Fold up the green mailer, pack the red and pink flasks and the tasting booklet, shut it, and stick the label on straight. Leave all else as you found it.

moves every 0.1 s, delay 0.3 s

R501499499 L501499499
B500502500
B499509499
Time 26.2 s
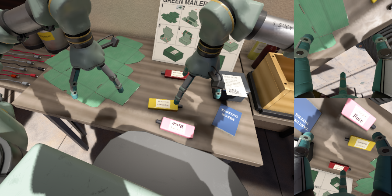C552 R540592333500600500406500533142t500418647i571541647m429541647e600540298 L459586334500600500594500467142t500582647i571459647m429459647e393548326 E520553

B498518498
L497499499 B498528497
B498536496
B497544495
B496550495
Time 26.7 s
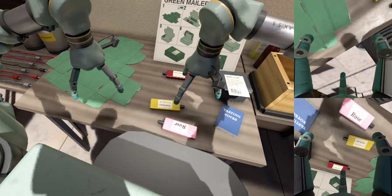C552 R540592334499600500406500533142t500418647i571541647m429541647e600540298 L459585334500600500594500467142t500582647i571459647m429459647e393549325 E520553

B495556495
R499498498 B495561494
B495564493
B495566493
B495566493
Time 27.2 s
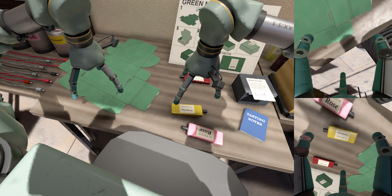C552 R540592333500600500406500533142t500418647i571541647m429541647e603540297 L459585334500600500594500467142t500582647i571459647m429459647e396548325 E520553

B496566493
B496564493
B496561494
B495556494
B496550495
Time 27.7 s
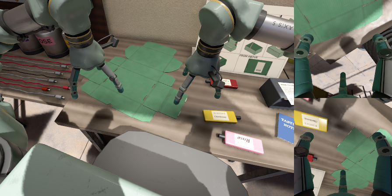C552 R540592333500600500406500533142t500418647i571541647m429541647e604540297 L459586334500600500594500467142t500582647i571459647m429459647e397548324 E520553

B496543496
B497536497
B498528497
B499519497
B499510499
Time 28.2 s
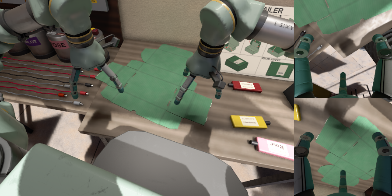C552 R541592333500600500406500533142t500418647i571541647m429541647e603540297 L460586333500600500594500467142t500582647i571459647m429459647e396548325 E520553

hold
hold
hold
hold
hold
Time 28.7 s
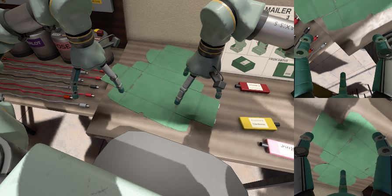C552 R541592333500600500406500533142t500418647i571541647m429541647e601540297 L460586333500600500594500467142t500582647i571459647m429459647e394548326 E520553

hold
hold
hold
hold
hold
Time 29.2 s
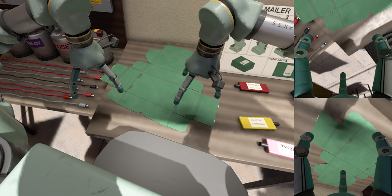C552 R540592333500600500406500533142t500418647i571541647m429541647e600540298 L459586334500600500594500467142t500582647i571459647m429459647e393548325 E520553

hold
hold
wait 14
R503500503501492500500t500505500i496498500m504498500 L504501510500496500500t500495500i495503500m505503500
R507502508501483501500t500512500i490494500m510494500 L508504521499492499500t500488500i489506500m511506500
R510503512502476501500i490494500m510494500 L512506530498488499500t500488500i490506500m510506500
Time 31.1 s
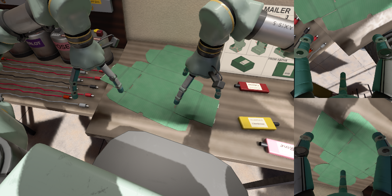C552 R540592333500600500406500533142t500418647i571541647m429541647e600540298 L459586334500600500594500467142t500582647i571459647m429459647e393548326 E520553

R511504513502475502500t500510499i491495499m509495499 L513507532498487499500t500490500i491505500m509505500
R511503513502475501500t500506500i491495500m509495500 L513507533499487499500t500494500i491506500m510506500
R511503512502475501500t500505500i490495500m510495500 L513506532499488499500t500495500i490506500m510506500
R510503512502475501500t500505500i490494500m510494500 L512506532499488498500t500495500i490505500m510506500
R510503512502475501500t500506500i490494500m510494500 L512506532499488498500t500494500i490505500m510506500
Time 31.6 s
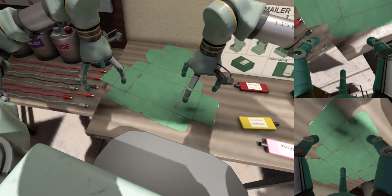C552 R543593338498600501400498507120t500432647i559534647m441534647e601539297 L463588344501600497598498480120t500568647i559466647m441466647e397550328 E520553

R511504512502475501500t500508500i490494500m510494500 L512506532499488499500t500493500i490506500m510506500
R511503512502475501500t500508500i490494500m510494500 L513506532499488499500t500492500i490506500m510506500
R510503512503475501500t500509500i490494496m510494496 L513506532499488499500t500491500i490506496m510506495
R510503513503475501500t500508500i490494492m510494492 L513506532499487499500t500491500i490506492m510506491
R510504512503475501500t500509500i489494488m511494488 L512507532499487499500t500491500i489506488m511506487
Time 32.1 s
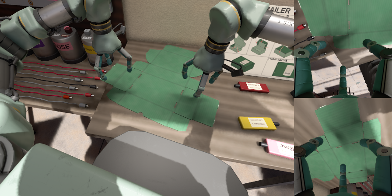C552 R547595344496600503405497469091t500441647i544525647m456525647e603538296 L468591359504600495600496499091t500559647i544475647m457475647e403552333 E520553

R511504513503475501500t500510497i490494489m510494489 L512507531499488499500t500491498i490506489m509505490
R511504512503475501500t500512493i496498494m504498494 L512507531499488498500t500488492i497502494m504502494e525508511
R510503512503475501500t500512489i497498497m503498497 L513506532499488498500t500488489i497502497m502501498e527508511
R510503512503475500500t500512489 L513506532499487499500t500488488
R510503512504475500500t500510497i495497497m505497497 L513506532499487499500t500492496i497502498m504502498
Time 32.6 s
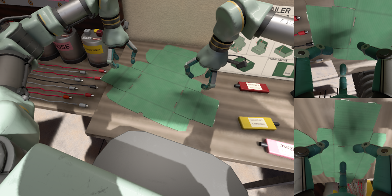C552 R551597350493600504423498436056t500456645i528516634m472516634e603538295 L473595373507600494598494518056t500545646i527484634m472484634e412553337 E520553

R510503512504475500500t500498502i499500500m501500500 L512506531499488499500t500494502i490506495m511506495
R511504512504475500500t500499499 L512506531499488499500t500503503i500499500m501500500
R511505512504475500500t500500496i502501501m498501501 L512506531499488499500t500500496i502499501m497499501
R510506512503475500500t500503497i497498498m503498498 L513507531499488499500t500501496
R510509513504475501500t500507497i490494494m510494494 L512511529500489499500t500498496
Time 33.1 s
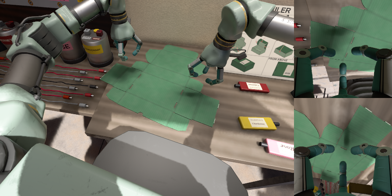C552 R555599356490599506453501412043t500468637i524514632m476514632e603539295 L478598388510599493593493536037t500530637i522488630m479488630e423555342 E520553

R510512512504475501500t500500499i499499500m501499500 L511517526500490499500m499499501
R510520511504476500500t500500499i504502502m496502502 L508524520500492499500
R509527510503479500500t500498500 L505529513500494499500
R505534506502486500500 L502532506
R503535502501493500500 L501532501
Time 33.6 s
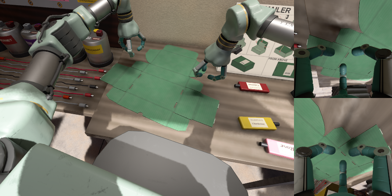C552 R559603362487599507488506401035t500471632i520512630m480512630e602541296 L483604401513599493586493551044t500530633i525486632m474485632e437555345 E520553

R501525499 L501522499
R500512499
R500502499
hold
hold
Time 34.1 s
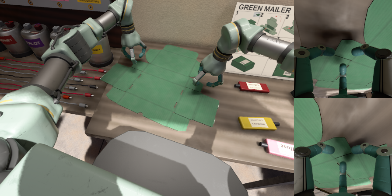C552 R561617364486599507505507400044t500470632i526515632m474515632e601549297 L484617404514599493583492555044t500530633i526485632m474485633e443561345 E520553

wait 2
R501498498 L500498497
R501497497 L500497496
hold
L500497497
hold
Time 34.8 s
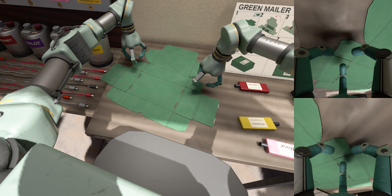C552 R561617364486599507505508400044t500470632i526515632m474515632e601550297 L484617404514599493583492555044t500530633i526485632m474485633e443562345 E520553

hold
R499506499 L500506498
R498514499 L501513497
R498520499 L501520497
R498520499 L502519497
R496513500501500500500 L504514496
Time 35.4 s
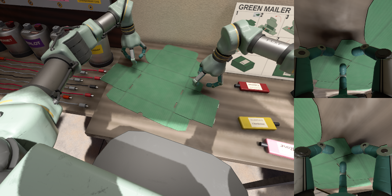C552 R561618364486599507504508400044t500470632i526515632m474515632e601550297 L484618404514599493583492554044t500530633i526485632m474485633e442562345 E520553

R493506501 L507506494
R490501503 L509500493
R490500504 L510500493i501499501
R491498503 L508498495499499500500e511503500
R493495503 L507495495
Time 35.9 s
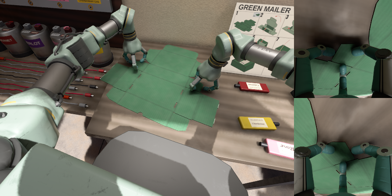C552 R559624365486599507505508400043t500470632i526515632m474515632e600554298 L485624403514599493583492555044t500530633i525486632m474485633e443566345 E520553

R494491502i497499501 L505491495499500500500
R495486501i495497500 L504486496i496502500
R494479501i494496499 L505479496i494504499
R492474501i492495498 L507473494i492505498
R489472503i490494497 L512471492i491506497
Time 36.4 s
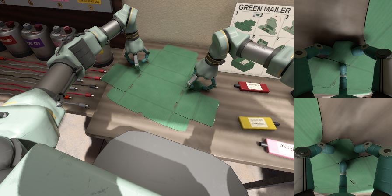C552 R557623366487599507504508400048t500470632i531518634m474515632e597553300 L488623401513599493583493555048t500530633i531482634m474485633e444567344 E520553

R485473505i489493496 L515473490i489506496
R480477508i488493495 L520478488i488507495
R476482510500499502500i487493495 L524483486i487507495
R472490512502499504500i487492496 L528490483497501496500i488507496
R468498514504499509500i488494498 L532498482495500492500i490506498
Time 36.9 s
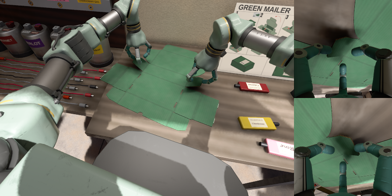C552 R554613368487599507504508400048t500470632i532518634m474515632e595548301 L491612400513599494583493555048t500530632i531482634m474485633e443562345 E520553

R464505516509500519500 L535504480489500481500i495502501
R463508517515500529500i500502505 L536508480484500471500i501499505
R465513516518500536500i506505507 L533513481481500465500i506496507
R471513515519500536500i506504505 L530514482482499465500i507496505e507540491
R479516510515501529500i507504504 L523517485487499472500i507496504
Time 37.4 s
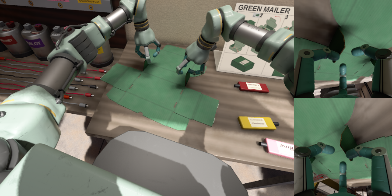C552 R541609374474596513504514401036t500470632i515509627m474515632e588548304 L504609394526596487582486556036t500530632i516491626m474485633e447561346 E520553

R486518506511501520500i506503503 L516519489492498480500i506496503
R492513503i506503501 L508514493496499489500i505497502
R498505500 L502504497
R506491495499500499500i506502501 L494491501500501501500i504498501
R516478491497500495500 L485478507501501505500i504497501
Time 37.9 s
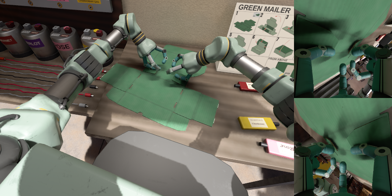C552 R529615380437571532493535407042t500470632i523514633m474515632e596571298 L515615387562572470571465561043t500530632i524486633m474485633e447577342 E520553

R528466485496500492500i505503501 L473466514504500509500
R536461479495500490500 L464461517506499511500i502498500
R543464474493500487500i499500499 L456463519509499513500i499500499
R548470471492500484500i498499499 L451470520511499515500i498501499
R546487467490500482500 L448485517512499518500
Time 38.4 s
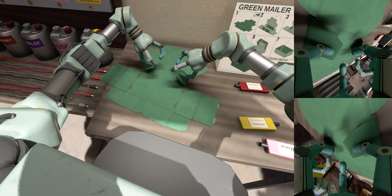C552 R535608377441575530494533406045t500470632i528516634m474515632e600568296 L509609390559576471572467560045t500530632i528484634m474485633e446573343 E520553

R538503461490500481500i498499500 L448502508512499519500
R517513455491500484500e514490489 L454512488509499516500e460511491
R496515450493499488500 L461515467506500512500
R480516444495499491500 L466515451503500509500
R473517439495500491500 L466516443502501509500
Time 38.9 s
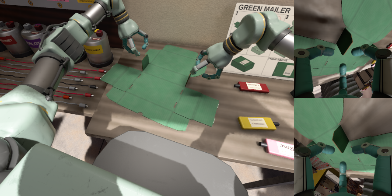C552 R554602364462590520500522402044t500470632i526515633m474515632e611552291 L487602398538591485579476557044t500530632i526485633m474485633e436560344 E520553

R471518435495500491500 L465518438502501509500
R470519434495500491500 L465519436502501509500
R470519434495500492500 L465519436502501509500e453514469
R470519434495500492500 L465519436502501509500
R476516445496500493500 L471515447501501507500
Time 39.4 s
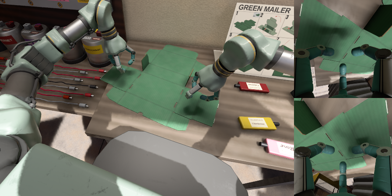C552 R546610339476596513503514401044t500470632i526515633m474515632e616551287 L472610377524597490582485556044t500530632i526485633m474485633e412569335 E520553

R486509466 L482508468501500504500
R495503486 L494502487500500502500
hold
hold
hold
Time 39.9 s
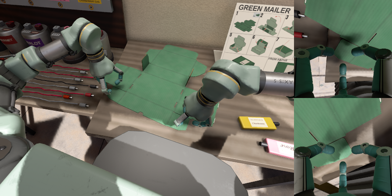C552 R537617316486599508505509401044t500470632i526515633m474515632e612553291 L460616356514599493583492555044t500530632i526485633m474485633e394572322 E520553

hold
R499505499 L500506499
R498513500499500500500 L500514499
R498519501 L500520499
R498519501 L501520499
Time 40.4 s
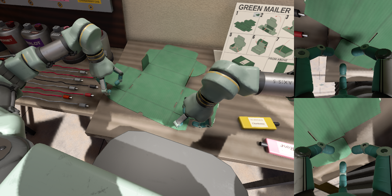C552 R537617316486599508505508400044t500470632i526515633m474515632e612553290 L460617356514599493583493555044t500530632i526485633m474485633e394572322 E520553

R496513502 L504513497
R493506502 L507506495
R491501503 L509501494
R491500504i501500501 L510500494
R492498504 L509498495
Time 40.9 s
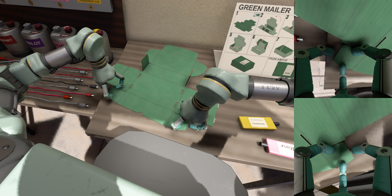C552 R536624317486599507505507400043t500470632i525515632m474515632e610557291 L460624355514599493583493555044t500530632i526485632m474485633e394576321 E520553

R493495503 L508495495
R495491502 L506491496i498502501
R496486501i496497500 L505486496
R496480502i493496499 L505480495i494505499
R494474502i492495497 L507474494i492505497
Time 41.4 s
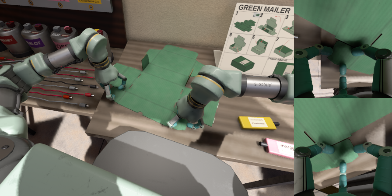C552 R532623319487599506504507400047t500470632i531518634m474515632e607557294 L463623354513599493583493555048t500530632i530482634m474485633e396576322 E520553

R490472504i490494496 L511472493500501499500i490506496
R486473507i489494496 L515474491i489506495
R481478509i488493495 L520478488i488507495
R477483511501499501500i487493495 L524483486499500499500i487508495
R473490513502499504500i486492495 L528490484497500496500i487508496
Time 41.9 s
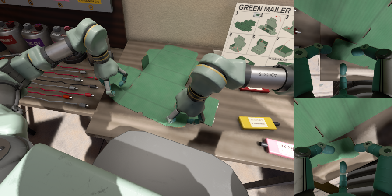C552 R530614320486599506504507400048t500470632i532518635m474515632e606552295 L465614353513599493583492555049t500530632i532482635m474485633e396573324 E520553

R469497516505499508500 L531498482495501492500e518517506
R466504518510500519500i493497502 L535504481489501481500e511535495
R464507518515500529500i501501506 L537507480484501471500i502499506e504549483
R467512516518500536500i506504508 L535512480481500465500i507496508e499557473
R471514514519500536500i506504505 L531514482482499465500i507496505e499557468
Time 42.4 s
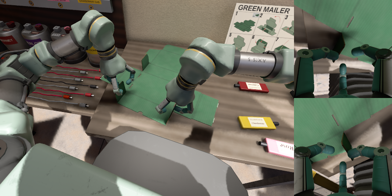C552 R520608325482598509505510401036t500470632i516509624m474515632e598548300 L475608348519598491583489555036t500530632i515491625m474485633e402572329 E520553

R478518509515501529500i506504504 L523518486486499472500i507496504
R485518506511501520500i506503503 L515519490490499480500i506497502
R492513503506500511500i505503502 L508513495495500489500i505497502
R498504501503500504500i504502500 L502504498i504498501
R506492496499500499500i506503501 L495491502500500502500
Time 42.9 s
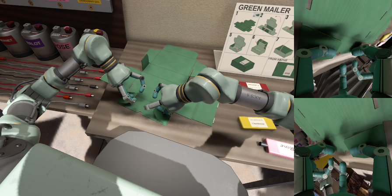C552 R505614332441575529494533406041t500470632i522513633m474515632e605576291 L490614340559575470573467560042t500530632i523487633m474485633e403594319 E520553

R515479492497500495500 L486478507502500506500i505497502
R527467486496500492500i506503501 L475467513504500508500i505497501
R535462480495500490500 L466463516505500510500
R542465476494500488500i500499499 L459465519506500512500i499500499
R547470474492500485500i498499499 L454470522508500515500
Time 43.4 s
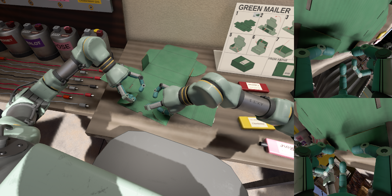C552 R507612331439573531493534406045t500470632i527516634m474515632e607580287 L488612341561573469572466561045t500530632i527485634m474485633e402595317 E520553

R551485475490499482500i497499499 L451484527510500518500i497501499
R555500478489500481500 L452500532510500519500
R558515491490500482500i499499500 L461514543509500518500
R561522506492500484500 L472522553508500516500
R563526517493500486500 L481525560507500514500
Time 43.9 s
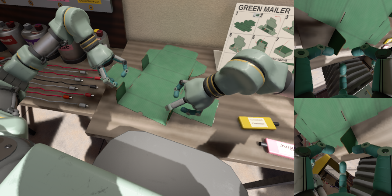C552 R527601322456587522500525403045t500470632i527516633m474515632e617560285 L468601352544587478578475557045t500530632i527485633m474485633e394576321 E520553

R564526522493500487500 L484526563507500513500e531495524
R563527522493500488500 L485526564507500513500e536496525
R559525521494500488500 L486525560507500512500e538498524
R542517514 L490517541506500509500
L495508520
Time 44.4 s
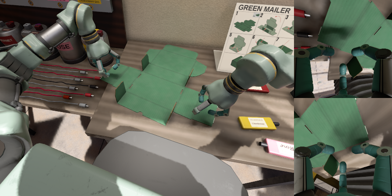C552 R554611326477597511504512401044t500470632i526515633m474515632e624553278 L456611376524596487582487556044t500530632i526485633m474485633e399569327 E520553

R506501500500500498500
hold
hold
hold
hold
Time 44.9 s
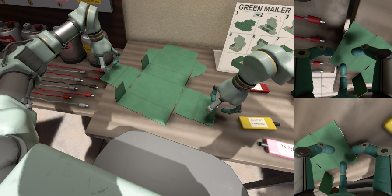C552 R568617331486599507505507400044t500470632i526515633m474515632e625552276 L452617389514599493583492555044t500530632i526485633m474485633e408568333 E520553

L502499500
R500499500 L502499500
L502499500
hold
hold
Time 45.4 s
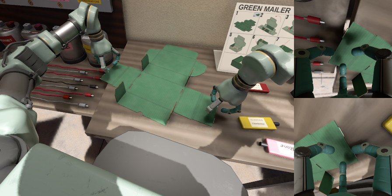C552 R568617331486599507505507400044t500470632i526515633m474515632e625552277 L452617390514599493583492555044t500530632i526485633m474485633e408568333 E520553

hold
R500506498 L501505498
R499513499 L501512498500501500500
R499519499 L502518498
R498519500 L502518499
R496513500 L505512497
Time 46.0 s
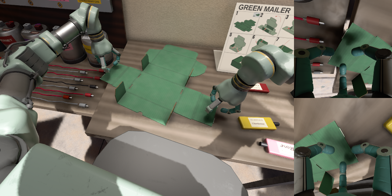C552 R568618331486599507505507400044t500470632i526515633m474515632e625552277 L452618390514599493583492555044t500530632i526485633m474485633e408568334 E520553

R493506502 L507506495
R491501503 L509500494
R491500504 L509498494
R492498503 L508496495
R493494503501500501500 L507492496
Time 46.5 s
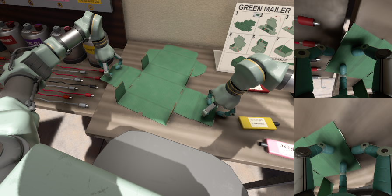C552 R566624332486599507505507400044t500470632i526515632m474515632e624556278 L454624389514599493584492554044t500530632i526485633m474485633e409572333 E520553

R495489502i496499501 L505488496i497502499
R496484501i494497500 L505483496i495503498
R494477501i492496498 L506477495i493504497
R492472503i490495497 L509472494i492505497
R487470505i489494496 L513471492i491506496
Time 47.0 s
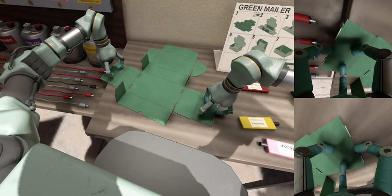C552 R563622333486599507504508400048t500470632i532519635m474515632e622555280 L456622388514599493584492554048t500530632i531482634m474485633e410571333 E520553

R485472507i487493495e489482512 L516473490i489506496e506492504
R487481505i486492494 L513482492i489507496
R494491502i485491494 L507491495i488506496
R505503496502499504500i486492494 L496502501497501497500i490506496
R514511492503499507500i489493496 L486511506496500494500i491505497
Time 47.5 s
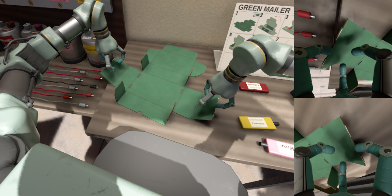C552 R560611335486599507504508400048t500470632i532519635m474515632e620549283 L460611386514599494583492555047t500530632i530483633m474485633e409566335 E520553

R518519490504500508500 L482518508496500493500
R517523490503500506500i495496500 L484523507497500493500i496502500
R512526492503500504500i498498501 L489526505
R508526494502500503500i499499501 L493526503498500497500i500500501
R504519497i501500501 L497519501i500499501
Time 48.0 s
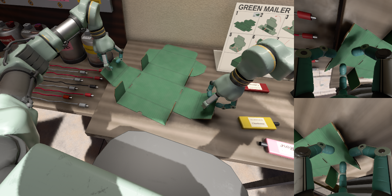C552 R564614333480598510504511401039t500470632i520512629m474515632e624551278 L456614388519598490583489555040t500530632i521488630m474485633e409567334 E520553

R501509499i501501501 L500509499i501499501
R495501502i502502502 L506501495i502499502
R490497504i503502502 L511497492i502499501
R486494506i503502501 L514494491i502499501
R485491507 L515492490
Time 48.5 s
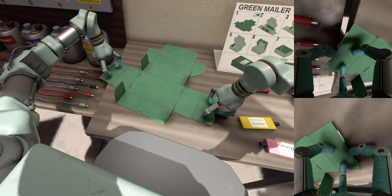C552 R566623332477597512504513401040t500470632i521512631m474515632e627558273 L454623389523597488583488555042t500530632i522487631m474485633e409571333 E520553

R485488507 L516489490i495503499
R485486507i491495497 L516486490i490506497
R484483507i486492495 L518484489i485508496
R482481508500499500500i480489493 L520482489500501500500i480511494
R480477508i475485492 L522479487i476514492
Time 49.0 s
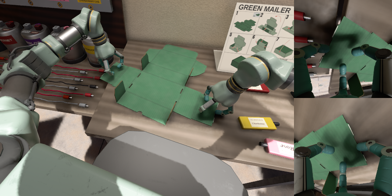C552 R562620334478597511503512401053t500470632i538522636m474515632e625557277 L458620387522597489582488555053t500530632i538478636m474485633e409571333 E520553

R479475509i470482490 L523476487i471517490
R477472510t500499501i465480488 L525475486t500500501i467519488
R476473511i461478486 L526475485i465520487
R474475512502499504500i461478484 L526479485496501496500i470517489e512498506
R478476512502500505500i487493495 L520477489497500496500
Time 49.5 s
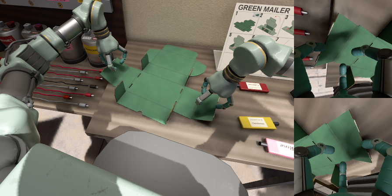C552 R557611337480597510503511401059t500470633i547526636m474515632e620551283 L463610385520598491582488555056t500530633i542476634m474485633e410567335 E520553

R480473509503500505500i508505506 L520473488497500495500i504498504
R481476507504500505500i515509510 L519475486498500495500i515492509
R487484504503500504500t500501499i514508508 L514483490498500496500t500500499i517491509
R496493501 L505492496i512493505
R511504494501500502500 L491504505499500498500
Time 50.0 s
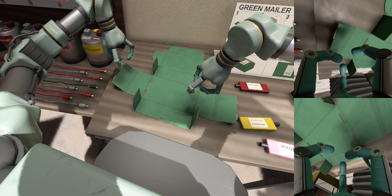C552 R547600341475596512504514401036t500469633i515509627m474515632e615546287 L473600379525596487582486555033t500530633i511493625m474485633e413564336 E520553

R523514488501500502500 L478513511499500498500
R531522483501500502500 L471522514499500498500
R532525482501500502500 L469524515499500498500
R532521482 L469520515
R531511483 L469511515
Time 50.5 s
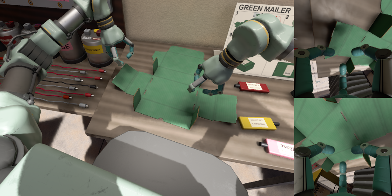C552 R549600341471595515503516401043t500470633i526515633m474515632e617547286 L471600380529595485582484555044t500530632i526485632m474485633e413564336 E520553

R528493484 L472493513
R523475486499500498500 L478475511502500502500
R515459491498500496500 L486458507503500504500
R506452493498498495500 L496452501504502506500
R491461491503488496500 L520459488506510508500e514478509
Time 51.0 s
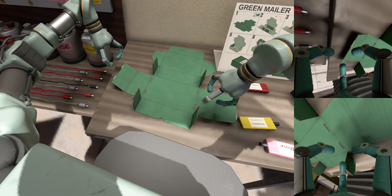C552 R562606334470594515503517401044t500470632i526515633m474515632e627552274 L458605387530594484582483555044t500530632i526485632m474485633e409564334 E520553

R478474485509476498500 L545472475508519510500e522487511
R470485480514468500500 L563481466510525512500e529485514
R468489479516465501500 L568484463511528512500e535481515
R468489478516464502500 L568485462511529511500e542479516
R468488479515466501500 L564486464510527510500e544475514
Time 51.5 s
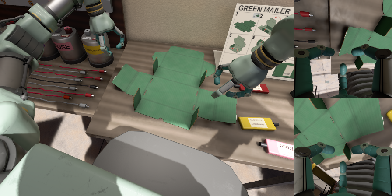C552 R560591330473595515520521404044t500470632i526515633m474515632e628542273 L464590384518598489590488542044t500530632i526485632m474485633e411555337 E520553

R477492485510476501500 L544490474507519507500e535478510
L522495486
hold
hold
hold
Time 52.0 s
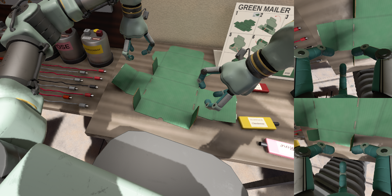C552 R547586322463591519559539430044t500470632i526515633m474515632e627541273 L489584371500600500600500505044t500530632i526485632m474485633e426544343 E520553

hold
hold
L499498499
R500498498
hold
L499498498
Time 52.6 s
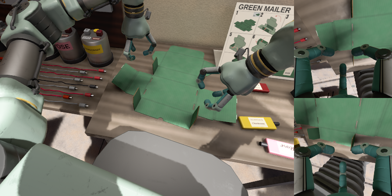C552 R547586322462591519560540431044t500470632i526515633m474515632e628541273 L490584371500600500600500505044t500530632i526485632m474485633e427543343 E520553

hold
hold
L500499499
R511506503498504500500
R532518510494512499500
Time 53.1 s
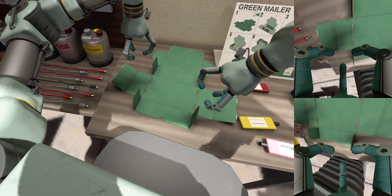C552 R547586322462591519560540431044t500470632i526515633m474515632e628541273 L489584371500600500600500505044t500530632i526485632m474485633e427543343 E520553

R552530515490520498500
R562536518488524497500
R564538518487525497500
R564538519487525497500
R559539517488523497500
R551542515490520498500
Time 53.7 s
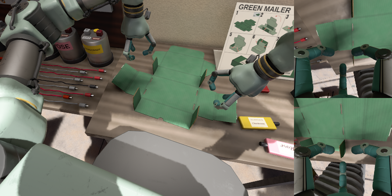C552 R561594326467593517546531417044t500470632i526515633m474515632e631545268 L489584371500600500600500505044t500530632i526485632m474485633e427543343 E520553

R535544511493515498500
R518546506
R505537502 L488505505498494498500
R500522500 L468517515495483495500
R496507501 L449529525492472491500
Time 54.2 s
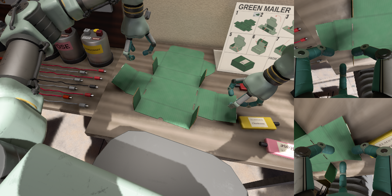C552 R585613334474596510517514403044t500470633i526515633m474515632e633552265 L489584371500600500600500505044t500530632i526485632m474485633e427543343 E520553

R489499503t500498501i499500500m501500500 L438535529491466489500
R484494505t500501500i496498499m504498499 L436537531491465489500
R483491505t500503499i494496497m507496497 L436537531491465489500
R485487505t500504498i493496497 L448530525493472491500e478527486
R486486504t500499500i503501501m497502501 L469517514496483495500e489518491
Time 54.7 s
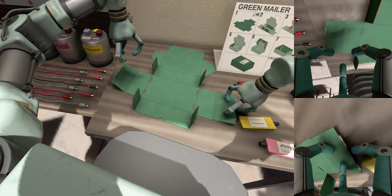C552 R586623335476597509515513402044t500470633i526515633m474515632e631557267 L476592377510599493595493531044t500530632i526485632m474485633e416551340 E520553

R485487505i506503502 L488505504e498508497
R483492505i507504502 Le502500501
R481495506i505503501
R480497507
R479498508
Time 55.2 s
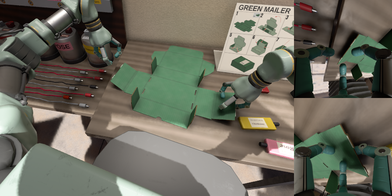C552 R579619337476597509515513402040t500471632i524514632m477514632e629555271 L457604386524596490576487564044t500530632i526485632m474485633e406561333 E520553

R479498508
R483499506i499499500
R490499502i498499500
R496499500
Ri498499499
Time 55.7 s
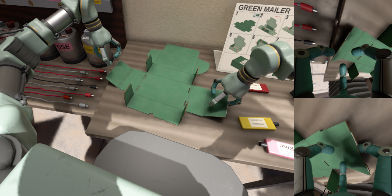C552 R570618341476597509515513402046t500470633i529517633m474515632e625555277 L457604386524597490576488563044t500530632i526485632m474485633e406561333 E520553

Ri498499499
Ri498499499
Ri498499499 L513500493500500499500
L534504484499500498500
Ri498499500 L554507475499501497500
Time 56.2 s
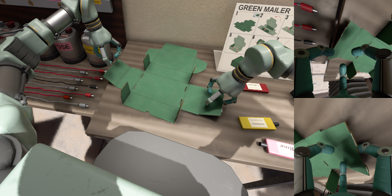C552 R568618342476597509515513402045t500470633i527516633m474515632e623556279 L457604386524597490576487563044t500530632i526485632m474485633e406561333 E520553

L564508471499502496500
L566508470498502496500
L566508469498501495500e533524509
L566508469498501495500e537525509
L565508469498501496500e540524508
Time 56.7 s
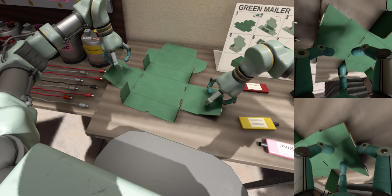C552 R568618342476597509515513402044t500470633i525515633m474515632e623556279 L472606380527596489576486563044t500530632i526485632m474485633e410565335 E520553

Ri500500499 L563511471499501496500e542523507
L559515473499501496500e541523504
Ri501500500 L547522477499501497500e534524500
L531525484e524523497
R496497500500501500500 L516526491
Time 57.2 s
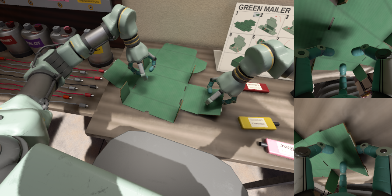C552 R568618342476597509515513402043t500470633i525515633m474515632e623556279 L501610368532594486577483562044t500530632i526485632m474485633e425575339 E520553

R490494502499503500500 L506522496
R484487505499504499500 L502515498
R482481506
R483475507 L500506499i501500502
R483471507
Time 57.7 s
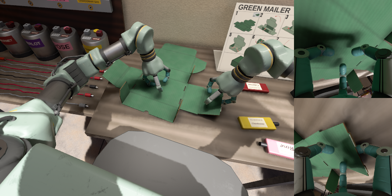C552 R567617342476597509513513402044t500470633i526515633m474515632e622555280 L514621362534593485577482561044t500530632i526485632m474485633e434584338 E520553

R482469508 Li502500503
R480469508501500501500 L500505498i503500503
R479471509502500503500i498499499
R478474509502500505500 Li504500503
R482480507502500505500
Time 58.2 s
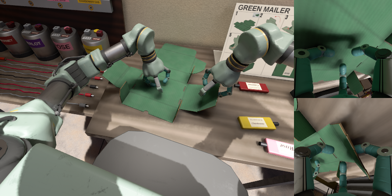C552 R559607346477597509511512401045t500470633i527515633m474515632e617550286 L515622363533593486577482561043t500530632i524485631m474485633e435584339 E520553

R488488504
R501499498501500502500i497499499
R517509492501500502500 Li505500503
R529519487501500502500i497499499
R532524485501500502500
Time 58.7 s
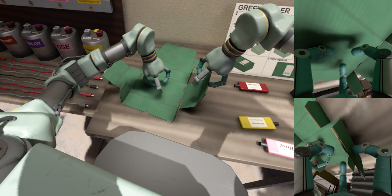C552 R551597349472595512510515402045t500470633i527515633m474515632e614546289 L515622363533593486577482561043t500530632i524485632m474485633e435584339 E520553

R532524485 L499499499
R531518485500500501500 L496489500i505500502
R530504487i501500500 L483479506499500499500
R525486488500500499500 L464470515500500500500
R512470492499500497500 L447467522501500502500i498500499
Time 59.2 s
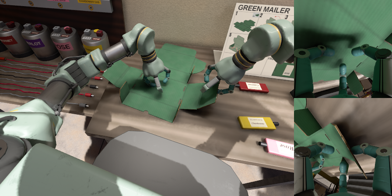C552 R561605345469594513510517402043t500470633i525515632m474515632e622551281 L515622362533593486577482561044t500530632i525485633m474485633e435584339 E520553

R493461499498500495500 L438468525502500503500i497500498
R473467508 L435472527502500503500
R455481516500500499500 L434477528502500504500
R444495519501500503500 L434484529501500504500e472478494
R439501521502500504500 L434491529501500504500
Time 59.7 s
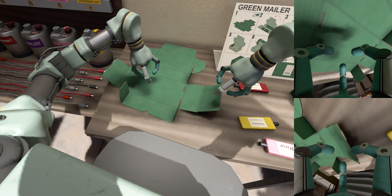C552 R569600341471595512510516402044t500470633i525515632m474515632e626547275 L499611369532594487577483561045t500530633i528485634m474485633e424574339 E520553

R449502516502500504500 L433498529501500504500
R469500509 L432502529502500504500
R488500502 L445504522
R498499499 L467502512
hold
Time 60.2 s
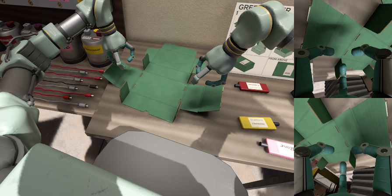C552 R547596348469594513510517402044t500470633i525515632m474515632e613546289 L470605381527596488578486561044t500530632i526485633m474485633e410564335 E520553

hold
hold
hold
R480509508500500501500 L500507499
R458519517 L500515500
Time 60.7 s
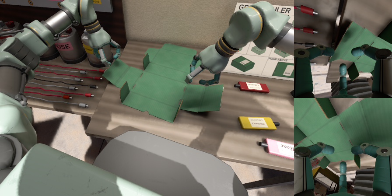C552 R544596349468594514510517402044t500470633i525515632m474515632e611546290 L456606387524596489578487561044t500530632i526485633m474485633e406561333 E520553

R441528524501500502500 L500523500
R438531526501501502500 L499524501
R445534523 L500524500
R454537519 L501522499
R468537512501500501500 L505514497501501501500
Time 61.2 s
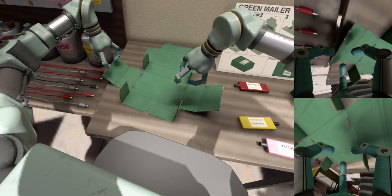C552 R533601354467594513510517402044t500470633i525515632m474515632e602550297 L455611388524596490578487561044t500530632i526485633m474485633e406563333 E520553

R481535507 L508506495
R491529503 L511500494
R497521500 L512498493500500500500
R500511499 L513496493
L514493492
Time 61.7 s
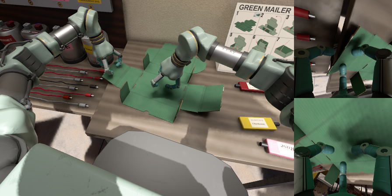C552 R515617362466593514509518402044t500470633i525515632m474515632e585561304 L457620387524597490579487560044t500530632i526485633m474485633e407568332 E520553

Ri502501502 L516490492
L517486493500500501500
Ri503502503 L517480493
R500505498 L517475492501500501500
R500505498501500502500i504501503 L517471491
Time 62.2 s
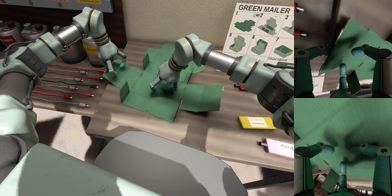C552 R514622363467593514509518402043t500470633i524514631m474515632e584563305 L462618385524597490579487560044t500530632i526485633m474485633e408568334 E520553

Ri504501503 L518469491500500500500i499500500e509490506
L519469490499500499500e511491507
Ri504502503 L521470490498500497500
Ri504502503 L521473490498500496500i498501499
Ri505502504 L521477490498500495500
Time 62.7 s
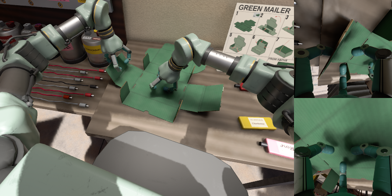C552 R514622363467593514509518402043t500470633i524514632m474515632e583563305 L469608382523597491579487560045t500530632i527485633m474485633e410564336 E520553

L515484493
L506493496499500498500i497501498
L491504504499500498500
Ri505502503 L477514510499500498500
L469522513499500498500i498501499
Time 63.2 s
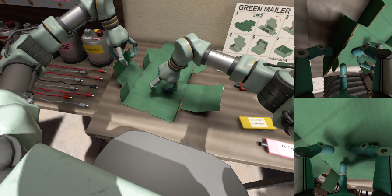C552 R514621363467593515509518402043t500470633i525515633m474515632e583563305 L478598378528595488578485561045t500530632i527484633m474485633e414561338 E520553

R500504498i506502503 L468525513499500498500
R501494498 L468521514i499501500
R505481496 L469511514
R515462491 L472492512501500501500i501500501
R526446484i499500499 L479473507502501503500
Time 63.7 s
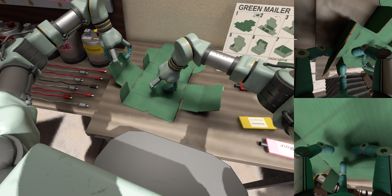C552 R514621363467593515509518402043t500470633i525514633m474515632e583563305 L469604382531594487578483561044t500530632i525485632m474485633e410563335 E520553

R535440476502497501500i497499497 L494458500503503506500
R541443469503492500500i496499497 L511453493505506508500
R545454461506484499500 L532461484507513510500
R547465455510476498500 L549473477508520511500e530482515
R548474449512471497500 L559481473509524511500e537486517
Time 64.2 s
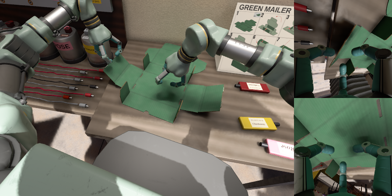C552 R521606358466593515509520402046t500470633i528516634m474515632e593554302 L459600386528595487579484560044t500530632i525485632m474485633e407558334 E520553

R549478447513468496500 L562484471509526511500e545485518
R549479445514467496500 L562484471509526511500
R546481448513469496500 L558486472508524510500
R532486463509478498500 L541489480506517507500
R516493481 L521494489
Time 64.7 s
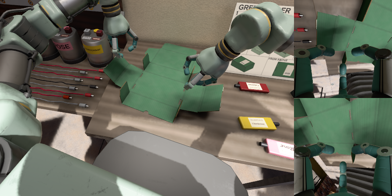C552 R541591340463591517541532415044t500470633i526515632m474515632e617545286 L477588378511599494594492534044t500530632i525485633m474485633e418549340 E520553

hold
R499499500
hold
hold
hold
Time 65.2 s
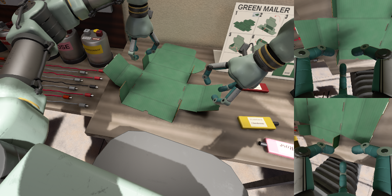C552 R553586327461590517564541435044t500470633i526515632m474515632e628542272 L492584372499600500599501511044t500530632i525485633m474485633e430543344 E520553

L500498498
hold
hold
Lt500502502i502499502m498499502
Lt500513510i512493510m489494510
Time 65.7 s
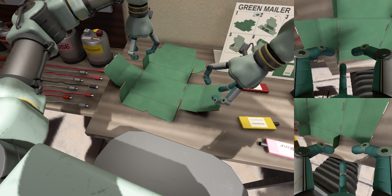C552 R553586327461590517565540435044t500470633i526515632m474515632e629542271 L493584372500600500599500511044t500530632i525485633m474485633e430543344 E520553

Lt500526514i528484515m472484515
Lt500544512i537479512m463479512
Li533481504m467481504
Lt500524500i521488499m479488499
Lt500511498
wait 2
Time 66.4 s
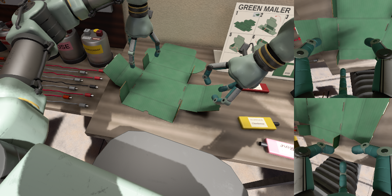C552 R553586327461590517565540435044t500470633i526515632m474515632e629542271 L493584372500600500599500511126t500571649i561465648m438465649e430543344 E520553

Rt500498502i502501502m498501502
Rt500488509i511506510m488506510
Rt500470515i528516515m472516515
Rt500459512i537521512m463521512
Rt500462505i533519505m467519505
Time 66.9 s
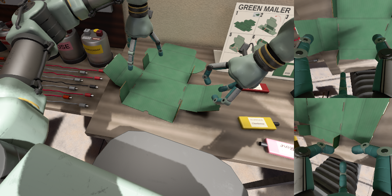C552 R553586327461590517565540435045t500469633i526515633m474515633e629542271 L493584372500600500599500511142t500582647i571459646m429459647e430543344 E520553

Rt500476499i520512499
Ri509505498m490506498
Rt500496499i503502499m497502499
hold
R495500498504498502500t500512500i493496500m507496500 L505502497t500491500i492504500m508504500
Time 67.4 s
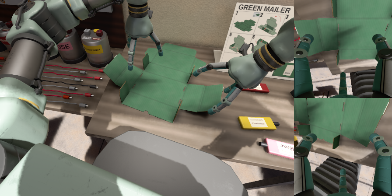C552 R553586327461590517565540435140t500422648i568539648m432539648e629542271 L493584372500600500599500511142t500582647i571459646m429459647e430543344 E520553

R488502497511495507500t500513500i489494500m510494500 L514507494t500487500i489506500m511506500
R481504495517492511500t500512500i490494500m510494500 L522513491i490506500
R477505495520490513500t500507499i491495499m509495499 L527516490t500492499i491506499m508505499
R476505495520490514500t500505500i490494500m509495500 L528517489t500494500i490506500m509505500
R475505496520490514500t500505500i490494500m510495500 L528516490t500495500i490506500m509506500
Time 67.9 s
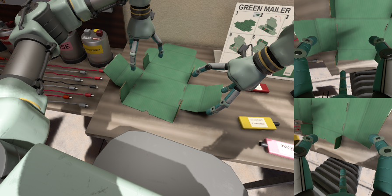C552 R551587326456587522565547440127t500430647i562536647m437536647e630544270 L495586371500600500599500511128t500572647i562464647m438464647e432544344 E520553

R475506496521490515500t500505500i490494500m510494500 L525517491t500494500i489506500m510506500
R475506496521490514500t500507500i496498500m508495500 L524518491t500493500i491505500m510506500
R476506496521490514500t500508500i496498500m504498500 L521520492t500492500i495502500m504502500e521520501
R475506496521490514500t500508500i497498500m503498500 L517522493t500492500i497502500m504502500
R475507497521490515500t500499500i495497500m505497500 L513523495t500492500m503502500
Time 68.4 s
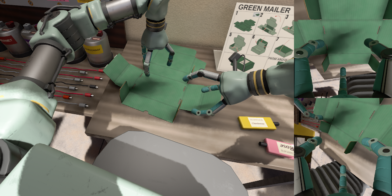C552 R540589325435567537559575469100t500438647i548528647m451528647e633559263 L507594367500600500599500511100t500562647i548473647m450471647e441549346 E520553

R474507497521490515500t500507500i484490498m516490498 L508523496t500498500i491505499m509505499
R474510497520489514500t500502500i499500500m499500500 L505523497t500501500i499500500m502501500
R475514497520490514500t500506500i496498500m503498500 L502523498t500497500i496502500m504502500
R479521499517492512500t500500499i508505501m492505501 L501523499t500497500i504498500m497498500
R486526500513495508500t500499500i505503500 L500523499i503499500m498499500
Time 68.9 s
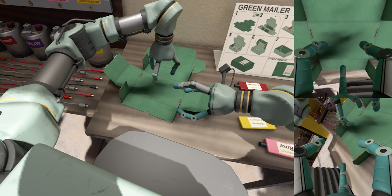C552 R528592324417538542543590503078t500447647i538522646m462522646e632577257 L514604365500600500599500511082t500553647i541477646m459476646e447557346 E520553

R492529501508497505500t500499500 L499523499
R496530501 L499523499
R498525500 L499518499e501507499
L499511499
hold
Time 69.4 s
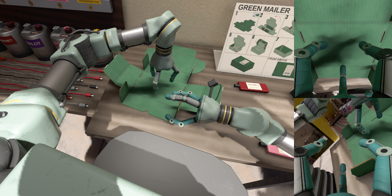C552 R522601324409517539528593525087t500448647i544526647m456526647e626593254 L514615365500600500599500511084t500550647i543475646m457475647e447564345 E520553

hold
R499499499
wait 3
R498498499 L499499500
hold
hold
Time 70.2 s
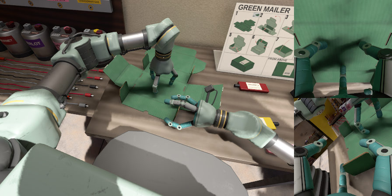C552 R521607324409517539528593525088t500448647i545526647m455526647e624598251 L514619365500600500599500511084t500550647i543475646m457475647e447566345 E520553

R499499500
hold
hold
L499503499t500502500i502499500m498499500
R500497500 L499508499
R503492508 L499511499
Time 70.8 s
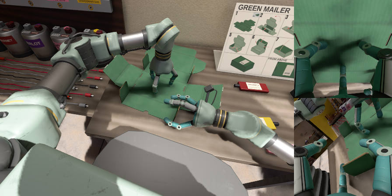C552 R521607325409517539528593525088t500448647i545526647m455526647e624598252 L514619365500600500599500511084t500550647i543475646m457475647e447566345 E520553

R507485517 L499511500
R509479522 L499511499
R510475524 Li501499501m499500501
R510475525
R512477528m503501500
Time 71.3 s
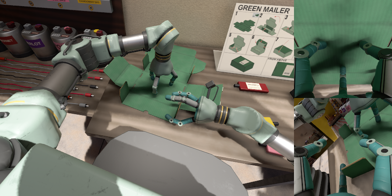C552 R523604329409517539528593525088t500448647i545526647m455526647e624598254 L514621366500600500599500512087t500552647i544474646m456474646e447567346 E520553

R513482531m506501500
R514487533 Lm498500502
R515492534m508502500 Li502499502
R515497534
R514501532m507504500
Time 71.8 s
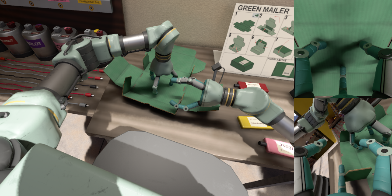C552 R527595340409517538527593524090t500448647i545526647m450523646e623593261 L514621366500600500599500512087t500552647i544474646m456474646e448567346 E520553

R511505528m505506500 Lm498499502
R507505518m504507500 Li503499501
Rm503508500
R501502503m502508500
Rm500508499 Lm497500502
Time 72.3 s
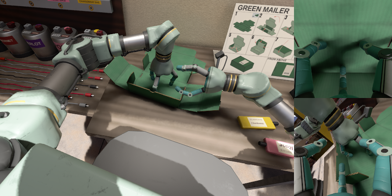C552 R533594353409517538527593524085t500448647i545526647m457522646e619592268 L514621366499600500599501511087t500552647i544474647m455474646e448567346 E520553

Li504499501
Rm497506500
hold
Rm496506500 L498508499
Rm496505500 L497498499
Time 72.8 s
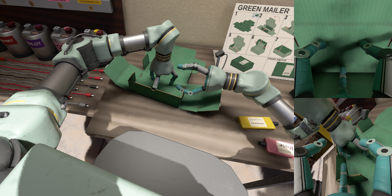C552 R534594354409517538527593525086t500448647i545526647m459526646e618592269 L514621366499600500599501511087t500552647i544474647m456474647e448567346 E520553

Rm495505500 L495485498i505499501m496499501
L491467497
Rm495506499 L487451495i499500499m500499499
L481444492m502500499
L476450487i497501499e480472501
Rm495506499e500499501 L469468480e471487498
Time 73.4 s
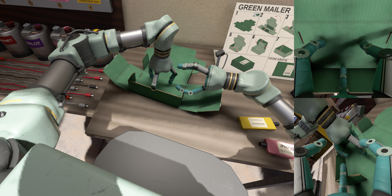C552 R533594354409517538527593525087t500448647i545526647m457526647e618592268 L512615365500600500599500511092t500552647i548473648m453474648e446564345 E520553

L468493476i499500500
L476518482
L488537492
L498542501
L503539505
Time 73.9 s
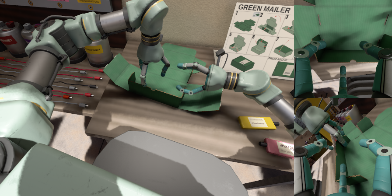C552 R534593354409517538528593525088t500448647i545526647m455526646e619591269 L501600358500600501599500511089t500552647i545474647m455474647e435555345 E520553

Rm496506500 L503533506
L502527504
L501521502
L501514501
L500508500
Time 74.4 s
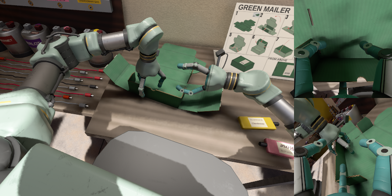C552 R534593354409517538528593525088t500448647i545526647m455526647e619591269 L500617358500600500599500511089t500552647i545474647m455474647e432565343 E520553

hold
hold
R501491503497500501500t500502500i499499500m499504500 L499509500i501502501
R504478508493501503500t500510500i491495500m508497500 L499512500
R509467520484503508500t500512500i490494500m510494500 L499513499
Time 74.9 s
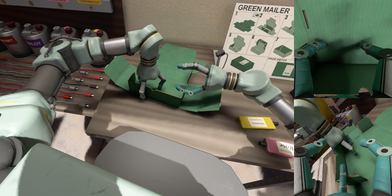C552 R534593354409517538528593525088t500448647i545526647m454526647e619591269 L501621360500600502599500511088t500552646i544473646m455474647e433568344 E520553

R514466531475505513500t500512500i490494500
R519478541467506517500t500512500i490494500m510493500 Li502503502m501501500
R522491546464508519500t500510500i490494500m510494500 Li502504502
R523504548463509520500t500505500i496497500m510494500
R522511548464510519500t500503500i496498500m505497500
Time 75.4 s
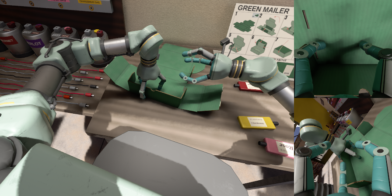C552 R537583362409516538518598503066t500461647i535520647m463522647e619585275 L501621360500600502599499512089t500552646i544472646m455473647e433568344 E520553

R521517547465510518500t500502499m502499499 Lt500501501i502505502
R520521543468510517500t500507499i492496498m506496498 Lm501502500
R515527533476509512500t500502499i498499499m503498499
R510533521484507507500t500504499i494497498m507496498 Li503506502
R505536510492506503500t500497501i503501501m498501501
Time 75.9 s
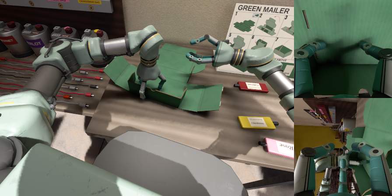C552 R547586382410512542488586451047t500469646i527516647m472516646e609580287 L501621360500600503599499512089t500552646i544472646m455473646e433568344 E520553

R502536502496505500500
R499532496 Lt500501501m501501501
R497526492500500499500
R495513488503496499500 Li503507503
R492500484506493499500 Lt500502500i503507502
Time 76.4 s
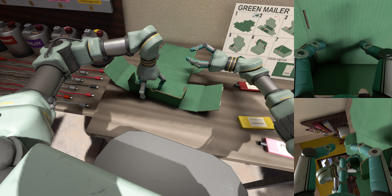C552 R550600389413513548476573437043t500470647i526514646m475515646e601583292 L501621360501600503599499512088t500552647i545473646m455474646e433568344 E520553

R491491482512492497500i500501500 L499513500
R490488479516491494500i498503500 Li504507502
R488486476519492492500i497503500
R487485472520493492500i494506500
R484486469520495492500i492507500
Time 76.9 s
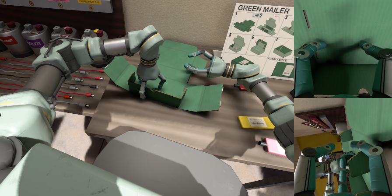C552 R548603384411511544482580443046t500470647i531511646m474515647e601587289 L501621360500600503599500512088t500552647i544473647m455474647e433568344 E520553

R483488466519496492500i490507500 Li505508501
R481492463517497493500i489507499
R481497462516497493500i490505499
R481503463516498494500i491506499 Lm501500500
R483507465515498494500i492507499
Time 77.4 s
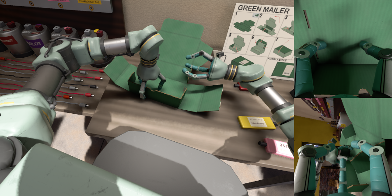C552 R543597372409511539498595469047t500470647i531512647m474515647e609590281 L501621360500600503599500512088t500552647i544473647m455474647e433568344 E520553

R485510469513498495500i493507499
R488511475510498495500i495507500 Li505508501
R492510484506499497500i497506500 Lt500500501
R496509492
R498509497i500505501 Lm501499500
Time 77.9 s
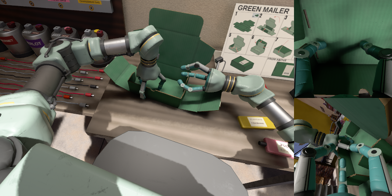C552 R536598357408510539508599493042t500470647i523515646m474515647e615596270 L501621360500600503599500512088t500553647i545474646m455475647e433568344 E520553

Ri501505501m498506501 Li505508501
Ri502505501m497508501
Ri502505500m496509501 Li506508501
Ri502505500m495510502
Rt500501500i500501500m499507501 L500512500t500502500i508507501m498499500
R498508500t500502500i501502501m498508502 L499507499
R498509500i501502501 L499500499t500503499m498499500
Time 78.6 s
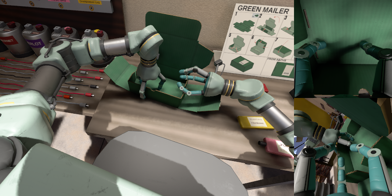C552 R535600355408511539510599497039t500470647i523515647m476509645e616597268 L501621360501600503599499512088t500552647i545474646m456474647e433568344 E520553

Rm497510502 L498486497t500503500i509507501m498500500
L497468495i507504501m499500500e500483503
Ri502507501m496512502 L495447495t500500501i500498500e497471504
Ri503508501m496513501 L494433496t500499500i495494499e497461504
Ri503509501m496513501 L493426500i494494499e499452504
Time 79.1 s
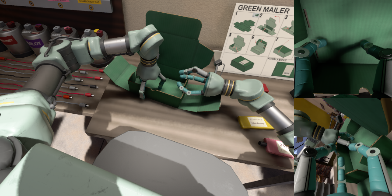C552 R535600354408511539510599496036t500472647i523510646m477508646e616597267 L501620359500600502599500512093t500555646i551479647m454473647e433567344 E520553

Ri503509501m495514501 L494427502e500451502
Ri502509501m495515501 L495449502i498498500
Rm495516502
Ri502509501m495517502 L499493500
Ri502509501
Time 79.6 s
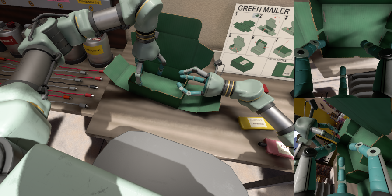C552 R535600354408511539510599496037t500472647i524511646m477509646e616597267 L499597358500600501599500511093t500554647i548474647m453473647e431551345 E520553

Rm495517501 L500499500
hold
hold
Ri502509500m494516500
L500500500
Rm493517501
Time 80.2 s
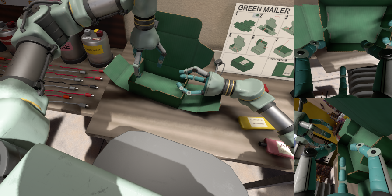C552 R535599354408511539510599496039t500472647i524514647m477513647e616597267 L498587359500600500599500511092t500554647i547473647m453473647e431546345 E520553

hold
Rm492517501
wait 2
Rm492517501 L489502506500504498500t500492500i493504500m507504500
Ri503508501 L477505513500508497500t500489500i490506500m510506500
R498511497 L468507519501510496500t500488500i490506500m510506500
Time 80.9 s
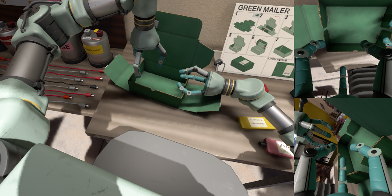C552 R535599354408511539510599496039t500472647i524514646m477514646e616597267 L498587359500600500599500511092t500554647i547473647m453473647e431546345 E520553

L465508521501511495500t500488500i490506500m510506500
Rm492516501 L466508520501511495500t500488500i489506500m510506500
L466508520501511495500t500489500i490506500m510506500
Ri503508502 L466507520501511496500t500493498i491505498m508505498
L466508520502511496500t500497500i497501500m502501500
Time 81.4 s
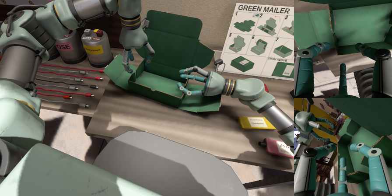C552 R535599354408511539510599496040t500472647i524514646m477514646e617597267 L488590365505600501600495499064t500539647i535480647m465480647e422548342 E520553

Rm491517502 L466508520502511496500t500495499i494503498m506504498
Ri502507501 L467508520501511495500t500488497i485508495m514508495
L467508520501511495500t500498499i497502499m503502499
Ri501507500 L467508520501511495500t500504501i504498502m496498502
Rm493516500 L466508520501511496500
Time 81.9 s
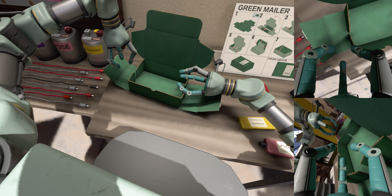C552 R535599354408511539510599496041t500472647i525515648m476514647e617597267 L473594374512599501598488482042t500529646i525486646m475485645e409550337 E520553

Ri501506500 L466508520501510496500
L467508520501510496500
L467508519501509495500
Ri501506500m493516501 L466508519500507495500
L466510517499504494500
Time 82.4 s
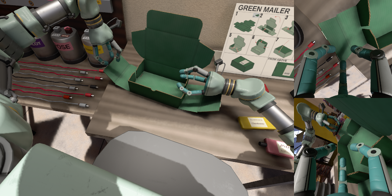C552 R535599354408511539510599495041t500472647i524514647m476514647e617596267 L458598383519598500592482467044t500530646i525485647m474485646e401551332 E520553

L470518514499502494500
L478527510498501494500
L492534503498501495500
L506532497e504521501
Rm493515500 L519513491499500497500
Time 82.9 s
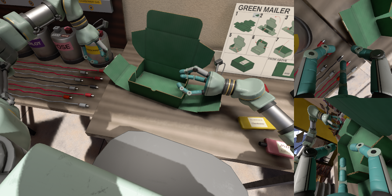C552 R535599354408511539510599495040t500472647i524514647m476514647e617597267 L444603390528596497587473459044t500530646i526485647m474485646e397553329 E520553

L528491487499500496500
Ri502507500 L536482483496501491500
L541486481494502486500
Rm492516501 L543495480491502481500
Ri502507501 L543499480490502479500t500502501
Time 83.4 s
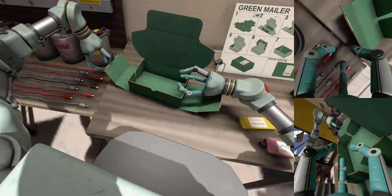C552 R535599354408511538510599495039t500472647i524514647m477514646e617597267 L449610388534594494585467460044t500529646i526485647m474485646e398559329 E520553

L540498480490502478500
Rm491516502 L537496481491502481500
L534491483496501492500t500504501
L533488484501500503500t500504502
Ri502507501m492516501 L531489487505499509500
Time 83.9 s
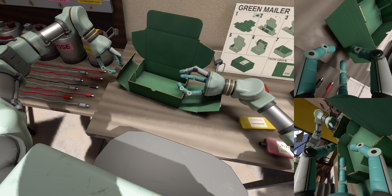C552 R535599354408511538510599495039t500472647i524514646m477514646e617597267 L468607380559579482571439463043t500528646i526485647m474485646e399564329 E520553

L528494488505499509500t500503501
Ri502507501 L524503490505499510500
L521509491506499513500
Rm493516501 L516510492509498520500t500499500
L511508494512497526500t500497499
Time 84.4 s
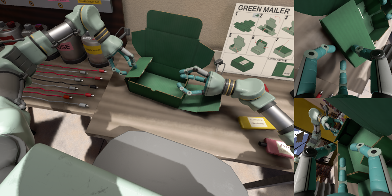C552 R535599354408511538510599495041t500472647i524514647m475514647e617597267 L481604375556581483573442463046t500533647i526485647m474485646e402565331 E520553

L509505495513497530500t500497500
L507506496514497531500t500498500
L506510497513497527500t500498500
Ri502506501m494516500 L504517497510498522500
L502523498506498514500
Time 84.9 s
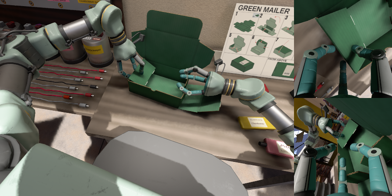C552 R535599354408511538510599495041t500472647i524514647m475514647e617597267 L486607372527596497588475459045t500531647i526485647m474485646e410561336 E520553

L501525498503499509500i501500500
L500519499
Ri501507501
hold
Rm493517501
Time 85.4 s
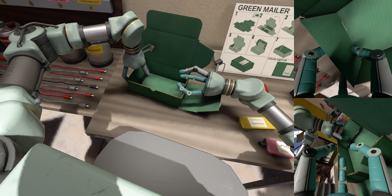C552 R535599354408511538510599495040t500472647i525514647m476513646e617597267 L487615371501600509592503460045t500531647i526484647m474484647e420557341 E520553

Ri501507500
L500500500i496502500m503502500
Li495503500m504503500
L501500500
Li495503500m499500500
Li495504500
L499499500500500499500i495504500
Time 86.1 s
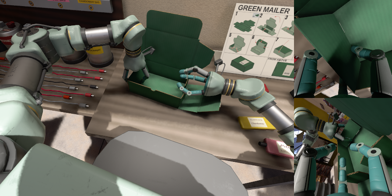C552 R535599354408511539510599495040t500472647i524514647m476514646e617597267 L487617371500600509592503460043t500531647i525485647m475485647e421558341 E520553

L498498500500500498500i494505499
L496498501i493506499
Rm493518501 L496498501i493506499
L496498501499500499500t500489497i488508494m512507496
L496498501t500479492i480513487m523513489
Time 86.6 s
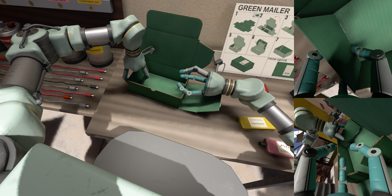C552 R535599354408511538510599495040t500472647i524514647m476514646e617597267 L487617372501600509592502460041t500531647i521486648m474485647e420558341 E520553

L496498501499500499500t500471486i474517479m530517482
L496498501t500474487i481515484m520512487
Lt500474488i488514491m510510494
Rm492517501 Lt500479490i484512488m512508493
hold
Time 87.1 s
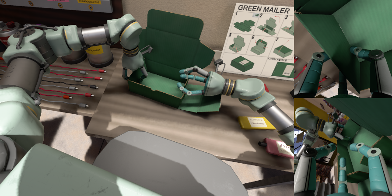C552 R535599354408511538510599495040t500472647i524514647m476514647e617597267 L485617372503600508592501460014t500525645i505493641m491493640e418558341 E520553

Lt500479490m513508492
Ri502508501 Lt500478489i483512487m514509491
L499499500500500499500
L499498500499501498500t500478489i482513487
L499498500499501496500
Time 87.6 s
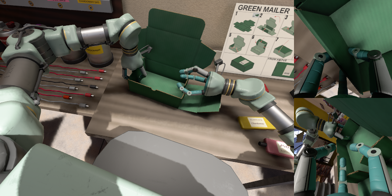C552 R535599354408511538510599495040t500472647i524514647m476514647e617596267 L485617372503600508592500460009t500523645i504495640m493495639e418558340 E520553

hold
L499498500i483512486
hold
hold
hold
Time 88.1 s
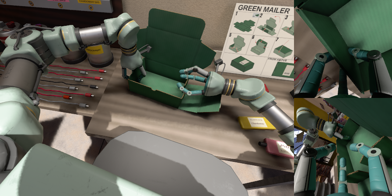C552 R535599354408511538510599495040t500472647i524514647m476514647e617597267 L485616372506600507591497459008t500522645i503496641m492496640e417559340 E520553

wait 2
L500503500502499504500t500481491i487510489m511506493
L501507499503499508500t500484493i490509492m508505496
L501510499505499511500t500486494i492507494m506503497
L502509499505499511500t500488495i493506495m504502498
L501509499505499510500t500489496i494506496
L501510499504499508500t500491496i495506496m503502499
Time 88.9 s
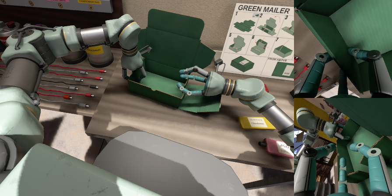C552 R535599354408511538510599495040t500472647i524514647m476514647e617597267 L485617372502600509592502460008t500522645i503496641m492496640e418558341 E520553

L500510500502499506500t500494498m503502499
Lt500497499m502502499
Rm493516501 Lt500496499i496506497
Lt500494499i495507497m504503499
L499503499500500500500
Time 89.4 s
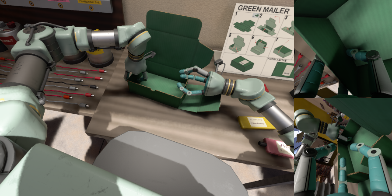C552 R535599355408511538510599496040t500472647i524514647m476514647e616597267 L485620373489598515591516462007t500517643i503494642m491494641e425557343 E520553

Ri501507500
Lt500495498
Lt500496498i496506496m503503498
L499501499499504499500t500503500i505501500m496498501e498506499
L498498498499508498500t500517503i522491504m481490504
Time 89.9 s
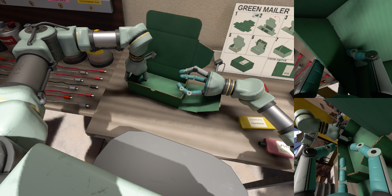C552 R535599354408511538510599495040t500472647i524514647m476514647e617597267 L485620373488598515591517462007t500517644i503494643m491494642e425557343 E520553

L497495498499511497500t500522503i533485504m472485504
L497493498499512497500t500525502i533484503m475486503
L498492498499512497500t500523501i520489501
Ri503508501 L498492498498511497500t500516500
Rm494516500 L498491498499511497500t500510499
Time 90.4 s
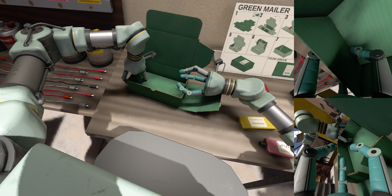C552 R535599354408511539510599495040t500472647i524514646m476514647e617596267 L484619372492598515588515454047t500533646i525485647m472484646e423557342 E520553

L498491498499512497500t500504499
Rm494515500 L497491498499512497500t500499500
L497491499499512496500t500496500
L497491499499511496500t500494501
Rm493516501 L498491500501511497500t500494500
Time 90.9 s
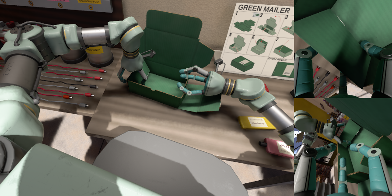C552 R535599354408511539510599496040t500472647i524514646m476514647e617596267 L484616372499599515579510439080t500555646i539477647m462478647e418556341 E520553

L498491501503511498500t500493500
L498491502505510498500t500494500
L498491504506509498500t500498500i498502499m502501500
L498492504507509498500t500495500i492505499m508505499
L498492504508509499500
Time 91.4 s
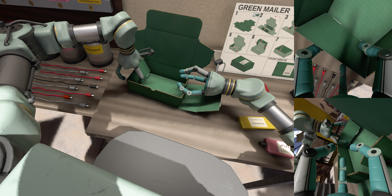C552 R535599354408511539510599496040t500472647i524514646m476514646e617596267 L483612372506599515568508427076t500549646i539477647m462478647e414554339 E520553

L498492504509509499500t500493500i493505499m508504499
Ri503508502 L499492504509508499500t500492499i494504499m506503499
L499492504509508499500
Rm492516502 L499491504509508499500i498501500m502501500
L499491504509509499500t500496500i501500501m499500501
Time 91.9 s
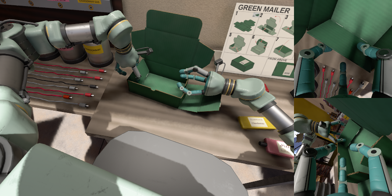C552 R535599354408511539510599496040t500472647i524514646m476514646e617596267 L483609374511596525558515420062t500545647i531482646m470482646e410553337 E520553

Ri503507500 L499492503508510501500t500497500i503499501m498499501
L500493503507511503500t500499500i509495501m491495501
L500493502505513505500t500501500i510494501m490494501
Rm494515500 L500494501504513506500i508495500
L500495500502510505500t500498500
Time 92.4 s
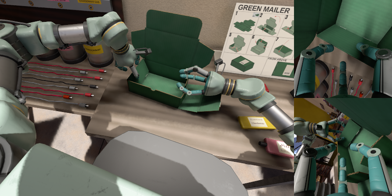C552 R535599354408511539510599496041t500472647i524514647m475514647e617596267 L483605376515592536546525415059t500545647i530483646m471483646e406552335 E520553

hold
L499499500500502501500t500496499
L498500500
Lt500495499
hold
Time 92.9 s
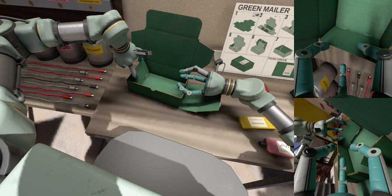C552 R535599354408511538510599496040t500472647i524514647m476514647e617596267 L483603376515591538533531411075t500548647i539477646m462478647e407550336 E520553

L497502500500503500500t500494499
L495505500500505500500
L495508500500506501500t500494500
Ri502508501 L495509501500505501500t500494500
L496510501
Ri502508500 L495512501
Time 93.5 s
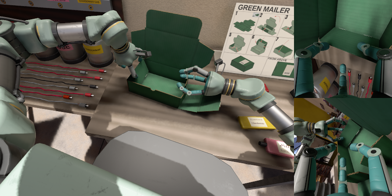C552 R535599354408511539510599496040t500472647i524514647m476514647e616596267 L483604376517591538530532410075t500546646i539477646m462478647e406550335 E520553

L495514501500501501500
L495515501
L496517501i499501501
L496519502
L496520502t500498500i497502502
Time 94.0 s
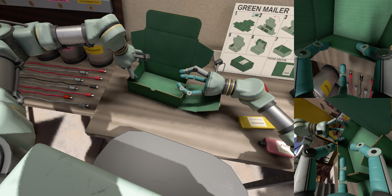C552 R535599355408511539510599496040t500472647i525514647m476514647e616597268 L483606376519591537527532409074t500544646i540477646m462478647e404552335 E520553

L496521502i496502503
L496520502t500499500i495503503
Ri501507501m493515501
Ri501507501 Lt500500501i494503503
Ri501507501 Li491506503
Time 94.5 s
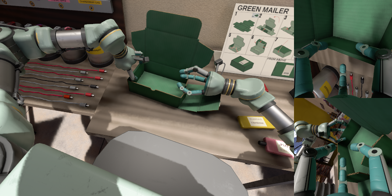C552 R535599355408511539510599496041t500472647i525514646m476514647e616597269 L483608377521589540526534410075t500543646i542476645m462478647e404554335 E520553

Ri501507501 Li488508502
Li485510502
Lt500500499i482512501
L497512499494497504500i479514500
L499507498493494505500i477515499
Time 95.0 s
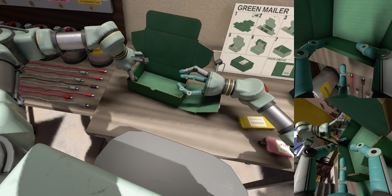C552 R535599355408511538510599495041t500472647i524514647m475514647e616597268 L483609378521589541526535410081t500544647i549471647m462478647e403555335 E520553

Rm494514500 L501498497492491505500t500500499i475516498
Ri502507501 L503485495492491505500i474517497
Rm495514500 L505472492491489503500t500501500i473516496
L508462486489484500500i479513495
R498506498i504508501 L515460484486478499500i499500499
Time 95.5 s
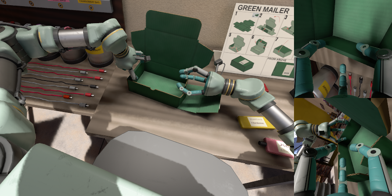C552 R535599355408511538510599495040t500472647i523514647m475514647e616597268 L484607377518590539531532410078t500544646i546474648m462478647e405553335 E520553

R499498498i505508501 L524473481481474501500i512492502
R504487494500501499500m495514501 L533487481477471503500i515490503
R518474486498501493500i505506501 L538496481475470505500i512492502
R531469477495501483500i502500500m497508501 L535498483478474505500
R540478474491501472500i499495499m502493500 L523498487486484504500i503498500
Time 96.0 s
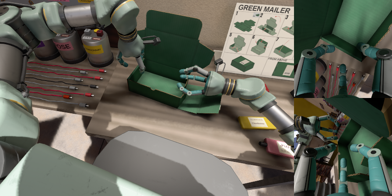C552 R535598354408512538511599495043t500472647i524517647m475518646e617596267 L490595370508597523555515418067t500545646i530483646m462478647e415544339 E520553

R542495473487501463500i497494499m504488500
R543505476485502458500i497495499m504488499 L500499497498498500500
R543509478484502456500m503493499
R544510479483503455500
R544511478483503455500
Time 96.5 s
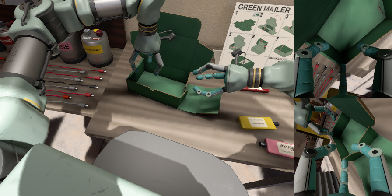C552 R549593345419546536543589484045t500472647i525516647m473519647e630574263 L500594364499600500576501435074t500545646i539478647m462478647e432542345 E520553

R543511478483502455500e486440522
R537509481486502461500e483449522 L500499499
R523505487491501474500
hold
R502500497
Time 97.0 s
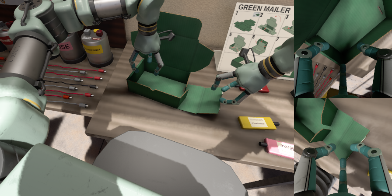C552 R570599335468592521586537465041t500472647i524514646m475515647e632545266 L500594364500600500576500435074t500545646i539477647m462478647e432542344 E520553

hold
hold
L502517502e505517502
L505535504500501500500
L505550504
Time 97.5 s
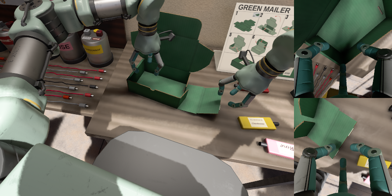C552 R575601333484597516591521463041t500472647i524514646m475515647e629536269 L500595364500600500576500435074t500545646i539477647m462478647e433542344 E520553

R503502498 L503551503
R519512489501500503500 L501548500
R534525480502501506500 L500543499
R533540480503501508500 L500534498
R519545487503500507500 L500524498
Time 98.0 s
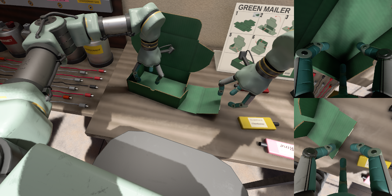C552 R575601333484597516591521463041t500472647i524514646m475515647e629536269 L502611366500600499575500434074t500545646i539477647m462478647e434552345 E520553

R499534498 L500513499
R485515507501500502500
R477491512
R474476513501500501500 Li502501501
R470472514502500503500 Li502501501m501501501
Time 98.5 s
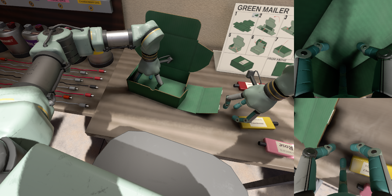C552 R583616329475595520588530464041t500472647i524514646m475515647e636548259 L502621367500600501575501434074t500545646i538477646m461477646e434559346 E520553

R465477516504499507500 Lt500500501
R460487518505499512500
R458495519507498517500t500497501 Li503502501
R458500518509498521500
R460500517510498523500t500497501 Lm502501502
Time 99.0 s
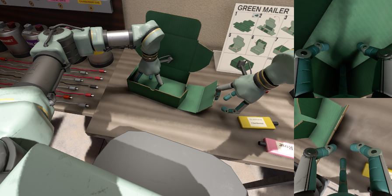C552 R571608334470593523586537465039t500474646i524514646m475515647e633547266 L502621367500600501575501434074t500545646i538477646m460477646e435559346 E520553

R463496515509498518500
R465493514t500496501 Li504502502
R467490514501500500500t500495501 Lm502502502
R469489514497501494500
R472493514496501492500
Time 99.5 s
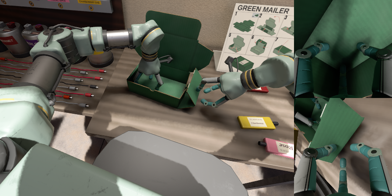C552 R554606342445577532573563474039t500474646i524514646m475515647e631558269 L502621367500600500576500434074t500545647i538477646m461477646e435559346 E520553

R475499513496501493500 Lt500499500i505502501
R479506510495501490500
R482509508493501484500t500501500
R486509506490502478500e460465538 Li505501501
R489507505488502473500t500502500
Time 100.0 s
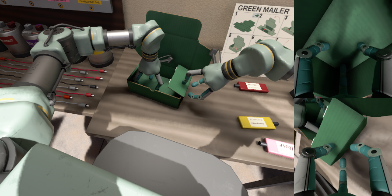C552 R542604347450582530577557471043t500469647i524514646m475515647e623555280 L502621367499600501576501435074t500546647i538478647m461478647e435559346 E520553

R491506503486503470500t500502501 Li506501501
R493506502486503470500t500501500m501499500 Lm502501501
R494511502489503474500t500504499i495496498m505496498
R495517501492502480500t500505498i493495498m507495498 Lt500498500
R497524501495501487500m507495498
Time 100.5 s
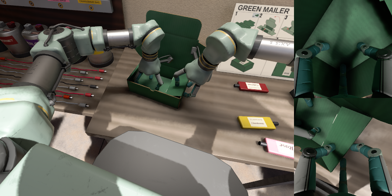C552 R538607349482597517590523462041t500471647i524515646m475515647e606541295 L502621367499600500576501435074t500546647i538478647m461478647e436559346 E520553

R497525501496500493500i496495499m504495499
R498520501498500497500t500501500i500496500m500496500 Li507501501
Rt500499501i502496501m497497501
Rt500499501i504496501m495497501
Rt500499501i504497501
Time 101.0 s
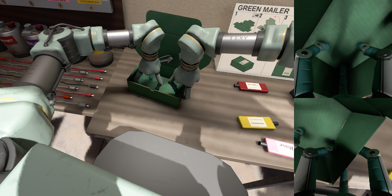C552 R537615349506600507591497459032t500475645i518515645m482514645e588536305 L502621367499600501576501435074t500545647i538478647m461477647e436559346 E520553

Rt500499500
Rt500502499i501495499m499495499
R498502500t500510496i492488495m508489495 Li508501501
R497502500t500513495i488486493m512486493
Rt500513495i488486493m512486493 Lt500497500
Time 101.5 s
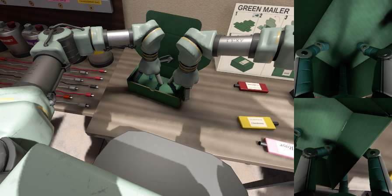C552 R537616350507600507591496459037t500472646i520516646m479515646e586537305 L502621367499600500576501435074t500545647i538478647m461477647e436559346 E520553

R497500501500500501500t500513495i487486492m512486493
R498499500t500513495i485488492m515488492 Lt500498500
R500498500501500502500 Lt500498499
R501498499t500514494i486487492m515487492 Li504500501
R502497499t500516493i488487492 Li502500501
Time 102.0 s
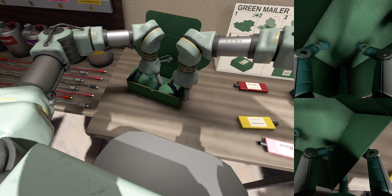C552 R537617349507600507591496458029t500476645i517513644m483514644e586537305 L502621367499600500576501435076t500545647i541478647m461477647e435559346 E520553

R502497498501499502500t500518493i489487493m511487493 L499511498499501499500t500501500m502501501
R502496498501499503500t500520492i490487493m510487493 Li500500501m503501501
R502496498t500521491i490486493m510486493 Lt500502501i499500501
R502497498t500522490i489486492m511486492 Li499499501
Rt500523488i488486491m511486491 Lt500503501i498499501
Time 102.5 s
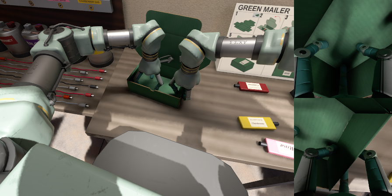C552 R538617349505600508591499459018t500477645i510511642m491511642e588538304 L502621367499600501575502434075t500543646i543478646m460478646e436559345 E520553

R501497499t500524487i488485490m512485490 Li497499501m504500501
Rt500525487i488485490m512485490
Rt500526486i488485490m512485490 Lt500504501i496499501
Li495499501
Ri488485489m512485489 Lm505499501
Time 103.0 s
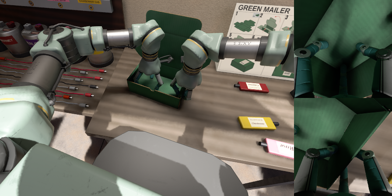C552 R539617348503600508591500459012t500479646i507508642m493507642e591538303 L502621367499600501575501434075t500543646i543478647m460478646e435559345 E520553

Lt500505501i494499501
R500496500501500502500t500526485i489484489m511484489 Li493499501m506499501
R500495500502500503500
L498512497i492499500
R500496499501500502500t500523488i483487486m517487486 Lt500505501
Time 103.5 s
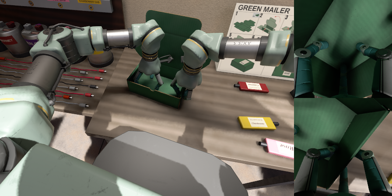C552 R539617348504600508591500459010t500480645i507507642m493507642e591538303 L502621367500600501575501434076t500544647i542478647m459478647e435559345 E520553

Lt500506501i492499500m507499501
Li493500500
Lm508498501
R500497500500500500500t500521489i486488489m514488489 Lm508498500
R499501500498500496500t500517491i489490491m511490491 Lt500506500
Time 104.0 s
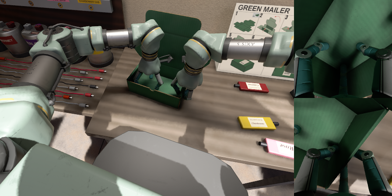C552 R539617348501600509591503459009t500480646i506507642m494507642e592539302 L502620367500600501575500434074t500544647i538477647m460478647e435559345 E520553

R499505501496501492500t500515493i492491494m508491494
R498508501495501489500t500514494i494492495m506492495 Li497501500m508498500
R498510501495501489500t500512495i495493496m505493496
R498513500495501490500t500510496i496494497m504494497 Lt500501500m508498501
R499514500495501491500i497494497m503494497 Li497502500
R500513500t500506497 Lt500500501
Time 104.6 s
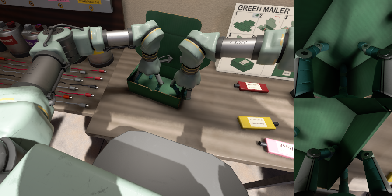C552 R539617349508599506591495458009t500481645i506507642m494507642e587537305 L502621367500600501575501434076t500548647i538476647m460478646e435559346 E520553

Rt500505498i497493498m502494498 Lt500499500i497503500
Ri498493498
Lt500498500
Rt500504499i498493498 Li497504500
R500506499500499500500t500503499i498495498m502495498 Lt500497501i497504501
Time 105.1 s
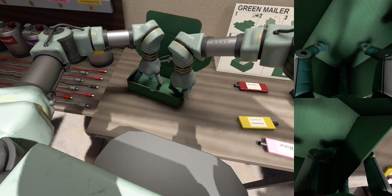C552 R539619349519598501589484458008t500486643i506509642m494509642e579537308 L502621367500600501575501434076t500548647i538476646m461478646e436559346 E520553

R501503498500495501500t500494502i507500502m493500502 Li497505501
R501500497501490502500t500480503i522509504m478509504 Lt500496500
R501496497501487503500t500476503i530514504m470514504
R501492497502486503500t500476501i529513503m473512503 Lt500495500i498506501
R502490497502487503500t500480500i517507501 Lt500496500
R501490496502486503500t500486499i507502500 Lt500496500
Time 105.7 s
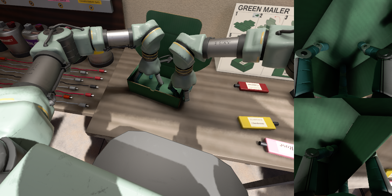C552 R539620348517598503592485464031t500474646i517513645m482513645e581537307 L502621367500600500576500434076t500547647i538476646m461477646e436559346 E520553

R501490497502486503500t500492499 Li498506500
R501491497502486503500 Lt500496499m507498501
R502490498502487503500t500501500
R503490498503487502500i495497499m505497499 Li499505500
R503490499504487500500t500507501i492495499m508495499 Lt500498500
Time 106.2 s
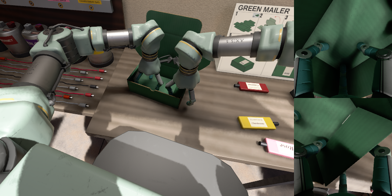C552 R539616347511599510598491484079t500447646i539522647m461522647e586534305 L502621367500600501576501435074t500546647i538477647m461478646e435559345 E520553

R503490500506488498500t500507500
R503490501507488496500t500508500i494495499m506497499 Lt500499500m507498501
R504490502507489494500t500508499i495495499m505497499 Lt500500501i500502501
R505490502507489493500t500508499i496495499m505497499
R505491502507490493500t500507500i496496500m505497500 Lt500501500i500501501
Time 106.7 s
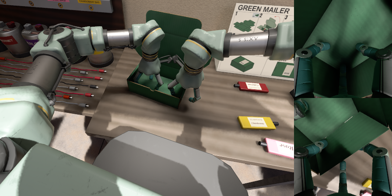C552 R540612347508598517600492502066t500451646i531520646m468518646e591531302 L502621367499600500576501434071t500543646i538480646m461477646e435559346 E520553

R505490502508490493500t500507500i497496500m504498500 Lt500502500i500501501
R504490503508490493500 Lm506498501
R503490503507489492500 Li501500501
R502491503504488492500t500503500i502499501m499501501 Lt500502501i501499502
R501492502501486491500t500502500i503500501m498501501 Lt500503501
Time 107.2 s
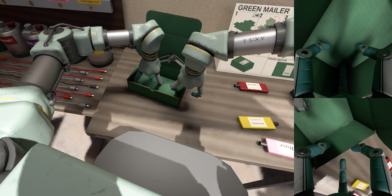C552 R542608349513594530597481516051t500458646i524516645m474515645e591525300 L502621367499600500576501434071t500543646i538480646m461477646e436559346 E520553

R501493502498485492500t500502500i504501501 Li501498502
R500496501498489494500t500502500m498501501 Lt500504500
Rt500499500i513505501m489506501
Lt500504500i502497501
Rt500498499i511506500m490506500
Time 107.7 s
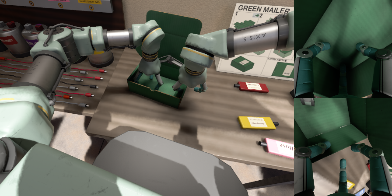C552 R543604350518591537589469533052t500458647i524517646m473515646e589520300 L502621367500600501575501434071t500543647i538480647m461478647e436559346 E520553

Ri506503500 Li503496501
Rt500499500
R502501499499499500500 Lt500501501i503496501
R502502500499495500500 Li503495501
R503505501499493500500 Lt500500501
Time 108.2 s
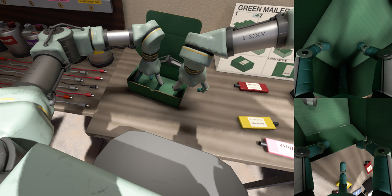C552 R542603350518591537588468536073t500455646i538522646m462522647e588519300 L502621367499600501575501434074t500546647i538479647m461477647e436559346 E520553

R503508500500493500500 Lm505498501
R503510500500495500500 Li504495501
R503511499 Lt500501500
R502511499499498500500 Li504495501
R502511499 Lt500501500i504494501m505499501
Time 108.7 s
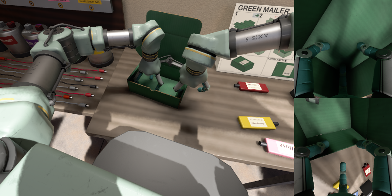C552 R543605351515591538585468542074t500455647i539522646m461522646e589520299 L502621367500600500575500434074t500545647i538479647m461477647e436559346 E520553

R502513499 Li504494501
R502515500t500501500 Li504494501
R502516500
R503518500i498497502 Lm503500502
R503518500i497497503 Lt500500499
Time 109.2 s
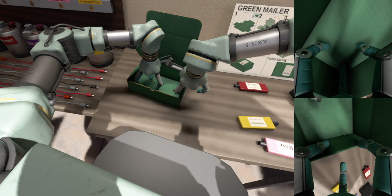C552 R543607351514590540584468544076t500454647i541524645m461522646e591522300 L502621367500600500575501434074t500545647i539478646m462476646e436559346 E520553

Ri494497502 Lm503501501
Ri492499501
Ri492500500 Li505494501m503500501
Ri491500500 Li506493501
Ri490500499 Lt500499501
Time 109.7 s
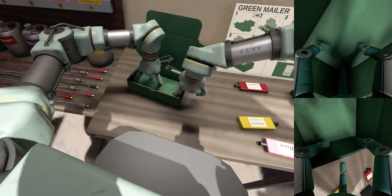C552 R543612351514591539584468545076t500455647i544521647m461522646e590525301 L502621366499600500575501434074t500546646i538478646m461477647e436559346 E520553

R500501499i489501499
R496500499500502500500i488501499
R491499500500503500500i488501499 Li505494502m503501502
R488499500501503500500i488501498 Li504495502
R489497500501503500500i490500498
R492493500 Li502497501
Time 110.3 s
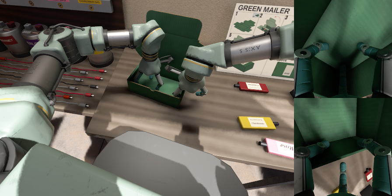C552 R543612351514591539584468545075t500455647i542522647m461522646e590525301 L502621366499600500575501434075t500545647i540476646m461477646e436559346 E520553

R496490500i496499499
R499487500t500499500i499499500 Li500499501
R501487500i505500501 Lm503500501
R503488499i507500501 Li499500501
R505490498 Li498501501
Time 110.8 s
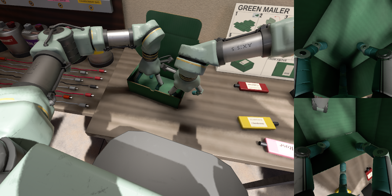C552 R539610351515591540585467542069t500455647i531523646m461522646e586523302 L502621367499600501575501434077t500545647i542474647m461478647e436559346 E520553

R506490497i504500500 Li497501501
R507491497499501500500 Li497502501
R509495497499505500500t500501500 Li496502501
R509499498498507500500 Li495503501
Li495503500
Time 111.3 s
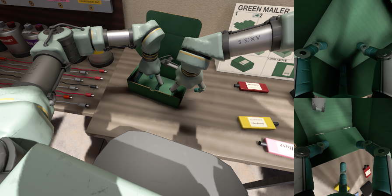C552 R540605351515591540585467541073t500454647i538522646m461522646e587520300 L502621367499600501575501434077t500545647i542475647m461478647e436559346 E520553

R504501499499503500500 Li494504500
Rt500504499
Lt500498499i493504499
R502500500t500505499
R503501499t500506499 Li492505499
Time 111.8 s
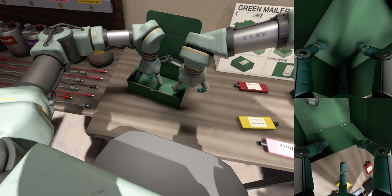C552 R542604350517591537588469537075t500452647i539522646m461522646e588519300 L502621367500600501575501434077t500546647i542475647m461478647e436559346 E520553

R504503497500498500500t500506500 Lt500498500m504498501
R506506496500496500500t500506500 Li494504500
R506508497500495499500t500506500
R505509498500496499500 Lm504498501
R503510499500497499500 Li498502501
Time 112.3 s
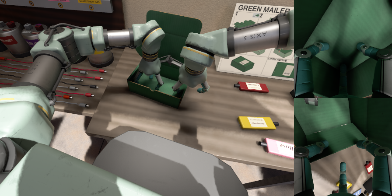C552 R543604350517591537588469536075t500453646i539522646m461522646e589519299 L502621367499600500575501434073t500545646i538478646m461478646e436559345 E520553

R503511499 Li499501501
R503512499499499499500t500504500 Lt500499500
R503514499i499499501 Li500500501
R503516499 Lt500500501
R504517499t500502500i498498502 Li501500502m503498502
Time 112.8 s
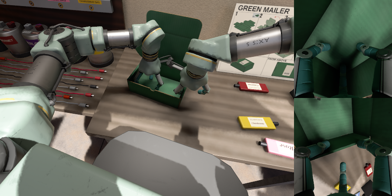C552 R543606350515591539586468540074t500456646i540523646m461522646e591521299 L502621367499600501575501434071t500544646i536479646m461478646e436559346 E520553

R504519500t500501500 Lt500501501i501499501
R504520500i497496503
Rt500499500 Li502499501
R505517500i496494504 Lt500502500
Rt500499500i495494504 Li502499501
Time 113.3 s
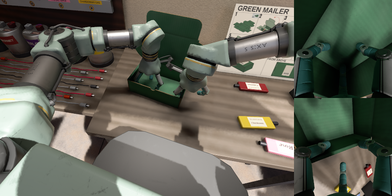C552 R543608350515590542586467540074t500458647i541525645m461522646e591522301 L502621367500600501575501434071t500544647i537479647m462477646e436559347 E520553

Rt500499500i494493504 Lm501499502
Ri494493504 Lt500502500i502499501
R504514502492502500500t500499500i493492503 Li503498501
R501508503490506501500i493492503 Lt500502500m500499501
R497495504490509502500i492492503 Lm499499501
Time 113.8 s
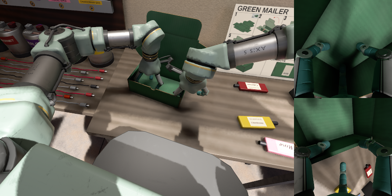C552 R543608350515589544585466540076t500456647i542525646m461522646e591523301 L502621368500600501575501434072t500544647i538479647m463477646e436559347 E520553

R494475502491511504500i492492503
R496459498495513510500 Li504498500
R504450494501517522500i498499499
R515455491505520532500i503504498 Li507497501
R525465492508522539500i505505498 Li507496501m501498502
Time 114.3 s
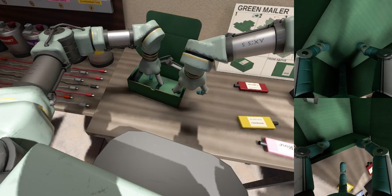C552 R542605350517591537589470534072t500455647i537520649m461522646e589521300 L502621367499600501575501434073t500546646i536479646m461477646e436559346 E520553

R529473494509522541500
R531477497509522542500i503503499 Lt500500501i506497502
R531480507508520539500 Li506497502
R532484528506515530500
R523490542504509519500
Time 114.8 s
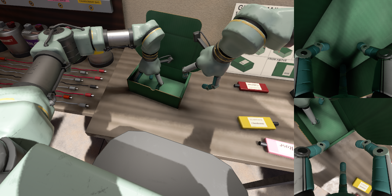C552 R547588347486590542599512506073t500455647i538521647m461522646e613524285 L502621367499600500575501434074t500546646i538477646m461477646e435559346 E520553

R501495541502505509500 Li505499501m501500502
R481498524
R473499498 Li504500501
R476500479501500500500 Li503500501
R479502468
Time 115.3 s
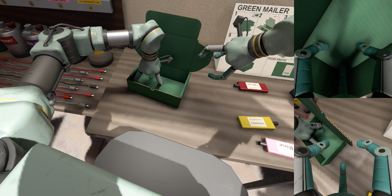C552 R557581359462575554585552489074t500455647i539523647m461522646e626539275 L502621367500600501575501434076t500545647i540476647m461477647e435559346 E520553

R478503468 Lt500500499i502500501
R473504473501498499500i498499500 Lt500500499i501501501m501499501
R468504481502495496500
R463503492505489492500i495496500 Li500502501
R463501504507485489500i495494500 Li499502500
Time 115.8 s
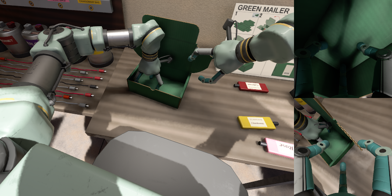C552 R547582352461574555585552489076t500455647i542524647m461522646e625538277 L502621367499600501575501434077t500545647i542476647m461477647e435559346 E520553

R468500518508482487500i495493500
R476499529508483487500i496492499 Lt500499501i499503501
R484499536508484488500 Li498503501
R491500539507487491500i499493499
R497502539505491494500i501496500 Li497503500
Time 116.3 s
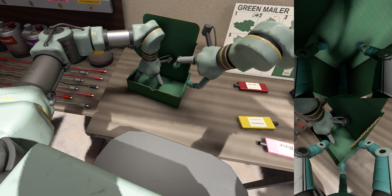C552 R534583349462574555590543505075t500455647i539526647m461522646e618536284 L502621367499600501575502434077t500546646i541476647m460477646e435559346 E520553

R502503537i502498501
R505504533i503500501 Li496504500m502499501
R505504527i504501501
Lt500498500
R501501507i505502501 Li495505501
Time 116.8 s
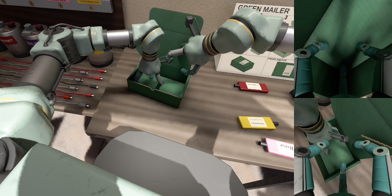C552 R530583365461574555592530524070t500455647i535518646m461522646e609535292 L502621367500600501575501434077t500546647i541476647m460478647e435559346 E520553

Ri505503500
R498499496i506504500 Li494505500m503499501
R495497482
R492495468i506505501e508491492 Li493505500
R492494459498503502500e511489489
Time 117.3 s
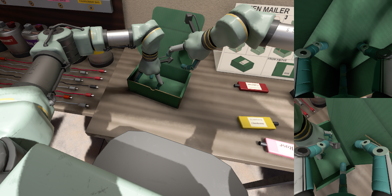C552 R531584371461574555592530525071t500455647i536519646m461522646e607537294 L502621367500600501575501434077t500546647i541476647m460478646e435559346 E520553

R494495456497506504500 Li493506500
R496495456495509507500i502503500 Li492506500
R498496456494511508500i501502500
R497496456493511508500i500501500 Lt500497500m504499502
R498498461494509507500i499499500
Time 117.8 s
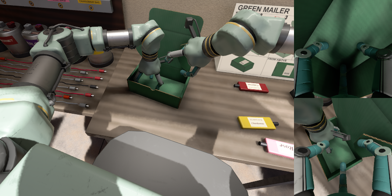C552 R529583359462574555592532522075t500455647i541523647m461522646e611533290 L502621367500600501575501434076t500546647i540477647m460478646e435559346 E520553

R498499475i497498500 Lt500497499
Li495503499
hold
Lt500501500m505498501
R499499500500500500500 Lt500502500i496501500
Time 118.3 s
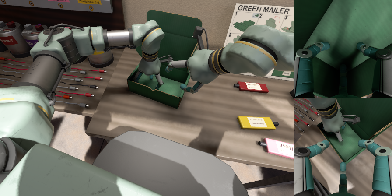C552 R528582342461574555590543506076t500455647i541524647m461522646e616534285 L502621367499600501575501434073t500544647i538479647m460478647e435559346 E520553

Lt500503501i498500501
hold
L498507498t500503501i499499501
L499497498t500504501
L499481498i500498501
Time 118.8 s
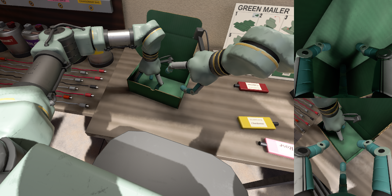C552 R528582341461574555590543505074t500455647i539523647m461522646e616534285 L502621367499600500575501434070t500543646i536480646m461478646e436559346 E520553

L498457498
R497500500497499498500 L497435497t500499500i502498500m499501500
R492504503489497492500 L496424495m497502499
R488509508481494486500 L489430499500499495500i502499500e485466496
R485512513476492483500 L473448513500496482500e456494489
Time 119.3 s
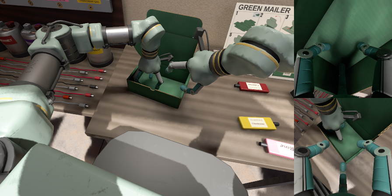C552 R528582340461574555590543505074t500455647i539523647m461522646e616533284 L502616366499600500575500434072t500546647i536478647m465476648e435555344 E520553

R485514517475490481500 L455467526500494470500i501500500
R487515521476489480500 L444477534500492462500m499500500
R490517525478487479500 L441480534501492460500
R495519530480486479500 L443480534502491460500
R499516529484487482500 L451481529502492465500
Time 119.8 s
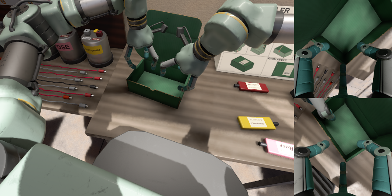C552 R524587344473591530596526504074t500455647i539523647m461522646e601525294 L494590369517599500576487436073t500545647i538477647m462478647e421546342 E520553

R502510519490491488500 L469487519501495477500
hold
R503500501500499499500
hold
hold
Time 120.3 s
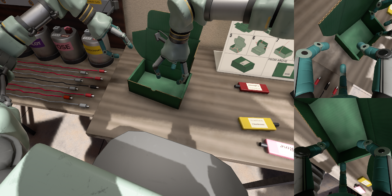C552 R523595355499600500598501518074t500455647i539523647m461522646e573523305 L474582382565576507565449444074t500545647i539477647m461478647e395558325 E520553

hold
hold
L500499498
hold
hold
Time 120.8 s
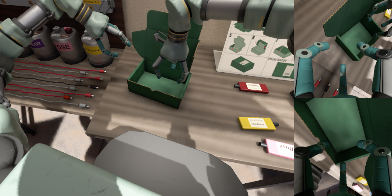C552 R523595355500600500598500519074t500455647i539523647m461522646e572524305 L473582383567574507564448444074t500545647i539477647m461478647e393559325 E520553

hold
L500498498
hold
R500500498
R499513502
R498530506
R498545507
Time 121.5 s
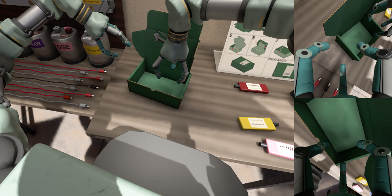C552 R523595355500600500598500519074t500455647i539523647m461522646e572524305 L473582383567574507564448444074t500545647i539477647m461478647e393559324 E520553

R499551504 L502499501
R500549501 L511499518
R501544499 L524499538
R501535498 L535498534
R501527498 L538498512
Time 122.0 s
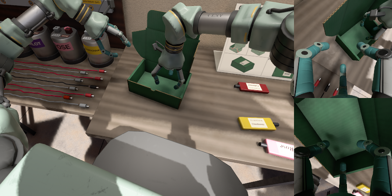C552 R522608358500600500598500519074t500455647i539523647m461522646e570533308 L473582383567574507564448444074t500545647i539477647m461478647e393559325 E520553

R500515498 L523498486
Ri501500500 L504498470
R499511497499500500500 L490501465
L488502463
Ri501499501m501499502 L493504462501501500500
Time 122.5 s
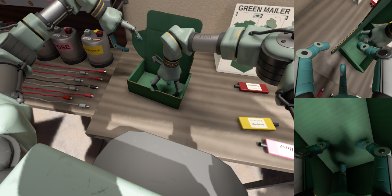C552 R522621358500600501598500519074t500455646i538522646m460522646e569541309 L485582391567574507564448444074t500545647i539477647m461478647e405559333 E520553

Rt500498501 L500503462502503500500
L511503464506507501500i497503499
Rt500498501 L521502469510513501500i496505499
Ri501498501 L531500481514517502500i496506499
Rm500498502 L537499493515518502500i496506500
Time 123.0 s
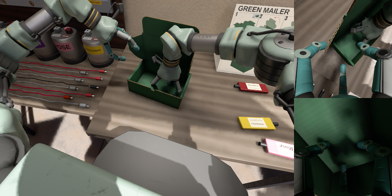C552 R522621359500600500598500519074t500456646i539523646m461523646e569542310 L482583377567574508564449443077t500545647i542474647m461478647e394561326 E520553

Rt500497501i501498502 L538498506515517501500i496507500
L537499515513515501500i498507500
R500511497 L533500522509511501500
L530502525506506501500i502504500
L525504525503503500500i503502500
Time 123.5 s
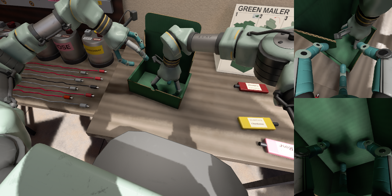C552 R522621359500600500598500519074t500456647i539523646m461523646e569542310 L494584370566574508551463422073t500545647i537476646m461478647e399562329 E520553

L521505524i504500500
L514504517i504499500
Ri502499501 Li504498501
Rt500497500 L503500503i504497501
Rm500500502 L500499500i504496501
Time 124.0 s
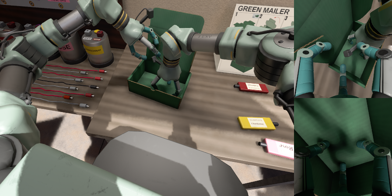C552 R522621359501600501598499519073t500455647i539522647m461522646e568541310 L505585380567574507542470414071t500545647i536482646m461478647e412562337 E520553

L494498491
Ri502499500 L485496479i505495501
L477494470498498500500i505495500
L473493466496496500500
Ri502500501 L470494467493492500500i502497500
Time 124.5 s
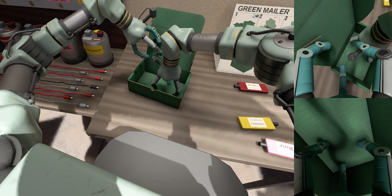C552 R522621359501600501598499519074t500455647i539522647m461522647e568541310 L507585382567574507542471414072t500545647i537481647m461478647e413562338 E520553

L468495468490490499500i501498500
Rt500498501i502500501 L468496469489489499500
Rm500501502 L469497470490490499500i499500500
L477497478493493500500i498502500
L488498488496496500500
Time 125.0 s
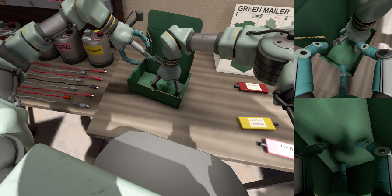C552 R522621359501600500598499518074t500455646i539522646m461522647e568541310 L495583368567574508549465420076t500545647i541476647m461478647e399562329 E520553

Rt500498500 L497499496
Rm499500501
hold
hold
Ri502500501
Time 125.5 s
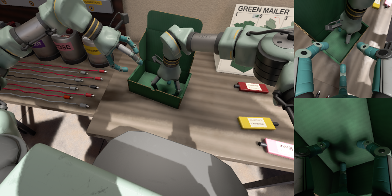C552 R522621359501600500598499518074t500455647i539522647m461523647e568541310 L487582360567574508556457429075t500545647i540477647m461478647e390561322 E520553

hold
L501499501
hold
hold
hold
R500500497 L478502497
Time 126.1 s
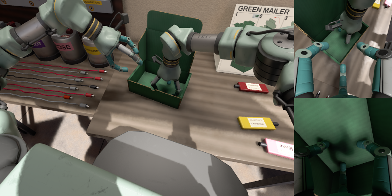C552 R522621359501600500598499519074t500455646i539522646m461522646e568541310 L487582360567574508556457429074t500545647i539477647m461478647e390561322 E520553

R500487497t500498501 L454505495
R500464495 L435506493
R500440494t500501500 L433505488
R501426492i499500499m500500499 L444502473
R502427489500502501500i498500499 L460500457
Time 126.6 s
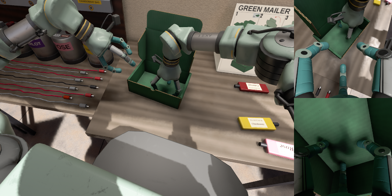C552 R522620358501600499598499519076t500453647i540522647m461523648e568540309 L477584359566574507556457429074t500545647i539477647m461478647e385559317 E520553

R500444472500510501500 L481498443499501500500
R497465456500517500500t500501500 L498496435
R497484459500516500500 L509495431e485479462
L511494433499501500500
L508496453
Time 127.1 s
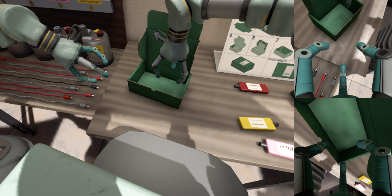C552 R522592352500600500599500513075t500454647i539522646m461523647e573522305 L458585344567574507556457429074t500545647i539477647m461478647e369549293 E520553

hold
L502499493
R501500499
hold
hold
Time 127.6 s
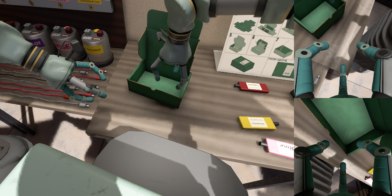C552 R521589345500600501600500502074t500455647i539522646m461523647e577517303 L461583323567574506555456429074t500545647i539477647m461478647e364541280 E520553

hold
R501499498
R502499498 L501498498
hold
hold
hold
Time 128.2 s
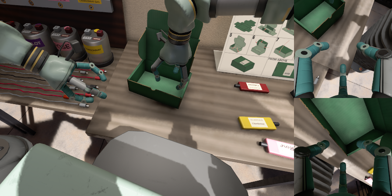C552 R522590344500600500600500502074t500455647i539522646m461523647e577518302 L462583323567574506555456429074t500545647i539477647m461478647e364541280 E520553

hold
B500502505
B500508519
L499499499 B500515537
B499520549
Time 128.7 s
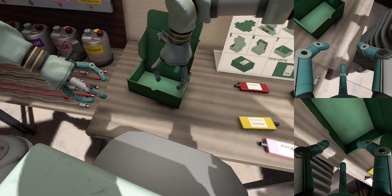C552 R522590344500600500600500502074t500455647i539522646m461523647e578518302 L462583323567574506555456429074t500545647i539477647m461478647e364541280 E520553

B499520551
B499517542
B500510524
hold
hold
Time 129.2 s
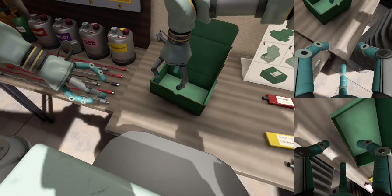C552 R522590344500600500600500502074t500455647i539522646m461523647e580517300 L462583323567574506555455429074t500545647i539477647m461478647e367540281 E520553

hold
hold
hold
hold
hold
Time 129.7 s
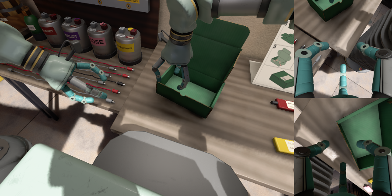C552 R522590344499600500600501502074t500455647i539522646m461523647e577518302 L462583323567574506555456429074t500545647i539477647m461478647e363541280 E520553

hold
hold
hold
hold
hold
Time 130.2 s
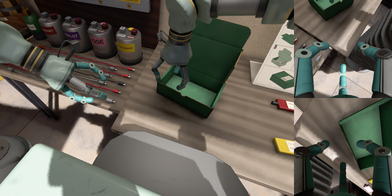C552 R522590344500600500600500502074t500455647i539522646m461523647e578518302 L462583323567574506555456429074t500545647i539477647m461478647e364541280 E520553

E490499
E464498
E430495
E400493
E385492
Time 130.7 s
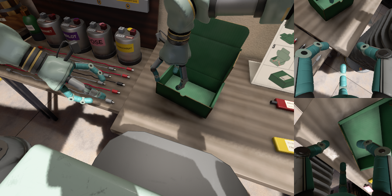C552 R520590345500600500600500504074t500455647i539522646m461523647e576518304 L460583322567574507556456430074t500545647i539477647m461478647e364541277 E519553

E389493
E412494
E446496
hold
hold
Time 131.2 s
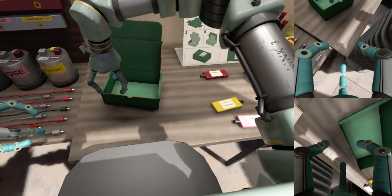C550 R463590339500600500585500552074t500455647i539522646m461523647e532518331 L422583290555574539583456467074t500545647i539477647m461478647e360541203 E489551

hold
hold
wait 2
R528502500500510500500t500494500i505503500m495503500
R555506501500520500500t500486500i512507500m488507500
R576508502500528500500t500486500i512507500m488507500
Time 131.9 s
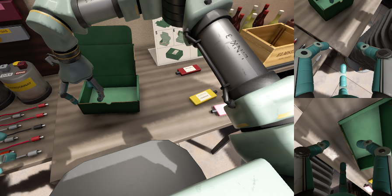C549 R449590333500600500577500563074t500455647i539522646m461523647e519518334 L415584278549574546587456478074t500545647i539477647m461478647e365541184 E482550

R581509502500530501500i509505500
R580509503500531500500
R578508506499531500500
R573506519499531499500
R569503533499531499500
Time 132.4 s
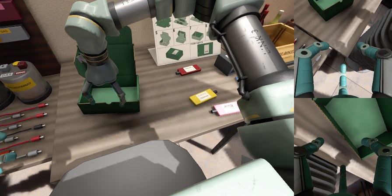C549 R470593334499600500592500540101t500441647i550529647m449529647e539518340 L415583278549574546587456478074t500545647i539477647m461478647e365541184 E482550

R563500546500531499500
R558498553500531500500
R555497556500530500500
R555497557500530500500
R555497558500530499500
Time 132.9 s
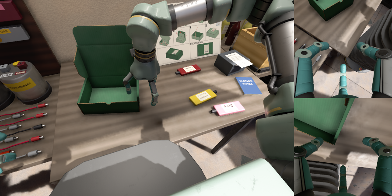C549 R501596344499600500600501494103t500440647i552530647m448530647e570521340 L415584278549574546587456478074t500545647i539477647m461478647e365541184 E482550

R555497558501530499500
R555497557501530499500
R555497557501530500500
R555497557500530500500
R554498557500530500500
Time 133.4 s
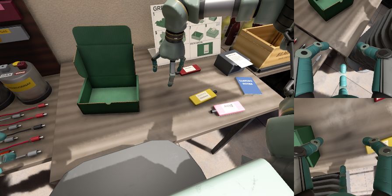C549 R524595370499600499587500450103t500440647i552530647m448530647e585524336 L415584278549574546587456478074t500545647i539477647m461478647e365541184 E482550

R553501557500529499500
R550508554501528499500
R539529541501521499500
R525547526501514499500
R512543511
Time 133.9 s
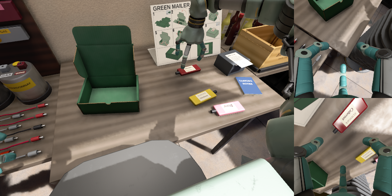C549 R547595395499600499556500417103t500440647i552530647m448530647e586528337 L415583278549574546587456478074t500545647i539477647m461478647e365541184 E482550

hold
R501505500
R500499499501500500500
hold
R500501498t500504500i497498500m503498500
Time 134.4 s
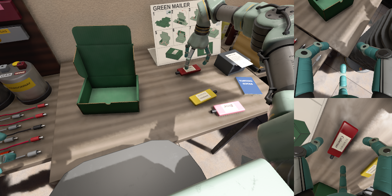C549 R558609407500600499537499407103t500440647i552530647m448530647e580539341 L415583278549574546587456478074t500545647i539477647m461478647e365541183 E482550

R500509497t500507500i494497500m505497500
R501519495t500503500i497499500m502499500
R501525495t500505500i494497500m506497500
R501525495t500510499i487493499m513493499
R501523497t500498500i498499500m502499500
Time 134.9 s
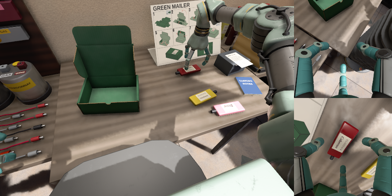C549 R558610407500600500537500407098t500443647i550528647m450529647e581540341 L415583278549574546587456478074t500545647i539477647m461478647e365541184 E482550

R501521498t500495500i505502500m496502500
R501514499t500493500
R500507499i505503500
Rm497501500
Ri502501500m497501500
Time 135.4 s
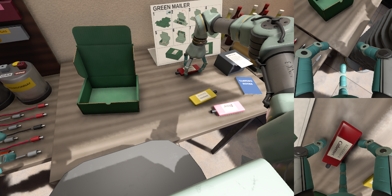C549 R558621406500600500537500407087t500446647i543525647m456525647e582545341 L415583278549574546587456478074t500545647i539477647m461478647e365541184 E482550

Ri503502500m496501500
Rt500505500i497498500m503498500
Rt500512500i489494500m510494500
Rt500512500
Rt500512500i489494500m511494500
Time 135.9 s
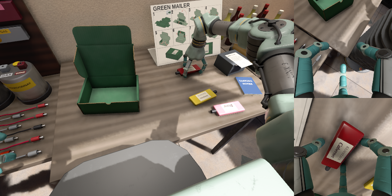C549 R558622406500600500537500407094t500444647i547527646m453528646e581546341 L415584278549574546587456478074t500545647i539477647m461478647e365541184 E482550

Rt500501500i498499500m502499500
Rt500506499i491495499m509495499
Rt500512498i484490497m516490497
Rt500516496i480488495m520488495
Ri485490496m515489496
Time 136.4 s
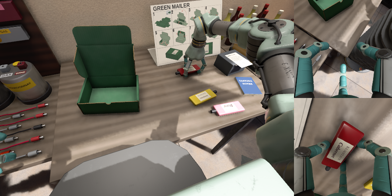C549 R558622406500600500537500407074t500456647i539523646m461523646e581546341 L415584278549574546587456478074t500545647i539477647m461478647e365541184 E482550

Rt500519496i487488496m513487496
Rt500518496i493488497m508487497
Rt500517497i495488498m506487498
Rt500515497i498488498m503488498
Ri499489499m501488499
R501499499t500513497i501490499m499489499
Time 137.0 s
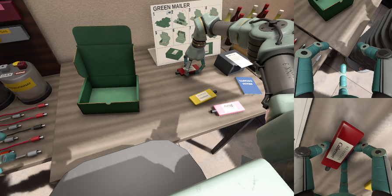C549 R558622406500600500537501407058t500458646i528520645m472520645e582547341 L415584278549574546587456478074t500545647i539477647m461478647e365541184 E482550

R501491499t500513498i501490500m498490500
R501479499i502490500
R501458499t500515497i501490499m499489499
R499442497
R493436490500501500500
R484441481500502500500
R472459468500504500500e510469490
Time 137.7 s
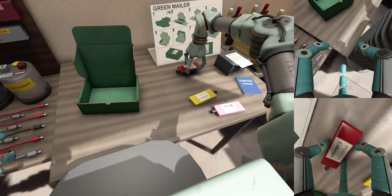C549 R558617406500600500537500407060t500456647i529519646m471519646e582543340 L415583278549574546587456478074t500545647i539477647m461478647e365541183 E482550

R462478458500505500500e512477489
R455492450499506500500
R453498448499506500500
R453499448499507500500
R453499449500507501500
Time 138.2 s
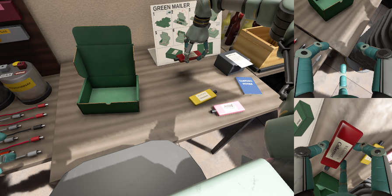C549 R550596397500600500533500406059t500456647i529518646m471519646e587529336 L415584278549574546587456478074t500545647i539477647m461478647e365541184 E482550

R453500449500507501500
R453500448500506501500
R453500448499506500500
R453499448499506500500
R453499449499507501500
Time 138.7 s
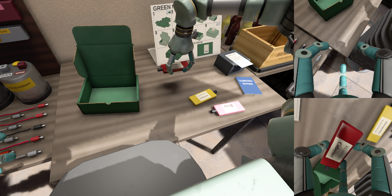C549 R530595375500600500524500403059t500456647i529518646m471519646e587526335 L415583278549574546587456478074t500545647i539477647m461478647e365541184 E482550

R453499449500507501500
R453500449500506501500
R452500452500506500500
R447499464500505500500e446497510
R441499479499505500500e439498508
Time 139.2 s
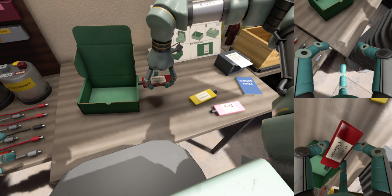C549 R509596352500600500515500401059t500456647i529518646m471519646e577525339 L415583278549574546587456478074t500545647i539477647m461478647e365541184 E482550

R437499499
R437499515
R438498525500500501500
R442501528
R454517527
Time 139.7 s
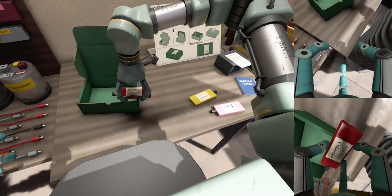C549 R485596339501600500507500400059t500456647i529518646m471519646e554524343 L415584278549574546587456478074t500545647i539477647m461478647e365541184 E482550

R470533525
R486531517
R496517509
hold
hold
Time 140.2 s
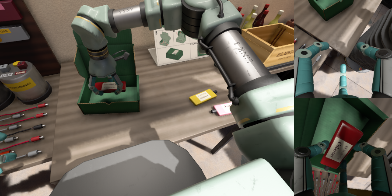C549 R462601349501600499507499400059t500456647i529518646m471518646e531530342 L415584278549574546587456478074t500545647i539477647m461478647e366541184 E482550

Rt500515497i502492499m499491499
R501501500
R501513500
R501526500
R502534499
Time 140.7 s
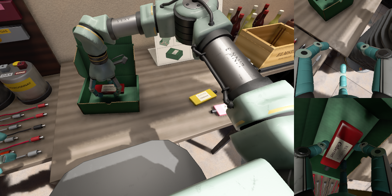C549 R460606352500600500507500400059t500456647i529518646m471519646e529533342 L415584278549574546587456478074t500545647i539477647m461478647e365541184 E482550

R501534499
R502526499
R501518499
hold
hold
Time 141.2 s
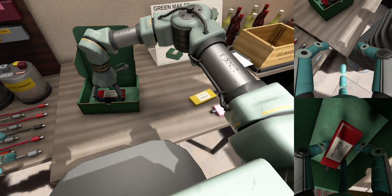C549 R460617352500600499507499400060t500456647i529519645m471519646e528540343 L415584278549574546587456478074t500545647i539477647m461478647e365541184 E482550

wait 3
Rt500512498i501493500m500493499
R501496499t500504500i500498500m500498500
R502485499t500499500i501500500m499500500
R501471498t500498500i502501500m498501500
R501450497t500497500i504502500m496501500
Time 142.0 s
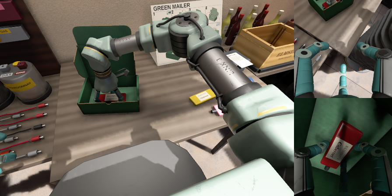C549 R460621352500600500507500400060t500456647i529519646m471519646e528543343 L415584278549574546587456478074t500545647i539477647m461478647e365541184 E482550

R504437493t500497500i505502500m495502500
R516437487t500489499i515507500m485507500
R532450479500499500500t500485500i519510501m481510501
R550472473500498500500t500489500
R562489469500497500500t500496500i510505500m490505500
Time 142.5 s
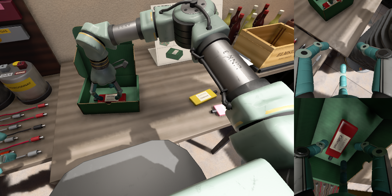C549 R461607351500600500507500400067t500452647i532521646m468520646e529534342 L415584278549574546587456478074t500545647i539477647m461478647e366541184 E482550

R570500468
R573503470499498500500
R575502478499497500500i501500500
R576501488
R578499496500497499500
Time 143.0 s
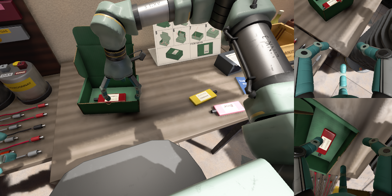C549 R481595341499600501510501401103t500439647i551530647m449530647e550524342 L415584278549574546587456478074t500545647i539477647m461478647e365541184 E482550

R578498501500497499500
R579498503500497499500
R578498503
R578497504500498499500e570509457
R578497504500497499500e566512452
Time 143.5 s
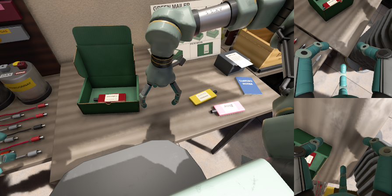C549 R513596336499600500514501401104t500440647i552530647m448530647e583524337 L415584278549574546587456478074t500545647i539477647m461478647e365541184 E482550

R578497504500497499500e563517448
R578498503500497500500e556523446
R578497504500497499500
R578498504500497499500
R577501504500497499500
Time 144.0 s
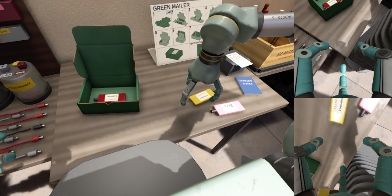C549 R547595338499600500518500402104t500440647i552530647m448530647e614529318 L415583278549574546587456478074t500545647i539477647m461478647e365541184 E482550

R573509504
R556530503
R536547502500499499500
R518541500
R507522500
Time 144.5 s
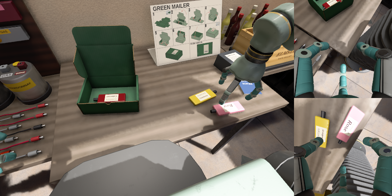C549 R580596341499600500522500403104t500440647i552530647m448530647e633546295 L415584279549574546587456478074t500545647i539477647m461478647e365542184 E482550

hold
hold
hold
hold
hold
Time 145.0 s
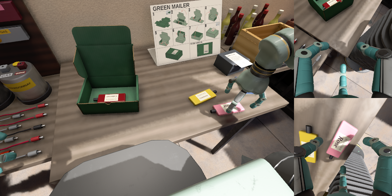C549 R589609341499600500523500403104t500440647i552530647m448530647e636553289 L415584279549574546587456478074t500545647i539477647m461478647e364542184 E482550

hold
R499498500
hold
hold
R500499499
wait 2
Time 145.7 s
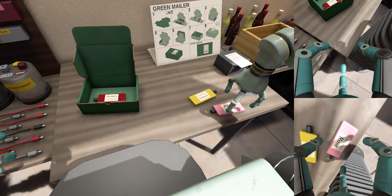C549 R589609342499600500523500403104t500440647i552530647m448530647e636552289 L415584279549574546587456478074t500545647i539477647m461478647e365542184 E482550

R500509498t500502500i498499500m502499500
R500519498t500508500i491495500m509495500
R500526497500501500500t500502500i498498500m502498500
R500526498t500508500i490494500m509494500
R500524498t500499500i502501500m498501500
R500521499i502501500
R500513499
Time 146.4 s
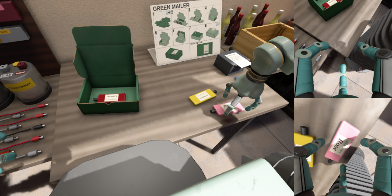C549 R589616341500600500523500403094t500444647i547527647m453527647e636553289 L415584279549574546587456478074t500545647i539477647m461478647e365542184 E482550

R500506499
hold
hold
R501502499500500500500m498500500
Rt500504500i496498500m503497500
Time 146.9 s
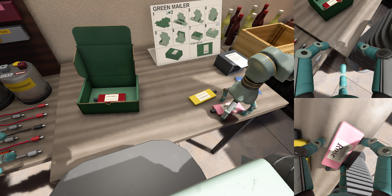C549 R589622341500600500522500403095t500444647i548528646m453528647e636553290 L415584279549574546587456478074t500545647i539477647m461478647e365542185 E482550

Rt500512500i489494500m510493500
hold
Rt500511500i489494501m511494501
Rt500502500m506496501
Rt500506499i491495499m509495499
Rt500511498i484491497m516491497
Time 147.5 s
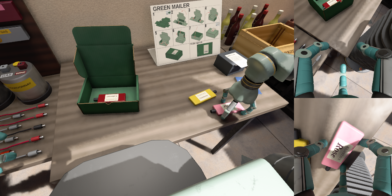C549 R589622341500600500522500403082t500452647i543525646m457525646e636553290 L415584279549574546587456478074t500545647i539477647m461478647e365542185 E482550

Rt500517496i478488494m522487494
Rt500516496i483489495m518489495
Rt500519496i487487496m514487496
Rt500518496i494488498m507487497
Rt500516497i497488499m504487498
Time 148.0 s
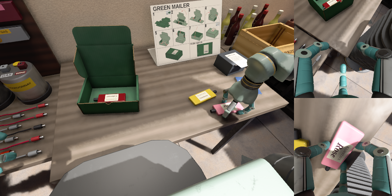C549 R589622341500600500522500403062t500458646i531521645m469521645e636553290 L415584279549574546587456478074t500545647i539477647m461478647e365542185 E482550

Rt500514497i500489499m501488499
Rt500513498i502490500m498489500
R501499499t500512498i504491500m497490500
R501491499m497491500
R501479499t500512498
R500458499i503492500
R498441499
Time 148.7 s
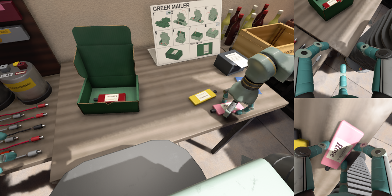C549 R589622341500600500522500403059t500457647i528519645m471520646e636553290 L415584279549574546587456478074t500545647i539477647m461478647e365542185 E482550

R488436498
R475442498500501500500
R456460497500502500500
R442478496500503500500
R433493495499503500500
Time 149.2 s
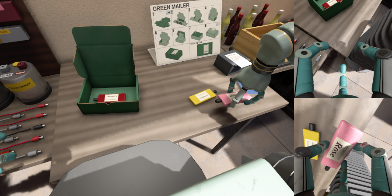C549 R587603341499600500522500403059t500456647i529519646m471519646e636552290 L415583279549574546587456478074t500545647i539477647m461478647e364542184 E482550

R430499495499503500500i503493500m497493500
R429500495500503500500
R429500495500503501500
R429500494500503501500
R429500495500503501500
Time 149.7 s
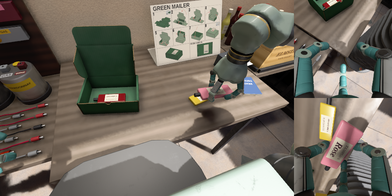C549 R561595339501600500518500402059t500456647i529519646m471520646e626539306 L415584279549574546587456478074t500545647i539477647m461478647e365542184 E482550

R429500495500504501500
R430500495500504501500t500512498i504494499
R430500495500504501500m496493499
R430500495500503501500
R430499496500503501500i503493500
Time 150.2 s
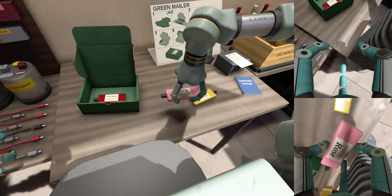C549 R531596337501600500513500401059t500456647i529519646m471520646e603531328 L415584278549574546587456478074t500545647i539477647m461478647e365541184 E482550

R431499497500503501500t500514497i502491499m498491499
R432499502t500517496i500489499m500489499
R433499509
R435499518501501501500t500516497m499489499
R436498524i501490499
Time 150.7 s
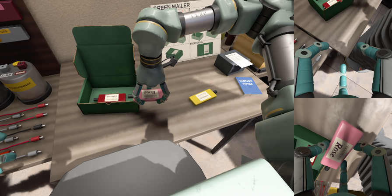C549 R500596335501600499508499400060t500456647i529519645m471519645e572530342 L415584278549574546587456478074t500545647i539477647m461478647e365541184 E482550

R438498528
R441501529t500515497i502491499m498491499
R453518528
R469533525t500514497i502492499m498492499
R486531517
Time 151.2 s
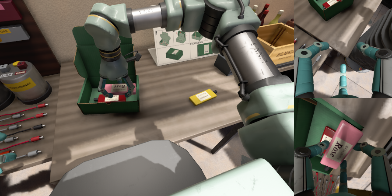C549 R471596344500600500507500400059t500456647i529519646m471519646e544530344 L415584278549574546587456478074t500545647i539477647m461478647e365541184 E482550

R496517509
Rt500515497i502491499m499491499
Rt500516496i501490499m499490499
hold
hold
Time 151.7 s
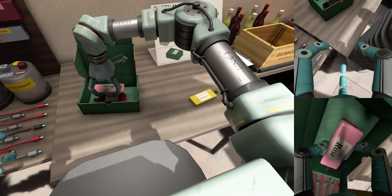C549 R460606352500600500507500400060t500456647i529519645m471519645e530537342 L415584278549574546587456478074t500545647i539477647m461478647e366541184 E482550

hold
R502499500
Rt500517497i501489499
hold
R502498499
Ri501490499m499490499
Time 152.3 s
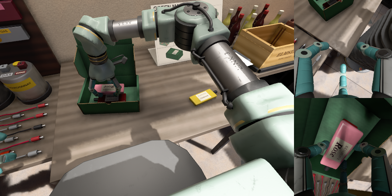C549 R460606352500600500507500400059t500456647i529519645m471519645e530538343 L415584278549574546587456478074t500545647i539477647m461478647e365541184 E482550

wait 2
R501510499
R501520499
R502526499t500516497i502491499m498491499
R501523500
R501518500
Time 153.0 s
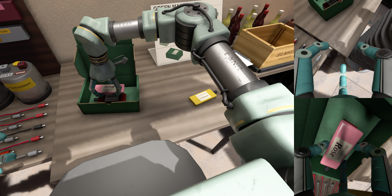C549 R460608352500600500507500400059t500456647i529518646m471519646e530538343 L415584278549574546587456478074t500545647i539477647m461478647e365541184 E482550

R501512499
R501506499
hold
hold
hold
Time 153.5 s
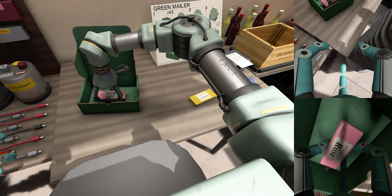C549 R460617352500600500507500400059t500456647i529518646m471519646e529544343 L415584278549574546587456478074t500545647i539477647m461478647e365541184 E482550

Rt500508499i500496500m500496500
R502496499t500499500i499500500m501500500
R502485499t500498500i501501500m499501500
R502471498t500497500i503501500m497501500
R502451496t500497500i505501500m495501500
R506439491500503500500t500493500i512505500m488505500
R522445483500513500500t500486500i518509501m482509501
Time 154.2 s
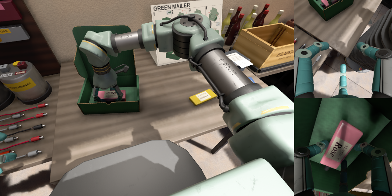C549 R460615352500600500507500400062t500453647i529520646m471520646e529544343 L415584278549574546587456478074t500545647i539477647m461478647e365541184 E482550

R542463474499524500500t500482500i521511501m479511501
R559484469499533500500t500489499m484508500
R568496468499538500500t500496500
R572502472500541500500t500501500
R574503478499543500500t500501500i502501500
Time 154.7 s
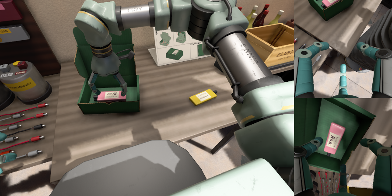C549 R469595346500600500490500401103t500437647i549529647m451529647e537531343 L415584278549574546587456478074t500545647i539477647m461478647e366541184 E482550

R575502492499543500500
R576501506499542499500
R576500516499541499500
R575499520499541499500
R575498522500541500500
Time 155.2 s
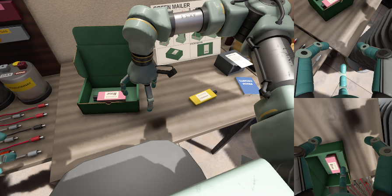C549 R500596338499600500434500425111t500436647i555532647m445532646e567533344 L415584278549574546587456478074t500545647i539477647m461478647e365541184 E482550

R574498522500540500500
R574498522500540499500
R574498522500540499500
R574498522500540499500
R574498522500540500500
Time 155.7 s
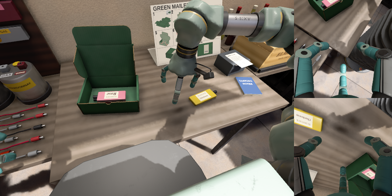C549 R532595347499600500403499477111t500436647i555532647m445532646e598538333 L415584278549574546587456478074t500545647i539477647m461478647e365541184 E482550

R574498522500541500500
R574498522500541499500
R574498522500540499500
R574498522500540499500
R574498522501540499500
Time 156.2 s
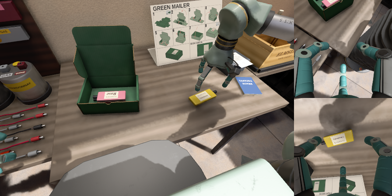C549 R564595358499600500407499538111t500436647i555532647m445532646e618542317 L415584278549574546587456478074t500545647i539477647m461478647e365541184 E482550

R573498521500540499500
R573498522500540499500e505499491
R573498522500540499500
R572502522501540499500
R568510520501538499500
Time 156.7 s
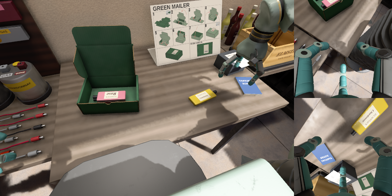C549 R596595368499600499446500584111t500436647i555532647m445532646e627545306 L415583278549574546587456478074t500545647i539477647m461478647e365541184 E482550

R552530515501529499500
R533546509501518499500
R515541504
R505522501501503500500
R500505500
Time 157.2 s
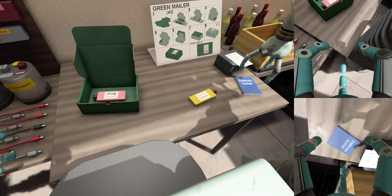C549 R624601377499600500497500600111t500436647i555532647m445532646e626545307 L415583278549574546587456478074t500545647i539477647m461478647e364542184 E482550

hold
hold
hold
hold
R499498499
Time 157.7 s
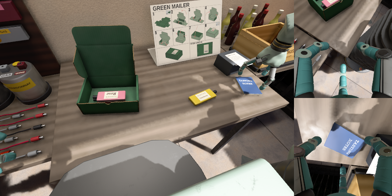C549 R626609378499600500502500600111t500436647i555532647m445532646e626548308 L415583278549574546587456478074t500545647i539477647m461478647e365541184 E482550

R498498499
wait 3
R500509499t500496500i503502499m497502500
R500519500
R500526501i503501500
R499525501
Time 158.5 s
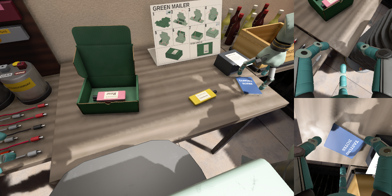C549 R626609378500600500502500600111t500436647i555532647m445532646e626548307 L415583278549574546587456478074t500545647i539477647m461478647e365541184 E482550

R500523500
R500521499
R500514499m499500500
hold
hold
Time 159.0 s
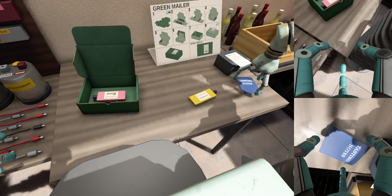C549 R626619379500600500502500600119t500432647i559534647m442533646e625551309 L415583278549574546587456478074t500545647i539477647m461478647e365541184 E482550

hold
hold
Rt500509500i493496500m508496500
Rt500513500i490495500m511494500
Ri490494500
Rt500509500i495498500m506497501
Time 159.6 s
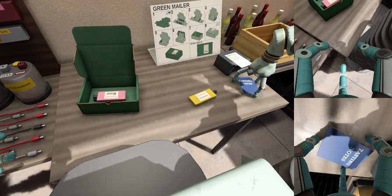C549 R626622379500600501502499600119t500432647i558533647m442533646e625553309 L415583279549574546587456478074t500545647i539477647m461478647e365542185 E482550

Ri495497500m505497501
Rt500495501i497499501m504498501
Rt500498501i492495501m509495501
R500502498499500500500t500502501i488493500m514493500
Rt500505500
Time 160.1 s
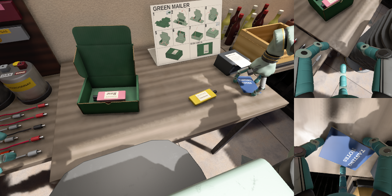C549 R626622379500600501502499600100t500443646i551529646m449529646e625552309 L415583279549574546587456478074t500545647i539477647m461478647e365542185 E482550

Rt500506500i489494500
Ri489495500
hold
hold
R501493497m512495500
R500483494
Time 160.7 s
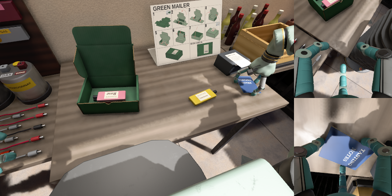C549 R626622379500600501502499600096t500443647i549527647m452527646e625552309 L415583279549574546587456478074t500545647i539477647m461478647e365542184 E482550

R500471487
R498460478
R498449473i488496500
R494442473500498500500
R478448476500492500500
R459460479500486500500
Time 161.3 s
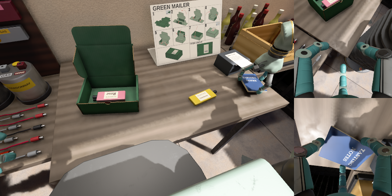C549 R625613374500600500502500600095t500443647i549526647m452526647e628550305 L415583278549574546587456478074t500545647i539477647m461478647e364541184 E482550

R441477481500480500500
R433489482499477500500
R429496482499475500500e493495511
R428498483499474500500e491493515
R427499483500474501500
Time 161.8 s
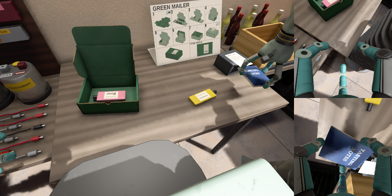C549 R611595365500600501484499599095t500443647i549526647m452526647e632548298 L415583279549574546587456478074t500545647i539477647m461478647e364542184 E482550

R428499483500474501500
R428499483500475501500
R428499484500475501500i488497499m512496499
R428499483500475501500
R428499483500474501500e464491540
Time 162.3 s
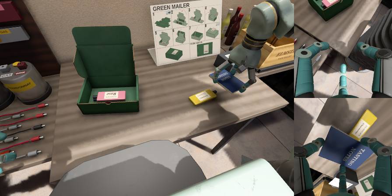C549 R580595357500600500448500585095t500443647i549526647m452526647e628545305 L415584279549574546587456478074t500545647i539477647m461478647e365542184 E482550

R429499483499474500500e460490541
R429499484500474500500e454491542
R429499484500475501500e449493541
R428498483500475501500
R429499483500475501500
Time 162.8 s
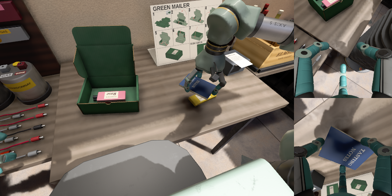C549 R549595350501600500420500559095t500443647i548526647m452526647e615542320 L415584278549574546587456478074t500545647i539477647m461478647e365541184 E482550

R429499483500475501500
R429499484500475501500
R429499485500475501500
R429499489500477500500
R429499496500480500500
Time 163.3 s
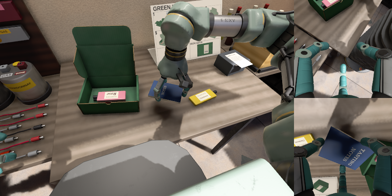C549 R517595343500600500403500525095t500443647i548526647m452526647e590539337 L415584278549574546587456478074t500545647i539477647m461478647e365541184 E482550

R430499508500486500500
R432499519500491501500
R435499528
R439502533
R451517534
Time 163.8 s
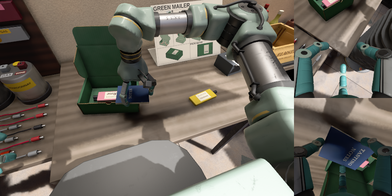C549 R486596341501600500400501495095t500443647i548526647m452526647e559538345 L415584278549574546587456478074t500545647i539477647m461478647e365541184 E482550

R466531531
R483529521
hold
hold
R502499500
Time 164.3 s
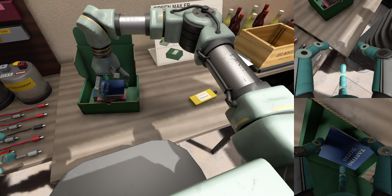C549 R463602354500600499400500493095t500443647i548526647m452526647e534540344 L415584278549574546587456478074t500545647i539477647m461478647e366541184 E482550

hold
R501501500
R501511500
R501522499
R501524499
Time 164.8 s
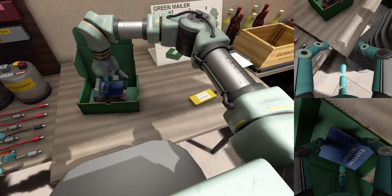C549 R462605356500600500400500493095t500443647i548526647m452526647e532543344 L415584278549574546587456478074t500545647i539477647m461478647e365541184 E482550

R501518499t500503500i488498500m513497499
R501509499
hold
hold
hold
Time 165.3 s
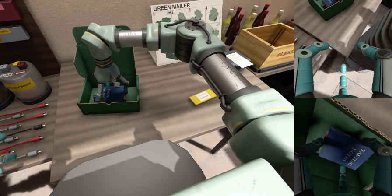C549 R462613356500600500400500493095t500443647i548527647m452526647e532548344 L415584278549574546587456478074t500545647i539477647m461478647e365541184 E482550

R502498500t500501500i494499500m506498500
R502496500t500499500i500499500m501500500
R501492500t500498500i501501500m499501500
R501486499t500497500i502502500m498501500
R501478497t500496500i503502500m497502500
R501473495t500493500i506504500m492505500
R502478496i506504500
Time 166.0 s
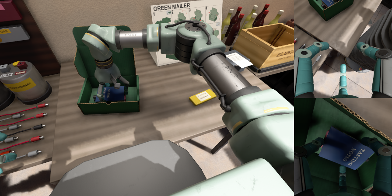C549 R462613356500600500400500493098t500442647i550527647m451527646e532548344 L415584278549574546587456478074t500545647i539477647m461478647e365541184 E482550

Rm495504500
R502496499i502502500
hold
hold
hold
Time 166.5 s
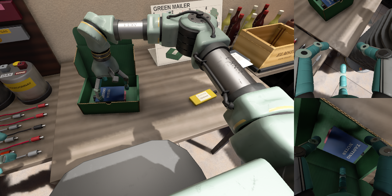C549 R462605355500600500400500493114t500435647i556532647m444532647e532543344 L415584278549574546587456478074t500545647i539477647m461478647e365541184 E482550

hold
R502498499
hold
hold
R502499499
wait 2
R507478496
R515459491
R532456484
R549470478
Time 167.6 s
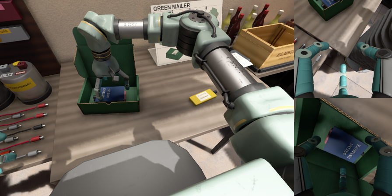C549 R463605355500600500400500493115t500434647i557532647m443532647e533543344 L415584278549574546587456478074t500545647i539477647m461478647e365541184 E482550

R561484476
R565489476
R565491475
R565491474
R565492474
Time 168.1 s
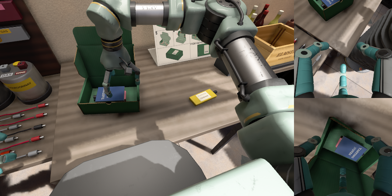C549 R477592348500600500400500493115t500434647i557532647m443532647e548534345 L415584278549574546587456478074t500545647i539477647m461478647e366541184 E482550

R561492475
R543494483
R522496491
hold
hold
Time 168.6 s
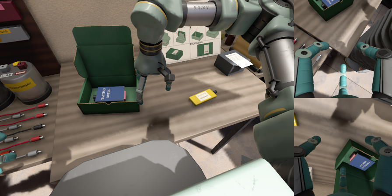C549 R505588338499600500400499493115t500434647i557532647m443532647e575534342 L415584278549574546587456478074t500545647i539477647m461478647e365541184 E482550

hold
R501499499 B500501499
B499504489
B498511471
B497517455
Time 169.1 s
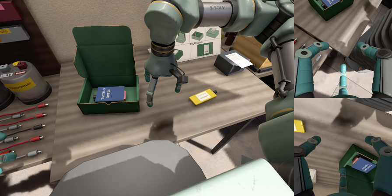C549 R510587336500600500400500493115t500434647i557532647m443532647e580533340 L415584278549574546587456478074t500545647i539477647m461478647e365541184 E482550

B496520448
B496519452
B497514466
B499506485
hold
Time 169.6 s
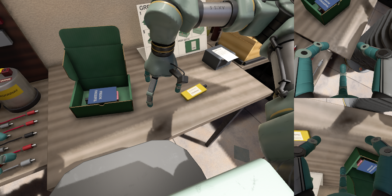C549 R510587336500600500400500493115t500434647i557532647m443532647e580533340 L415584278549574546587456478074t500545647i539477647m461478647e365541184 E482550

hold
hold
hold
hold
hold
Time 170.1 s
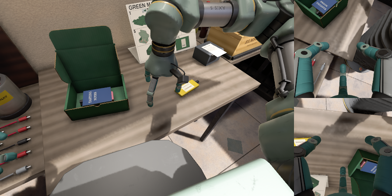C549 R510588336500600500400500493115t500434647i557532647m443532647e580534340 L415584278549574546587456478074t500545647i539477647m461478647e365542184 E482550

hold
hold
R499498510502486505500t500506500i496498500m504498500 L505488520490490492500t500495500i496503500m504502500
R495498521503472510500 L508477541479480484500t500488500i490506500m511506500
R493498530505462513500i496498500m504498500 L510469558471473478500t500487500i489506500
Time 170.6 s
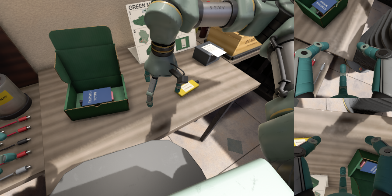C549 R510587336500600500400500493115t500434647i557532647m443532647e580533340 L415584278549574546587456478074t500545647i539477647m461478647e365541184 E482550

R492499533505460514500i496498500m504498500 L510467562469471477500t500487500i489506500m511506500e487537605
R493498532505459515500 L511466561468470477500t500488500i489506500m511506500
R493496531506459515500t500501500 L512466559468470478500t500494500i491505500m505503500
R493496531507459515500t500499500i498499500m503498500 L512466559468470479500t500495500i495503500m505503500
R492497531508460515500t500507500i489494500m511493500 L512467560467470480500t500497499i497502499m503502499
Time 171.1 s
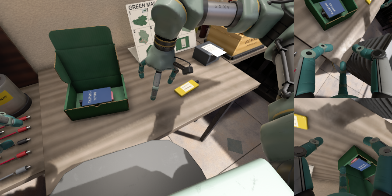C549 R507587345487599501411488457105t500440647i553530647m448530647e585536339 L417575295554574539576436516050t500532647i529483647m472484647e358555211 E482550

R492498532510460515500t500501500i498499500m503498500 L511467560466471481500t500492497i493504496m509505496
R492498532512461515500t500501499i502501500m498501500 L511467560465472482500t500499500i499501500m502501500
R492497532515462516500 L511467560464472483500
R492497532517463517500 L511467560464472484500i502499502
R492498531519463517500 L511469562464472484500
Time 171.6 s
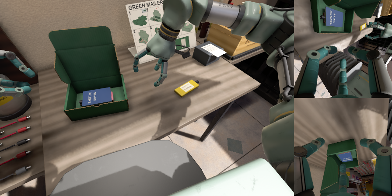C549 R502587358465594495456479413090t500444647i545526647m456525647e589541338 L421561321564572528534441574029t500522646i520488646m480489646e362555248 E482550

R491498531520464518500m499501500 L511472565467473485500
R491498531520465518500 L511485569477478488500
R491498532520465518500 L510498568488483493500
R491498532521465518500 L507505548496490497500
R491498529520467517500 L503504524
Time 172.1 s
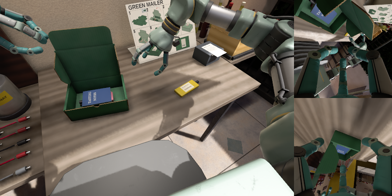C549 R498586372446584492513499401099t500442646i550529647m451528647e588547338 L426548348572567518487487598030t500523647i520489647m481489647e377543275 E482550

R493497519514477512500
hold
R498497501
hold
hold
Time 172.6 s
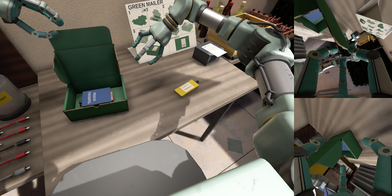C549 R493585385432571483554532422100t500442646i550529647m450529647e579552341 L428548366574564522472500596030t500523647i520489647m481489647e391537288 E482550

hold
hold
L499500498
R499499498
hold
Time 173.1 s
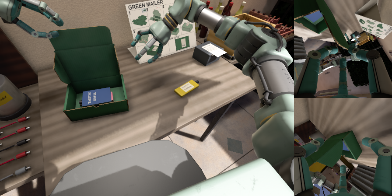C549 R493585386432571482556535425100t500442646i550529647m450529647e578552342 L428548367574564522472499596030t500523647i520489647m481489647e391537288 E482550

hold
hold
L508505500499501500500t500495500i496502500m504502500
L516511502498502500500t500494500i495503500m504503500
L522516504497503500500t500494500i495503500m504503500
L523516504497503499500t500494500i495503500m505503500
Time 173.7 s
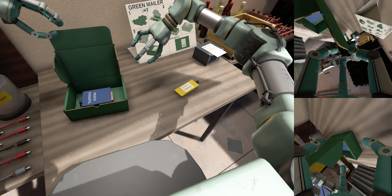C549 R493585386432571482555535424100t500442646i550529647m450529647e578552342 L428548367574564522472499596029t500523647i520489647m481489647e391537288 E482550

L516511503t500494500i495503500m505502500
L508505500t500494500i495503500m505502500
Lt500494500i495503500m505503500
Lt500494500i495503500m505503500
Lt500499499i499501499m505503499
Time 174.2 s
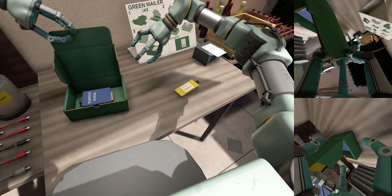C549 R493585386432571482555535424100t500442646i550529647m450529647e578552341 L435554369575564517475503597012t500513647i513493647m487493647e395540292 E482550

Lm506504499
Lt500496498i496503498m503502498
L501500497501500501500t500486494i485509492m512508492
L502500492508500502500t500478488i476514483m522514482
L503501486516500504500t500473483i471518476m528518475
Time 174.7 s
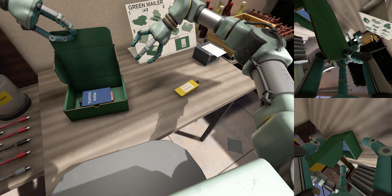C549 R493585386432571482555535424100t500442646i550529647m450529647e578552342 L436554369575564517475503597005t500511647i510494647m493495647e395540292 E482550

L504502481523500505500i473518476
L504503479526500506500i474518477
L504505479527500506500
L504507480528500507500i474518477
L504508480528500507500e479539471
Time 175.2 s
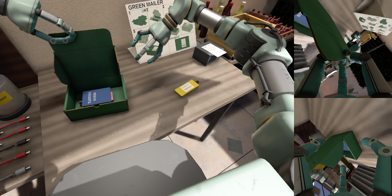C549 R493585386432571482556535425100t500442646i550529647m450529647e578552342 L437555365572564529476484596000t500508647i505495646m494495646e387547286 E482550

L504510481528500507500e482539471
L504513481528500507500
L504515482528500507500m527516476
L504519483528500507500
L504522484528500507500
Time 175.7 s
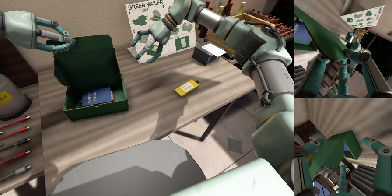C549 R493585386432571483555535425100t500442646i550529647m450529647e577552342 L438556358565553554480444580000t500509647i504494645m494496646e376561273 E482550

L504526485527500507500
L503527485527499506500
L502521488520499505500
L501512493511500503500
L500505497m527516477
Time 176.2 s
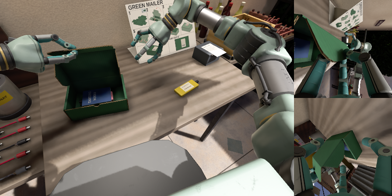C549 R493585387432571483555535425100t500442646i550529647m450529647e577552343 L440562351561533572488414549000t500509647i504496645m494497646e371577260 E482550

hold
hold
L502517490495499500500t500476485i477515480m525514480
L504530480491498499500t500489494i489507492m512507492
L505538472488498498500t500501500i500499500m499500500
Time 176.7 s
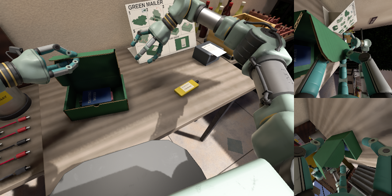C549 R493585386432571482555535425100t500442646i550529647m450529647e577552342 L441565349560524577491407536000t500509647i504496645m494496646e371584252 E482550

L505536471487498498500t500502500i500499500m498501500
L505531473486499498500t500502500i501498500m496501500
R496500500 L506525474486500497500t500500498i502497499m496501499
R478504502 L506522475486501496500t500504497i508495499m490499499
R457509504 L505521476486502496500t500512496i517490499m481493499
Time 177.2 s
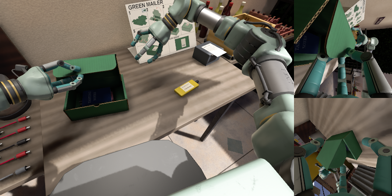C549 R493585386432571483555535425100t500442646i550529647m450529647e577552342 L443577340559531575488412546007t500516649i507496646m494492647e370588246 E482550

R440514504 L504522478487502496500t500519496i525486499m477489500
R435515502 L503524479489503496500t500523497i520489501m482490501
R435515496 L504524480490503496500t500518497i512494501
R436514490 L503523481490503496500
R437514484 L502517487t500503499
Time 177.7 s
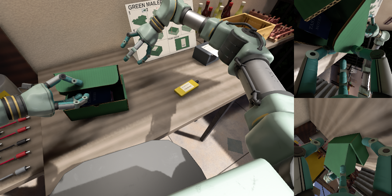C549 R478588388432571482556535425100t500442646i550529647m450529647e567553345 L446586329562541567484423562047t500534645i526484645m474485646e368589240 E482550

R438514480 L501509493t500498501
R439514477 L501503498498500499500t500495502
R443513478 Lt500493502
R460509484 Lt500492502
Lt500493501
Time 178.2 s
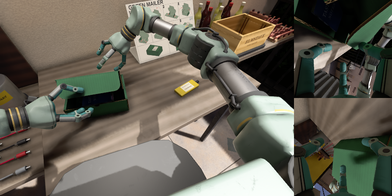C549 R450595383432571482556535425100t500442646i550529647m450529647e545557346 L447594323566544561483430569067t500548644i533481646m467481646e368590234 E482550

R496500497501501501500 Lt500493501
hold
R502498499 Lt500496501
hold
hold
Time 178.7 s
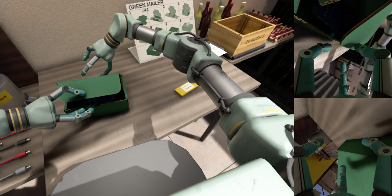C549 R437598378432571483555535424100t500442646i550529647m450529647e533559344 L447594323567544560483430569060t500538646i533481646m467481646e368590234 E482550

hold
R502498499 Lt500501500
R503498499
Lt500502500
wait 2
Lt500501500
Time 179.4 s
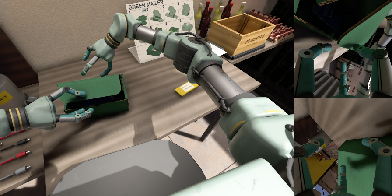C549 R437598378431571483555536424100t500442646i550529647m450529647e534559344 L447594323567544560483430570059t500536647i533481646m467481646e368590234 E482550

Lt500501500
R502501495 L501501499500501499500
R505505487500501500500 L501501498500504497500t500501500
R506508485 L500505496500504497500
R505508488 L501509495500503498500
R503506494 L501513496499501499500
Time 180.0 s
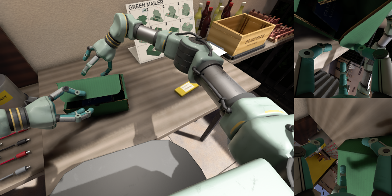C549 R438598377431571483555536424100t500442646i550529647m450529647e534559344 L447594323567544560483430570060t500538647i533481646m467481646e368590234 E482550

R502504498 L501516498498500499500
R501503499 L500515501497500499500
L500512505496500499500
L500508509496500499500
Rm500502500 L499505511495500499500t500501500
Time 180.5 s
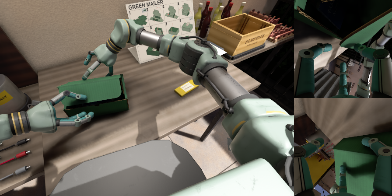C549 R439601374431571484554536424100t500442646i550529647m450528647e539562345 L447598321571542557483431571060t500538647i533481646m467481646e369592231 E482550

Rm499503500 L499504512495500499500t500502500
L499503513495500500500
L499502511496500500500
Rm499503500 Lt500504501
Lt500505501
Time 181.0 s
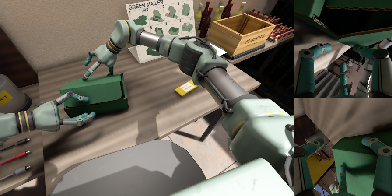C549 R439602374431571484554535424099t500442646i550528647m450528647e539562344 L446602324572544555482436575059t500536646i533481646m467481646e370594234 E482550

Ri500501500 Lt500506501
Rm499503500
hold
Ri499502499m499504499 Lt500505501
Lt500505502
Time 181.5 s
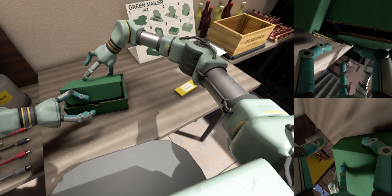C549 R439602374431571484554535424099t500442646i551528647m450528647e539562344 L446603327572545553482438577059t500536646i533481646m467481646e370594236 E482550

R501499500 L501495502t500505502
R500499502 L500491502
R500499502i500501500m500504500 L500490504
L500493505
Ri501499501m501504501 L500496505
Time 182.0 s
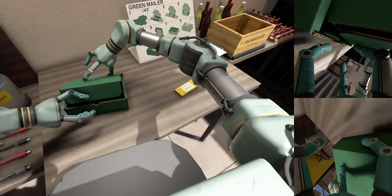C549 R439602374431571484554535424100t500442646i550529646m449528646e539562344 L446603327572545553482438577060t500538647i533481646m467481646e370594236 E482550

hold
Rm502503501
Rm503503501
Lt500504500
Rm503503501
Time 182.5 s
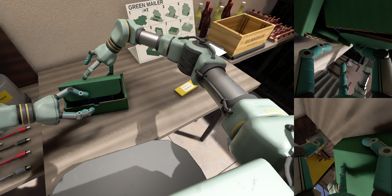C549 R439602375431570483554535424101t500442646i551530647m448529646e538562344 L445601328572545553482438577060t500538647i533481646m467481646e370593238 E482550

R500501498503498500500m503503501 L501503499501500500500
R499500497507495499500m504503501 L502511496
R498500496510492499500m504503500 L502517495502500501500
R497500496512490498500 L502518495502499502500
R497500496512489498500m504504500 L502515496502499502500
R496499496512489497500m504504500 L502509496
R496499496511489497500 L501504497t500502500
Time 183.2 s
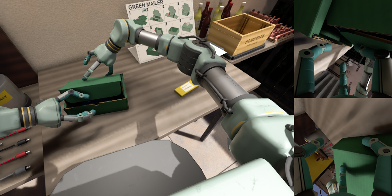C549 R438601374432571484558539428101t500442646i551529647m449529647e537561344 L446604327572545553482437576061t500539647i533481646m467481646e371594236 E482550

R496499496511489497500m503505500 L501499497
R496500496511488498500m503506500 L502495494
R496500496512488498500m502507500 L503491489t500503501
R496501495511488497500m502509500 L502486481
R496499496511488497500 L499482472t500500501
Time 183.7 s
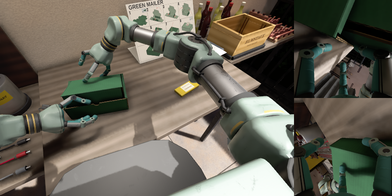C549 R436601373436576485569547445099t500442646i551529647m450526647e533558344 L446609326571545555483436575060t500538646i533481646m467481646e371596233 E482550

R496498495511488497500m501510500 L493479467t500498500
R496498495511488498500 L487479465
R498499495509491498500m499508500 L487484473t500498499
hold
L499496495
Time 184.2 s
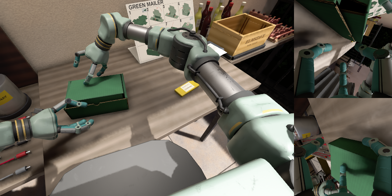C549 R434600371442580486578551465099t500442646i551529647m452528647e529555343 L445604317570545555483436575061t500540647i533481646m467481646e368592226 E482550

R501500500501499500500m497506499
Rm497506499
Rm497506499
Rm497505500
Rm497504500
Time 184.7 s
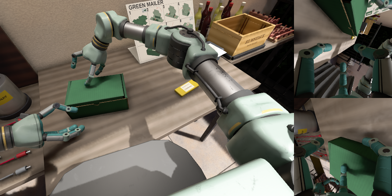C549 R433600371444582487582552475099t500442646i551529647m452530647e528553343 L442600310570545555483436575060t500538646i533481646m467481646e365586219 E482550

hold
Rm497503500
hold
Rm497502500
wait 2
R498499493505493497500m498501500
R494499489510487494500
R491500485513483492500
R491502484513482491500
R493503486512483492500
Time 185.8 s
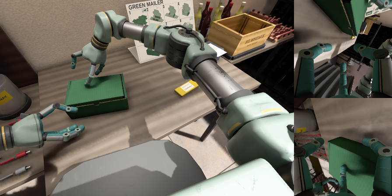C549 R433600370446583487584551479100t500442646i551529647m449529646e527553342 L442600310571545555483436575060t500538646i533481646m467481646e365586219 E482550

R494505487510484493500 L502498500
R497504491507489496500
hold
R500505497m495505501 L501499500
R500505499501500500500m494506501
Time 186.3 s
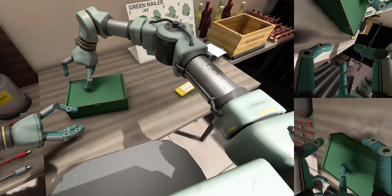C549 R430601365459591489590542509099t500442646i551529647m451527646e518547340 L442600311571545555483436575060t500538646i533481646m467481646e365586219 E482550

Rm493507501
hold
Rm492508501
R501503498t500505500i497498499m502501501 L499498502501502502500t500496500i497502500m503502500
R501493498t500513501i490494500m511495501 L490494516504511509500t500489500i490506500m510506500
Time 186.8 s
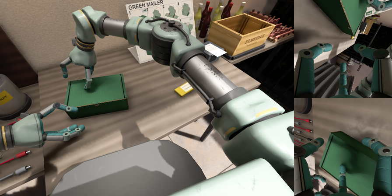C549 R429601364461592489591540513098t500442646i551529647m452526646e515546339 L442600311571545555483436575060t500538646i533481646m467481646e365586219 E482550

R501481498t500512500i490494500 L480489531508521516500t500489500
R509468502502502502500t500509500i489494500m511495500 L472484544512530522500t500497499i495503499m505503499
R523462505502504503500t500511500i490494500m511494500 L469481549514535526500t500499500i499500500m501500500
R544471509503508505500t500511500i490494500m511494500 L469480550515537528500t500497499i496502499m504502499
R561484513503510507500t500512500i490494500m511493500 L469479551515538528500t500487496i485509494m516509494
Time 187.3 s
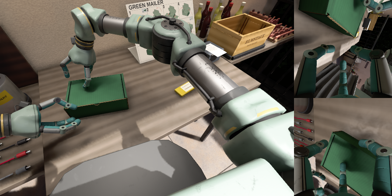C549 R430598364461592490591540513078t500453647i542524647m461523647e516545339 L437598317572551547502431572041t500528646i525486646m475486647e365585226 E482550

R572495516504512508500t500512500i489494500m511493500 L468479551515538528500t500479491i475515486m526515486
R575499516503513508500t500512500i489494500m505497500 L468479551515538528500t500503501i502499501m498499501
R575501515503513508500t500505500i491495500m505497500 L475483538512529522500t500509504
R574502515503513508500t500505500i495497500 L485489520507516513500t500512506i514491508m485491508
R574502515504512507500t500502499i498499499m504498499 Li507496503
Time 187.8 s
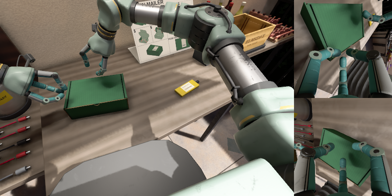C549 R451589370453588500588547503044t500470647i528516647m476514647e541540345 L423592338566572520563432538005t500514641i508495638m493496639e369570257 E482550

R574501516504513507500t500507498i494496497m509495496 L499498500
R574501516504513507500t500501500i499499500m501500500
R575503517503513507500i500500501
R575502517504513508500
R574502517504513508500
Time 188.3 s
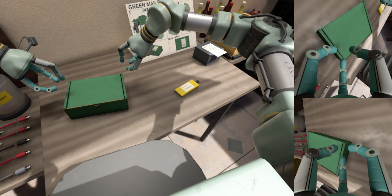C549 R482590378444582515581557489026t500479646i519511645m483510645e577545342 L417588346558581514578441519035t500526647i522487646m478488646e373558270 E482550

R574502516504513508500m499500500
R574502516504513507500
R574502516504513507500
R573502516504513507500
R573501517504513507500
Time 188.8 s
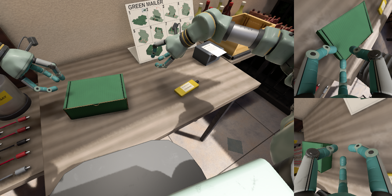C549 R514592387439573531570568477030t500477646i520511647m480512647e605552328 L417588346557581514578441519036t500526647i522487646m478487647e373558270 E482550

R573502517504513507500
R573501517504513508500
R573502516504513508500
R573501516504513508500
R573501517504513507500
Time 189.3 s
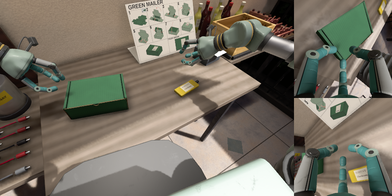C549 R546593395439564547557576469030t500477646i520511647m480511647e622554312 L417589346557581514578441519036t500526647i522487646m478487647e373558270 E482550

R573501517504513507500
R573502517504513507500
R572503517504514507500
R571505517504514507500
R557520518504511506500e495508509
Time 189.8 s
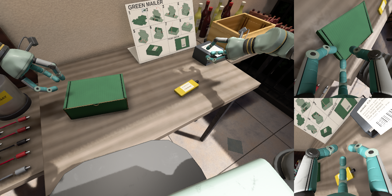C549 R578594404443554561541584464030t500477646i520511647m480511647e630554300 L417589346557581514578441519036t500526647i522487646m478487647e373558270 E482550

R537539519503508505500e487519520
R517540516502505503500
R506526508 L499500499
R502508502
R500499498
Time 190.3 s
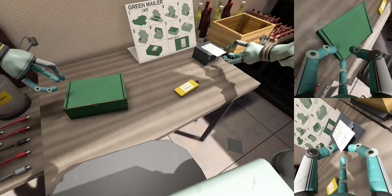C549 R603603413449546572526589462030t500477647i520511647m480511647e630557301 L417589346557581514578441519036t500526647i522487646m478487647e373558270 E482550

hold
hold
hold
hold
R497498499 L499499499
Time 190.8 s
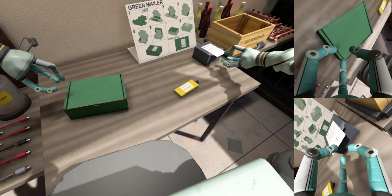C549 R604607414450545574525589462030t500477647i520511647m480511647e628561303 L417589346557581514578441519036t500526647i522487646m478487647e373558270 E482550

hold
R497498499
L499499498
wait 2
R495497506t500504500i496498500m504498500
R490497512t500505500m505497500
R486497518t500505500i495497500
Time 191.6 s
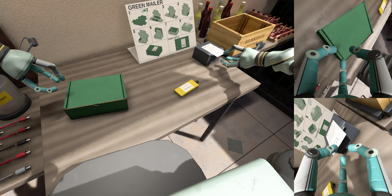C549 R604607415450545574525589462030t500477647i520511647m480511647e628561303 L416589346557581514578441519036t500526647i522487646m478487647e373558270 E482550

R487497518500500499500t500505500i495497500m505497500
R491497512t500505500i495497500m505497500
R495497505t500505500i495497500m505497500
Rt500505500i495497500m505497500
R499498498501500500500t500505500i495497500m505497500
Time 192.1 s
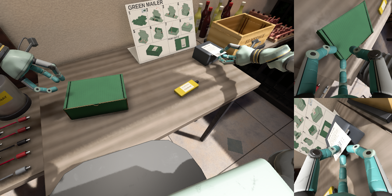C549 R600607420450546573525589462019t500483647i515509647m485509647e624563308 L416589346557581514578441519036t500526647i522487646m478487647e373558270 E482550

Rt500505500i495497500m505497500
R500498499t500501500i495497500m506497500
Rt500502499i497498498m503498498
Rt500510494i487492491m513492491
Rt500519488i477487481m522487481
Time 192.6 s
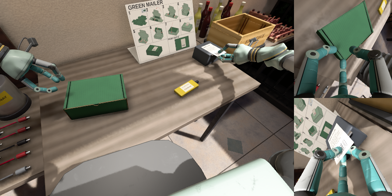C549 R599607421450545574526589463005t500489647i509505648m491505647e623563309 L416589346557581514578441519036t500526647i522487646m478487647e373558270 E482550

Rt500525484i472484475m528484475
hold
Rt500523486i473485477
hold
R500499497 L501499502
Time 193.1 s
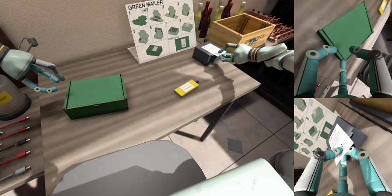C549 R599607422450545574526589463000t500491646i506503645m495503645e623563309 L416589346557581514578441519036t500526647i522487646m478487647e373558270 E482550

R502496494 L506503515
R505490490 L512507528
R508480486 L511507526
R511469483t500522485m526485477
R508460484
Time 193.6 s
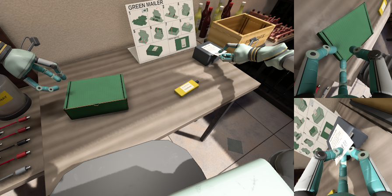C549 R599606422450545574526589463000t500492646i506503645m495503645e623563309 L417590349557581514578441519036t500526647i522487646m478487647e374558271 E482550

R505456485
R498454483499500500500
R488456481498501500500 L499500499
R470467477497502499500
R452479475497503499500
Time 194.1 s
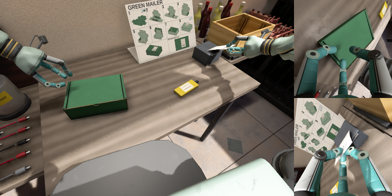C549 R602592416450545574526589463000t500492646i505503645m495502645e628557303 L419591354557581514578441519036t500526647i522487646m478487647e378558277 E482550

R439489474497504498500
R433493474497504499500
R432495474496504499500
R432496474496504499500
R433496475496505498500
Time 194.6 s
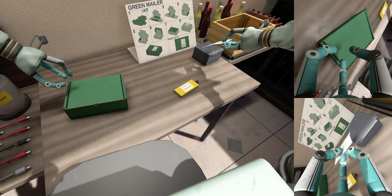C549 R586582406454550574526587458000t500492646i505503645m495502645e633551295 L419592354557581514578441519036t500526647i522487646m478487647e378558277 E482550

R434496475496505498500
R433496475496505499500e481502534
R433496475496505499500e475500540
R433496475496505498500
R434497475496505498500
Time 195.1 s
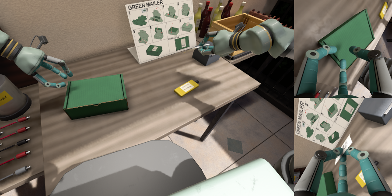C549 R557581395460556573526583451000t500492646i505503645m495502645e631552300 L420592354557581514578441519036t500526647i522487646m478487647e378558277 E482550

R434497475496505498500
R433497475496505498500
R433497474496504498500e441491552
R433498474496504498500e434486549 Le502499503
R434497474496504498500e429475543
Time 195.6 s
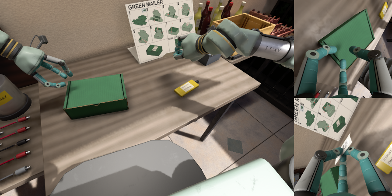C549 R529581384467561572524579444000t500492646i505503645m495502645e617552318 L420591354557581514578441519036t500526647i522487646m478487647e379558277 E482550

R434498474496505498500e423469538
R434497475496505498500e420466531
R434496474496505498500e417462523
R434497474496504498500e416460514
R434498474495504498500e415456504
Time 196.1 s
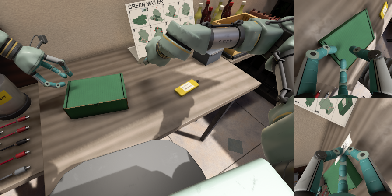C549 R500580373473566570522575438000t500492646i505503645m495502645e589543337 L420591354557581514578441519036t500526647i522487646m478487647e379558277 E482550

R434498475496504498500e415459496
R434497475496504498500e419472492
R434497475496504499500e421487489
R438498475496504499500
R457498482497503499500
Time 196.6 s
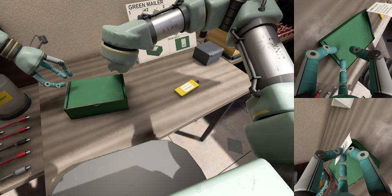C549 R472580362480571568520570432000t500492646i505503645m495502645e552525342 L420591354557581514578441519036t500526647i522487646m478487647e379558277 E482550

hold
R496498497
hold
hold
R501499499500500501500
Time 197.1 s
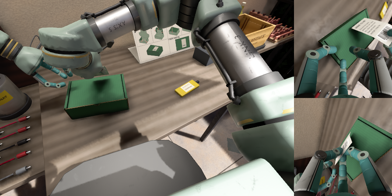C549 R452580354485574565518567428000t500492646i505503645m495502645e526521337 L420592354558581514578441519036t500526647i522487646m478487647e380558277 E482550

R501499499
R502502499 L504498500
R502508499500499501500e500501500 L511498503
R503514497e498503500 L518498505
R503517494e497506501 L520498506
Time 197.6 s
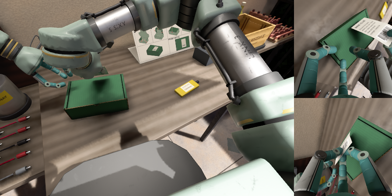C549 R452580354485574565517567428000t500492646i505503645m495502645e526521337 L420592354558581514578441519036t500526647i522487646m478487647e379558277 E482550

R504517490500500501500e498510503 L521498506500500501500
R504517486e495507501 L520498506
R505517484e494502499 L520498506
R504517484e492501498 L521497505
R504518485e492505499 L526499505
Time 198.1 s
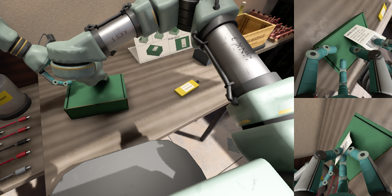C549 R453586352483574565517567428000t500492646i505503645m495502645e525523337 L427591357557581514579441519036t500526647i522487646m478487647e382558280 E482550

R504519487e493510501 L537503504
R504521490e493511501 L544509503
R503522493e492508500 L545512503
R502518495e493505499 L536514502
R501510497e495503499 L523515500
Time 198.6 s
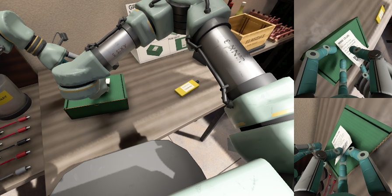C549 R454595346483574565517567428000t500492646i505503645m495502645e522524337 L438592360557581514579442519036t500526647i522487646m478487647e386559285 E482550

Re498503500 L510515499
L504514499
R501499499 L502512500
L501511499
L501509499
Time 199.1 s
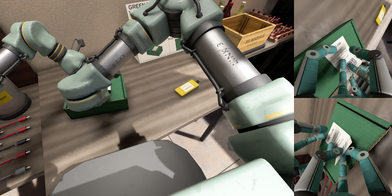C549 R454601344483574565517567428000t500492646i505503645m495502645e519525336 L449599361557581514579442519036t500526647i522487646m478487647e391565288 E482550

L501509499
L502509499i500498501m499497501
L502508499i500496502m498495502
Lm498493502
Li502493503m497492503
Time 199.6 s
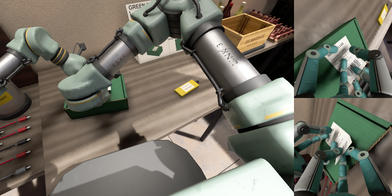C549 R454601345483574565517567428000t500492646i505503645m495502645e519526336 L449602361557581514579441519033t500526647i522490645m479491645e391567288 E482550

Li503492503m497491503
Li503491503m497490503
Rt500492498 Li504490503m496489503
Li504489504
Rt500492498 Li504488504m496488504
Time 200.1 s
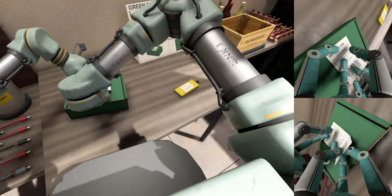C549 R454601345483574565517567428000t500492646i505503645m495503645e519526337 L449602361557581514579441519031t500526647i521492645m479492645e391567288 E482550

Rt500492498 Li505488504m495487504
Rt500491497i474492479 Li505488503m495486504
Rt500491497 Li506488503
Rt500491499 Li506487503m494486504
Rt500498502 Li507487503m494485503
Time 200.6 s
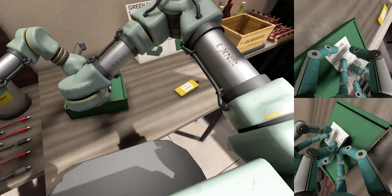C549 R454601345483574565517567428010t500477644i505494643m495494643e519526337 L449602361557581514579441519032t500526647i521490646m479490646e391567288 E482550

Rt500501503 Li507487503
Rt500503503 Li507486503m493485503
Rt500502502 Li508486503m493484503
Lm492484503
hold
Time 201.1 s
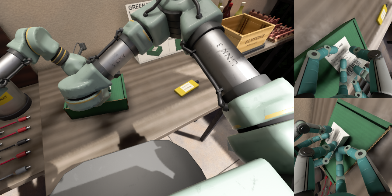C549 R454601345483574565517567428016t500470645i505492642m495492642e519526337 L449602361557581514579441519033t500526647i521489646m479489646e391567288 E482550

Li509486504m492484504
R501498498
R501498495 Li510486504m491484504
R502498493
R502499491 Li510486504
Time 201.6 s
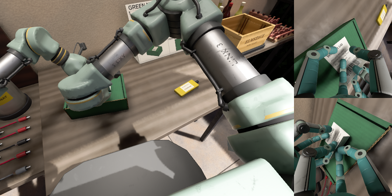C549 R454601345483574565517567428016t500472646i505491642m495491642e519526337 L449602361557581514579441518034t500526647i521488646m479488646e391567288 E482550

R503498489 Li511486504m490484504
R504498485 Lm490483504
R505498482 Lm489483504
R505498480 Li512485504
R504498483 Lm488483504
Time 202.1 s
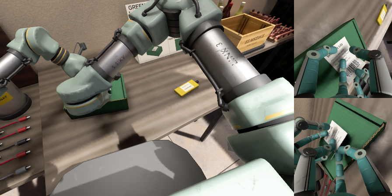C549 R455600341483574565517567428017t500472646i505491641m495491641e518525336 L449601361557581514579441518034t500526647i521488646m479488646e391567288 E482550

Li513485504
hold
L499510499499500501500m487483504
Li514485504
hold
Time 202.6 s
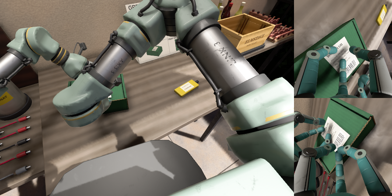C549 R456600335483574565517567428017t500472646i505491641m495491641e515523335 L450601361557581514578441518034t500526647i521487646m479488646e391567289 E482550

Li515485504m486482504
hold
R502500500
Li516485504m485482504
R502500500
Lm484482504
Li517485504
hold
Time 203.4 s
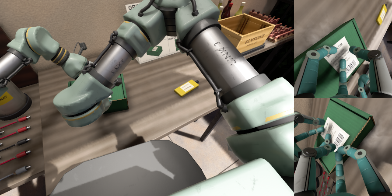C549 R457600335483574565517567428017t500472646i505491641m495491641e515523335 L450601361557581514579441518034t500526647i521487646m479487646e391567289 E482550

R503498499499500500500t500507501i488502492m513502492 Lm483482504
R519488492491500498500t500498500i522518505m478518505 L499505499
R539476484482499496500t500489500i527521505m473521505 L499499499i517485505
R557468486476499495500t500478499i532523505m468523505 L499494499i516486504
R567468494475499495500t500482500i526521502m474521502 L500491497
R571473508477499495500t500489500e598495508 L502493487i508491501m491490501
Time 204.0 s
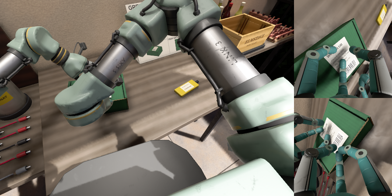C549 R459599334484576563517565426012t500475647i507495642m494495642e517523335 L450601361557581514579441518036t500526647i523486646m478487646e391567289 E482550

R571477517479499495500 L504496476i501497500m497495500
R571480523480499495500i503503500m497503500 L503503476i495502499m503499499
R568482524481500495500 L502510484i490506499m506506499
R549487517487500497500 L501515494i487507498m510506499
R526494509493500498500i499500500m501501500 L501519498i483507497m511507498
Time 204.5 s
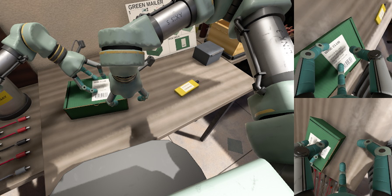C549 R486588332490594534523535409079t500453647i542523647m458523647e554518340 L450598358557581514579442519062t500526647i538475650m464472650e389565286 E482550

L502519498i481506496m510507498
Li482503496m508504498
L503513497498500499500i482502497m507501499
L505510497i482501498
L504503497i485498498m503495501
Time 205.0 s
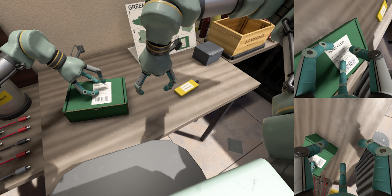C549 R505583339494598516524517405080t500452647i542524647m458524647e577520337 L449601355556581515579442518045t500526647i533487648m474486647e386568284 E482550

L503495498i488495499m501493502
L503489497i489494499m500492502
L502485497i490493499m500492502
L503486488i493495499m499494501
L505491477i496497499m498498501
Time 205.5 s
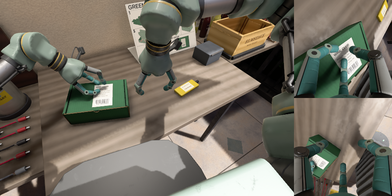C549 R505583339494598517524517405080t500452647i542524647m458525647e577520337 L450602355557581515579441519031t500526647i522492645m480491645e387569284 E482550

L505501477i499500499m498502500
L502510486i501502500m498503500
L500515495i503503500
L500516499i503503500
L501514499i505501501
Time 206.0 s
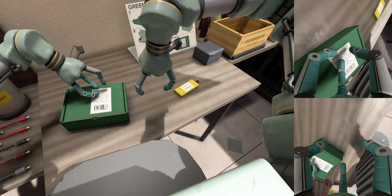C549 R505583339494598517524518405080t500452647i542524647m458525647e577520337 L452599349557581514579442519034t500526647i514482646m479484647e384568281 E482550

L502512499i506498502
R501499500 Li508497503
Li509496504m498494502
Li510495505m498493503
Li511494505m497492503
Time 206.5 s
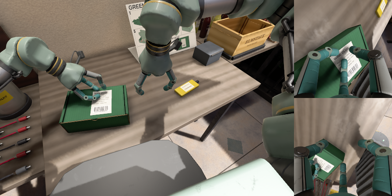C549 R505583340495598517524518405080t500452647i542524647m458525647e577520337 L451602348557581515579441519029t500526647i515489643m478492645e384570281 E482550

Li513493506m497491503
Li514493506m496489504
R502499501 Li516492507m496488504
Li517492507m495487504
Li518491507m495486504
Li517489506m494486504
R500500500 Li517488506m493486504
Li518488506m493485505
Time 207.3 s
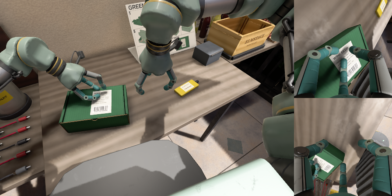C549 R505583340494598517524518405080t500452647i542524647m458525647e578520337 L451602348557581515579441519030t500526647i519491645m480491645e384570281 E482550

L502506501i519487506m492485505
L502497501i519486506m491484505
L502488501i519486505
L501481500i516487503m491486503e503492505
L501479494500501500500i510490501m493491501
L505483483500503500500i494502498m499503499
L507491473500505500500i487509497m504510498
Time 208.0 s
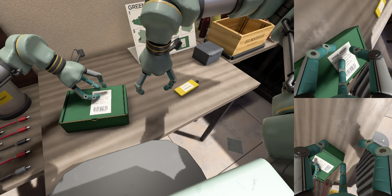C549 R505583340494598517524517405080t500452647i542524647m458525647e577520337 L452600348557581514579441519042t500526647i529485649m477483648e384569281 E482550

L509497468500506500500i486510497m506511498
L508503472500505500500m505508498
L505513482
L502519492i498501499
L501519497500501500500
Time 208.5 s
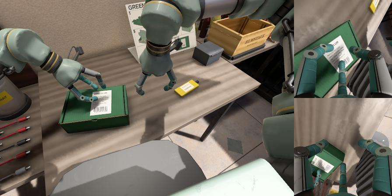C549 R505584339494598517524518405080t500452647i542524647m458525647e578520337 L454595341557581511580442516043t500526647i527484648m475483648e382568279 E482550

L501515499
L500513499
L500510499
hold
Li500495502m500496501
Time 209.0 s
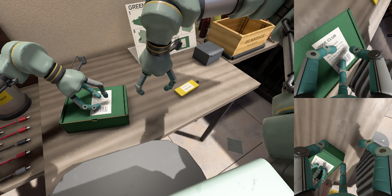C549 R505584339494598517524517405080t500452647i542524647m458525647e578520337 L455602337558581510580441513036t500526647i522488646m477487647e381572276 E482550

Li501494502
L503502499m500494502
L503493499i502492503m500493502
L503484499i502491503m500492502
L502477499i502491503m500493502
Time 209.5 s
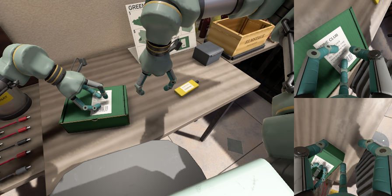C549 R505584340494598517524518405080t500452647i542524647m458525647e578520337 L455603337558581510580441513033t500526647i522492645m477491645e381572276 E482550

L501476494i501497501m500499500
L502483482i500502499m500502499
L503496477i499504499m500503499
L503511482
L501519492
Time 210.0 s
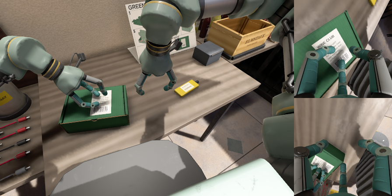C549 R505584339494598517524517405080t500452647i542524647m458525647e578520336 L456597336558581510580442513039t500526647i523483648m478483648e381569277 E482550

L500519498m500501500
L500516499
L501513499
L501511498i501500500
Li501497501
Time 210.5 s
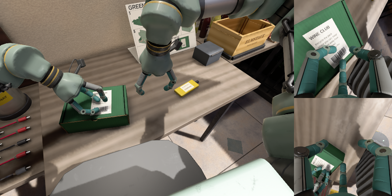C549 R505584339494598517524518405080t500452647i542524647m458525647e578520337 L456600331558581510580442513036t500526647i522486647m478486647e379572274 E482550

L502508499i502495501m499496501
Li502493502m498495502
Li503492503m498493503
L502506499i504491503m497492503
L502503499t500508500i511486503m490487503
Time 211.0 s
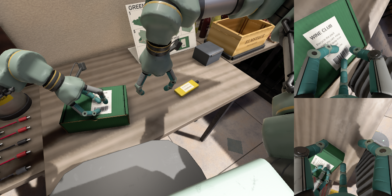C549 R505584340494598517524518405080t500452647i542524647m458525647e578520337 L456603331558581510580441513031t500526647i521493645m479492645e379573273 E482550

L502496499t500516500i521480502m480481502
L502489499t500516500i525476502m476478502
L501484499i526477501m475479501
L495477496i520481499m482484499
L483466491m494496499e491484494
L468461483500499500500i500501500m506507500
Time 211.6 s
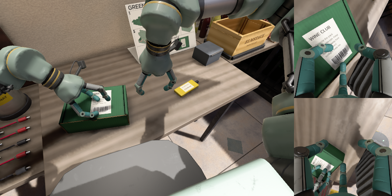C549 R505584340494598517524517405080t500452647i542524647m458525647e577520337 L456601331558581510580441513066t500541647i535480646m464478647e378572274 E482550

L454467475i491510502m510510501
L445476470i488512502m509508501
L440482468i491509501m505505500
L440484467
L440485467
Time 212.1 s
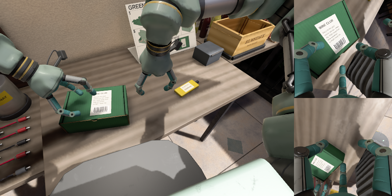C549 R505584339494598517524518405080t500452647i542524647m458525647e578520337 L445588325557581510580442514080t500543647i544472647m459475647e373565268 E482550

L450487472
L469491482
hold
hold
hold
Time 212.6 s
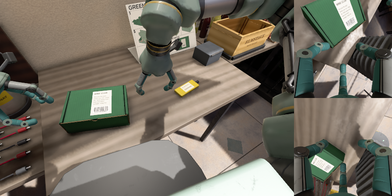C549 R505584340494598517524518405080t500452647i542524647m458525647e578520337 L420582312558581510580441514071t500543647i538478647m463479647e362559246 E482550

hold
hold
hold
L502498499
hold
hold
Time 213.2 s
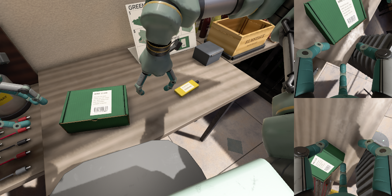C549 R505584340495598517524517405080t500452647i542524647m458525647e578520337 L419582311558581510580442514071t500543647i538478647m463479647e361558243 E482550

hold
hold
hold
hold
hold
hold
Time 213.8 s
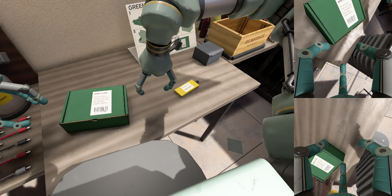C549 R505584340495598517524518405080t500452647i542524647m458525647e578520337 L419581311558581510580442514071t500543647i538478647m463479647e361558243 E482550

hold
hold
hold
hold
hold
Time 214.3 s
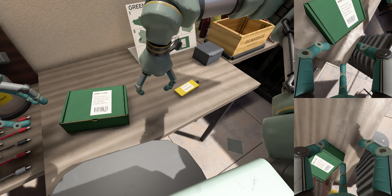C549 R505584340495598517524518405080t500452647i542524647m458525647e578520337 L419581311558581510580442514071t500543647i538478647m463479647e361558243 E482550

done
